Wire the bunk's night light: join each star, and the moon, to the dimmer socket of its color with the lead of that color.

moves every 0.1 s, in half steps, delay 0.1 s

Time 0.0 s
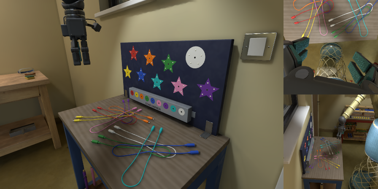C520 R444520391499600500534500406112e419384303

hold
B500500503
B500500511
B500500523
B500500535
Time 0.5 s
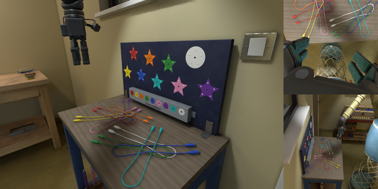C520 R442520393499600500536500407112e419384304

R497500503 B500500546
B500500554
B500500562
B500500569
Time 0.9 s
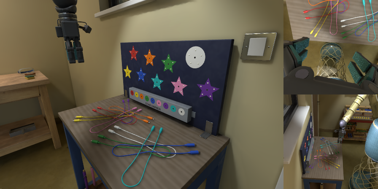C520 R429520407499600500549500413112e418384314

R500500502 B500500574
R498500502 B500500578
B500500579
B500500578
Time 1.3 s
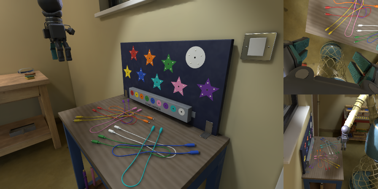C520 R404520425500600499567500426112e415384332

B500500577
B500500573
B500500567
B500500560
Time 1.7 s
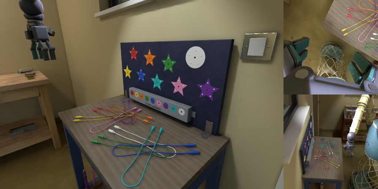C520 R376520437500600499582500443112e407384349

B500500551
R502500498 B500500542
B500500532
B500500521
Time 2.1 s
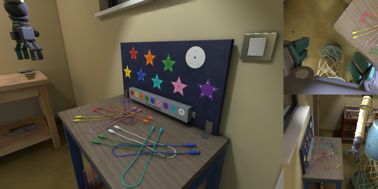C520 R357520441500600499590500455112e400384359

B500500509
R504498499
hold
R500500500
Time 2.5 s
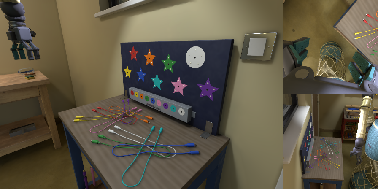C520 R354520441500600499591500458112e398384361

hold
hold
hold
hold
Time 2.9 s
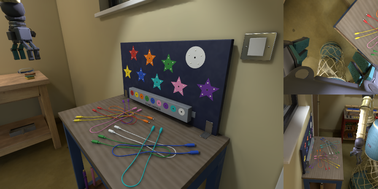C520 R354520441500600499591500458112e398384361

R531512500500502500460
R563524501500504500460
R587534502500504500460
R598540502500506500460
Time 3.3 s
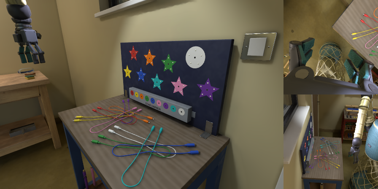C520 R363524442500600499590500456080e402384362

R602544503500506500479
R602544503500506498500e554516516
R602544503500506498500
R602544501500506500500
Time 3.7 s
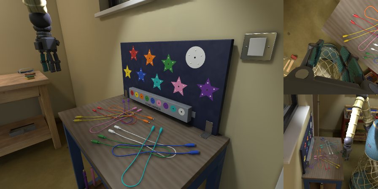C520 R385533442500600499588500452049e413387365

R602544501500506498500
R600544503502506498500
R600544503500506498500
R602544503500506498500
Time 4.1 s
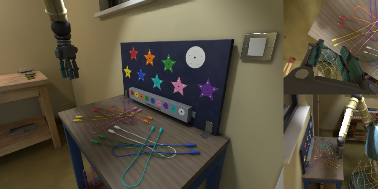C520 R407543443499600500586500449049e425391368

R602542503500506498500e557528512
R602542503500506498500
R602544503500506498500
R600544503500506498500
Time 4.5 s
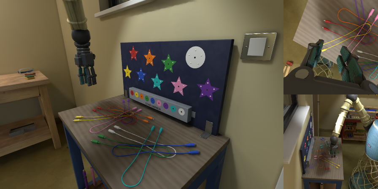C520 R429552443499600499583500445049e438398371

R600544503500506498500
R600542503502506498500
R602544503502506500500e565540504
R602544503500506500500e567544504
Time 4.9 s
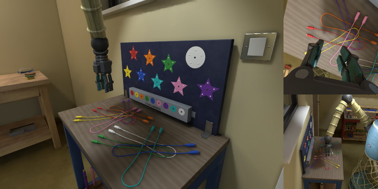C520 R450562444500600500581500441049e450405373

R602544503500506498500e561544503
R597542504500506498500e555544502
R600544503500506498500e557548502
R595546504500506498500e553550503
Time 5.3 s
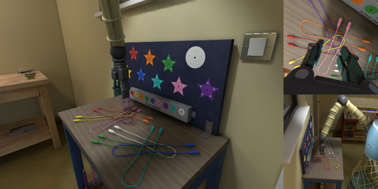C520 R472572445499600499578500438049e464416374

R578558507
R553564511502502498500
R530558513502502498500
R514544511
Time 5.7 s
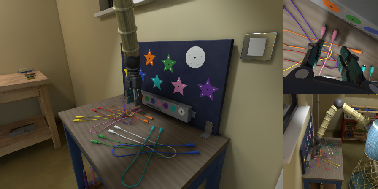C520 R488585446500600500576500435049e475427376

R505522507
hold
R498498502
hold
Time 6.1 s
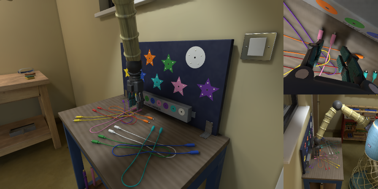C520 R489589448500600500576500435049e476432379

hold
hold
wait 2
R498498502
hold
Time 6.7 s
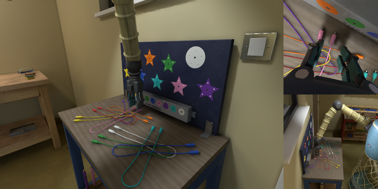C520 R489589448500600500576500435049e476432379

hold
hold
R493512494498502502468
R490526490495504503500
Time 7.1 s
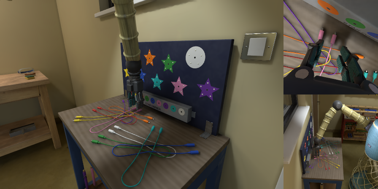C520 R488589448500600500576500435049e476432379

R490536490
R495534495498502502500
R497526497
R498518498
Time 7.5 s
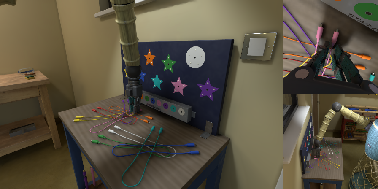C520 R487596446498600498575500433017e476436382

R498510500
R500502500
hold
R500500500500500500491
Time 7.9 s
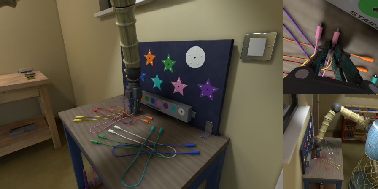C520 R487598446498600498575500433017e476438383

R500500500500500500491
R500500500500500500492
hold
hold
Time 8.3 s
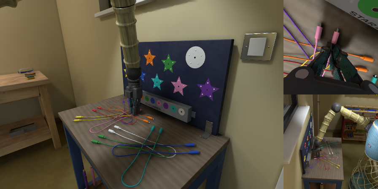C520 R487598446498600498575500433007e476438383

hold
hold
hold
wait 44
R491470492e500476482
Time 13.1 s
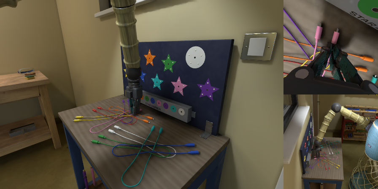C520 R487598446498600498575500433006e476438383

R488438479
R495422456502504500500
R508426432502510498500
R530450416500514498500
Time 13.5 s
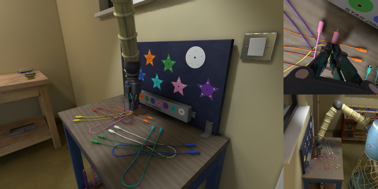C520 R486587441498600498574500433006e476429376

R546472412500516500500
R557490433500514500500
R561496462500512500500e530502464
R552504495e528516484
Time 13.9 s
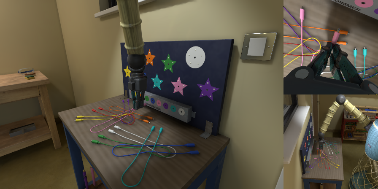C520 R495580424499600500566501425006e478419363

R539506517e520522500
R521506519498500498500e509516508
Re501506504
hold
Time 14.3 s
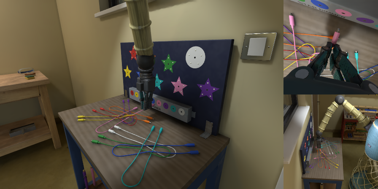C520 R503581426499600499564500423006e483423361

hold
hold
R514500511498498502500
R527498518497496503500
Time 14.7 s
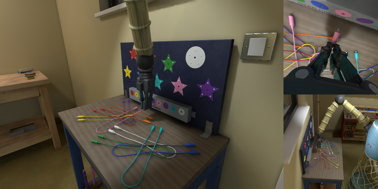C520 R503581425500600499564500423006e483423361

R522498513
hold
R498498502500500500500
hold
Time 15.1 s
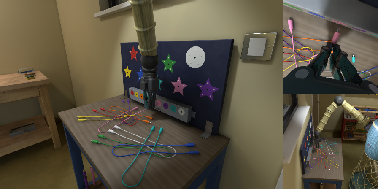C520 R508581428498600498565500424006e486426361

hold
hold
R503502505502498498500
R506504509503498495500
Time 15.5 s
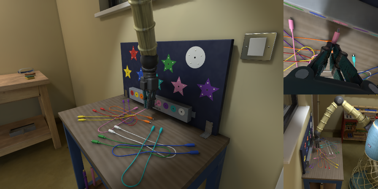C520 R507581428498600498565500424006e486426361

R508502510
R508500510
R512500511
R516500512502500498500
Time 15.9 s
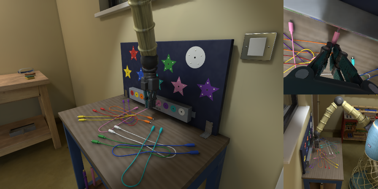C520 R509581430500600499566499425006e485427362

R519500516503500497500
R521500519503500495500
R517500518
R512500513
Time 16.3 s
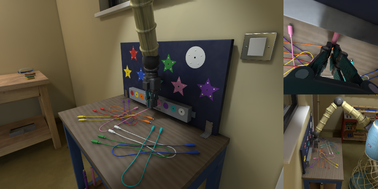C520 R511582432501600499566499425007e486428363

R505498505502500500500
R496498499500500502500
R495498497
hold
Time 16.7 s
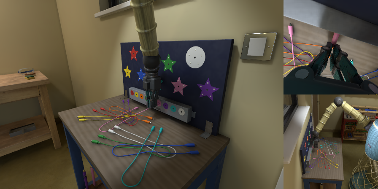C520 R511582432500600499566499425007e486428363

hold
R497498497500500500511
hold
R498500500
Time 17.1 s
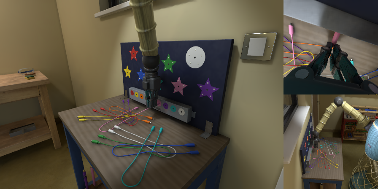C520 R511581432500600499566499425007e486428363

hold
R495484497
R488456489
R470442477
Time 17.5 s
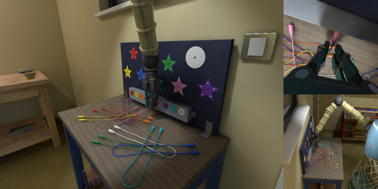C520 R510581431500600499566499425018e485427362

R447446462
R431468477500496500532e468456485
R430496522500490500500e475488521
R436518562500486500500
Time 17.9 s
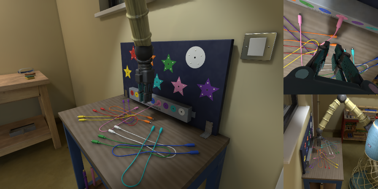C520 R500570426500600500567500426020e479416357

R443528584500486500500
R447526587500486502500
R449524587500486500500
R463536576502488500500
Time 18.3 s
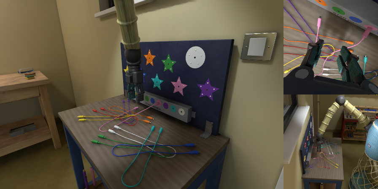C520 R488575441500600499574500433050e474421370

R481552559502492500500
R498558536502496500500e510554537
R508550518
R509532508
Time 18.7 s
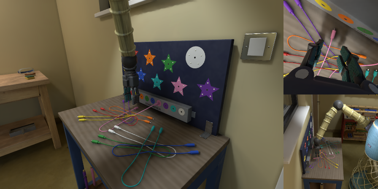C520 R483585454500600499578499438050e472431382

R503514503
hold
hold
hold
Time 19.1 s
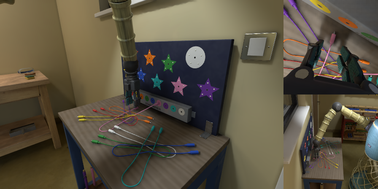C520 R484589455500600500578500438050e473435384

hold
R493510496498500502468
R489524494495502503500
R491532494495504503500
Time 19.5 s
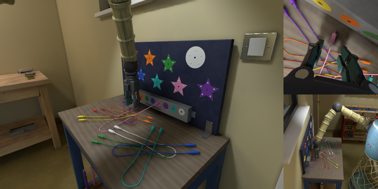C520 R483591455499600499578500438042e473435384

R495532497
R496524499
R498518500
hold
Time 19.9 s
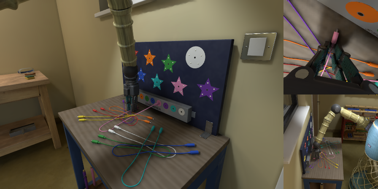C520 R482597454498600497577500436018e473440387

R500502500
R500502500500500500482
hold
hold
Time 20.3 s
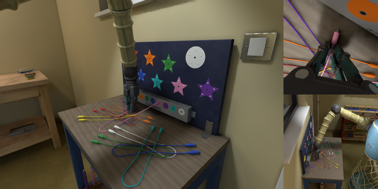C520 R482598454498600497577500436010e474441388

R500502498
hold
hold
R494472491
R490442481
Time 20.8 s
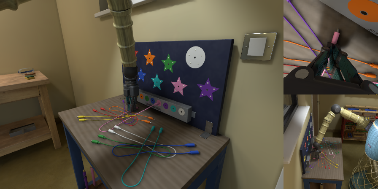C520 R482598454498600498577500436006e473441388

R498418469e498434451
R514414456500502500500e510434435
R536424444500506500500e518440426
R555440436500508500500e522452425
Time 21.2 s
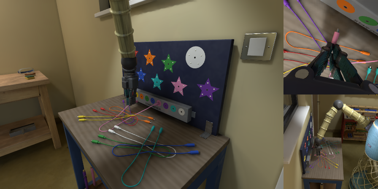C520 R482582448499600498577500436006e473428378

R563448434500506498500e527460424
R566450432500506498500e525464423
R566450430500508498500e521466423
R564452432500508498500e518468424
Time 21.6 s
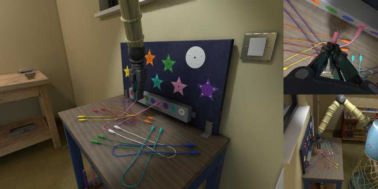C520 R495570434499600499573500432005e478418361

R566450432500506498500e516470424
R565452434500506498500e516474424
R565452434500506498500e514476423
R566454439500506498500e511480429
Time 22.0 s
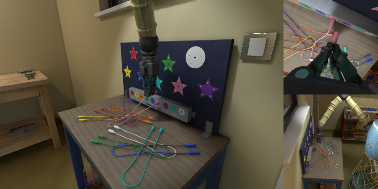C520 R509560420500600501570500429005e483412344

R568466461498506498500e515496450
R566480488498504498500
R555496512
R538504522
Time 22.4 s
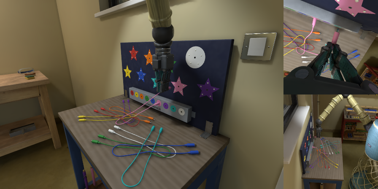C520 R524552411501600501567500426005e487411332

R519504516
hold
hold
hold
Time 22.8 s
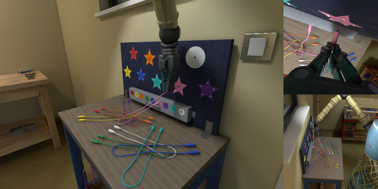C520 R529554414501600501567499426005e489414334

hold
R506500509500502500500
R513500517500504500500
R515498517
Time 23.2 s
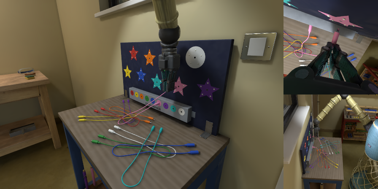C520 R530553414502600501567500425005e489414334

R512498513
R512500511502500498500
R514500511503500497500
R517500516503500497500
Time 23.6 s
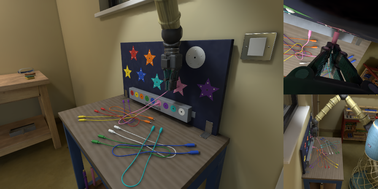C520 R533553418502600501566500425005e490416337

R521500519503500495500
R519500516
hold
R507496506502500498500
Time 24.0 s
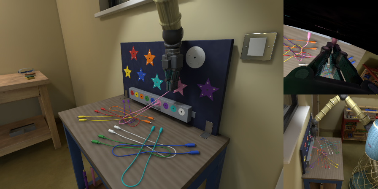C520 R534554419502600501566499425006e490417338

R498494500502500500500
R497494497
hold
hold
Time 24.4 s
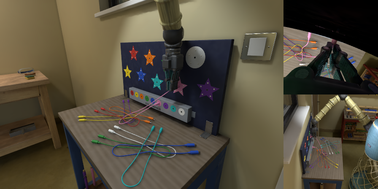C520 R534554419501600501566500425006e490417337

R496494499500500500512
hold
hold
hold
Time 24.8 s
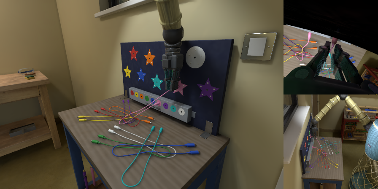C520 R534553418501600501566500425018e490416337

R496484499e498494491
R493456494e489478477
R483428486500500500490e477462464
R470414477e467450454
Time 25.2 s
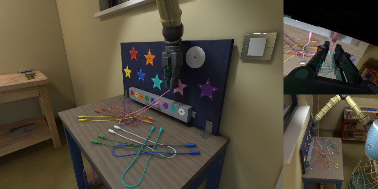C520 R533549418501600501566500425018e489414334

R455432472498504500500e464450459
R441474471498514500500e461458479
R441520489498528502500
R452548522500542502500
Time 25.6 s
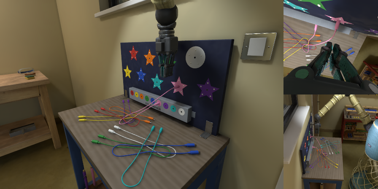C520 R524536412502600501562500422006e481404327

R461564549500554502500
R462574561500564502500
R462576563500566502500
R460576561502566500500
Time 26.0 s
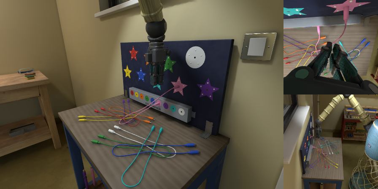C520 R515549420501600500528499404006e474405346

R460574561502566500500e465540605
R460574561502568502500e466546601
R465574560502564502500e467550595
R466572556502560500500e467552587
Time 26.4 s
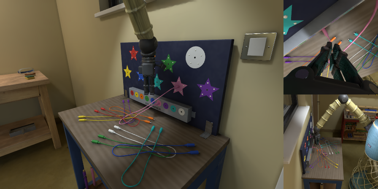C520 R507566433500600499479499402006e466414370

R472576545502550500500
R482586527502532500500
R494584501502516500500
R502570472
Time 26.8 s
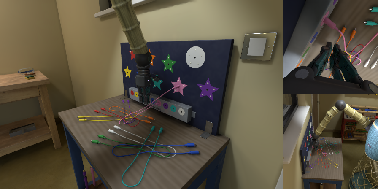C520 R501583443500600499446499416006e461426387

R508544455502502500513
R507518450
R504504464500500498525
R501500484
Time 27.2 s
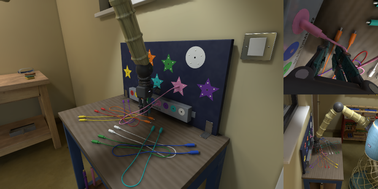C520 R502593435500600500443500418019e465431387

R501500496
hold
hold
hold
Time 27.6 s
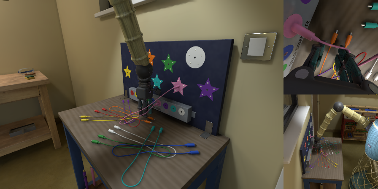C520 R502594433500600500443500418037e465430387

hold
R496508507498510500481
R496518511498518498500
R496524511498514498500
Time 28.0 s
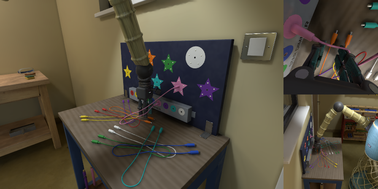C520 R502594433500600499441500419034e465431388

R499520506
R500510500
hold
hold
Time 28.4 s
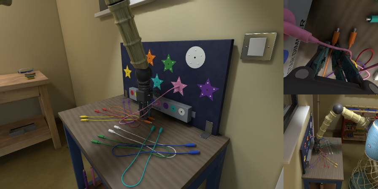C520 R502598435501600499436500423018e463434392

R498498500500500500482
hold
R500500500
hold
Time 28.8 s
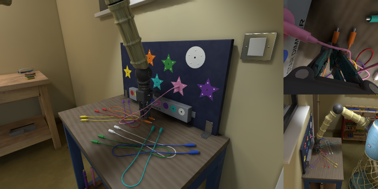C520 R502598435501600499436500423006e463434392

hold
hold
R482484519
R465464540e470478506
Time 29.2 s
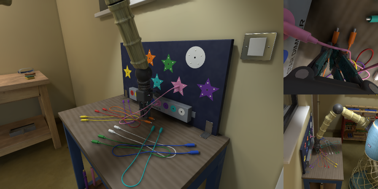C520 R502598435501600499436500423005e463434392

R459440547e458464503
R463424539500496500500e457452493
R466422515502484500500
R467430491502468502500
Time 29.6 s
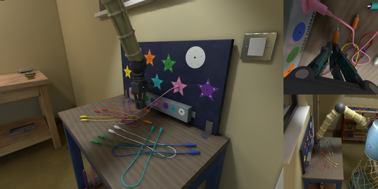C520 R494587443502600499437500423005e455427392

R459452473500450502500
R450472467500436502500
R443484480500424502500
R441488500500418502500
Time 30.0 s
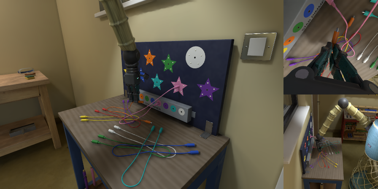C520 R486576439501600500467500406005e453416383

R443492529498416502500e519502488
R447500548498416502500
R469510551500424502500
R497520544500436502500
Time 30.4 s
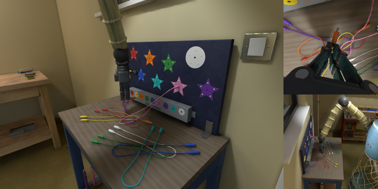C520 R473574443500600499529499404005e456415380

R524524540500454502500
R541524539500472500500
R543518536502486500500
R535512530
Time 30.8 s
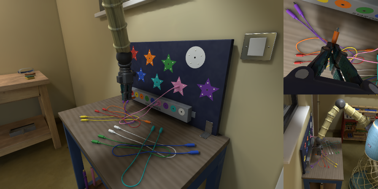C520 R477579452499600498561499421005e465425382

R521504517
hold
hold
hold
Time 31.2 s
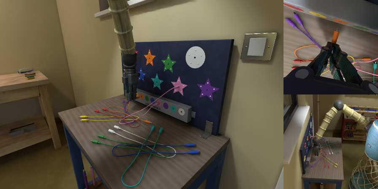C520 R482581457499600499563500422005e468429383

R505502503500498498500
R512502509502496498500
R514502511
R512500509
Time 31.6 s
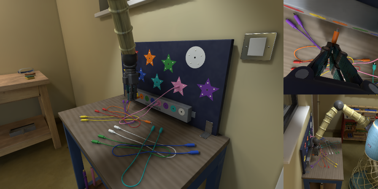C520 R483581457500600500564500423005e468429383

R512500509500500498500
R516498514e506508501
R519498518503500497500e505508503
R522500519505500495500e501504504
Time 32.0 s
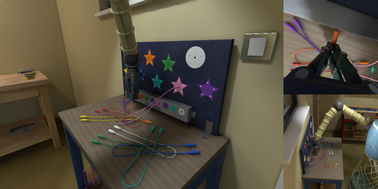C520 R485581459500600499564499423005e470431384

R519500516e497500503
R514500513e496500501
R505498505502500498500
R498498500500500500500
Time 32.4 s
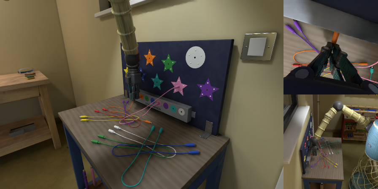C520 R486581460500600500564499423005e471432384

R497498497
hold
hold
R497498497500500500512
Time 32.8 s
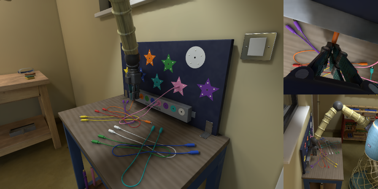C520 R486581460500600500564500423005e470431383

hold
hold
hold
hold
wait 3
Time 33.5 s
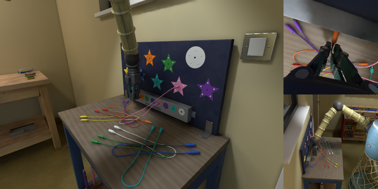C520 R486581460500600500564500423018e470431383

R495484497
R488454491
R471438475500502500490
R449446452500504500500
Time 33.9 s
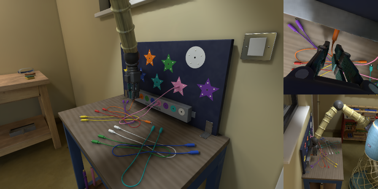C520 R485577459500600500564500423018e469427381

R449472440500514500500
R474494441500532500500e475462482
R498512440500552502500
R518520436500568502500
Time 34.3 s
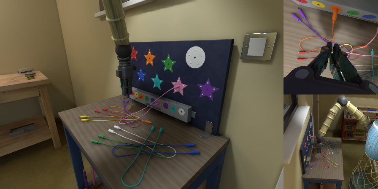C520 R476570448501600500554500416006e462416376

R525524432500576502500
R528524428498582502500
R528524428498580500500
R526526436500574500500
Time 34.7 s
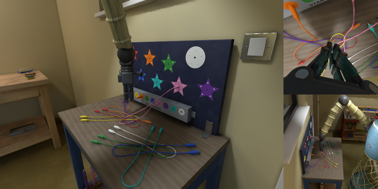C520 R481574433500600500502500400006e458413376

R521538449500560500500
R518558463500544500500
R525568481498524500500
R538568496498510500500e542556523
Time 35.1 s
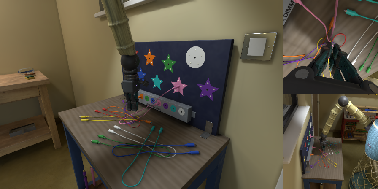C520 R486583422500600501458500409006e458416379

R546546506500502500514
R546522506
R536506506500500498530
hold
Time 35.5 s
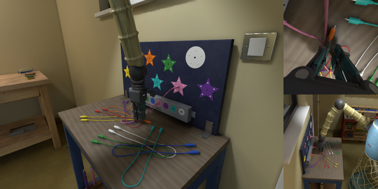C520 R495594422499600500453499411020e467425382

R502498502
hold
hold
hold
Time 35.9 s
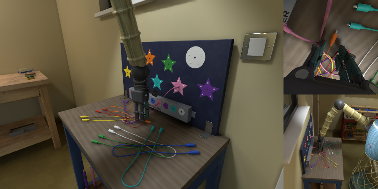C520 R497594422500600500453500412038e467426382

hold
R496508507500510500480
R495516513498520498500
R496522511498516498500
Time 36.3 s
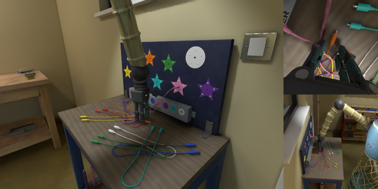C520 R497594423500600500451500413038e467427383

R495520505
R498512498
R498510498500500500482
hold
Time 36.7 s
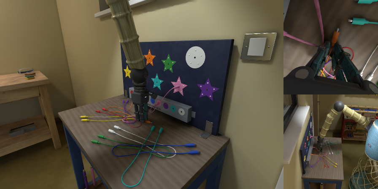C520 R497597424501600499445500417018e465429386

hold
hold
R499510496500498502500
hold
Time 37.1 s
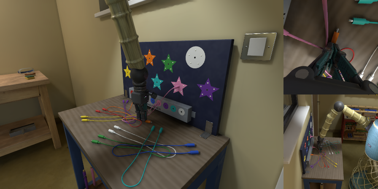C520 R497597425502600499445501417000e464429387

R497510497
hold
hold
R497510497500500502512
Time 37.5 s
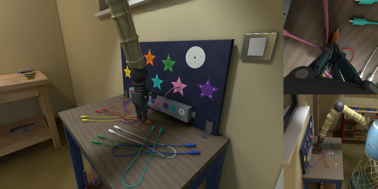C520 R497597425502600499445501416000e464429387

hold
hold
hold
R498502498
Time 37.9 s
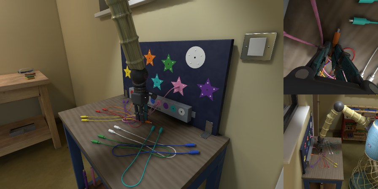C520 R497597424502600499445500417017e465429387

R498490498
R498478498500500500520
R502478492500500502500
R507486487502500502500
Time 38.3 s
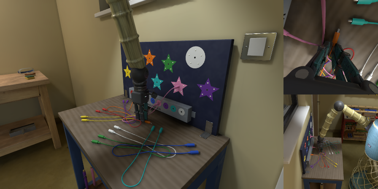C520 R497595424501600499445500417021e464427385

R506494491
hold
hold
hold
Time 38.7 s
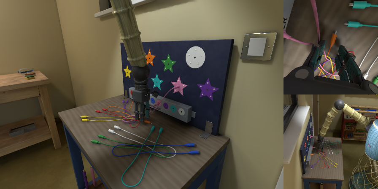C520 R498594422500600500445500417038e466426383

hold
hold
hold
hold
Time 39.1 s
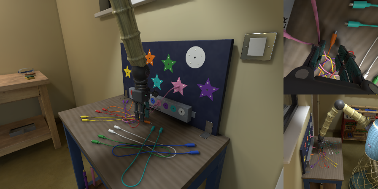C520 R498593423500600500445500417038e466426383

R507496495506500511485
R516494491514500521500
R523494487520500529500e617518382
R522496484522502531500e608528386
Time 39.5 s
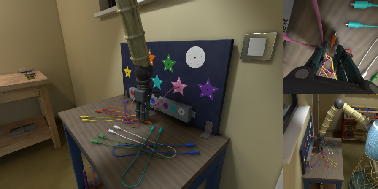C520 R499593422493600505445500417022e476427374

R512504490517502526500
R507514495511500517500
R502520498505500507500
R502518500
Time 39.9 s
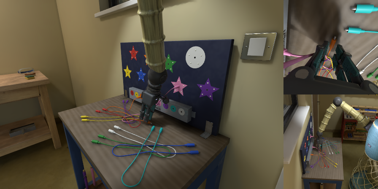C520 R503594420475595516444500417023e494433356

R500510500
hold
hold
R498500500500500500484
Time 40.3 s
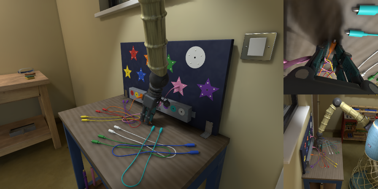C520 R503596420474595517444500417023e496436355

hold
hold
R500498500
hold
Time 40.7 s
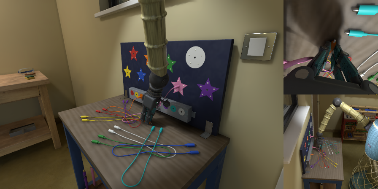C520 R503597420474595517444500417012e496436355

R500498500500500500495
hold
hold
R512496490
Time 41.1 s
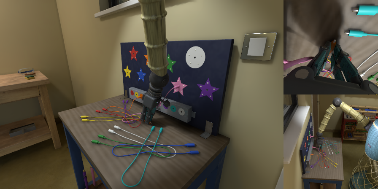C520 R503596420474595517444500417011e496436355

R524494483
R527498479
R522504482500500500511
R512504492
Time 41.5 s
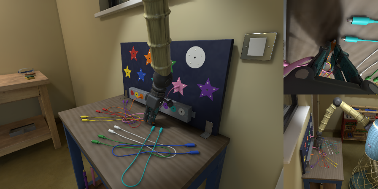C520 R507596417474595517444500417011e498436352

hold
R498498500
R498496500500500498515
R496484501497500493500
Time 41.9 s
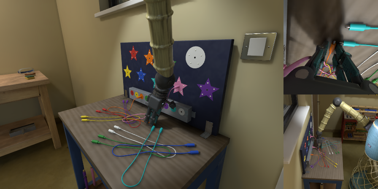C520 R509596416474595517444500417023e498436351

R491474504492500488500
R484478509486500481500e432458567
R477492511481500473500e413464592
R477502511480500471500e397474611
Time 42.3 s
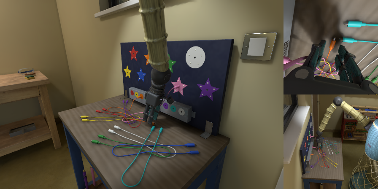C520 R507593416482598512444500417037e490430359

R481504510481500473500e395484606
R488502508489500483500e432492567
hold
hold
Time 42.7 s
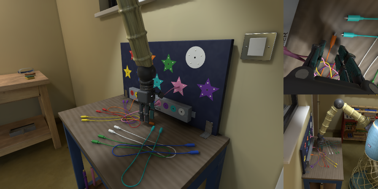C520 R504593419500600500444500417037e471426378

hold
hold
hold
R498498500
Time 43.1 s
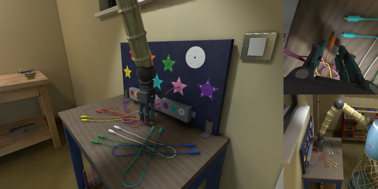C520 R504593418500600500444500417037e471426379

R498498500
hold
hold
R490508508498500500478
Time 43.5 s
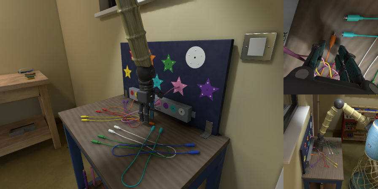C520 R504593418500600500444500417037e471426379

R483520515498500498500
R485524513498500498500
R495520505
R500512498
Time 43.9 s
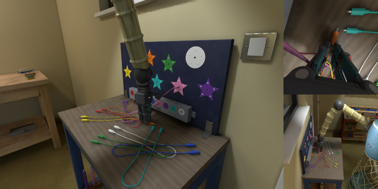C520 R501597421501600499444500417015e468428383

R500504498
hold
R498498502500500500484
hold
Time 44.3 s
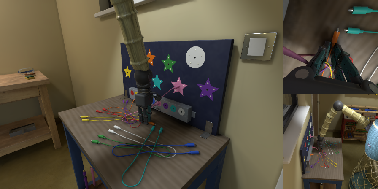C520 R501598421501600499444500417015e469430384

hold
hold
hold
hold
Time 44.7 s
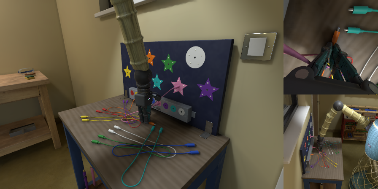C520 R501598421501600499444500417005e469430384

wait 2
R502500498
hold
R500500498
hold
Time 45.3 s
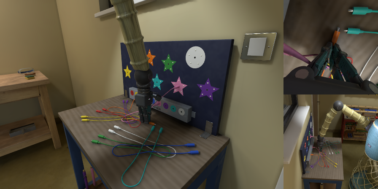C520 R501598420501600499444500417005e469430383

hold
R474484509
R449466518
R442440520
R447420519500498500500
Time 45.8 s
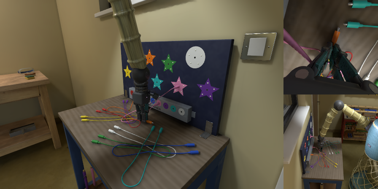C520 R497595422501600499444500417005e465426384

R467406511500490500500
R487398505500478502500e475430444
R496394507500460502500e493434427
R497392514500446502500e502440423
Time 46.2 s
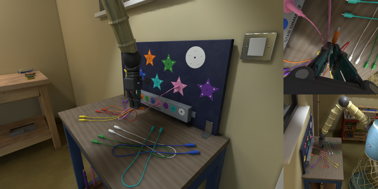C520 R489576425501600500451501413005e455412378

R493396525500438502500e505452429
R490398539500436502500e509462437
R490400545498436502500e513472441
R490398545500436502500
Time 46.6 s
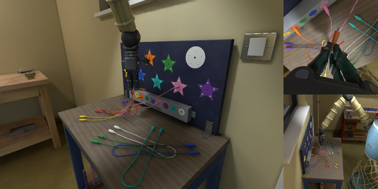C520 R487553430500600500492500400005e455401362

R490398545500436502500
R490398545500438502500
R493408543500442502500
R499420543500446500500e528506473
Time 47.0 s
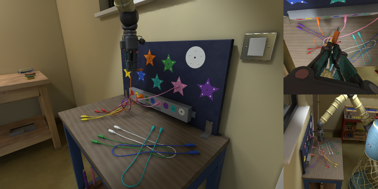C520 R485531440499600499539500408005e459397351

R521456543500460500500
R544492544500476502500
R548510543500490502500
R540512535
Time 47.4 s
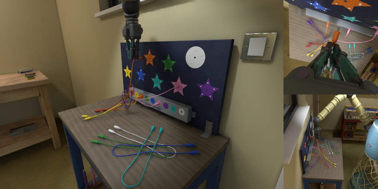C520 R490520449498600498565500424005e465400350

R519504516500500498500
hold
R496498499
hold
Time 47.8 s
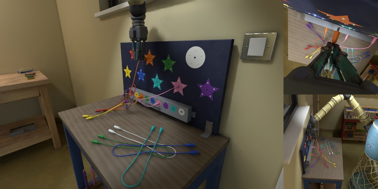C520 R495522454498600498566500425005e468404354

hold
hold
hold
hold
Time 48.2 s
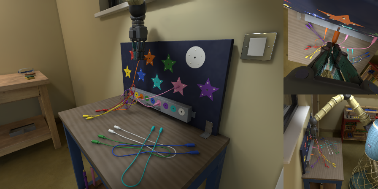C520 R495522454498600498566500425005e468404354

R506502509500500498500
R515504517503500497500
R515502517
R514500513
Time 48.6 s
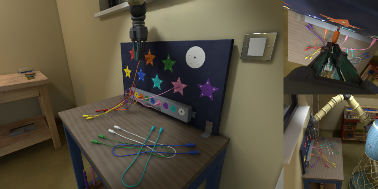C520 R496523456500600499566500425005e467405355

R512500511500500498500
R516500514503500497500
R519500516
R521500517505500495500
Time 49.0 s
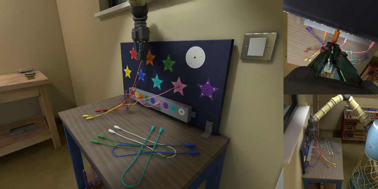C520 R499523458500600499566499425005e468407357

R519500516
R517502514
R509502508502500498500e505500495
R500500500500500500500
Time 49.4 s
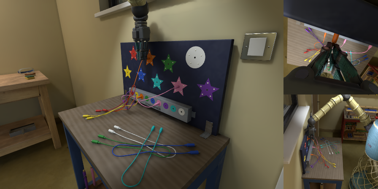C520 R500522458501600500566499425005e468407358

hold
R498500500500500500500
hold
hold
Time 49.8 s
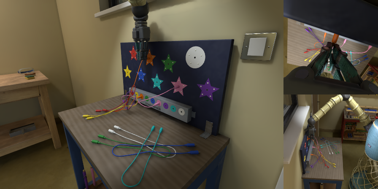C520 R500522458500600499566499425005e469407357

R500500500500500500512
hold
hold
R498500500
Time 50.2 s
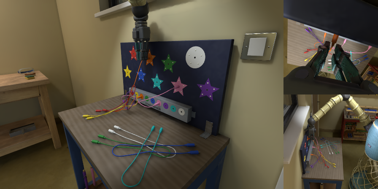C520 R500523458500600499566499425018e469407357

R497484497
R491454494
R482428488
R470414477
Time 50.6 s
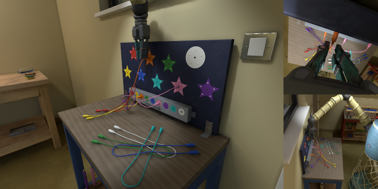C520 R499519458500600499566499425018e467405355

R459436461500498500532e481460447
R456480439500496500500
R472528429500492502500
R501558431498488502500
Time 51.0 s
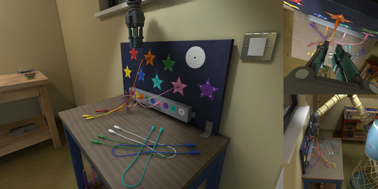C520 R491507449501600500567499426029e463396344

R522576437498484502500
R529580439500484500500e546520469
R528580436500484500500e547522469
R528578434500484500500e543524472
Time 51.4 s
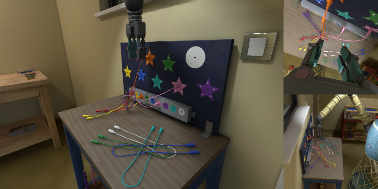C520 R494521435500600500575500434050e470398337

R528578436500484500500e540524476
R528578436500484500500e540526476
R528578436500486500500e538526477
R526580434500486500500e537530481
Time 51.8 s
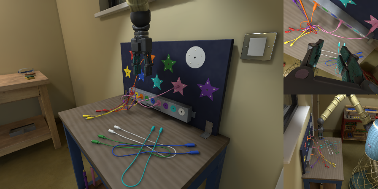C520 R500538421500600500582500443050e479403331

R528578436498484498500e537530481
R528578436498484498500e538532484
R526576438500484500500
R528576436500484500500
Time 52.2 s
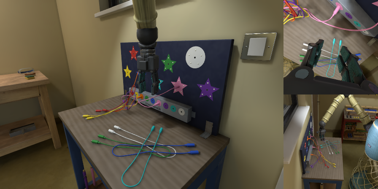C520 R507556407500600500588500453050e487410327

R528580436500484500500
R527580440500486500500
R526578454500488498500e535542501
R524576474500492498500
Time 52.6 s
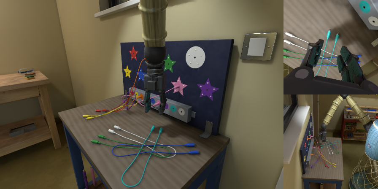C520 R513573394499600500593501463050e496418324

R518566494500496500500
R513554505
R507534508
hold
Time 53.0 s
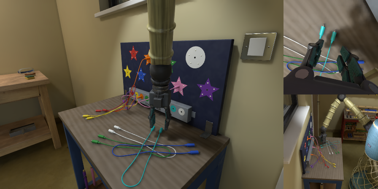C520 R517587391499600500594501467050e502428328

hold
hold
R500498500
R498506498500500500468
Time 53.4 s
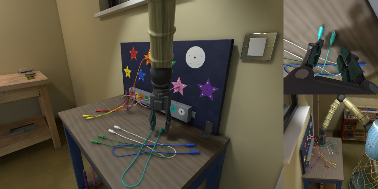C520 R517589391500600500594500467050e502429330

R493518494
R490528492500502500500
R493532494e503516525
R497530497e504518521
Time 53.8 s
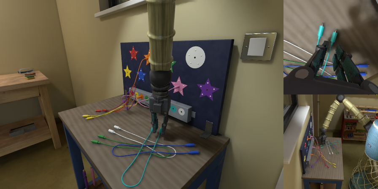C520 R516593390499600500594501467017e502430332

R498522500e503514515
R498514500e502510509
Re502504502
hold
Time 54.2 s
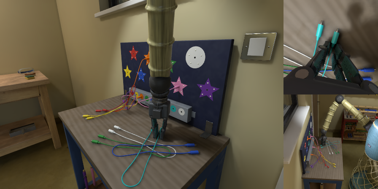C520 R516598390499600500594501466018e503433336

hold
R498498500500500498482
hold
hold
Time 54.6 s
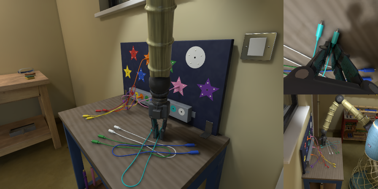C520 R516598390500600500594500466008e502433336

hold
R500500500
hold
hold
hold
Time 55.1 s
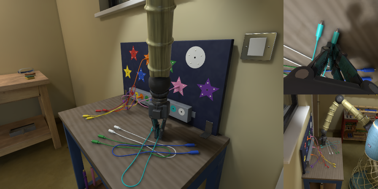C520 R516598390500600500594500466005e502433336

R500470500e499486475
R500442502498502500500e490466463
R496430507497510495500e466448495
R494436517494520489500e445440539
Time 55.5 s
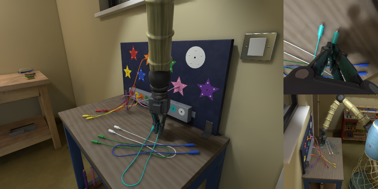C520 R516590390501600500594499465005e501429332

R493452531490530481500e435450572
R494470538485538476500e432468598
R497482540483542476500e423482621
R501488545481544475500e417494630
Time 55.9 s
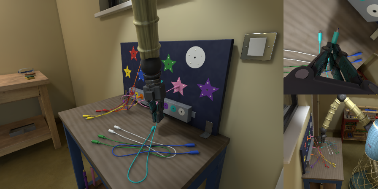C520 R515581396514598490581483445005e488419345

R508494549482538480500
R520500549487528485500
R530504539493514492500
R531506529498504498500
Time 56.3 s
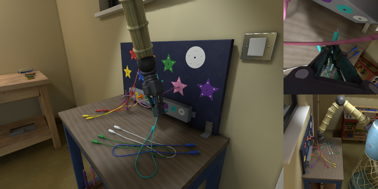C520 R518580407523594474562466429005e475421368

R519504516
hold
hold
hold
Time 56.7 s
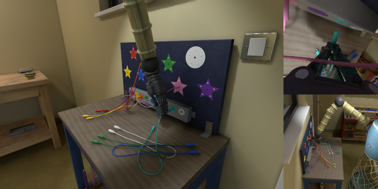C520 R522581410523594474562465429005e477424370

hold
R507502506500502498500
R514502511502504498500
R514500513
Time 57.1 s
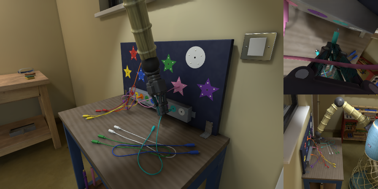C520 R523581410523594474561465429005e476424371

R512498511
R512500511500500498500e506506499
R516500514503498497500
R521500517
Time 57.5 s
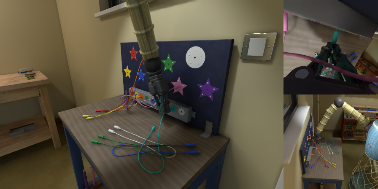C520 R525582412523594474560465428006e478426371

R522500519505498495500
R519500516
R516498514
R507498506500500498500
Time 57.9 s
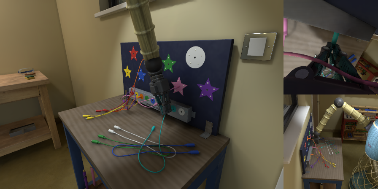C520 R527582413524594475560465428006e479427371

R498498500500500500500
R496498499500500500500
hold
hold
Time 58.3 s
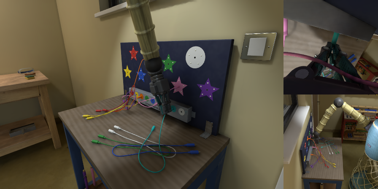C520 R527582414524594474560465428006e478426371

hold
hold
hold
hold
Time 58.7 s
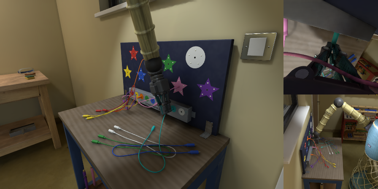C520 R527582414524594474560465428006e478427371

hold
R496498499500500500512
hold
hold
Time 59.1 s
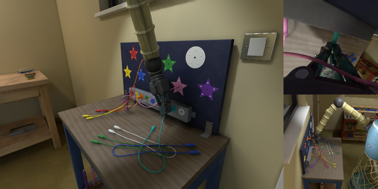C520 R526582413524594474560465428014e478427371

hold
R498496500
R488472499
R472444498
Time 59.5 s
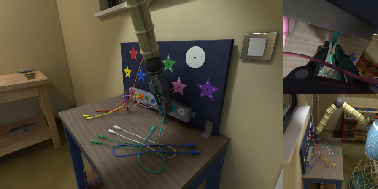C520 R526581413524594474560465428018e478426371

R447438480502498502500e473442466
R432456457503494505532e477442456
R443486449508480510500e505458438
R463514455515464517500e543482415
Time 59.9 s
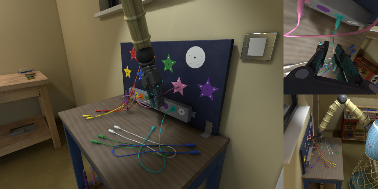C520 R515570408523595478564468430030e472415365

R476532460519454527500e566502404
R482540461520448533500e579520400
R486550468516454530500e587544410
R490558478511466523500e585562428
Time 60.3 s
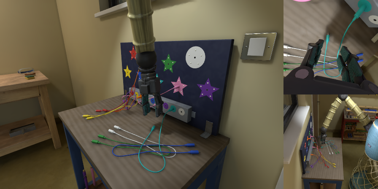C520 R510577399508600496588491454050e484414346

R494560489505482513500e558556467
R498550498501494504500e527540506
R498528502e509520514
hold
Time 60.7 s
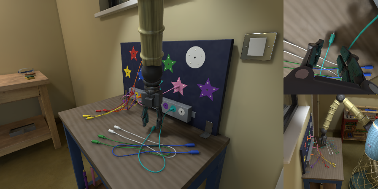C520 R509589397500600500593500464050e496425339

R497498497
hold
hold
hold
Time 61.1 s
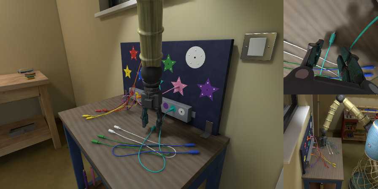C520 R509589396500600500593500464050e497426339

R498498502
R498498502
R500498502
hold
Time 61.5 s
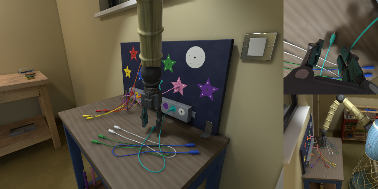C520 R509589397500600500593500464050e497426340

hold
hold
R493512492500502500468
R488524487502504498500
R488532489502504498500
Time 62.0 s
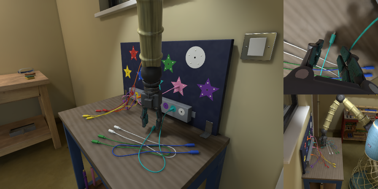C520 R508590396500600500593500463050e497426340

R493530494500504500500
R497526497
R500520500
hold
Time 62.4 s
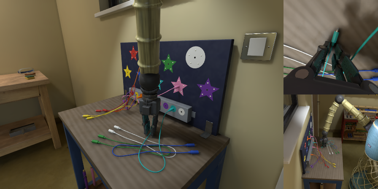C520 R507597395500600500592500461018e496429346

R498502500
R498498500500500498482
hold
hold
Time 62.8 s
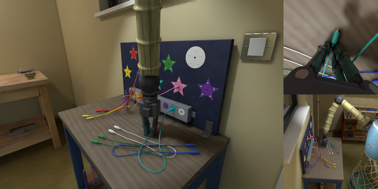C520 R507598395500600500592500461018e496430347

hold
hold
hold
hold
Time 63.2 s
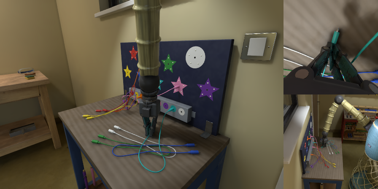C520 R507598395501600500592500461006e495429348

R498468500500502502500
R498436500500506502500e497462446
R490412492502510502500e485446435
R478406487500514502500e475438437
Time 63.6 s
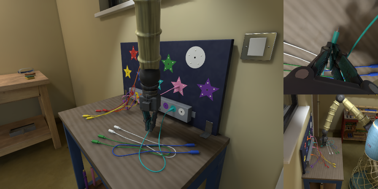C520 R507589395500600501591500458006e495425342

R462410496500516502500e463436451
R447420511500516502500e456442474
R441434536500516502500
R440442561499516504500
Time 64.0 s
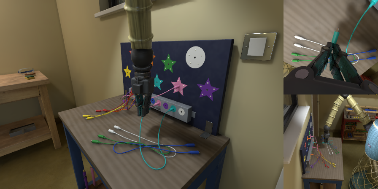C520 R498571395499600502585502448006e487412332

R440450569499516504500
R442450571502516502500
R447448575503518503500e466480525
R460450581503518503500e477490522
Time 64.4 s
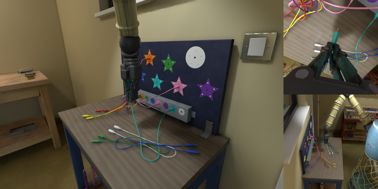C520 R485560410498600502578503438006e477404339

R497462583501518504500
R533476585501520504500
R561490578503518503500
R573498569504516501500
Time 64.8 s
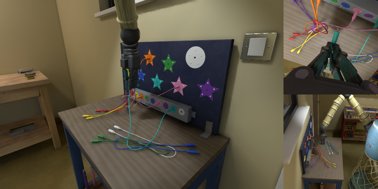C520 R487553428496600503568505427006e475405345

R569504558504512501500
R561506550502506500500e530540523
R550508541e524536520
R536508530e517526516
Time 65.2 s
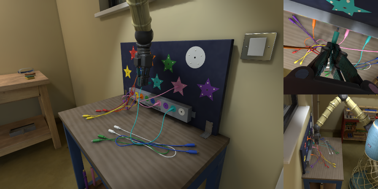C520 R501554440495600504563507423006e481414351

R517506514
R505500505
hold
hold
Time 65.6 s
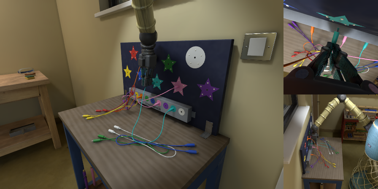C520 R505555443495600505563507423006e483417353

hold
hold
hold
R498498498
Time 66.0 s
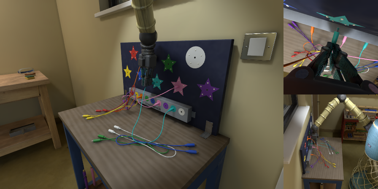C520 R505555443495600505563507423006e483417353

hold
hold
hold
hold
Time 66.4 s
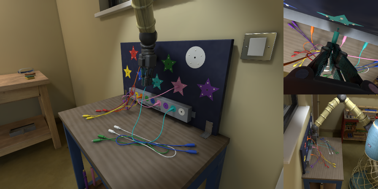C520 R505555443495600505563507423006e483417353

R507502508500500498500
R514502513
R514502513
R512498513
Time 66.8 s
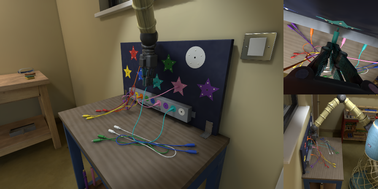C520 R507555444496600505563506423006e483418354

R512498511502500498500
R514500513503502497500
R519500516503502495500
R522500519505500495500
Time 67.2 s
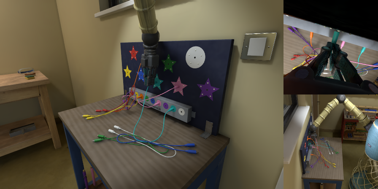C520 R509555446496600505563506422006e484420355

hold
hold
R507500506502500498500
R500498498500500500500
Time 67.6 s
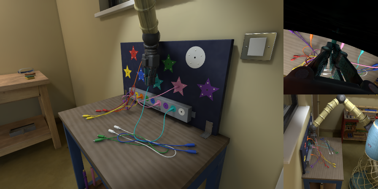C520 R509555447496600506563507423006e484420356

R498498498
hold
hold
R496498499500502500512
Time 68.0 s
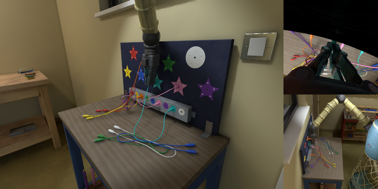C520 R509555447496600506563507423006e484420355

hold
R498498498
hold
R497482497
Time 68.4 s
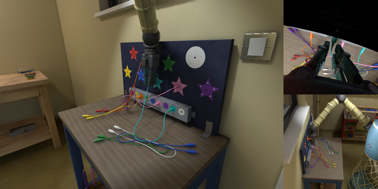C520 R509555446496600506563507422018e484419355

R493452492e493478474
R483424482e484460458
R468412469e475446446
R448430454498504502500
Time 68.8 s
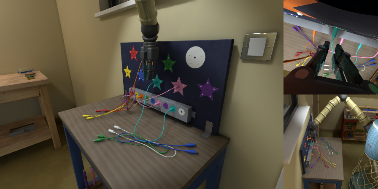C520 R507544444496600506563507422018e482414350

R433462443495516503500
R424492443495532503500
R423504449494550507500
R425518478494564509500e443468527
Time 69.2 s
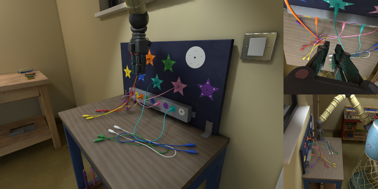C520 R493537432496600505549506413018e472402341

R426536519494576511500e447490566
R431552553495578513500
R434560570497576514500
R437558573499574512500
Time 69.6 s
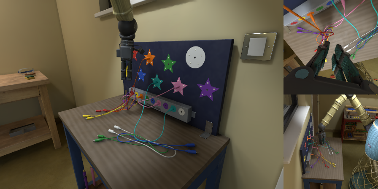C520 R478545437490599505495504400018e460398353

R439556573502574511500
R439556575504574511500
R440558579506576511500
R458562581508580512518
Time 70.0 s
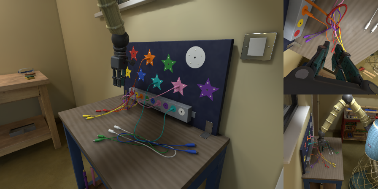C520 R464558453487598512442502418018e450405373

R487562579510584510500e480550565
R521560576512582509500e494554558
R549554568511574506500e501554551
R556552555509560504500
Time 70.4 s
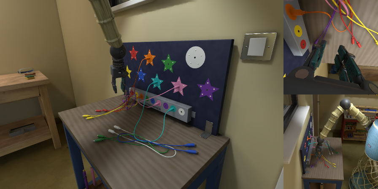C520 R464571469491597524406500465036e443415388

R547558539508546502500
R530560523506528499500
R514554511
R503538503502502498500
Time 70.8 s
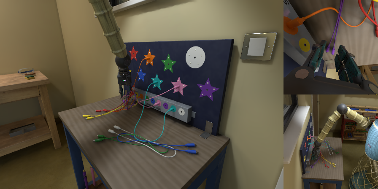C520 R472583477498595530400500494036e445427397

R500516500
hold
hold
hold
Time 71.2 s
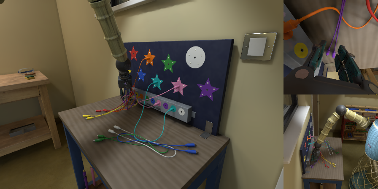C520 R472587477498595531400500494036e447430399

R500516500500502500479
R500530500500506500500
R500538500
R500534500500504500500
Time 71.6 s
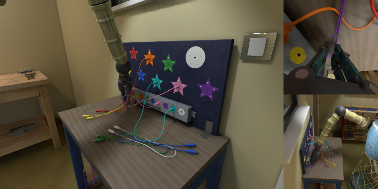C520 R472591477499595531400500497015e447433400

R500528498
R500518500
R498510500
hold
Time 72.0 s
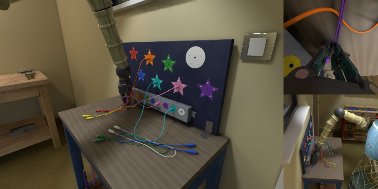C520 R472596477499595530400500498015e449437402

R500502500500500500485
R500502500
hold
hold
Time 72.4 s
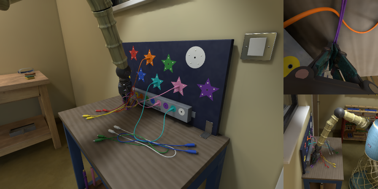C520 R472597477499595530400500498002e449437402

hold
hold
R493480486
R485462474
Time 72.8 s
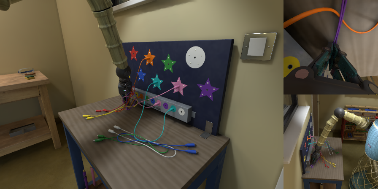C520 R472597476499595530400500498002e449437402

R485462474502512500500
R489478483500524500500
R492492490498534500500
R493500492498538500500
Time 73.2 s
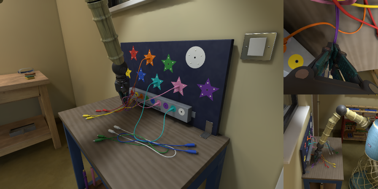C520 R470590472503595531401500510002e446430399

R489512483500530500500
R489522477500518500500
R490528479
R491524484500502500517
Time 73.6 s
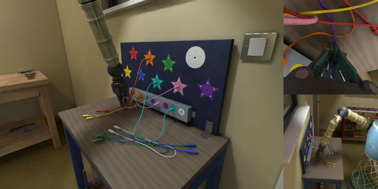C520 R468593468509595529404500529002e438430403

R494512491
hold
R498500500
R498498500500500500510
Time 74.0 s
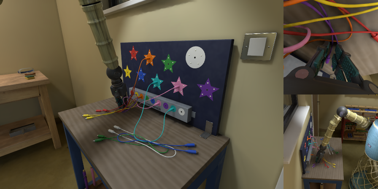C520 R467596466509595530404500529019e440431403

R500480500
R500460500
R498456500
R498466500
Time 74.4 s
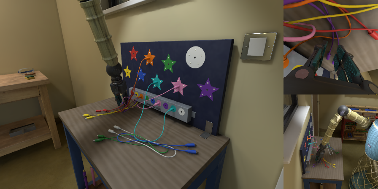C520 R467590466509595530404500529029e438428401

R500482500
hold
R500498500
hold
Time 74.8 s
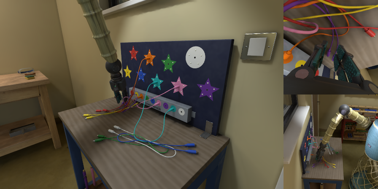C520 R466587466509595530404500529029e435425400

hold
hold
hold
hold
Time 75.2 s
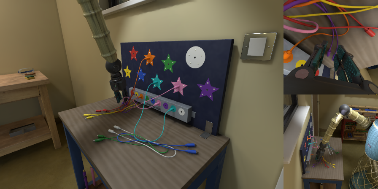C520 R466587466509595530404500529029e435424400

hold
hold
hold
hold
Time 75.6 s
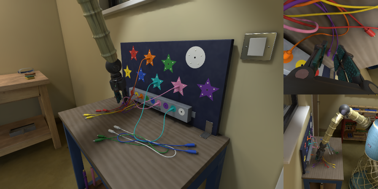C520 R466587466509595530404500529029e435425400

hold
hold
R488484491500492500500
R477470485498482500500
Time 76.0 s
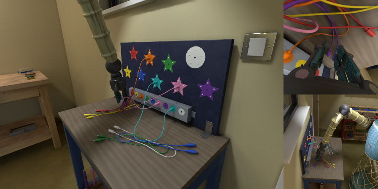C520 R466587466509595530404500528029e435425400

R478470487496466499500
R483480494494448501520e536488473
R489488504494434501500
R494490507492424500500
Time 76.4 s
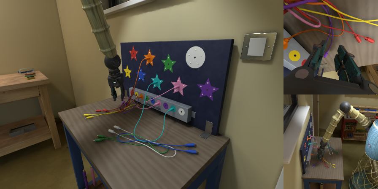C520 R462581464500596528400501498043e438420395

R494490507492418498500
R492492510493414496500
R496494511493416494500
R500496510493416494500
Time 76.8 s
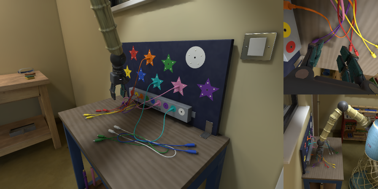C520 R460579466487598518420501440049e448422392

R497496512493416494500e530524502
R497498512495416493500
R499498514498416491500
R501498513498416491500
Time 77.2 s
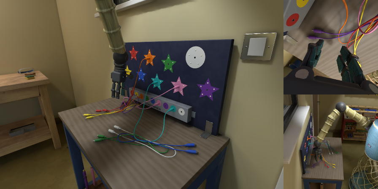C520 R460579468485599505470500404049e453426392

R501498515500416492500
R501500515502416492500
R501500515502416490500e516516501
R499502514504416491500
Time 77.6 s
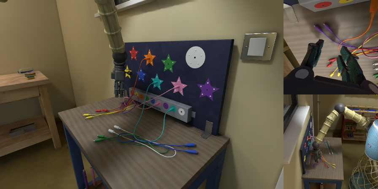C520 R461579471490599497533500406049e456430394

R503504515504418493500
R503506515506418493500
R503510517507422495500
R503514515507428495500
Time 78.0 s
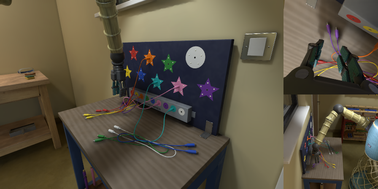C520 R461580475498600497582500443049e460434394

R507520514505442497500e529528498
R507526514504456499500e526532502
R510536512502478498500e517534508
R508538510e507532514
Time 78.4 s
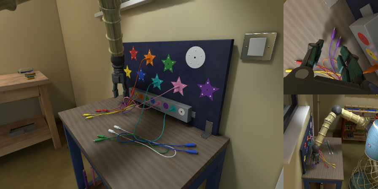C520 R463585478500600500598500479049e466440393

R503524505500500500500e504520509
R502506502e502506502
hold
hold
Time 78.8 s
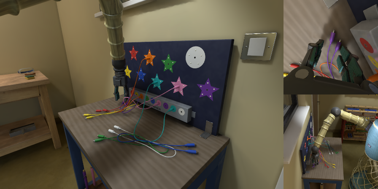C520 R464589479500600500598500480049e467444395

R495514493500496500463
R490528488502494500500
R492536490
R495534495
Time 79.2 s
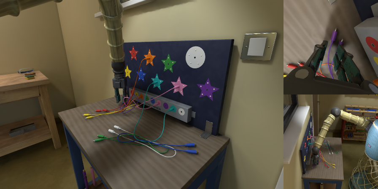C520 R463593477500600501598500482016e467445396

R498528500
R499520504
R500510502500498498500
hold
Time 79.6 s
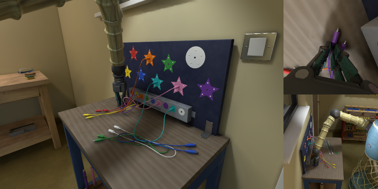C520 R462599477500600501598500482012e467449398

R500498500500500500500
R500500500500502500487
R500500500
R500498500500500500500
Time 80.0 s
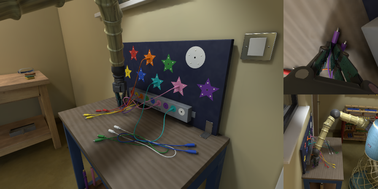C520 R462599477500600501598500482006e466449398

hold
hold
hold
R491470494
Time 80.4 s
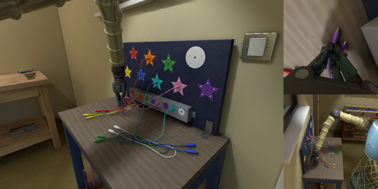C520 R463598477500600501598500482005e466449398

R481438486
R472412478500502500500
R467404472500504500500e488422459
R465402470498508500500e485422454
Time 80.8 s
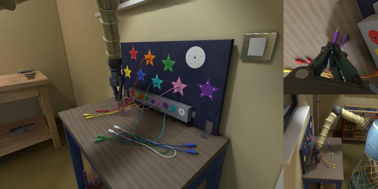C520 R458585474501600502598500481005e464439394

R462406467498512502500e479422455
R458404466498512502500e473422453
R459402465498514502500e472424451
R464406458498514502500e473426443
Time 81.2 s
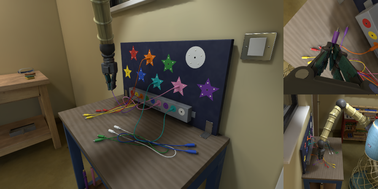C520 R450564467501600501596500473005e459422384

R476412450498516500500e481430437
R504432433498516500500e497440428
R531454421498516502500e512452425
R555476416500516502500e526466428
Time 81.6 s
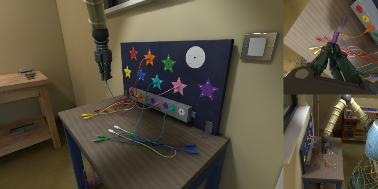C520 R448548455501600500593499462005e455406370

R567492416498516502500
R571500415498514502500
R569502417498514500500
R569500417498514498500e526488436
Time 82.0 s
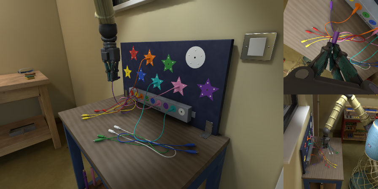C520 R463546437499600500588501452005e462400355

R569500417498514500500e529490433
R569500417498514500500e529492433
R569500417498514500500e524492434
R569504419498514500500e523496440
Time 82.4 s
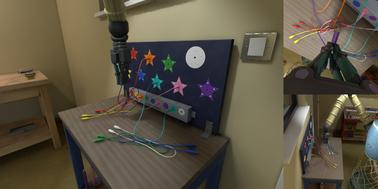C520 R478546419499600500582500443005e468398340

R571512425498514500500e525502450
R571536446498516500500e528516482
R570562470498516500500e536532514
R560582498498516498500e537546549
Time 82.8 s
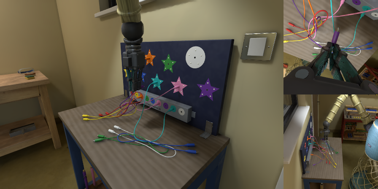C520 R493551405499600499575501434005e475399330

R546592522500516498500
R538594531500514498500
R540590535500512500500
R543574540500510500500
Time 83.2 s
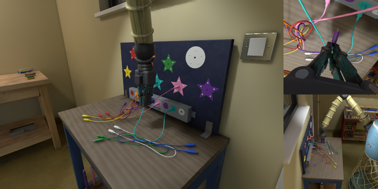C520 R503570409499600498568499426005e483411342

R547554541
R543530538502502498500
R532512531502502498500e518530510
R517502518
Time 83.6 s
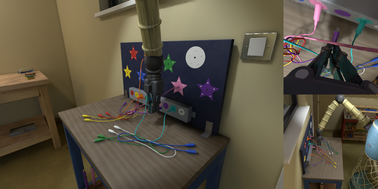C520 R513581416498600498565500424005e489424352

R505500505
hold
hold
hold
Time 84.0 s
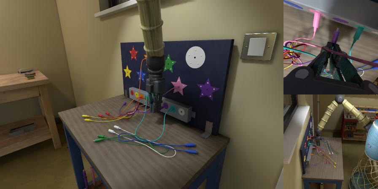C520 R514581418499600499564500423005e491426352

hold
hold
hold
hold
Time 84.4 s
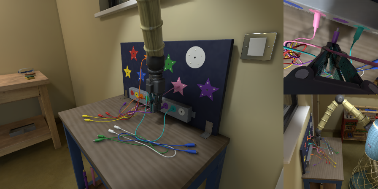C520 R514581418499600499564500423005e491426352

R507500508
R514500513500500498500
R514500513
R510498512
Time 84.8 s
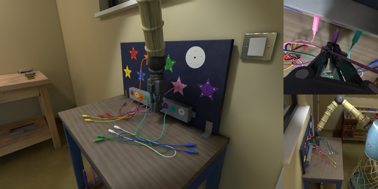C520 R516581420499600499564499423005e491427353

R512498511502500498500
R516500514
R521500519503500497500
R522500521505500495500
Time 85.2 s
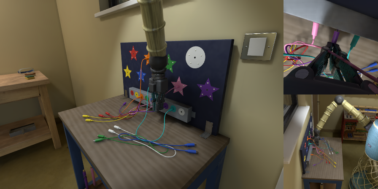C520 R518581421499600499564500423005e492428353

R521500519
R516500514
R509498506503500497500
R500498500500500498500
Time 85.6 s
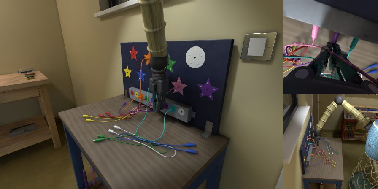C520 R519581422500600499564500423005e492429354

R498498500500500500500
R498498500
hold
R498498500
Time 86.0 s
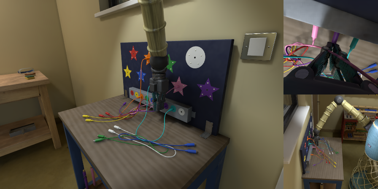C520 R519581422499600499564500423005e492428354

hold
hold
R498498500500500500512
hold
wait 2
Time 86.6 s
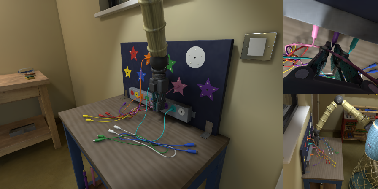C520 R519581422499600499564500423018e492428353

R495482497
R488452491e489468473
R484420486e481448457
R483400486e474438447
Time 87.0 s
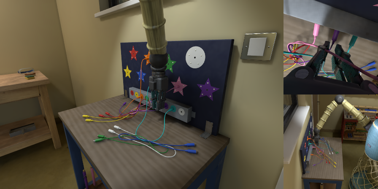C520 R518577421499600499564500423018e491425351

R474400480e469436444
R460412469e463436443
R443436453e460438448
R425466439498498500500e458444458
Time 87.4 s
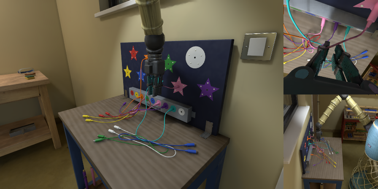C520 R512557417500600500564500423017e484411339

R413488440498494500500
R408498454500488500500
R412500491500484500500
R418502540498484502500
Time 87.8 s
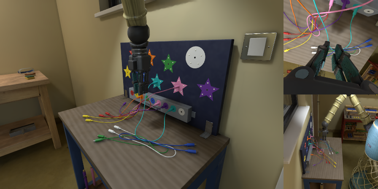C520 R495552405500600500568500426018e475400332

R424502576498484502500e479506561
R428502587500484502500e482512564
R428502587500484500500e480512565
R429502585500486500500e476514566
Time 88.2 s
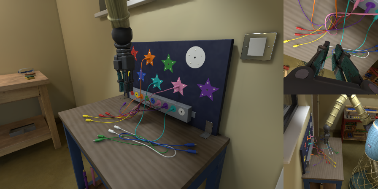C520 R478553417500600499576499435018e468400344

R428500587502486500500
R426502586502484502500
R428502587502484502500
R431502585502484500500
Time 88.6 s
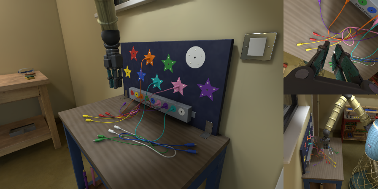C520 R463553435500600499583499444018e461403359

R442514588502484500532e482532566
R460532592502482500500e498550569
R494552585502480500500
R528568571502482500500
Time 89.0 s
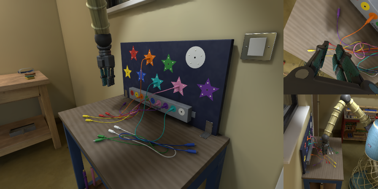C520 R450556454501600499589499455032e457410373

R549576559502484500500
R557580551502484500500
R554582542502488500500
R544580532502492500500e532574533
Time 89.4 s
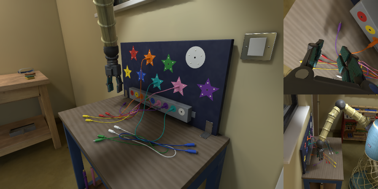C520 R458572468500600499594500467050e463426386

R532570523e523562527
R521556515e514546521
R513536507e505528513
R508516502e501510506
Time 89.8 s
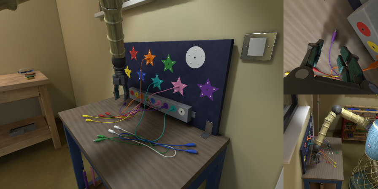C520 R465587474499600499596500471050e468440392

Re500502500
hold
hold
R495512495500500498468
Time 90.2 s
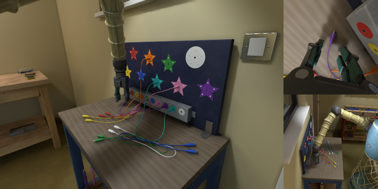C520 R466589474500600500596500471050e468442393

R490526490
R492534490502498500500
R497534495502498500500
R498528498
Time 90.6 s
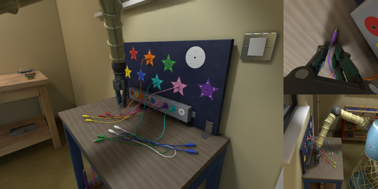C520 R464594472500600500596500471018e467443394

R498518500
R498508500
R500502500
hold
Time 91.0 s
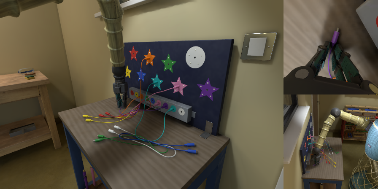C520 R464598472500600501596500471018e467446396

R500500500500500500482
hold
hold
hold
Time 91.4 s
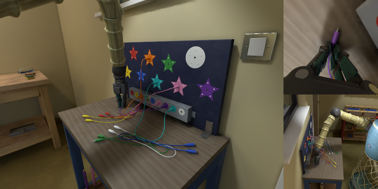C520 R464599472500600501596500471006e467446396

hold
hold
R491468494
R481436484e493446474
R467412472500502500500e487426465
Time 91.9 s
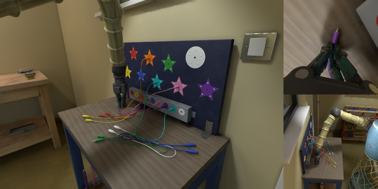C520 R464597472500600501596500471005e467444395

R457406464500506500500e478418459
R448410456498508500500e468416456
R448420448498510500500
R465428433498512502500
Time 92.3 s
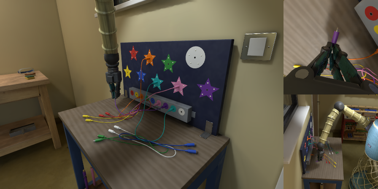C520 R455578464501600502595500468005e462427387

R491436418498514502500
R527454412498514502500
R556472412498512502500
R568482412498510502500e545474426
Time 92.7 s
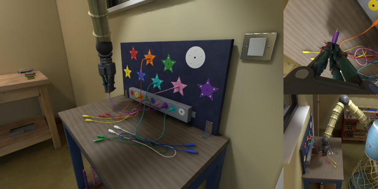C520 R454564448501600501591500459005e459411373

R572486413498510500500e542478427
R571484415498512500500e536480428
R571484415498512500500e532482425
R569484415498512500500e528482424
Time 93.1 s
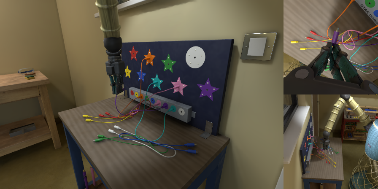C520 R469560430500600501588500452005e468406357

R572484413498512500500e527484422
R571484415498510500500e527486422
R569484415498510500500e525490420
R571484415498512498500e521490419
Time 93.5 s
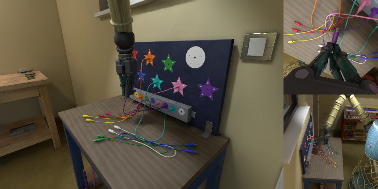C520 R484557412500600500583501445005e475402339

R571484415498512498500e520492418
R571484415498510500500e517494420
R571484415498510500500e513496419
R571482415498512500500e511498421
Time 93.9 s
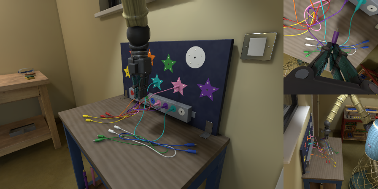C520 R499553393500600500579501438005e480401320

R571482415498512500500e509500422
R573482417498512500500e508502424
R578484425498512500500e508506434
R589486456498512500500e517516461
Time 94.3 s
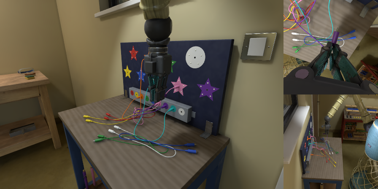C520 R515550375499600500573501432005e483402302

R598488492496514499500e529528490
R599494534497514497500
R592498559498512498500
R578502564500508498500
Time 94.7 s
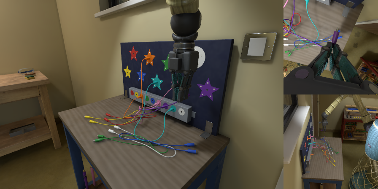C520 R535548372499600499566500425005e489407298

R567504559e536540542
R554508546502502498500e530536533
R540508535e521528527
R520504521e509514514
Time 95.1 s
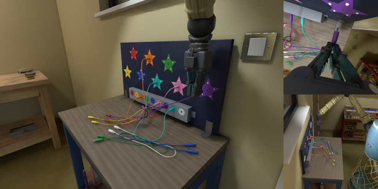C520 R550549384499600499563500422005e496416308

R505498507500500498500e503504505
hold
hold
hold
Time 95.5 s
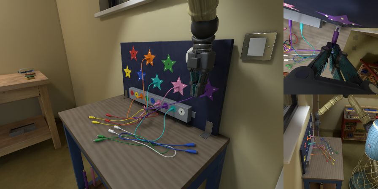C520 R552549387499600499563500422005e497418310

hold
hold
hold
R507500508500500498500
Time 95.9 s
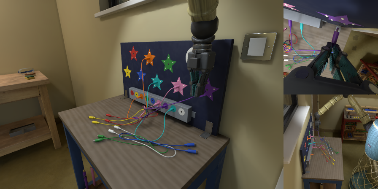C520 R553550387499600499563500422005e497417310

R513504515503500497500
R515504516503500497500
R512500511
R512498511
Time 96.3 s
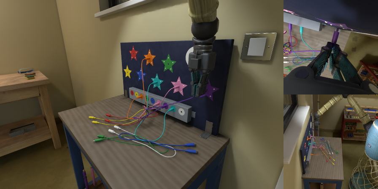C520 R555551389501600500563500422005e498419312

R514498513503500497500
R519500518
R522500519505500495500
R519500516
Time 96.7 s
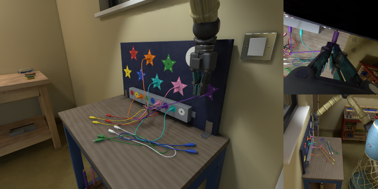C520 R557550391501600501563500422005e499420313

R516500514
R509500506501502496500
R500498502500500500500
R498498500500500500500
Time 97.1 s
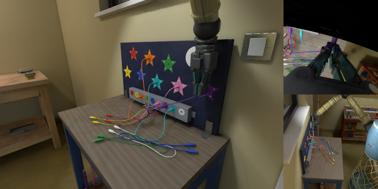C520 R557550391502600501563500422006e499420314

hold
hold
R498498500500500500512
hold
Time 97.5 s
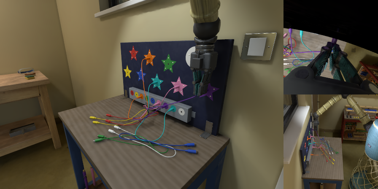C520 R557550391501600501563500422006e499420314

hold
hold
R496482499e496494489
R491452494e484478478
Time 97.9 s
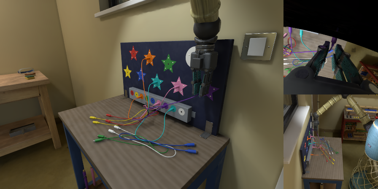C520 R557550391501600501563500422018e499420313

R481426486e471462465
R467414474e461450455
R453438463500504500532e460452457
R441490453498512500500e464460468
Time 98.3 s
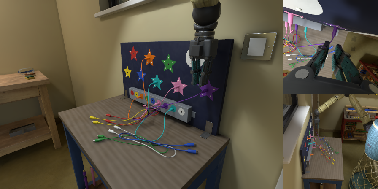C520 R554537388501600501563500422018e493412306

R446542454498522502500
R464574466500532502500
R476588477500536502500
R480590479500536502500
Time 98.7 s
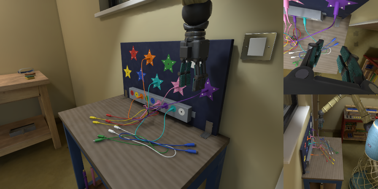C520 R543542379501600501550500413050e488407304

R478588479500538502500e514518548
R478588479500538502500e516522548
R480588479500536500500e517526553
R481590482500536500500e519532553
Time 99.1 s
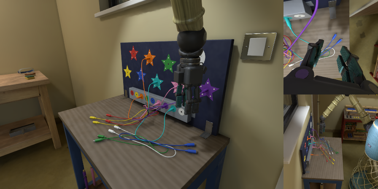C520 R539562374500600500524500403050e491410315

R486588487500532500500
R497584495500520500500
R503574503500510500500
R509558508
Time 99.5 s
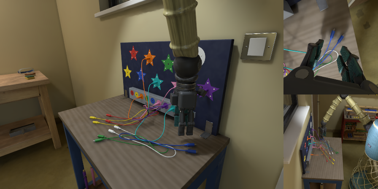C520 R537581371500600500502500400050e495419327

R509534508
R502512502
R498500500
hold
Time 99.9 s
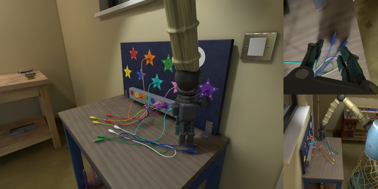C520 R538590372500600499500499400050e499425331

hold
R492512500500502498465
R485524501501502496500
R485530501501500496500
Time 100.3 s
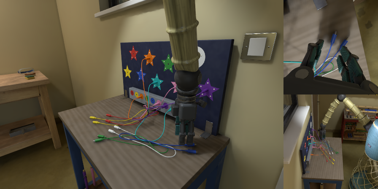C520 R538591372501600500500500400045e499426332

R491530502
R496526499500500498500
R498518500
R498508500
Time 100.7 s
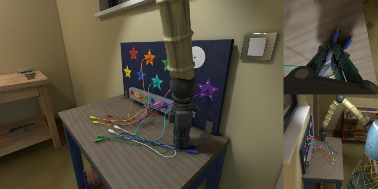C520 R536597372503600500500500400015e500429338

hold
R498500500500500500485
hold
R500500502
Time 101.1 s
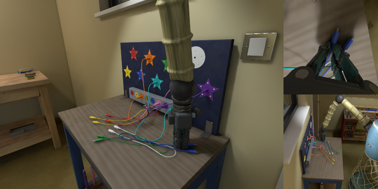C520 R536598372503600500500500400010e500430338

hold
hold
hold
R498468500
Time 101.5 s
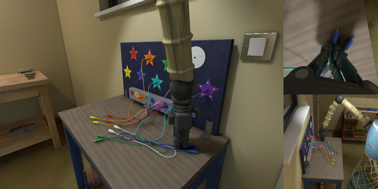C520 R536598372503600500500500400006e500430338

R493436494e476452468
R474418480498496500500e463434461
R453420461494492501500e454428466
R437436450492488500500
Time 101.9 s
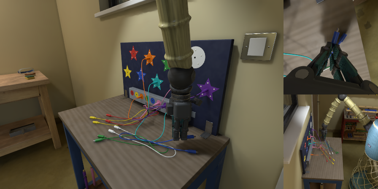C520 R532585369503600500502500400007e495421333

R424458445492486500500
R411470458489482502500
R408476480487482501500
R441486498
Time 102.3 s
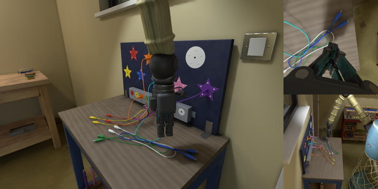C520 R515576360503600494513494401000e483407332

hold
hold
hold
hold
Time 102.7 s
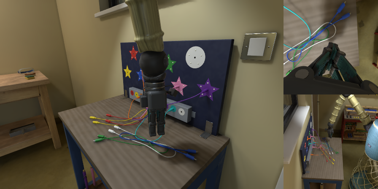C520 R511575359503600492516491402000e478404336

hold
R514508501502516500540
R535522499504536501540
R551534501506552501540
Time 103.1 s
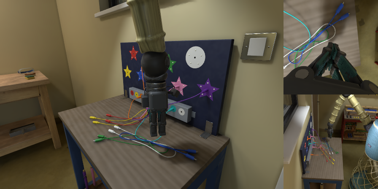C520 R513576360502600492508492401008e479405336

R559538502508562502531
R563538503508566500500
R561538501507566497500
R553532501507556497500
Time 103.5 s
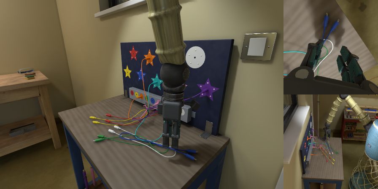C520 R526585360499600497463497407050e488414335

R540524503505542497500
R520512500502522498500
R504502501502506498500
hold
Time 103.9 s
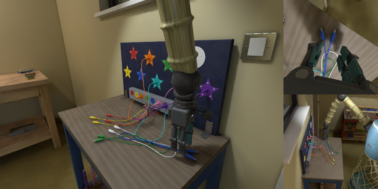C520 R533589361500600499440499420050e493420336

hold
R510500492508500510469e531514431
R521504486516502522500e558534371
R529510478520502529500e564548356
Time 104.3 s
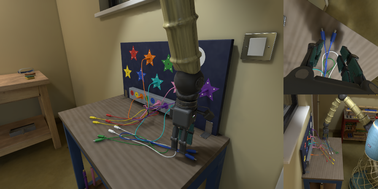C520 R534589360495600504440500420043e496421331

R529512478523502527500e556558371
R519518488518502522500e544556401
R509522494511502515500e534552436
R500520498e523540470
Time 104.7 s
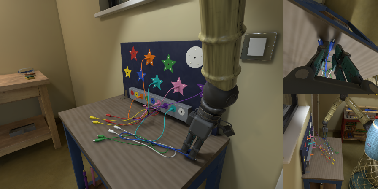C520 R540593356477596518439500421019e508432305

R494514501
R491506502
hold
R493496505
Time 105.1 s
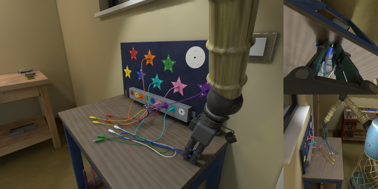C520 R541596355476595519438500421018e510435302

R495498505500500500488
R498500502
hold
hold
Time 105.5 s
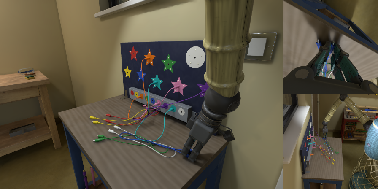C520 R540595356476595519438500421011e510435302

hold
hold
hold
hold
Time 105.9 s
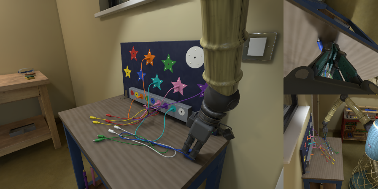C520 R540595356476595518438500421001e510436301

hold
hold
R498510500500500500513
hold
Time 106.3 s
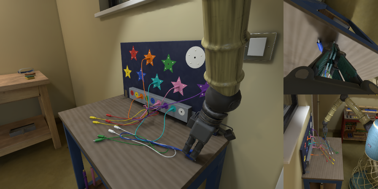C520 R540595356476595519438500421000e510437301

hold
hold
R498494502
R498474502
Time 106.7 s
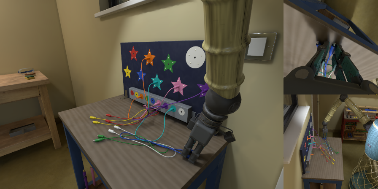C520 R540596356476595519438500421019e511437301

R498454502
R498450502
R496460499
R496476499
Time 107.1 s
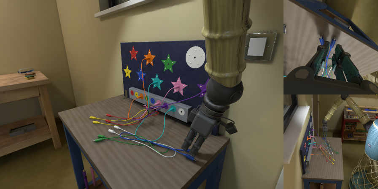C520 R540588356476595519438500421019e508432300

R500492500
hold
hold
R493514503500500500504
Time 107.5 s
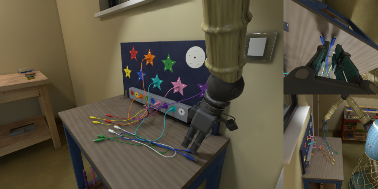C520 R540586356476595519438500421019e506430300

R486528507500502500500
R488536508
R493536505502502500500
R498530500
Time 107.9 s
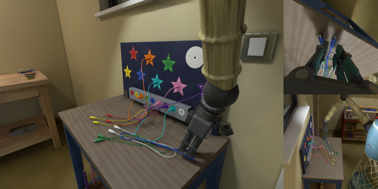C520 R539592357476595519438500422023e508433302

R498522498
hold
hold
hold
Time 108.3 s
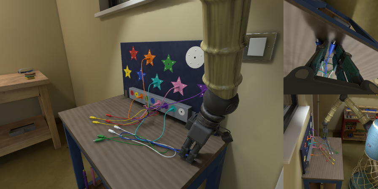C520 R539596357476595520437500422023e511437302

R495498503500500500484
R498498502
hold
hold
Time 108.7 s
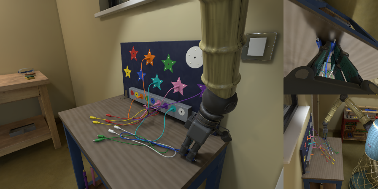C520 R538596357476595520437500422012e510437302

hold
R500502500500500500495
hold
hold
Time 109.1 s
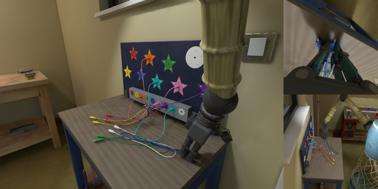C520 R538596357476595520437500422011e511437302

hold
R500500500500500500500
hold
hold
R488492487500514500500
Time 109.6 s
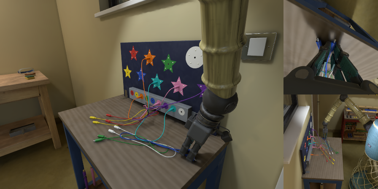C520 R538596357476595520437500422011e511437302

R481488475500528500500
R479494473500530500500e489482473
R482504478500524500512
R490506488500514500500
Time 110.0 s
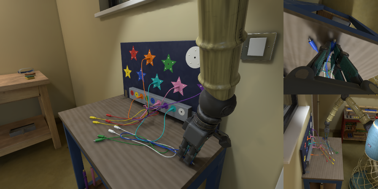C520 R535595352480595524424500435011e509434298

R497504495
hold
hold
hold
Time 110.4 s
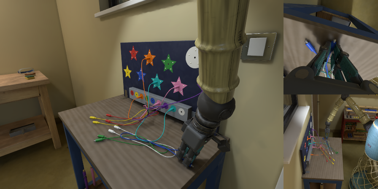C520 R535596351480595524422500438013e509434297

hold
hold
R498496500
R496478501497500497500
R493462505491500492526
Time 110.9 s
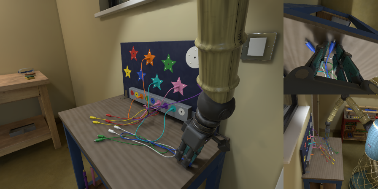C520 R534596351481595524422500438024e509433297

R487464514481500484500e460440594
R480476518472500480500e450442637
R477486522470500477500e443456660
R478492518474500480500
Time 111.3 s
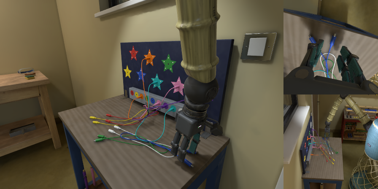C520 R533590353492599510422500438050e500422315

R483496511484500488500
hold
hold
R509506494
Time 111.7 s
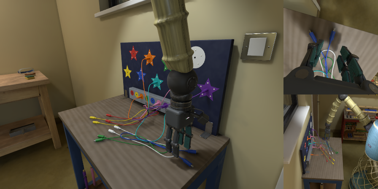C520 R529588356500600500422500438050e492418336

hold
hold
R489492504
R489492504
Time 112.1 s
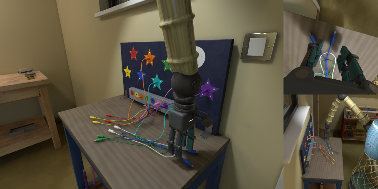C520 R531589355499600500422499438050e492418336

R493494505
hold
R505504497500500500500
hold
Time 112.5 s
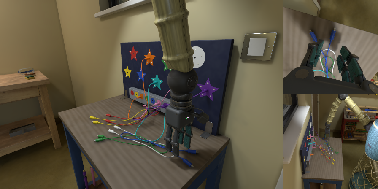C520 R529588356500600500422500438050e491417336

hold
R496508507500502500468
R500524510502504500500
R503536507
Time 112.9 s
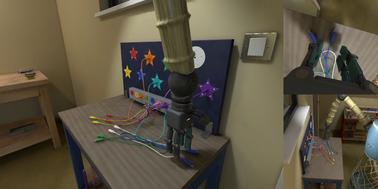C520 R529590357500600500421500438040e492418337

R504538501
R502528500
R497516503
hold
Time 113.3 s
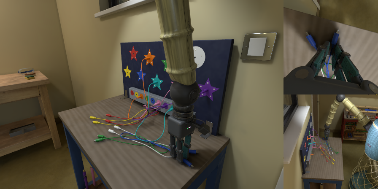C520 R531597357499600501421500439018e496424338

R498500500
hold
R500502500500500500482
hold
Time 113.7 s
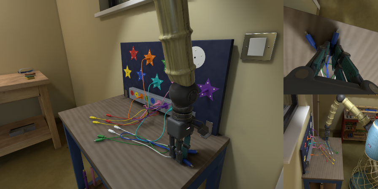C520 R530598357499600501421500439018e497425339

hold
R500500500
hold
hold
R481490522
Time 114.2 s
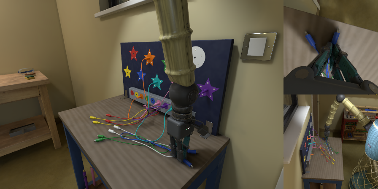C520 R530598357499600501421500439006e496425339

R466476546
R463446549
R467416538500498500500
R477398520500490502500e443426478
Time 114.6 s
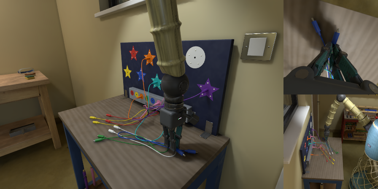C520 R524590365500600501421500439006e490420344

R484396509497478505500e446428466
R478406516492462507500e447438472
R467422532491450506500e449452491
R449450555489448506500e454472523
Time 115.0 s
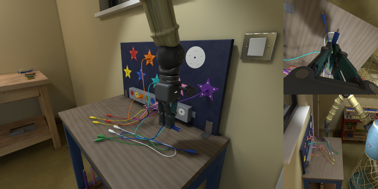C520 R520569369497600497435496424006e478405339

R437480573489450506500
R431500581491452506500
R433502582491454504500
R431500581491454502500
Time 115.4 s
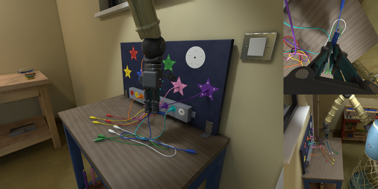C520 R506565384496599488468487406006e469402348

R430498579491454502500
R430498579492456500500e456508560
R432500579490456500500e452508561
R433500582490454500500e448510562
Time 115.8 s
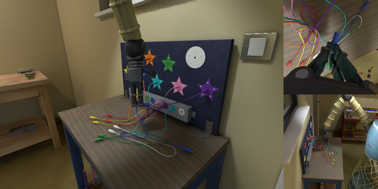C520 R491565401501598480501480402006e458403363

R435502582490452498500e448514562
R455514585491448496500
R482530586491446496500
R519548576491448496500
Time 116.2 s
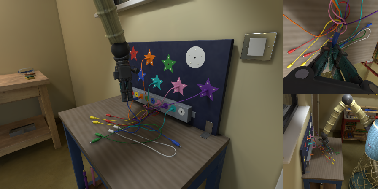C520 R480567419512596474536472411006e447406377

R550558564493452494500
R560550554497466495500
R558534545499480496500
R549520537501490496500e527538516
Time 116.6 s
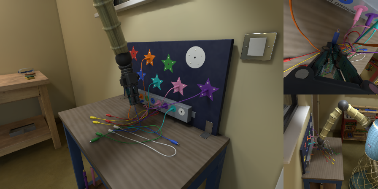C520 R490578433522594474560466428006e448419390

R539510529
R521504515
R507500504500500500500
hold
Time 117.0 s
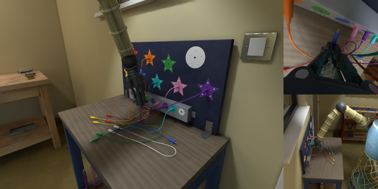C520 R496580438524594475562466429006e452425392

hold
hold
hold
hold
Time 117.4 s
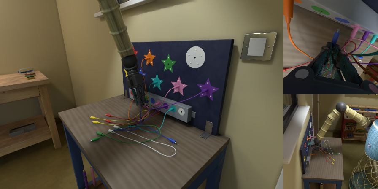C520 R496580438524594475562465429006e452426393

R502500498
R505504497
R505504497
hold
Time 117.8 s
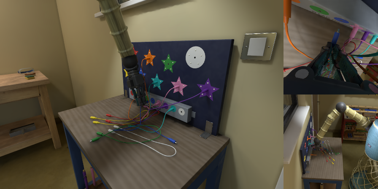C520 R497581438524594475562465429006e453426392

hold
R507498506
R514496511500498500500
R516498512
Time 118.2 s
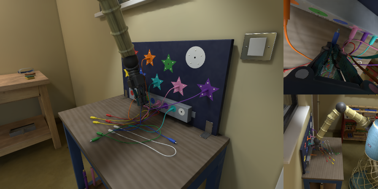C520 R498581439524594475562465429006e453426393

R512500509
R512500511
R516498514
R519500516503498497500
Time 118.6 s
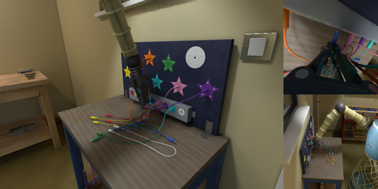C520 R501581440523594474562465430006e455428393

R526500520
R526500522506498493500
hold
R515496516505498497500
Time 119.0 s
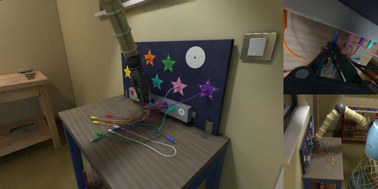C520 R501581440523594473562465430006e456429393

R506494509502498498500
R504496509
R504496509
hold
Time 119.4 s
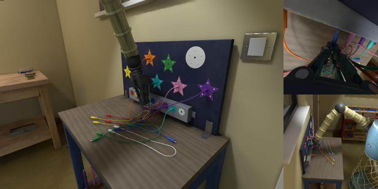C520 R501581440523594473562465430006e455429393

hold
R508498510
R512498513505498497500
R521500519507498495500
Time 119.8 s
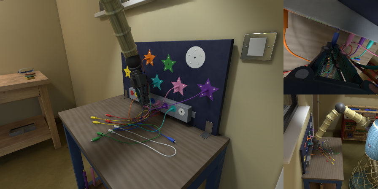C520 R501581440523594473562465430006e455429393

R529500527508496493500
R531498527
R529498527
R519496518505498495500
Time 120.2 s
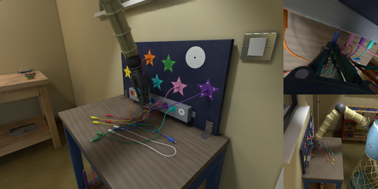C520 R501581440523594474562465430006e456430393

R506494509503498497500
R504496509502498498500
R504496509
hold
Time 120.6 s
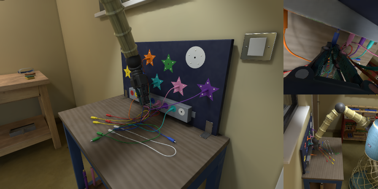C520 R501581440522594473562465430006e456429393

hold
R508498510503498497500
R514498513505498495500
R524500522508496493500e502504502
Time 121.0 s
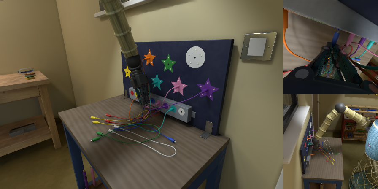C520 R501581440523594473562465430006e456429393

R535500530508496491500e503508505
R536498532e499506506
R534498532
R505508505500500500500
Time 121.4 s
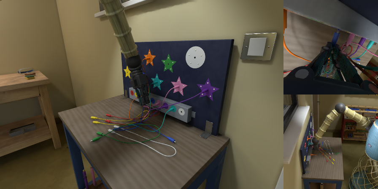C520 R501581440523594473562465430006e457430393

hold
hold
hold
hold
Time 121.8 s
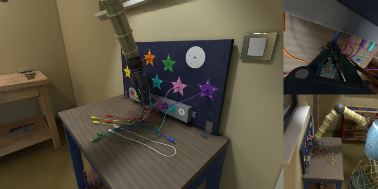C520 R502583441523594473562465430006e457430393

hold
hold
R505494507497506503500
R509490514497510505500
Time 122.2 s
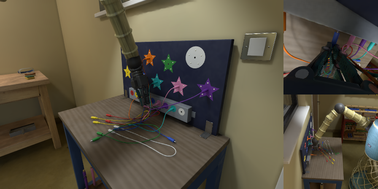C520 R502582441522594473562465430006e456430393

R515494517
R519496516504502499500
hold
hold
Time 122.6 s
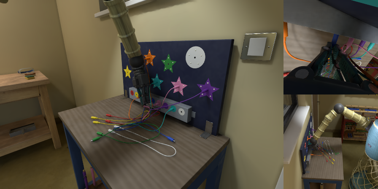C520 R502581442518594471560466428006e460432393

R507496506500500498500
R502496500500500500500
R500496500
hold
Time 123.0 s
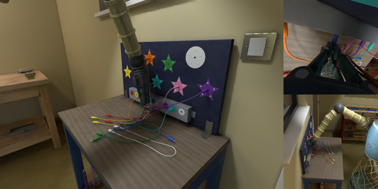C520 R502581442517594470560466428006e460432392

R500496500
hold
R500496500500500498512
hold
hold
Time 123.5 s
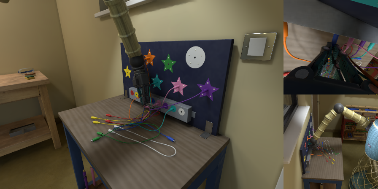C520 R502581442518594470560466428007e460432392

hold
R497500497
R477486485
R454466474500500500490
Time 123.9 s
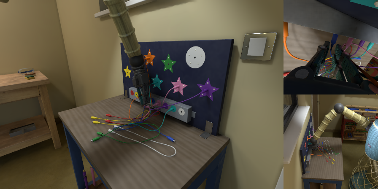C520 R502581442518594471560466428018e459431392

R447436470e472438467
R456412474
R473400482
R481400486
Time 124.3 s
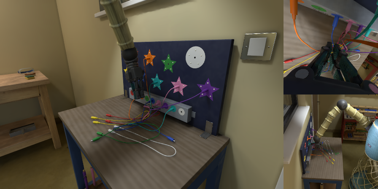C520 R493569437519594471560466428006e453418386

R465420474
R442444455498502502500e469442454
R429468442500506502500e468450460
R434486437502514502500e471460465
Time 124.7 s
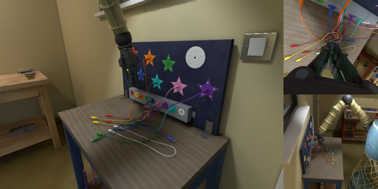C520 R486552431518594471560466428006e446404375

R475500433505528503500e500474461
R521502429507542506500
R554504421511552506500
R567504418511556504500
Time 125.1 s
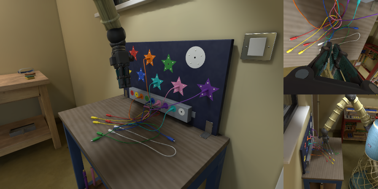C520 R480550416511595472545470416006e445398366

R565504418512556503500
R566500420512556501500e550492431
R567502418513554499500e546494430
R569504417513554499500e539494435
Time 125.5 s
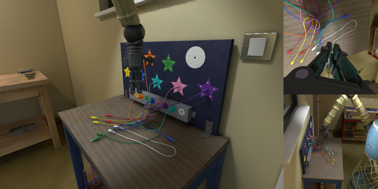C520 R494550399498598479507479402006e457396352

R568510421511558496500e534498444
R562520429511560494500
R547554455510560492500
R530586484510560490500
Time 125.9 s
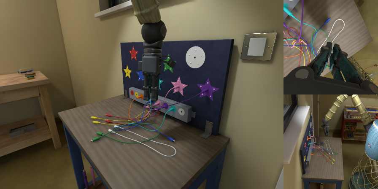C520 R509553382494599490465489407006e465395339

R517604506508556490500
R512604511508550491500
R508604510506536493500
R508602510503522495500
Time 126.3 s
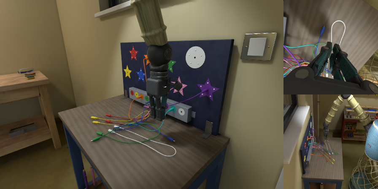C520 R514573381498600499430497429006e474406350

R518586520
R530562531500502498513e538558524
R534532532e528540514
R531510529502500498528e514522509
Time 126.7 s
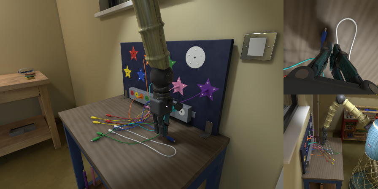C520 R518592384500600500423500437009e483421359

R519500518
hold
hold
hold
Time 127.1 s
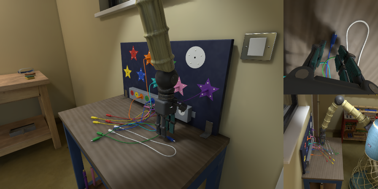C520 R523593388500600500422501437037e485424360

hold
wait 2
R496498501
hold
hold
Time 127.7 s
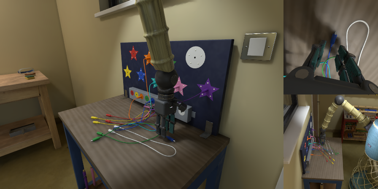C520 R522593388500600501423501437037e485424360

hold
R496510507498502500480
R493520515496502499500
R493522513
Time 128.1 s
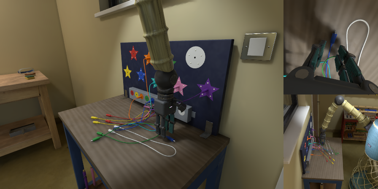C520 R522594389501600500422501437036e484425362

R497518505
hold
R500502498
hold
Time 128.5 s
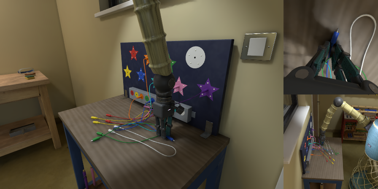C520 R521597390501600499422500437017e484428365

R500502500498500500482
R500502500
hold
hold
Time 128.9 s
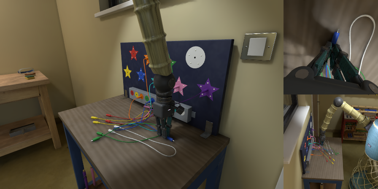C520 R521598390500600498422499437007e484428366

hold
hold
R483484486
R467462472
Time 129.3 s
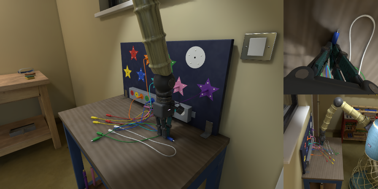C520 R521598390501600498422499437006e484428366

R465430472
R470410485500498500500
R468412516500486502500
R460426545500472502500
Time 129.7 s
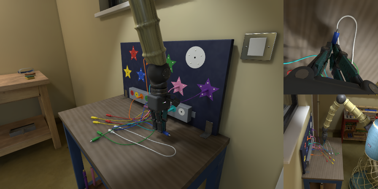C520 R515585386501600499422501437006e476415360

R453442568498462500500e450462506
R444458578498456500500e456476513
R440464581500452500500e462482516
R442464582502452502500
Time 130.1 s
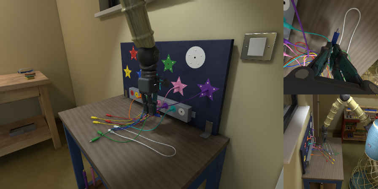C520 R505572398501600498441499419006e465406361

R442464582502454502500
R442464582500454500500
R440464581500454500500
R440462581500452500500
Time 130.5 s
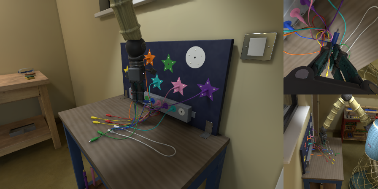C520 R493565415501600499473499404006e457403364

R442464580502452500500e487496503
R442464580502454502500e493498503
R442464580500454502500e492502507
R442464580500454500500
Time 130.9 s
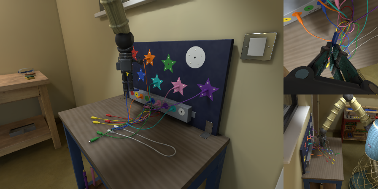C520 R480557433501600499508499400006e452402367

R442466582502452500500
R451466584502450500500
R493476582500450500500
R534488579500452502500
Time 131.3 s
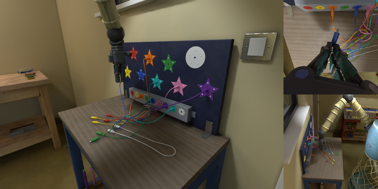C520 R468549451502600500543499410006e450403370

R557500567502464502500e565552514
R562508554502480500500e552548515
R549508539502492498500
R533506529
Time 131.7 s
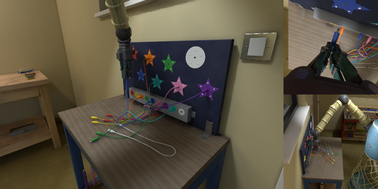C520 R478548465500600500566500425006e461413374

R517504516
hold
hold
hold
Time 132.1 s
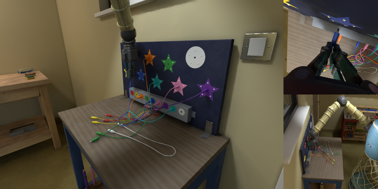C520 R482550470501600500566500425006e464417376

R507498508497500503500
R516498514497498505500
R519502514
R514502509
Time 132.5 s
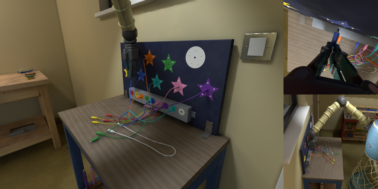C520 R484549471499600499567500426006e466419377

R510498510
R512498513503500497500
R519500516503500495500
R521500519505500495500
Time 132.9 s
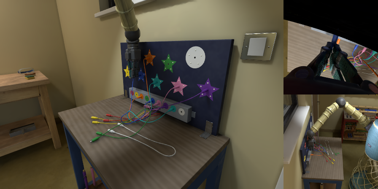C520 R486550473499600499567500426006e467421378

R516500514
hold
R507500506502500498500
R500498498500502500500
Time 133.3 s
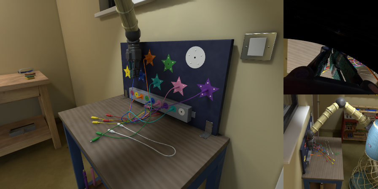C520 R487550474499600499567500426006e467422379

R498498498
hold
R498498498
hold
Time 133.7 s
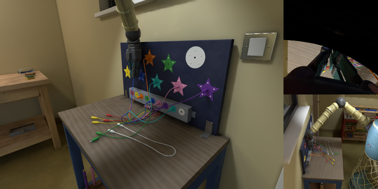C520 R487550474499600499567500426006e467421378

R498498498500500500511
hold
hold
hold
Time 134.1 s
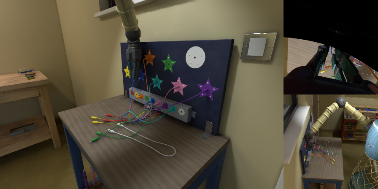C520 R487549473499600499567500426017e467421378

R498496500
R495470495
R488438489
R476416480e486452460
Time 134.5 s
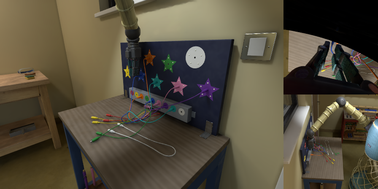C520 R487546473499600499567500426017e466420377

R464418470498498500500e483448453
R452450455498490500500
R447490442500480500532
R456518437500462500500
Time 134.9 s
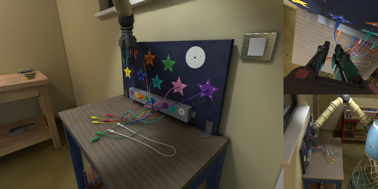C520 R478532465499600499571500429017e462409367

R470530440498446500500
R477538438498432500500e548508457
R476546431500422502500e558516451
R477546428500418502500e555518452
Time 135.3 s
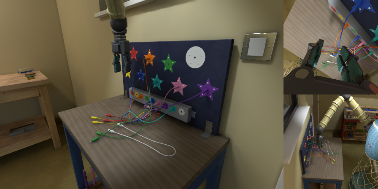C520 R471539451500600499594500465049e467406358

R475546425500416500500e553520454
R473546427500418500500e552522456
R474548429500418500500e550524459
R475548427500416500500e547526461
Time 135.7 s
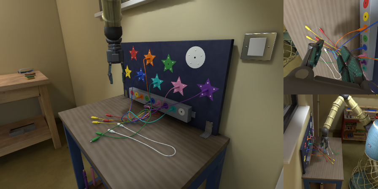C520 R466549435500600499596500527049e479410348

R475546427500418500500e545528463
R473546427498418500500e544530465
R473548427498418500500e542532466
R475548427500418500500e537532469
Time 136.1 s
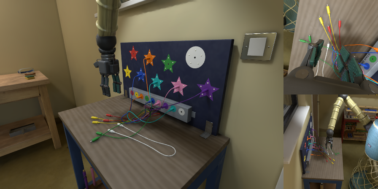C520 R461559419500600499562500578049e488416340

R477548428500418500500e535530471
R475546427500418500500e532530476
R473548427500416500500e529530480
R476548431498416500500e527530487
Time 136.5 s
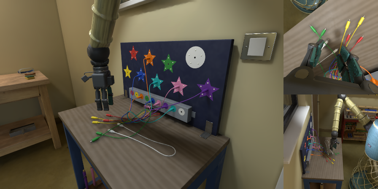C520 R455570403500600500505500600049e496422334

R478552438498418500500e523530499
R485556456500424500500e517532516
R491558476500430500500e512534531
R496552491498444500500e509532537
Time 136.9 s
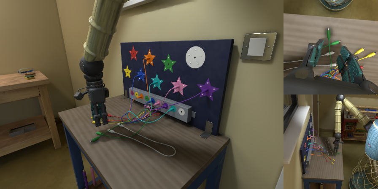C520 R452581392500600501448500585049e501429334

R498544498498456500500
R500522500500476500500
R498506500
hold
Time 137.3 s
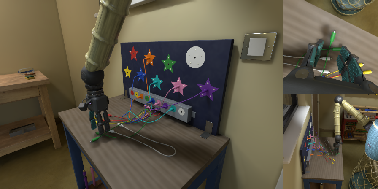C520 R452589391500600500427500568049e502434340

hold
R492504490500500500472
R482510478
R478514471
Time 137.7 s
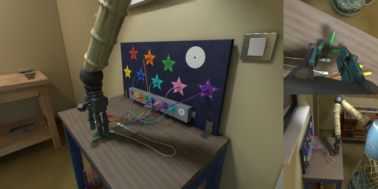C520 R450590389500600500427500568039e502434341

R477516473e509518504
R482522480e512526509
R488528487500498500500e512530513
R495526493e507526514
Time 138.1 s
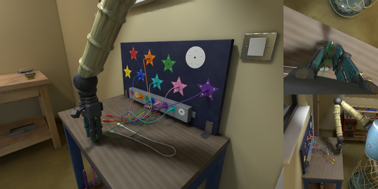C520 R446594384500600500427500568021e503438342

R498520498
R498510500
hold
hold
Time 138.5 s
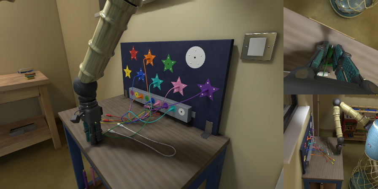C520 R446598384500600500426500568021e505442345

R500498500500500500485
hold
hold
hold
hold
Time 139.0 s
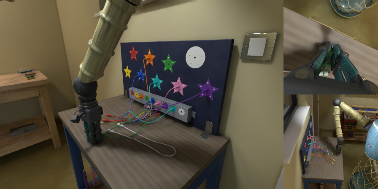C520 R446597384500600500426500568012e505442345

hold
R503492486500494500500
R506486473500486500500
R508490463500482500500
R508500463500482500500
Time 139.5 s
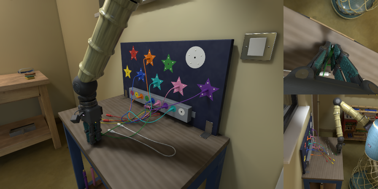C520 R447596381500600500423500564012e505440342

R506508471500484500500
R505510478498488500511
R503506488
R499502496500498498500
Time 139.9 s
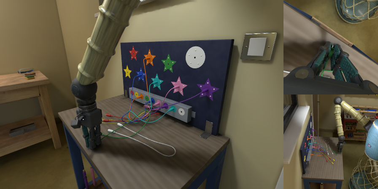C520 R448597374499600500416499555012e506439338

R498500500
R500496500e501500496
R501480504e492480490
R502464509500500500527e480460488
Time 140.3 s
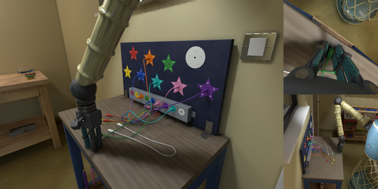C520 R448597374500600500416500554023e506440338

R508462520e475454495
R514470530e474460505
R516482532e481474510
R515490528e488484510
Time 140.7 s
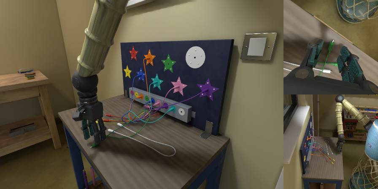C520 R450590378500600500416500554050e502431336

R507496514e493494505
R501498504e498498502
hold
hold
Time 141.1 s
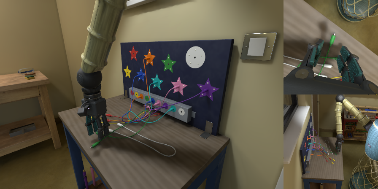C520 R452589381500600500416500554050e500429338

hold
hold
R508506512498502500463
R518512522498502502500
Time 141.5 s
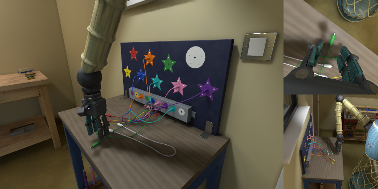C520 R452589382500600500416500554050e500429338

R521516527498502502500
R521516527e506516511
R516520520500502500500e510520510
R513524515
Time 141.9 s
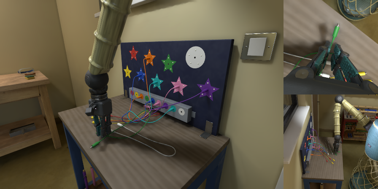C520 R457593387499600499417500555013e500431342

R506524509500502500500
R502522502
R495512495
R490504488
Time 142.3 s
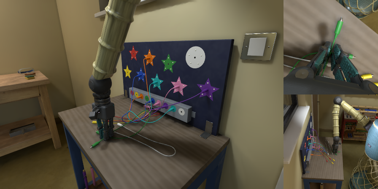C520 R458598389499600499417500556013e501436345

R487502483
R487502483
R489502483
R489502483
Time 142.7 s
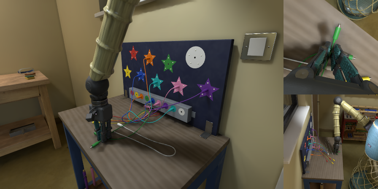C520 R456598386499600499417500556013e501436345

hold
hold
hold
R498502498500500502493
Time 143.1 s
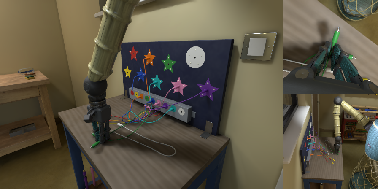C520 R455598384499600499417500556013e502436344

R498502498500500502493
R498502498498500500494
hold
R500502500500500500500
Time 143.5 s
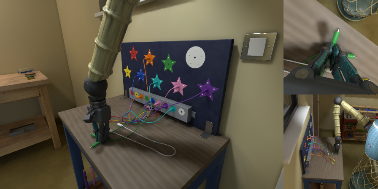C520 R455598384499600499417500556006e501436344

R500502500
hold
hold
hold
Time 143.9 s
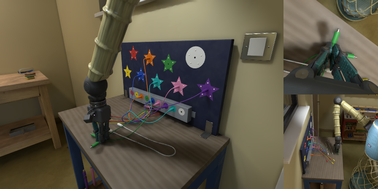C520 R455598384499600499417500556006e501436344

hold
hold
hold
hold
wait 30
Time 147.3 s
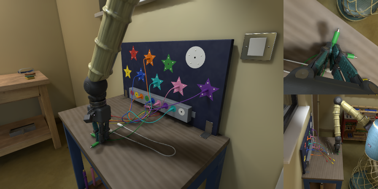C520 R455598384499600499417500556006e501436344

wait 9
R500480500500518500500e505492477
R500456500500536500500e504478454
R500434500500552500500e497462438
R498424500500564500500e492454433
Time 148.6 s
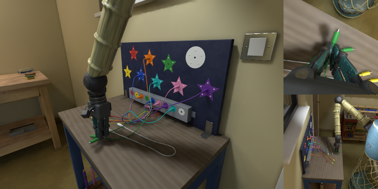C520 R455592384499600499428500570006e502434339

R498424502500574498500e489454436
R499432506500580498500
R502452519500582500500
R507472536500582500500e484480507
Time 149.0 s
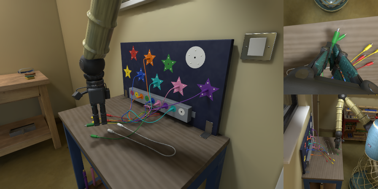C520 R455576385499600500476500597006e500424326

R509490553500582500500e485492534
R511498562500582500500e481492549
R511500564500584500500e476492554
R511498564500582500500e474490556
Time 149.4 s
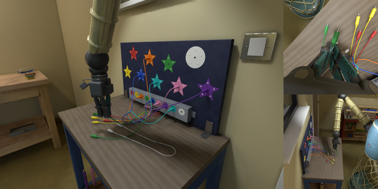C520 R457574396500600500537500593006e496421332

R512500560500582500500e472492555
R516500561500582500500e470492553
R520502558500582500500e471494549
R525502554500582500500e473494547
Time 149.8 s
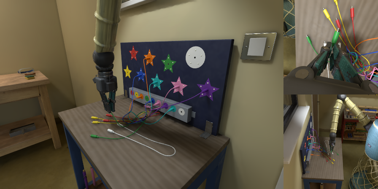C520 R460574410500600499584500554006e490419344

R528506551500582500500e474498546
R533508548500584500500e476502544
R539510545500582500500e479504539
R546510543500582500500e482506537
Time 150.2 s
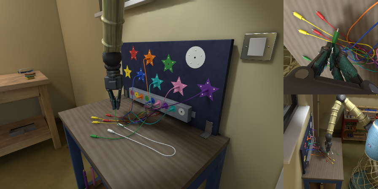C520 R467576421499600498600500494006e484419353

R548512543500578500500e486512536
R554510546500574500500e491516535
R559510549500564500500e500522531
R562510552500550500500e509530526
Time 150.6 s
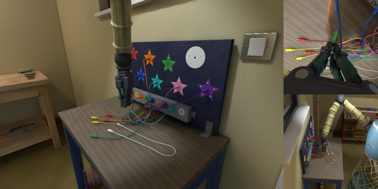C520 R478579430498600498581500441006e482421361

R564508553500532500500e514534519
R561506550500514500500e517536514
R550502541e516530510
R534500532e513522507
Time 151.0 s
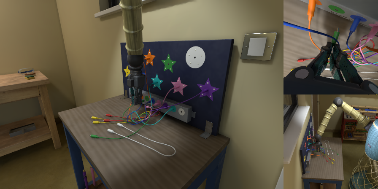C520 R491580442497600498567500426006e485429365

R511504525e504514511
R492506519e495508515
R486500517e489500514
R487494514500500498500e490496510
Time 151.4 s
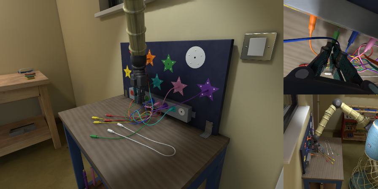C520 R493581447498600498567500426006e486433368

R492494507
hold
hold
hold
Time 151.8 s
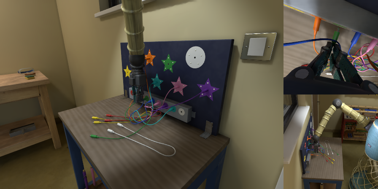C520 R492581448498600498567500426006e485432369

R498498500
R498498502502502500500
R498500502502504498500
R502502502503504497500
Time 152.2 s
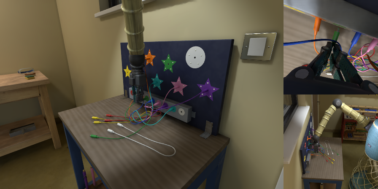C520 R492580448498600499567500425006e485432369

R505502507
R508500510
R514500513
R517500514502500498500
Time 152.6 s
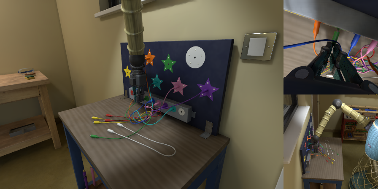C520 R493581449499600499566500425006e484432370

R522500519503500495500
R521498519
R515498516
R509498508
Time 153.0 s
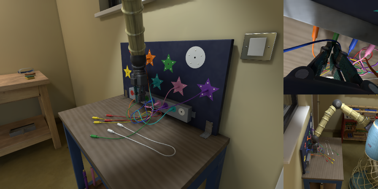C520 R495581451500600499566499425007e484434371

R500498500502500500500
R497498497500500502500
R495498497
hold
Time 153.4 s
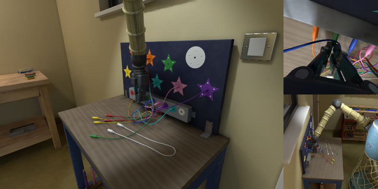C520 R495581451499600499566500425007e485434371

hold
hold
hold
R497498497500500500511
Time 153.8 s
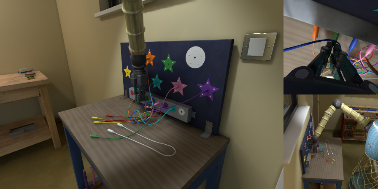C520 R495581451500600500566500425007e484433371

hold
hold
hold
R497486497
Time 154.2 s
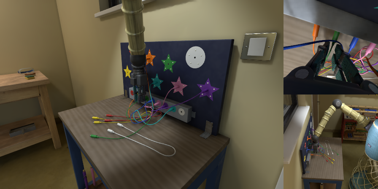C520 R494581450500600500566500424018e484433371

R490454492e497470475
R484422488e492452459
R483400486e486440450
R476400478e481436447
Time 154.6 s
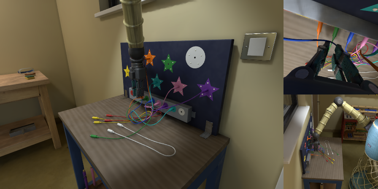C520 R492569448500600500566500425018e483427366

R460410467e475432446
R441436451498498502500e472438451
R425466439500492500500e470446459
R420490434500478500500e477460462
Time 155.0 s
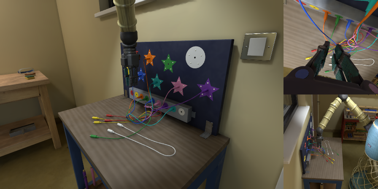C520 R482553440500600500567500425018e478413354

R426498435498458500500e494474462
R437500429498442500500
R447502415498432502500
R449504403498424502500e530496425
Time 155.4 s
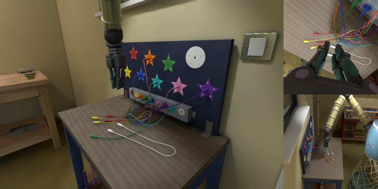C520 R468552425501600500588500452018e475405345

R452504398500422500500e534500419
R455506396500422500500e533502421
R456508399498420500500e532506427
R458524409498416500532e534518446
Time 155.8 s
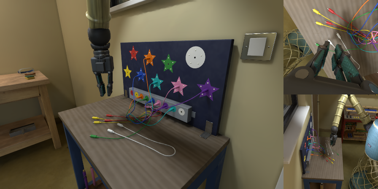C520 R458553403500600501600500508018e481404329

R468548430498416500500e537534481
R479576455498416500500e540548523
R490598479498418500500e538560561
R497606495498422500500e534564581
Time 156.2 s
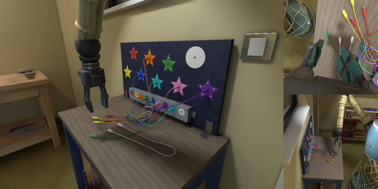C520 R452565389500600500575499566050e489410324

R500598502500432500500e526562581
R498582500500444500500e518554567
R498564498500458500500
R500540500500472500500
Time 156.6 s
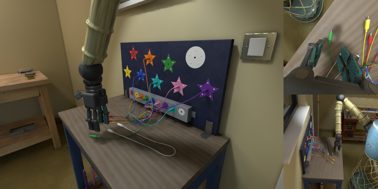C520 R452585389500600500536500593050e495424341

R500516500
hold
R498498500502500500500
hold
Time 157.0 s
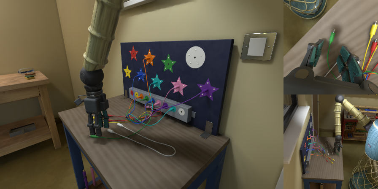C520 R452589389500600500528500596050e495427346

hold
R503514497500500502468
R506528491501500504500
R506536491
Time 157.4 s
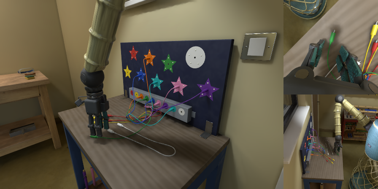C520 R452591388499600500528500596036e496428346

R503534495502502502500
R500528498
R498518500e513522505
R498510500e508514502
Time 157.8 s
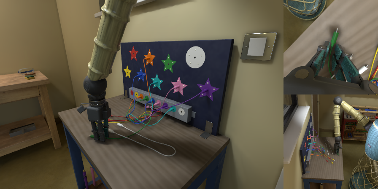C520 R453598387497600501529500596018e499435347

Re504506501
R500504500500500500482
hold
hold
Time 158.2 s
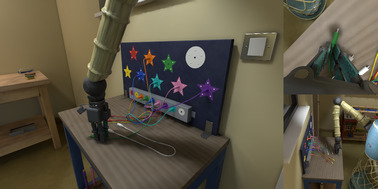C520 R453598387498600501529500596006e500436348

hold
hold
hold
R500472502500514500500
R503438503500532500500e492456451
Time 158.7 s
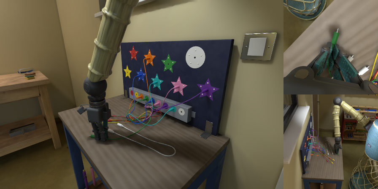C520 R453598387497600501529500596005e500436347

R514414509500548500500e488440430
R527408516498558498500e486440423
R546414526498564500500e487452426
R560422535498566500500e490462432
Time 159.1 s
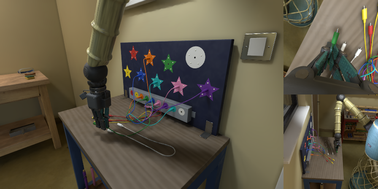C520 R456582389498600502558499581005e498425334

R567426539498566500500e492470443
R569428541498566500500e489474457
R569430541498566498500e484474468
R567430541498566498500e482474478
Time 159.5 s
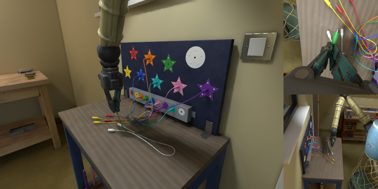C520 R470566397499600501590500544005e497418320

R567428541498566500500
R569428541498566500500
R567432541498564500500e476474499
R569430541500564500500e477476503
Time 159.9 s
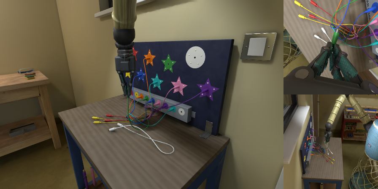C520 R485551406500600500600500496005e493413316

R569430539500566500500e476476509
R567430539498566500500e474476517
R563432540498562500500e475480523
R561440540498556500500e478482526
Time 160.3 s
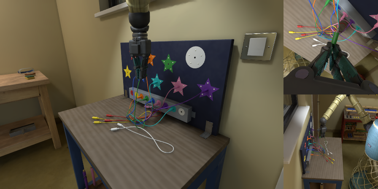C520 R500536415499600499586500449005e488408318

R561458540500542500500e489496532
R561476542500530498500e498508536
R549496537
R535504530500504500500
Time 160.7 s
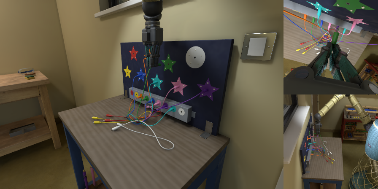C520 R513526424499600499565500424005e485407324

R517504516
R505500505
hold
hold
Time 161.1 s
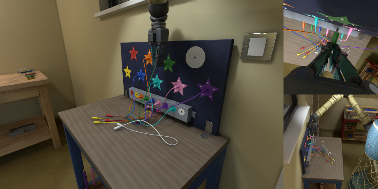C520 R518527428499600499563500422005e487410328

hold
R506500509
R513498515
R513498515
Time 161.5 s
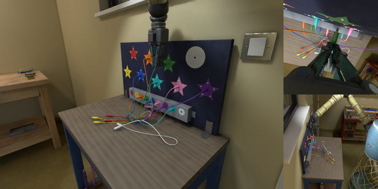C520 R518527428499600499563500423005e487410329

R510500512500502500500
R512500511
R514500511500500498500
R517500516503500497500
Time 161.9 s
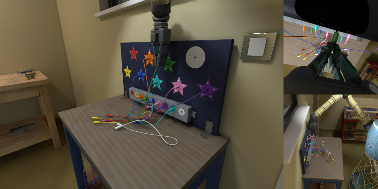C520 R521527431498600499563500422005e488412332

R521500517503500495500
R517500514
R514498511
R505498505503500497500
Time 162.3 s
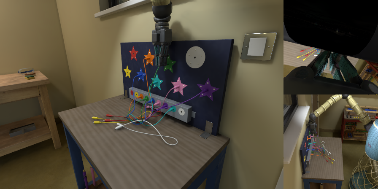C520 R523527432499600498563499422005e488413334

R498496500502500500500
R497496497500500500500
hold
hold
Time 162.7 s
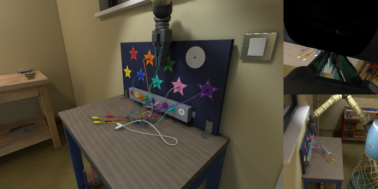C520 R523528432498600498563500422005e488412333

R496496499500500500512
hold
hold
hold
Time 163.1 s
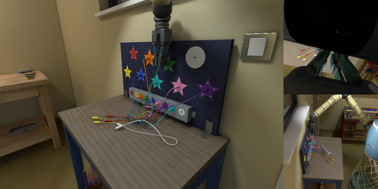C520 R522527432499600498563500422018e487412333

R497482497e503496488
R491454494e495486476
R481428486
R469414475
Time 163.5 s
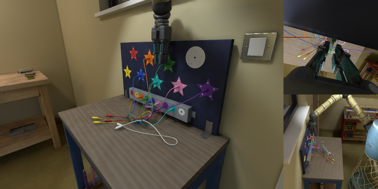C520 R522523432499600498563500422018e487410330

R454432466500494500500
R440476456500484500500e485474446
R443520459500470500532e503494456
R457548472498454500500e522516472
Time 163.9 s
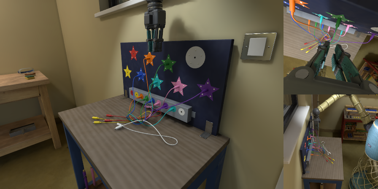C520 R512510424499600499567500426018e482403320

R463568482498438500500
R458582485500424500500
R457584483500418500500e547546492
R455588480500416500500e548552494
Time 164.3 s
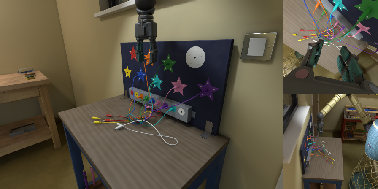C520 R503524419500600498592499461050e488408315

R455588482500416500500e547554498
R456590485500416500500e544554503
R456586485500418500500e540550506
R455588482500416500500
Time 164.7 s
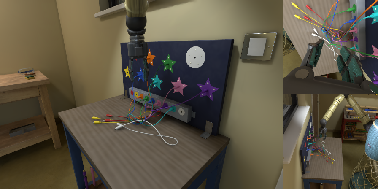C520 R494543415501600499597499523050e498419315

R457586483502416500500
R455588482502418502500e533554517
R457588483500418502500e530554521
R459588483500416500500e525552528
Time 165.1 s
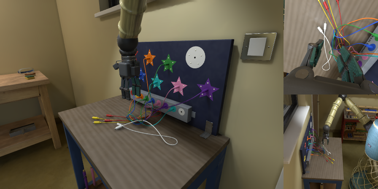C520 R485562412501600500565500576050e505430319

R466584487500420500500e522550531
R475580491500428500500e519548535
R487572495500440500500
R495558497502452500500
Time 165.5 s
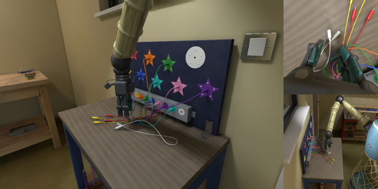C520 R478581408501600500511500599050e510440327

R498536500502470502500
R498514500500488500500
hold
R498498500500500500500
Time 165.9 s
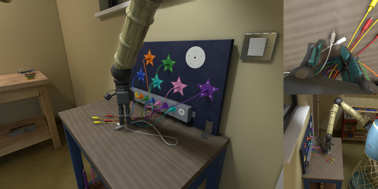C520 R477589408500600500487500599050e511445331

hold
hold
R500502502503496484468e484482527
R498508502504492470500
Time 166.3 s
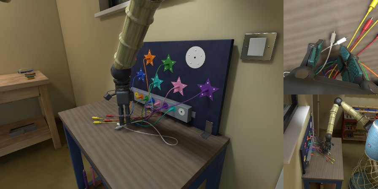C520 R477589408500600500487500599050e511445331

R496514501505492468500
R498520500504494472500
R502522498503496484500
R506522499501498494500
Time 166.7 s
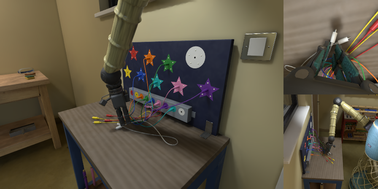C520 R477592408521598504482500598018e504440343

R504514501
hold
R498504500
R500504500498500500482
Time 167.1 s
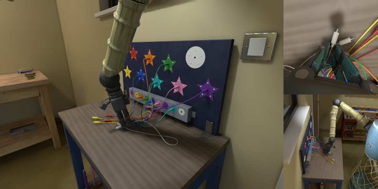C520 R478595408523597505481499598017e504441346

hold
hold
R498500500
hold
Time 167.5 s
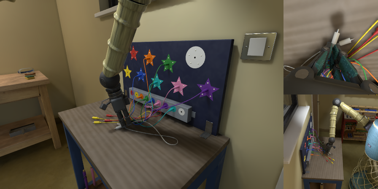C520 R478595408523597504481500598006e504441347

hold
hold
R498472500500516502500e502488480
R498442498502536502500e500472463
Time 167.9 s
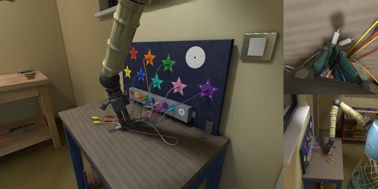C520 R478595408523597504481500598006e504441347

R490418492501554504500e494458454
R481414482501564506500e492456449
R486432462500574508500e501468439
R500456441500580508500e510482426
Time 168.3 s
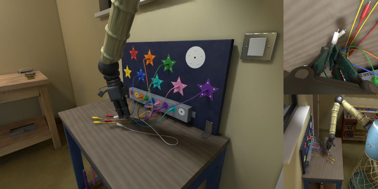C520 R476580406520598498517499599006e503434337

R528480426502584509500e522500409
R554494420505586507500e530512390
R565500418505584505500e527520381
R566502420505584505500e520520379
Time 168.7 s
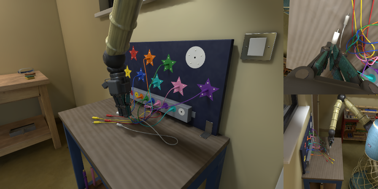C520 R481574392511599491570499571006e507433317

R565502434505584503500e512520394
R569502453506584501500e508518416
R572506481506584499500e505514450
R574510506506584499500e504510480
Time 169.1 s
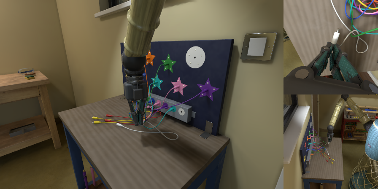C520 R496574378502600492599500517006e511438293

R577512533506582499500e505508513
R577512551507580497500e507506536
R570512556507574495500e504502548
R564510555505564495500e503502552
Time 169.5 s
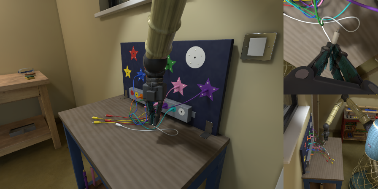C520 R512577384498600496590500456006e512440295

R559510551505546495500e504508550
R557510551503530497500e506514546
R548510541502514498500
R536508532
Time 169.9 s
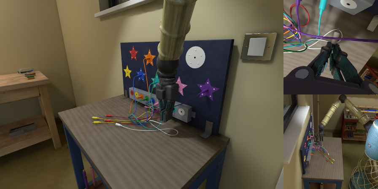C520 R526580395500600499567499426006e513442305

R517504516502500498500
R503500505
hold
hold
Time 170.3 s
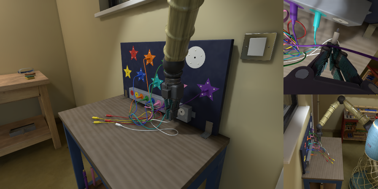C520 R531581399500600500566500425006e514444309

R507500508500502500500
R513500515500504500500
R513498517
R510498512
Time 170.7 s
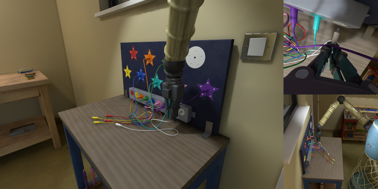C520 R532581401500600500565500424006e514445311

R512500511
R516500512500500498500e505510507
R519500516503500497500
R522500519505500495500
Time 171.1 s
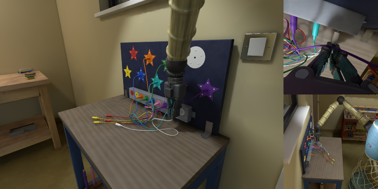C520 R534581403500600500565500424006e515446312

R521500519
R514498513
R507496506501500496500
R498494500500500500500
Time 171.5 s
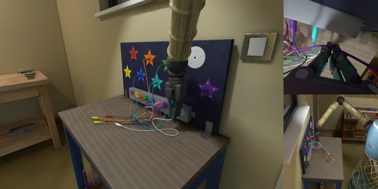C520 R535582403500600500565500424006e515447313

R496494499
hold
hold
R496496499500500498512
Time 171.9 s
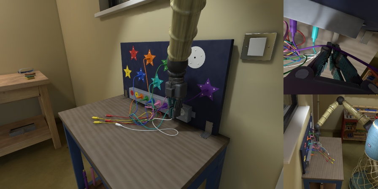C520 R535582404500600500565500424006e515446313

hold
hold
hold
R495482497
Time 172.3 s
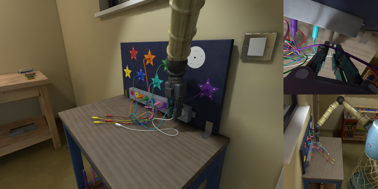C520 R535581403501600500565500424018e515446313

R488452491e492480470
R482418488e487468456
R483398486e480458449
R474398480e477454444
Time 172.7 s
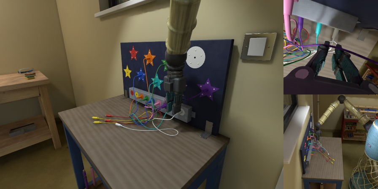C520 R533572402501600500565500424018e513442307

R458414466e476458440
R439438450498496502500e475462433
R424468437498492502500e478472432
R417488437498478502500e483484435
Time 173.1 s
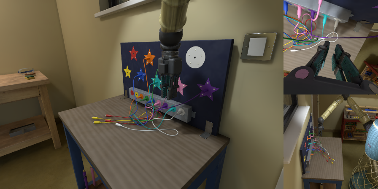C520 R525554395501600501565500424018e508432293

R417498447498460500500e491496445
R418502480498444500500e499504477
R415504525498434502500e507506524
R412504559498430502500e511504564
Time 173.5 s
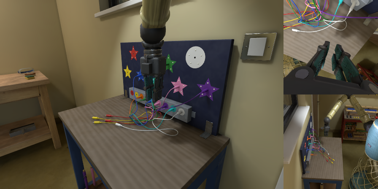C520 R508552385501600501583500444018e506431282

R413504573498430500500e509500582
R413504573500430500500e504498589
R413506573500428502500e501498592
R422522567500424502532e503510593
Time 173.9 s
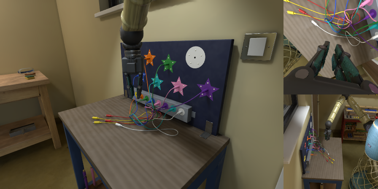C520 R489553398501600500600499493018e507430299

R436552558502418502500e510526588
R457580538502418502500e516544577
R480600516502424500500e522556562
R495606505502432500500e524560550
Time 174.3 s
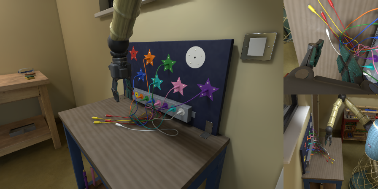C520 R476563410501600499587500550050e508434318

R500598500502440500500e520556541
R500582500502450500500e515548534
R500562500500462500500e510536529
R500540500500474500500
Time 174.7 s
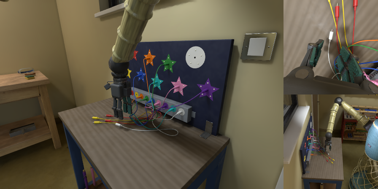C520 R475584410500600500556500583050e512446328

R498518500
hold
hold
hold
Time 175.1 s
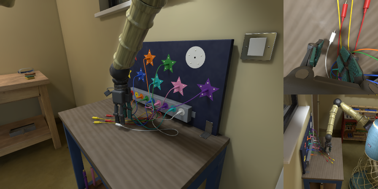C520 R475589411500600500546500589050e512449331

R501512494502506502468
R505526487502512502500
R505534487502510502500
R501532494
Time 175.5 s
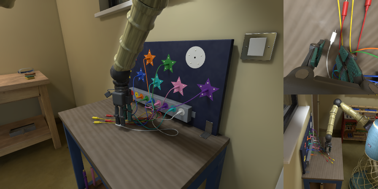C520 R475592409499600500550500587034e513450331

R500526498500502500500
R498518500e503514507
R498510500
hold
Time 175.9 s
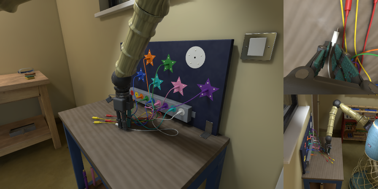C520 R476598408498600501552500585018e514453333

hold
R500498500500500500482
hold
hold
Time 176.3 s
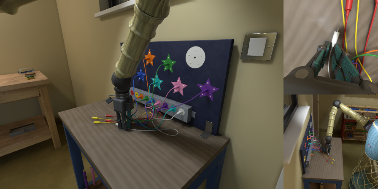C520 R476598408498600501552500585017e514454333

hold
R498500502
hold
hold
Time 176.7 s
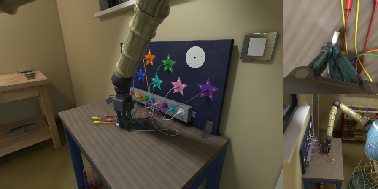C520 R476598408498600501552500585005e514454333

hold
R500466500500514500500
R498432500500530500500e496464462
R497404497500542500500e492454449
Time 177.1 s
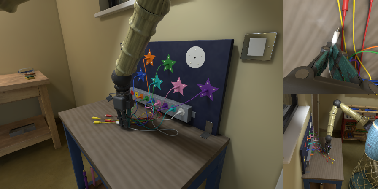C520 R476594409498600501558500582005e514452331

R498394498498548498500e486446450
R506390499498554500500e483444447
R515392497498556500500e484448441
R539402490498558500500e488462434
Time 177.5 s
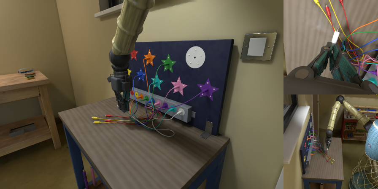C520 R477571408500600501584500555005e511441319

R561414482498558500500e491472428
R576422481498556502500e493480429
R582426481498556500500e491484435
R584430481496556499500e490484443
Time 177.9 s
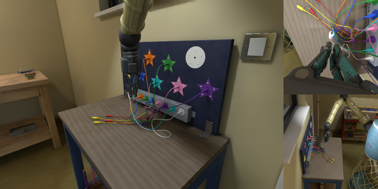C520 R490553405500600501599500516006e510435304

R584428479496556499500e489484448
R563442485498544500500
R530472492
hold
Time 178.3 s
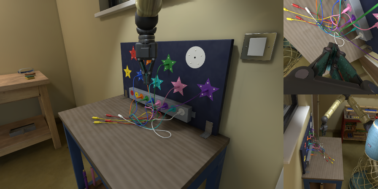C520 R505540401499600500598501481000e508432292

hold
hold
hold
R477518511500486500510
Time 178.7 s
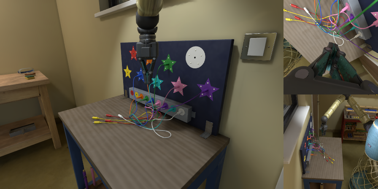C520 R505540401500600499598500481000e508432292

R455538527500470500508
R439556538500458500500e507510563
R430564542500452500500e509514573
R426568539502450500500e505514581
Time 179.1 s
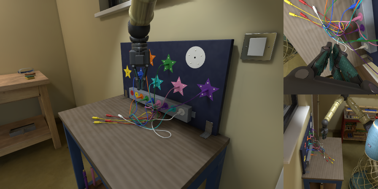C520 R495549407500600499600500505006e508432301

R426568541502448500500e502516584
R425570543502448500500e501522590
R425570543502450500500e496524595
R425572543502450500500e494526597
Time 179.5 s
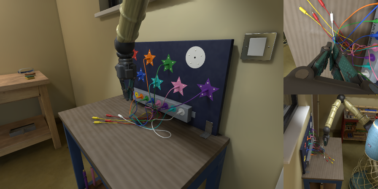C520 R480564416500600499591500542006e508436320

R430574540502452500500e490530594
R446582533502462500500e491538588
R467592528502474500500e495546579
R500584527502486500500e502548558
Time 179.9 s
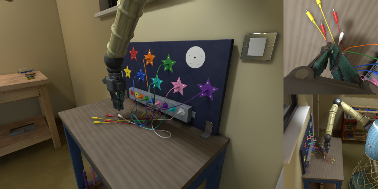C520 R466582423500600499573500568006e506442341

R528564531502496500514e507544536
R538534531
R535512528502500500529
R519500516
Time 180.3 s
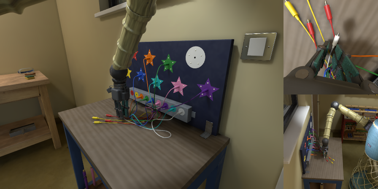C520 R472594430500600500571500571023e507451351

R507500506
hold
hold
hold
R501504486500504500475
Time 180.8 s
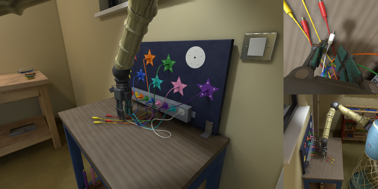C520 R473594431500600500571500571038e507452351

R502510474502508500500
R500516482
R499518496
hold
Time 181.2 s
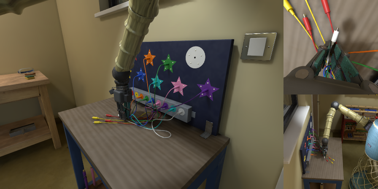C520 R474596428500600501573499568012e508452349

R498504502
R498500500500500500487e505508495
Re505508495
hold
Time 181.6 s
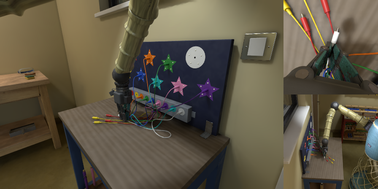C520 R473597428500600501573500568006e508453350

hold
hold
hold
hold
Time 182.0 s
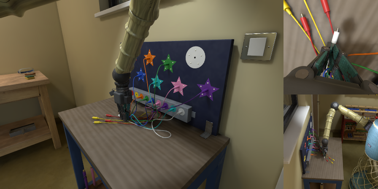C520 R474597428500600501573500568006e508454350

hold
hold
R481480484
R465460470
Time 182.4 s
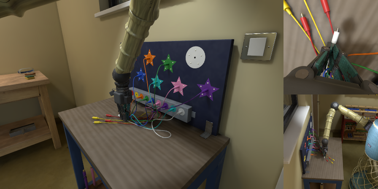C520 R474597428499600501573500568006e508454350

R465430470
R480410479498504502500e500452445
R505402478498514502500e506458426
R531408472498526500500e505460417
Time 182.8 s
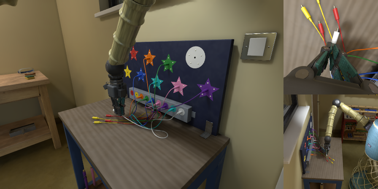C520 R468584422500600501574499567006e507444342

R551414464500538500500e506464407
R560422460498544500500e506472403
R565426457498548500500e504478407
R566426457498550500500e502480406
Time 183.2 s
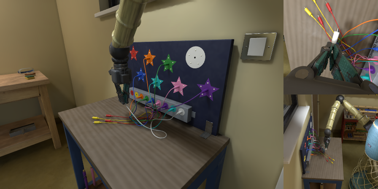C520 R477566415500600502588500547006e509437322

R566426457498548500500e499482410
R567426455496548499500e494484415
R567426455496548499500e491486418
R566426457498550500500e488486422
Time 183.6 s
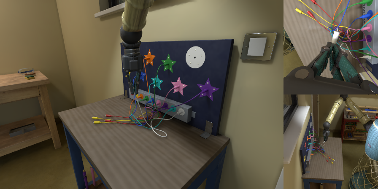C520 R491550406500600501599500513006e509434302

R567424455498550500500e485484427
R567424455496548499500e484486433
R565426457496548499500
R562430460498546500500
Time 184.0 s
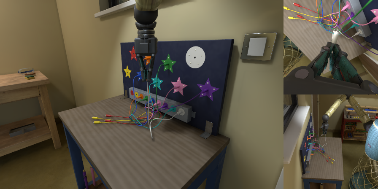C520 R506534396500600500597500477006e507432285

R549444470498536500500
R533462478498526500500e490492479
R525474487498520500500e504512480
R525474489498518500500e530564465
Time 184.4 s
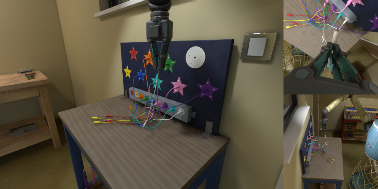C520 R516523390500600499588500452006e503429276

R526474485498518500500e541590462
R540478494500524500500e530564484
R563478522500538502500e510504529
R570484544498542502500e500472557
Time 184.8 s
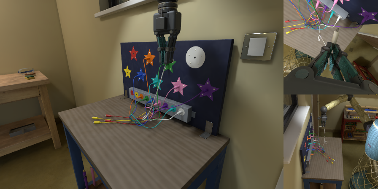C520 R523518387499600499580500439006e509442270

R564494557498530498500e500472567
R550502552501516496500e504486560
R536504541e506498546
R523504527502502498500
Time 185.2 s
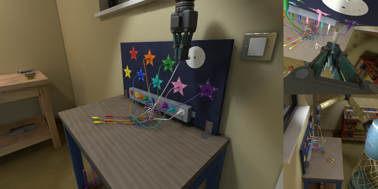C520 R538517397498600498564499423006e509437284

R512504513
hold
hold
hold
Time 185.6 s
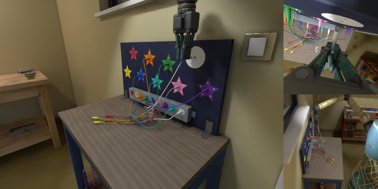C520 R541517401499600499563499422006e510437288

hold
hold
R493494505
hold
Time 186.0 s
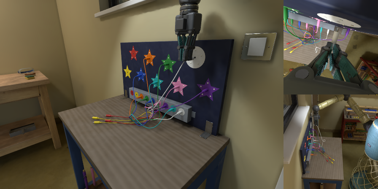C520 R542518401499600499563500422006e510437287

hold
hold
R503502497
R504504499
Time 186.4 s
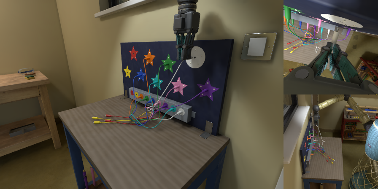C520 R541517401499600499563500422006e510437288

R507502506503500497500
R510502510505500495500
R508500512
R510498510
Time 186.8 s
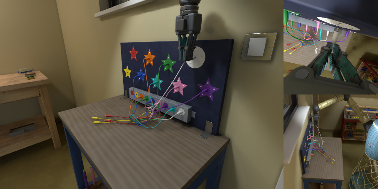C520 R543518402500600501563500422006e510437288

R514500511500500498500
R517500514503500497500
R521500517505500495500
R522500519
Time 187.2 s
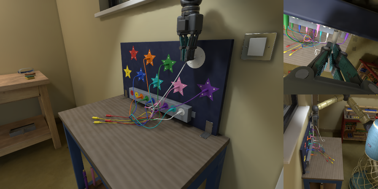C520 R545518404501600501563500423006e510437290

R519502514503502495500e503504505
R514502509
R504502501500502498500
R499500496
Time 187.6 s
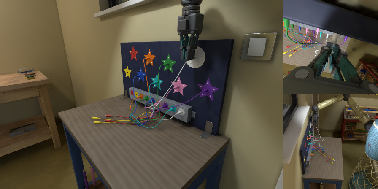C520 R546518405502600502563500423006e511438291

R498500498500500500500
hold
hold
R498500500498500500512
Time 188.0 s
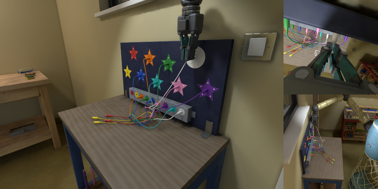C520 R546518405501600502563501423006e511437290

hold
hold
hold
R494484499
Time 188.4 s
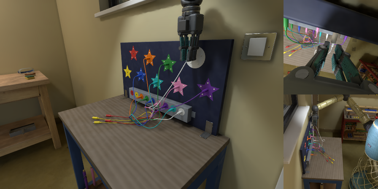C520 R546518404501600501563500423018e510437290

R491454494
R481426486e487484475
R467412474e484482460
R450434467500496502532e487488454
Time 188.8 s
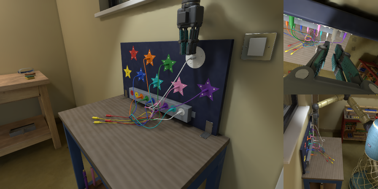C520 R544510403502600501563500423018e509435287

R431480471500486502500e493500456
R421526489500472500500e502514472
R421556516498458500500e510516502
R425570537498450500500e514514530
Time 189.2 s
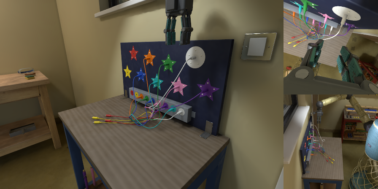C520 R531504397501600502571500430050e507435279

R425576545498446502500e513510544
R425576543500446502500e512512548
R426572541502446500500e512512550
R425574543502446500500e511510553
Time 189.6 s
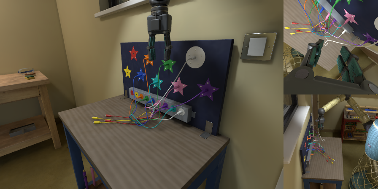C520 R515519406501600501592500462050e510437287

R425574543500446500500e509508561
R427574544500446500500e509510565
R425574543502446502500e505510571
R425574543502446502500e503512574
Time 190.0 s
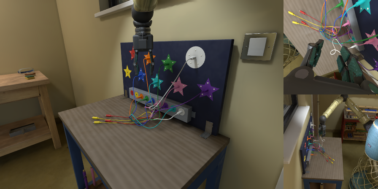C520 R500535414501600501600499501050e511438301

R427574544502446500500e502514578
R427574544502446500500e498516584
R425572543500446500500e496518587
R426574541500446500500e493522589
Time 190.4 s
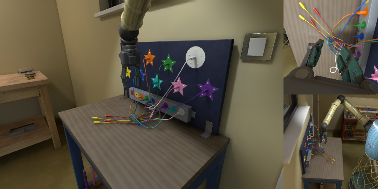C520 R484551423499600501592500540050e511440318

R427574544502446500500e491524590
R429574544502446500500e487526591
R428576542502446500500e484532593
R435576537502444500500e486538583
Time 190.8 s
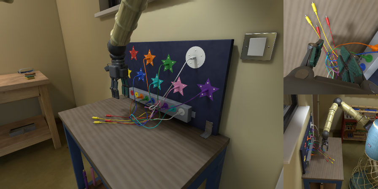C520 R468567432500600500568500573050e509445338

R455578527502444500500e489542569
R474574517502448500500e495544550
R491562506500456500500e501540533
R498540502502472498500e503526517
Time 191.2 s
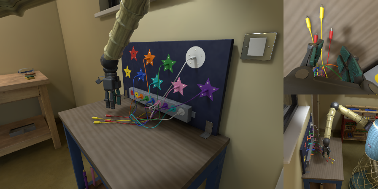C520 R458584438499600500534500594050e506453354

R500520500502486500500
hold
hold
hold
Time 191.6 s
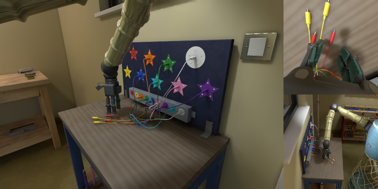C520 R458589438499600500520500598050e506457356

hold
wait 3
R505514495500502500468
R508528491
R506534493500500502500
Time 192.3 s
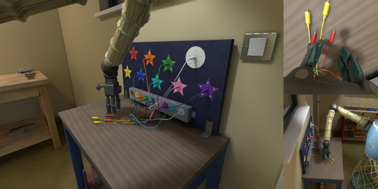C520 R458590438499600500521500598049e507457356

R503532497
R500526498
R498518500e503514503
R500510500
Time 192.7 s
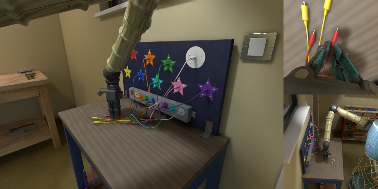C520 R459597437498600500521500598018e507461358

hold
hold
R498498500500500500482
hold
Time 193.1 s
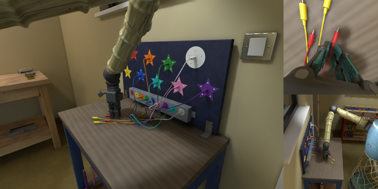C520 R459598437498600500521500598018e507462358

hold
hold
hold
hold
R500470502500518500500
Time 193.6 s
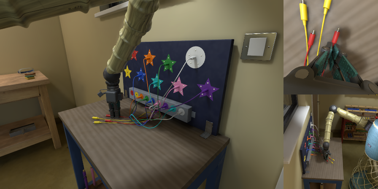C520 R459598437498600500521500598005e507462358

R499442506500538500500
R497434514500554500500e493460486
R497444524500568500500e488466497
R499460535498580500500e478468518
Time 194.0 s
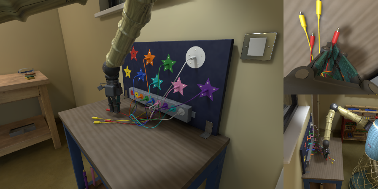C520 R459589438498600501544500590006e506456355

R499472543498586500500e473472531
R498480549498588500500e469478538
R496486548500588500500e467480540
R496490548500588500500e466484542
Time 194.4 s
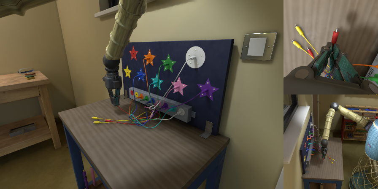C520 R459582447499600500588501547006e501450361

R497492551500588500500e464484545
R497492551500590500500e462484545
R498492549500586500500e463484541
R500492549500584502500e463486541
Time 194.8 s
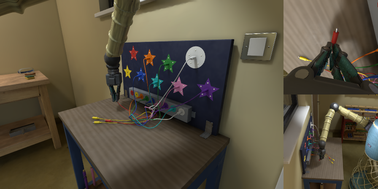C520 R459581457500600500598500483006e493447370

R504494548500576502500e465492538
R514500548500562500500e472502533
R525502546500546500500e484512527
R532504542502526500500e493518521
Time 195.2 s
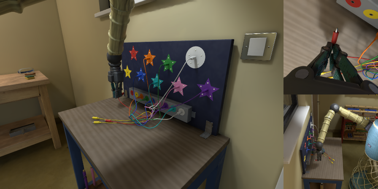C520 R460580468499600499574500433006e486445378

R532506531e501520513
R521506517e503516507
Re502506502
hold
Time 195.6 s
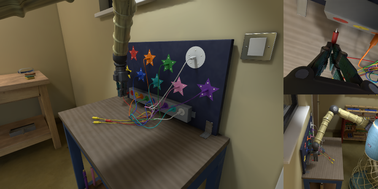C520 R466581475499600500566501425006e486449381

hold
hold
R500500500500502500500
R502500502498506502500
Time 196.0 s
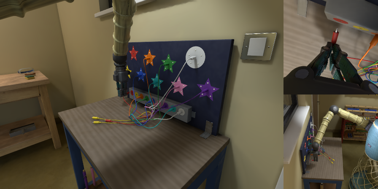C520 R466581475499600500566501425006e486449381

R504502509492512507500
R505504513490516510500
R509508516489516512500
R508504512492512509500
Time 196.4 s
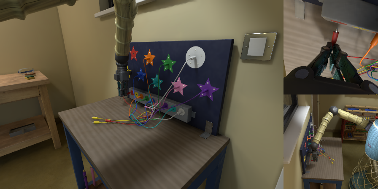C520 R467581476495600496560500420006e486452383

hold
R498498502500502500500
hold
hold
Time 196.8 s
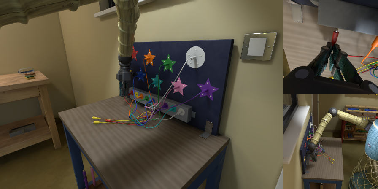C520 R468582478491599492555499417006e486456384

hold
R503500503
R505498505
R505498505
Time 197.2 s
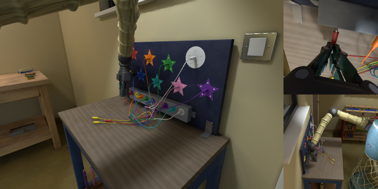C520 R468582478491599492555499417006e486456384

R507500506
R505498503503498497500
R503494503506496493500
R503492503508494493500
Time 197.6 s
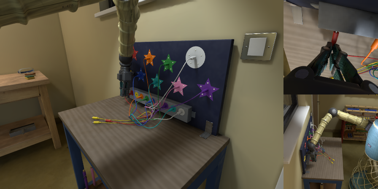C520 R469582479491599493556499417006e486456385

R503490503508494493500
hold
hold
hold
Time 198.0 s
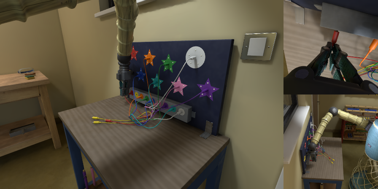C520 R469581479494600496559500419006e486453384

R507498506500500500500
R512498509e506512501
R517500514
R519500516503500497500
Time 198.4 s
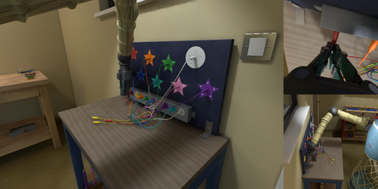C520 R469581479494600495559500419006e486455384

R517500514
hold
R509500506503500497500
R502498500502500500500
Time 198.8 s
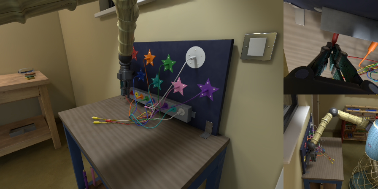C520 R470581480493600494559499419006e486456384

R500498500
hold
hold
R504498501500498500500
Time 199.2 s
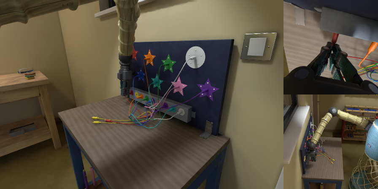C520 R470581480493600495559500419006e487455384

R507500504
R514500509501498496500
R521502517503498495500
R522502519
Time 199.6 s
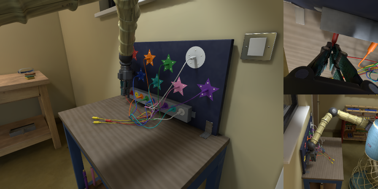C520 R470581480492600494560500420006e486456384

R521502517
R509502506502500498500
R500500498502502500500e506498493
R497500497500502500500e506500493
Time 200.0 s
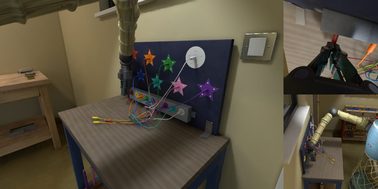C520 R470581480492599493561500421006e486456384

hold
hold
R498500498500500500511
hold
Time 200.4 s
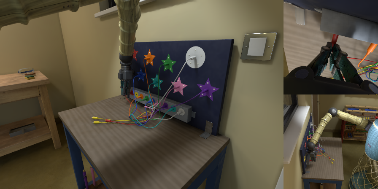C520 R470581480492599494560500420006e487456384

hold
hold
R498494500
R491470494
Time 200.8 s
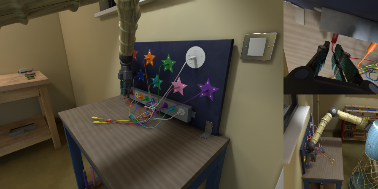C520 R470581480492599494560500420017e487456383

R481446484
R460440467500498500500
R445456451500494500532e498450469
R446478447500480500500e504466472
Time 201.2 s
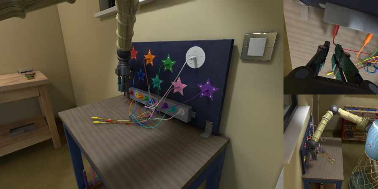C520 R466572476492600494561500420017e486448380

R458496450500464498500e509484479
R469508454500448498500
R473512453500436498500
R474512451502426498500e519504479
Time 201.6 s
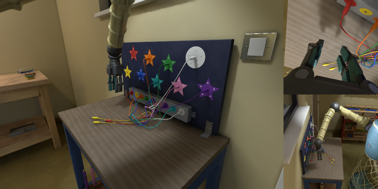C520 R456570465495600493578500438049e488443374

R472512449502420498500e522508476
R474512449502420498500e522508476
R474514449502420500500e522506474
R472512449502420500500e522506474
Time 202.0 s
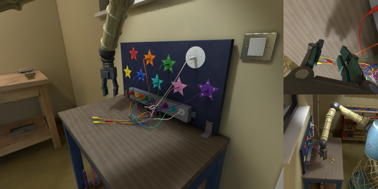C520 R451573454500600494600500491049e492444369

R472514447502420500500e522510474
R472512447504420501500e522510472
R474514449503420503500e522512472
R474518451502420502500e521516478
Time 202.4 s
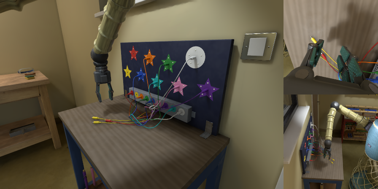C520 R445575443502600497587500549049e497445364

R477524456502422502500e520520484
R482536468502430502500e515526495
R488548479500438502500e513534505
R494550489500452502500
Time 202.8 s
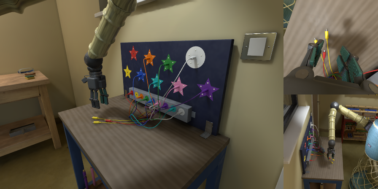C520 R441581434501600500547499588049e501449360

R498542498500466502500
R498524500500482500500
hold
hold
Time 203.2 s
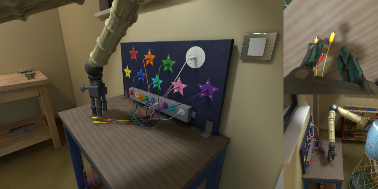C520 R440589433500600500521500598049e502455363

hold
R497516497500502502471
R495530493502502502500
R497538493e507526508
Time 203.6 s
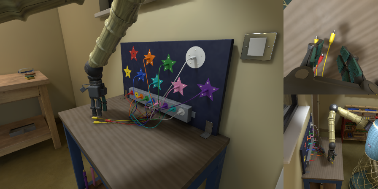C520 R439590432499600500522500598049e502455363

R503534497
R511524498
R515512497
hold
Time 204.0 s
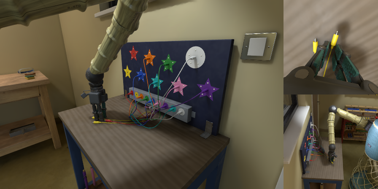C520 R440598431499600500522500598020e503460365

R502500498
hold
R500500502500502500479
hold
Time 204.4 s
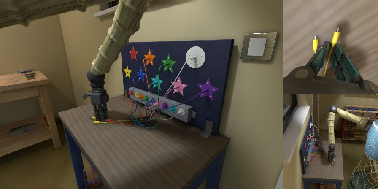C520 R441598431499600501522500598020e503460364

hold
hold
hold
hold
R500468500500516500500
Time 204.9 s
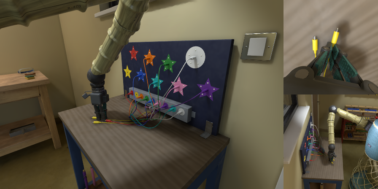C520 R442598431499600501523500597006e503460364

R500436500502534498500e502462470
R498414498504550499500e503452460
R498412498505562497500e495444464
R505424507505572497500e487444477
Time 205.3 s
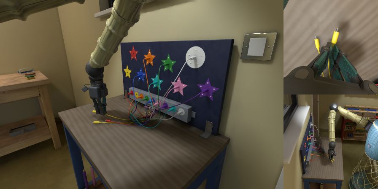C520 R442587431500600503544498590006e504453359

R511446517503580495500e481454494
R523470534503582495500e477470513
R537488549501584494500e475482529
R542498554502582492500e473490539
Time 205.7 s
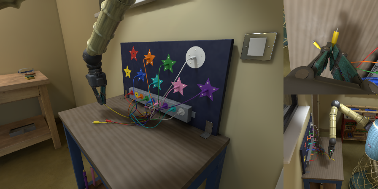C520 R444575435506600504586493551006e500444357

R543500556502584492500e470492543
R541498556500584492500e468496546
R542498554500582492500e467500548
R542502552498582491500e469504549
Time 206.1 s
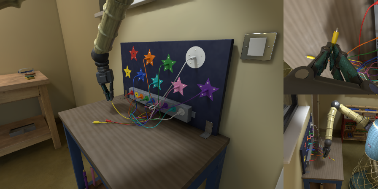C520 R454574447512599498599488492006e494442365

R541506550497580493500e472510547
R534514542497572495500e476518544
R532520533497560495500e484522537
R536524530497542495500e491528531
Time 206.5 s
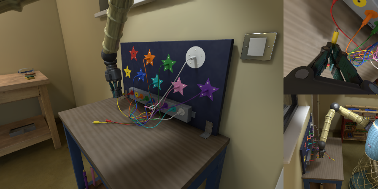C520 R462576457513598488577482439006e488445375

R542522534498526498500
R540518533500514500500
R533510528
R519504516
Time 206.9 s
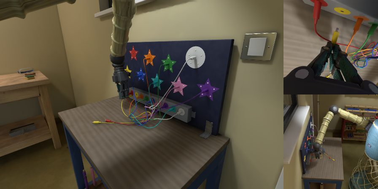C520 R471581464512598483560479423006e487451381

hold
hold
hold
R507498506
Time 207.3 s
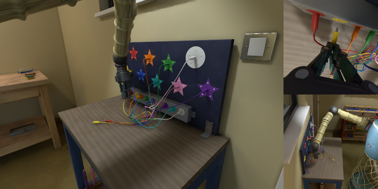C520 R473581466512598483560480423006e487452382

R514498513500502498500
R516500514
R512500511
R512500511e504510501
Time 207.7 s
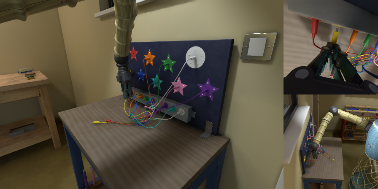C520 R475581468512598483559479422006e486453383

R514500513502500498500e503512503
R521502517503498497500
R524502520505498495500
R523500517
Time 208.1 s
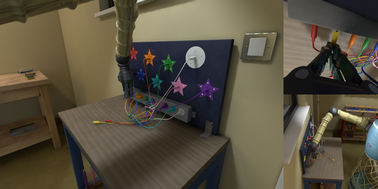C520 R477581470512598483560479423006e487455383

R516500512
R507498506502500498500
R500498500500500500500
R498496498
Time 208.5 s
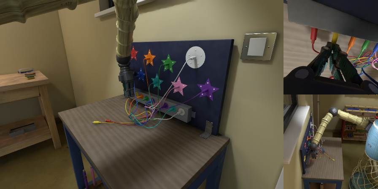C520 R478581471512598483560479422006e487455383

hold
hold
R498498498500502500512
hold
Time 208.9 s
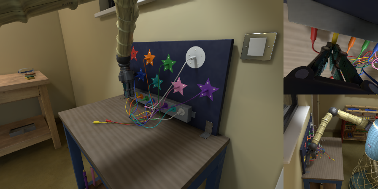C520 R478581470512598483560479423006e487454383

R498498500
hold
R494484501
R484456497e499474487
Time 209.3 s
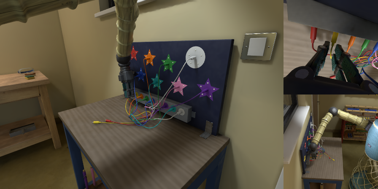C520 R478581470512598483559479422018e487454383

R478424495e499458477
R477404493e496448471
R474402486e495444468
R465410474e493440464
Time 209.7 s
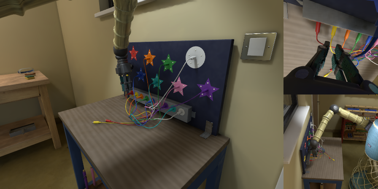C520 R474567469512598484559480422018e486446379

R448434458498498500500e493444464
R431464442498494500500e495454466
R425488439500482502500e498464469
R432496445502466502500e502474470
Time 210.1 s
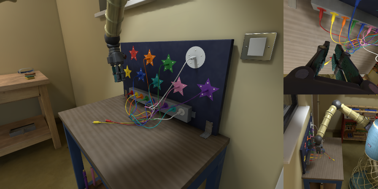C520 R463553461513598484561479423018e485434371

R453500441503450505500e517484459
R476502429503436507500e538494437
R499504418503426507500e557504414
R520504406503420507500e570516394
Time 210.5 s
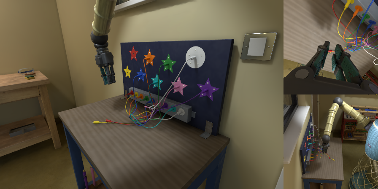C520 R453552448515599491584483449018e489430361

R528510408500418508532e573528387
R529520414500416508500e568540392
R523538431498416508500e559550414
R514556454496418507500e546556448
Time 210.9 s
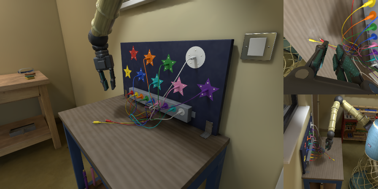C520 R458555428511599501599489507034e504435338

R505578475494418507500e534562485
R502594490494418507500e526564514
R500598498495424505500e518558530
R500590500495434505500e511552535
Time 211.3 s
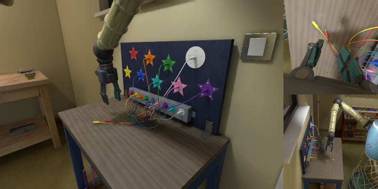C520 R460570421503600503578496563050e512448333

R498574502495448503500e505542534
R498558502498460502500e502532527
R498536500500476500500e500520518
R498516498500490500500
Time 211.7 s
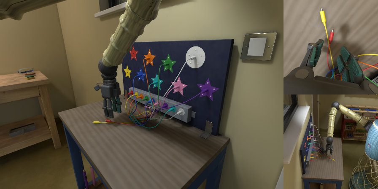C520 R460587421500600500546500589050e513458340

hold
hold
hold
R484504507500500500471
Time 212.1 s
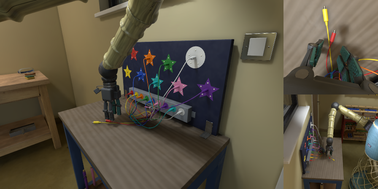C520 R460589421500600500542500591050e513459341

R468508514
R460510516
R460512516e485506540
R465518513e488512538
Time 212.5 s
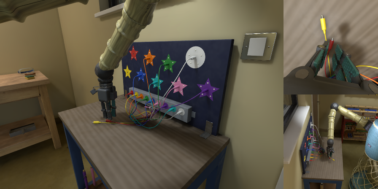C520 R454591424500600500542500591021e511458347

R476524509e491514531
R487526505
R496522501
R498512500
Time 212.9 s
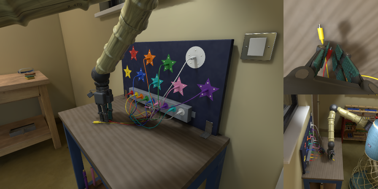C520 R449596425500600500542500591021e509461354

hold
R500500500
R500500500500500500486
hold
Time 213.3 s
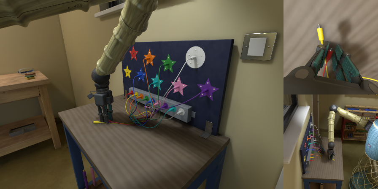C520 R449597425500600500542500591021e509462355

hold
hold
hold
R498500500500500500495
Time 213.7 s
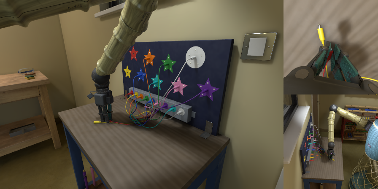C520 R449597425500600500542500591012e509462355

hold
hold
hold
R498490518500504500500
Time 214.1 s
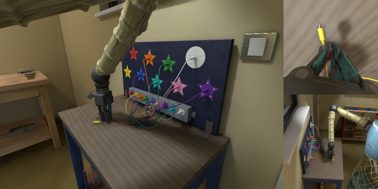C520 R449597425500600500542500591011e509462355

R496484536500508500500
R495486544500512500500e489498522
R494494546500514500500e488508528
R494500546500512500500
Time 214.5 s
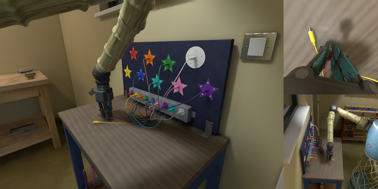C520 R448595432500600500548500588011e507461358

R496506546502512500500
R496510538502510500500
R494510527500508500511
R497506514
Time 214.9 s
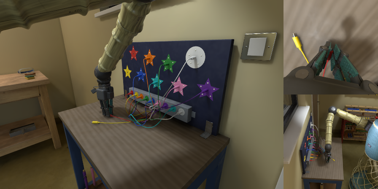C520 R448597441499600500555500584011e504463365

R499502504
hold
R502496500
R505478497e508492483
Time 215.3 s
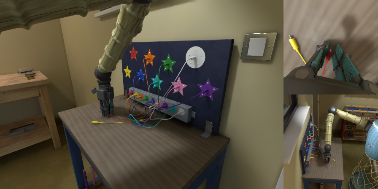C520 R448597442500600500556500583023e502463367

R512458492500500500527e513482468
R528458484e517480457
R540474474e520488453
R540488476e522494456
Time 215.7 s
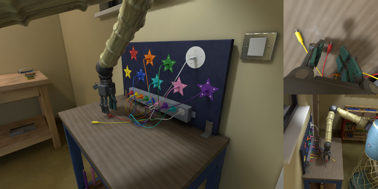C520 R452590440500600500556500583050e505460361

R530492482e515498468
R516496491
hold
R498498500
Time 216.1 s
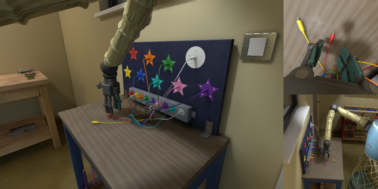C520 R457589437499600500556500583050e508460354

hold
hold
hold
R506512493500502500468
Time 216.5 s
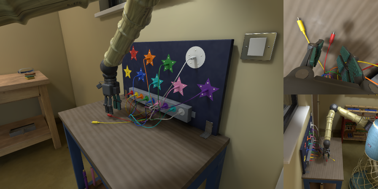C520 R457589437500600500556500583050e508459354

R509526486
R507534485502502500500
R504534491e506520501
R501528496e505522503
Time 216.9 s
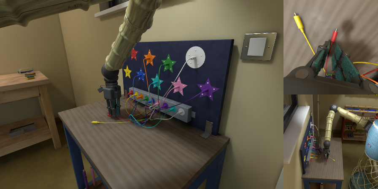C520 R459594434499600501557500582018e509461353

R500520500e500514508
R500510502
hold
hold
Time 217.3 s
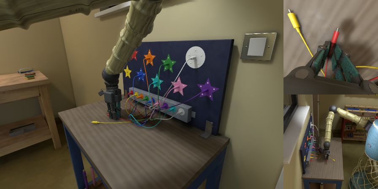C520 R459598434499600501557500582018e510464355

R500500500500500500482
hold
hold
R498498500
hold
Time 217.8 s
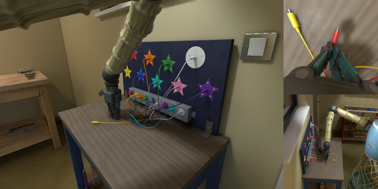C520 R459598434499600501557500582005e510464355

hold
hold
R488484516503502505500
R476468534506504509500
R470458543506506509500
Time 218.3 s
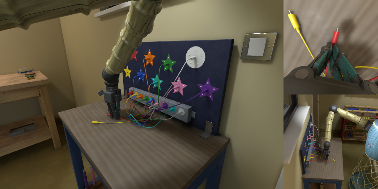C520 R458597435498600502557500582005e510464354

R473456541508506510500e501498496
R475454542510504512500
R479454541510504512500
R481450541510506512500
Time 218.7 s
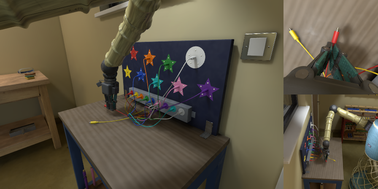C520 R453588444490599507561500580005e509463354

R483448541510506510500
R488448538510506510500e504500489
R490448537510504512500e507504487
R492448537510504512500e507502485
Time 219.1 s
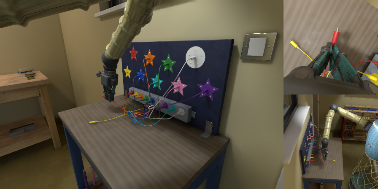C520 R449577453483597515564500577005e510461353

R492444539510506510500e504498489
R492444535508506510500e504498489
R493444533508506510500e502496490
R495444534509506508500e502494492
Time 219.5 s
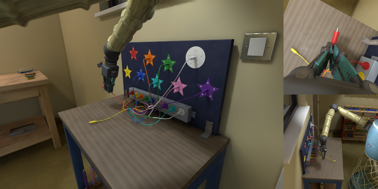C520 R448565461476595521567500574005e511461350

R497444534509506508500
R497442532509506508500
R496442530507506508500
R496440530507506506500
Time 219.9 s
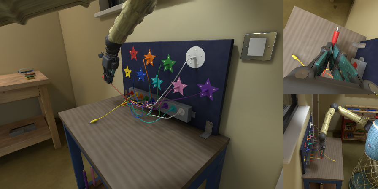C520 R447554468471592528570500571005e511459349

R498442530507506506500e497488495
R499448524505506505500e499496496
R498458520505504505500
R497474512503502503500
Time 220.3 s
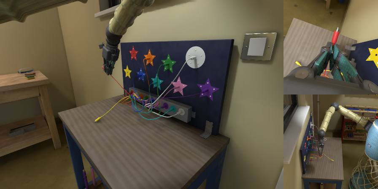C520 R447541474469589533573500568005e510457348

hold
hold
hold
hold
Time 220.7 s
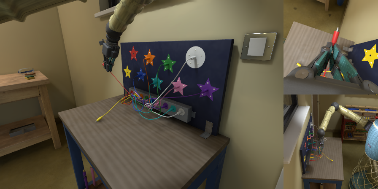C520 R447538475468588535574500567005e510456348

hold
R505488503497516497500
R513474507491532494500
R514464509488542491500
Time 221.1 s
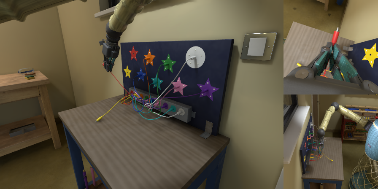C520 R448538476470589535577500564005e509454348

R516462510486546491500e459430520
R518460510483550492500e457434521
R522460511483552494500
R525460509480558496500
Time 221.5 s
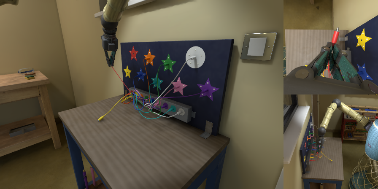C520 R451530478487593533594501535005e501440351

R525462505478564495500e444440531
R526466502478570499500e446450533
R529472500477574503500e448460534
R529476498478576506500e456470532
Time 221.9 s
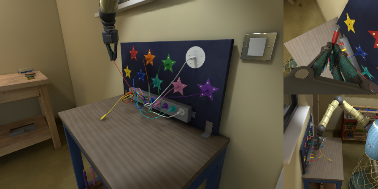C520 R457522479501598521599501490005e490428357

R529480496480574508500e465480529
R527484498482568508500e474488525
R528488502486558509500e483500521
R530492511490544508500e492506519
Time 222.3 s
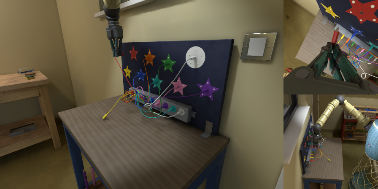C520 R463518478503600505580501440005e482423363

R533496517494530507500e498512520
R527500518497516503500e498514518
R519502516e499514514
R510500510
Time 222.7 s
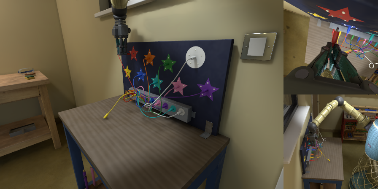C520 R470518481499600499564500423005e481425366

hold
hold
hold
hold
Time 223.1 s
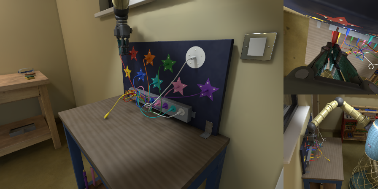C520 R472518483499600500563500423005e481426367

R503500507500502498500
R507500514
R509498516
R510498512500502500500
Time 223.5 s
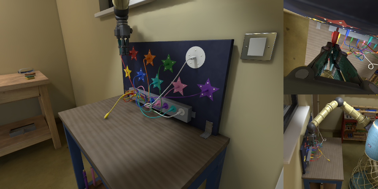C520 R472518484500600500563500422005e481427369

R512500511500502498500
R516500512
R519500516503500497500
R522502519505500495500
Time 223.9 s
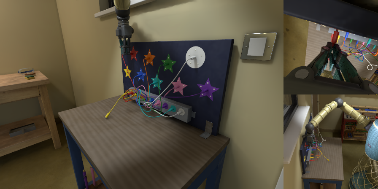C520 R474518486500600499563499422005e480428371

R517500514
hold
R509500506502502498500
R500498500500502500500
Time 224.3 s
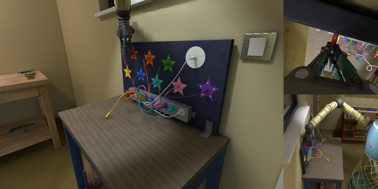C520 R475518487501600499563499422005e480429372

R498498498500500500500
hold
hold
hold
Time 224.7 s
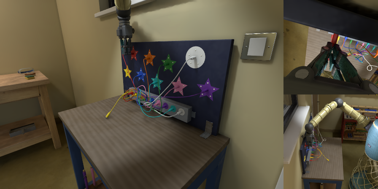C520 R475518487500600500563500422005e480428371

R498498498500502500512
hold
hold
R498500500
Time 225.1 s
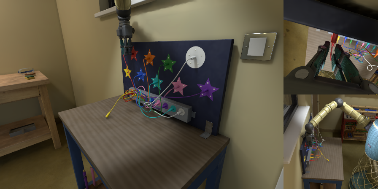C520 R475518487500600500562500422018e480428371

R495484497e503498497
R489454494e499486487
R481426486e492470478
R467412474e488458471
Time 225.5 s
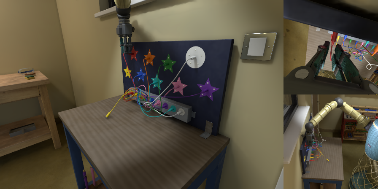C520 R475514487500600500562500422018e480426369

R453428461498494502500e491460463
R445472449497486503500e502472462
R452516449495472505532e517496469
R466540456491456506500e528520485
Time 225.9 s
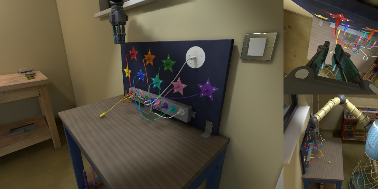C520 R466501479500600499566500425018e478418362

R476560460488440510500
R478572459484428509500
R477576454482424506500e528544514
R476576452480422506500e524544520
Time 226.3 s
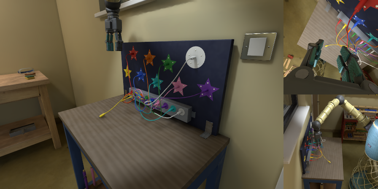C520 R460512469496599490591499459050e485424360

R476578452479420504500e515540524
R478578452480418500500e505532526
R477576454480420496500e498526526
R477574454481420492500e494520527
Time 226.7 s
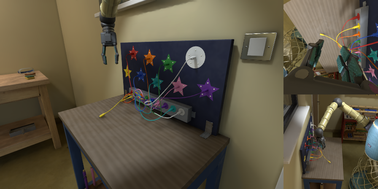C520 R455529459505597475598500517050e488433365

R477576454484420490500e492514527
R477576454484420488500e488510526
R479576455486422487500e484508527
R477578454489420483500e484506525
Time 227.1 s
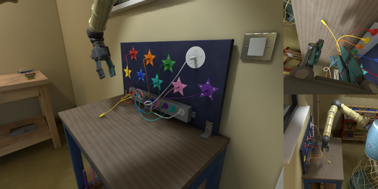C520 R451546449527592473571499570050e487436371

R479576455492420482500e482504525
R477574456494422482500e480504526
R478576459496420481500e480506528
R481574463500420482500e482508529
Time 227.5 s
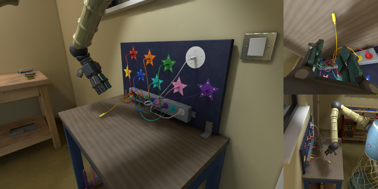C520 R446563439551586491519500598050e483438376

R491570476502424482500e486514526
R506562493504430482500e496522520
R513554507505438487500e506524509
R516540514506450491500e514522501
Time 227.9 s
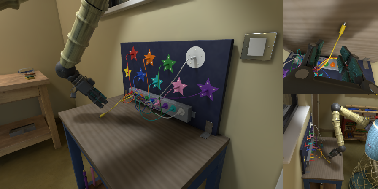C520 R444578433558578523462500593050e479441382

R514526511506468493500e513514499
R507510506503486497500
hold
hold
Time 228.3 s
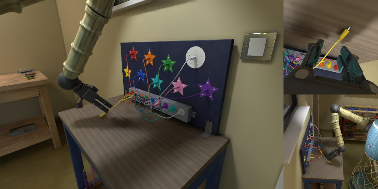C520 R447584435554574540440500580050e481444383

hold
hold
hold
hold
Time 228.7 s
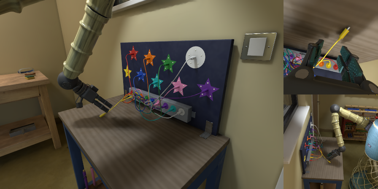C520 R447584435554574540440500580050e481444383

R502498502
hold
R500500500
hold
R498500500500502502500
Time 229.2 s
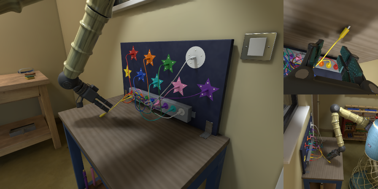C520 R447584436554574540440500580050e481444382

R495502503494510509500
R492504509488520518500
R485506513484528525500
R483506515485532532500e522510484
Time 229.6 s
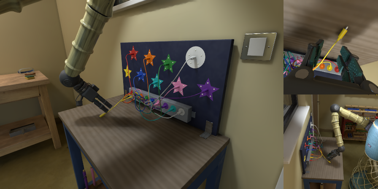C520 R446584436552579533446500584050e482443382

R483504513487530530500e527516481
R488504510490526527500e524516483
R493502505495514515500e515508489
hold
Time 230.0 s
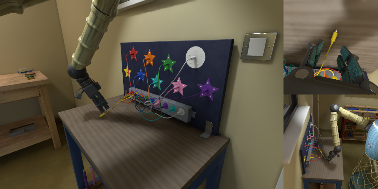C520 R443586439539591514466500594050e486446379

hold
R500500500
hold
hold
hold
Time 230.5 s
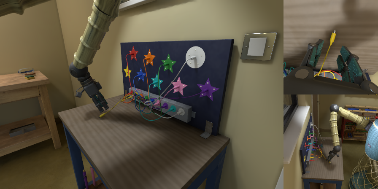C520 R443586439537592513468500595050e486446378

R498502500
hold
R500500500
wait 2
R510508500500502498468
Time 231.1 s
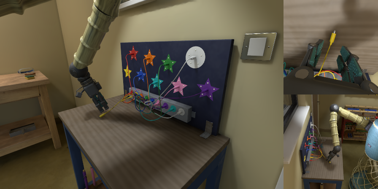C520 R443586439537592513468500595050e486446378

R520518502501504496500
R522526503
R518528504500500498500e505522507
R512522503500500498500e505522507
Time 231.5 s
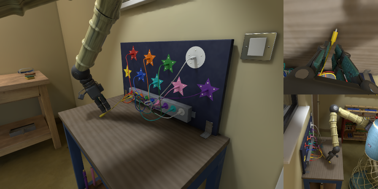C520 R446589440539591513469500595017e487448380

R508516502
hold
hold
hold
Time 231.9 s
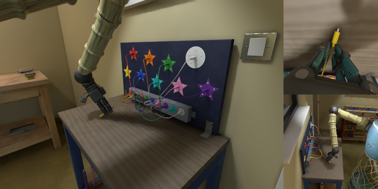C520 R448593440540591513469500595018e487451380

R500500500500500500482
hold
hold
hold
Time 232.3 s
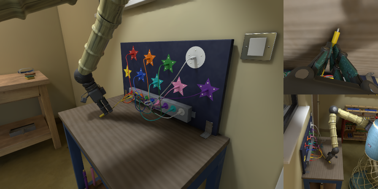C520 R448593440540591513469500595006e487451380

hold
hold
R489480514498514508500
R477462530497528516500
R473452539496536520500e501494494
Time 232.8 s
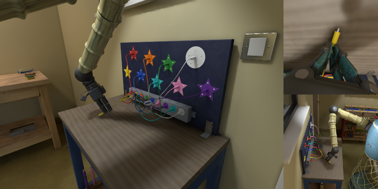C520 R447590442537592510476500597005e487451380

R475454540498536520500e506502493
R479454542500536518500e508502491
R482456545500536518500
R484456548500536518500
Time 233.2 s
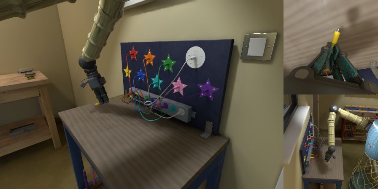C520 R442580451525597500503500600005e488450379

R487456550503534517500
R491460551505534515500e507508497
R493460554505534515500
R495460554505534515500
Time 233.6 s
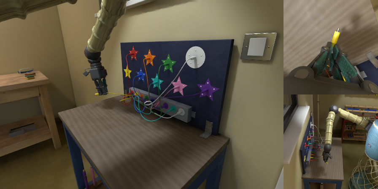C520 R439571462512599496529500596005e489451379

R495460554507534514500
R495460554509534514500
R497460554510536512500e502504500
R503462554508542510500e500502502
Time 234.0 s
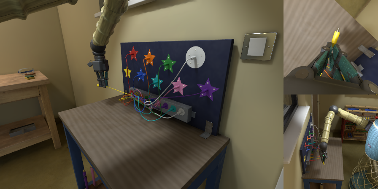C520 R438563474501600499553500585005e489451379

R507464553508552510500
R515464554507564506500
R524466552505574503500e477478513
R528470551504582501500e472478516
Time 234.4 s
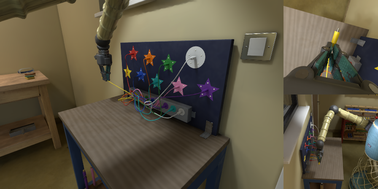C520 R441555485497600505583500555005e487449381

R531476546502586500500e467476520
R530480533500586500500e465472519
R523484517498584500500e468472514
R518490504496584501500e471474512
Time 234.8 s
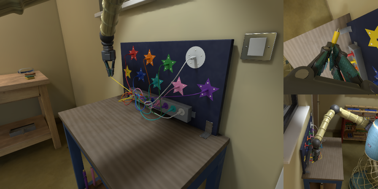C520 R447550494500600506600501495005e480444384

R517496497493582503500e475480511
R519496498495576503500e480482508
R519500498495566503500e484488507
R522500505498548502500e490498508
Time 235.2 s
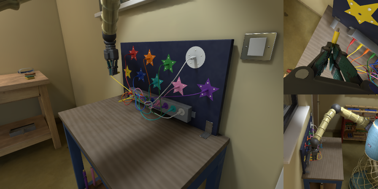C520 R451550494501600502581500441005e475440386

R526502514498532502500
R524502520500516502500
R522504519
R512502511
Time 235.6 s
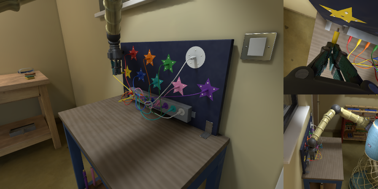C520 R457550497500600500567500426005e473441388

R503500505
hold
hold
hold
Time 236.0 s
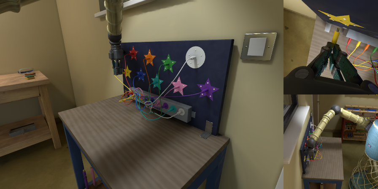C520 R458550498500600501567500426005e473442389

hold
R498498500
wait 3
R507500508501504496500
R513502515503506495500
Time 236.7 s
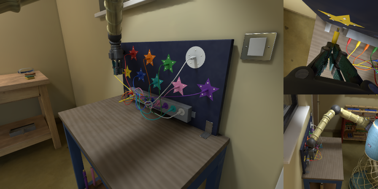C520 R458550498500600501567500426005e473442389

R513502517
R512500513
R512498511
R514500513502502498500
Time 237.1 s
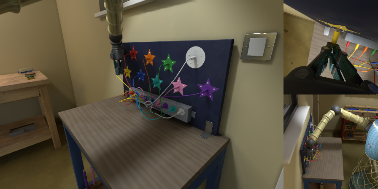C520 R460551500502600502565500424005e472443390

R517500516503502497500
R521502519503500495500
R519502516e502506502
R516500512e504504499
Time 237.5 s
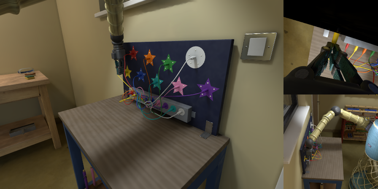C520 R462551502503600502565499424006e471444392

R507498506502500498500e503498495
R498498500502500500500
R497498497
R497498497500500500500
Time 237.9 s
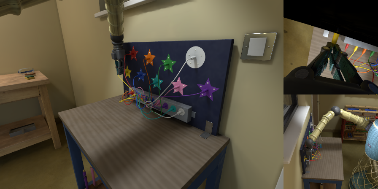C520 R462551502503600502565499424005e472444391

hold
hold
hold
R498498498500502500512
hold
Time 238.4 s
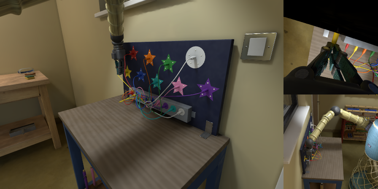C520 R462551502503600502565500424005e472444391

hold
hold
R495484497
R489452494
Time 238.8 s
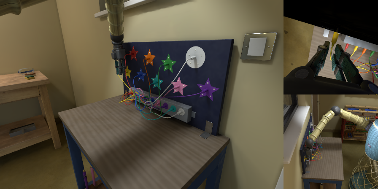C520 R462551502503600502564500424018e472444391

R477424483
R465410472e497446467
R450428457498500502540
R435460439498500502540
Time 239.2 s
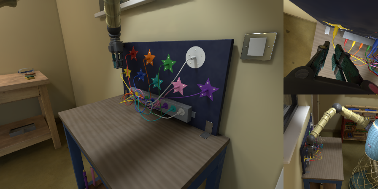C520 R458537499503600502564500424018e471435386

R426480427500500502540e497446454
R423482418498500502540e500448451
R426480415498500502540e498450453
R428480417497500503540e494452454
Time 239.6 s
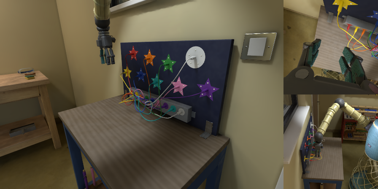C520 R443530484502600502564500424072e470423376

R431482422e493458456
R436484427e494464462
R447486440497500503500
R459490452
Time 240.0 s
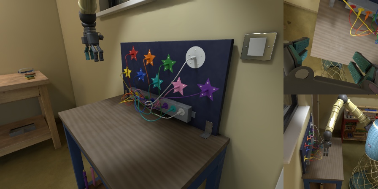C520 R429526467501600501564500423112e468413367

R474494470
hold
R497500497
hold
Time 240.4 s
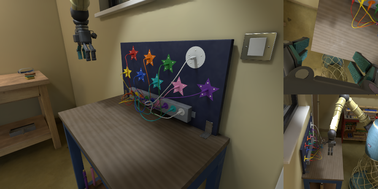C520 R423524459500600501564500423112e467409363

hold
hold
hold
hold
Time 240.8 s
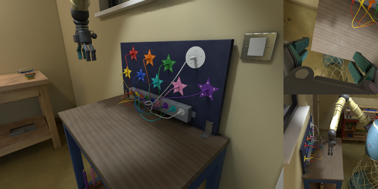C520 R423525459500600500564500423112e467409363

hold
hold
hold
hold
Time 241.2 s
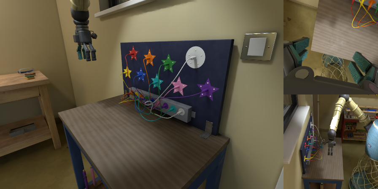C520 R423525459500600500564500423112e467409363

hold
hold
hold
hold
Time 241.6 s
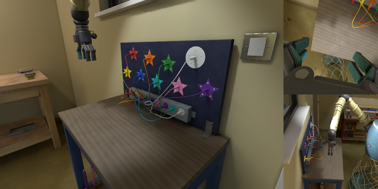C520 R423525459500600500564500423112e467409363

done
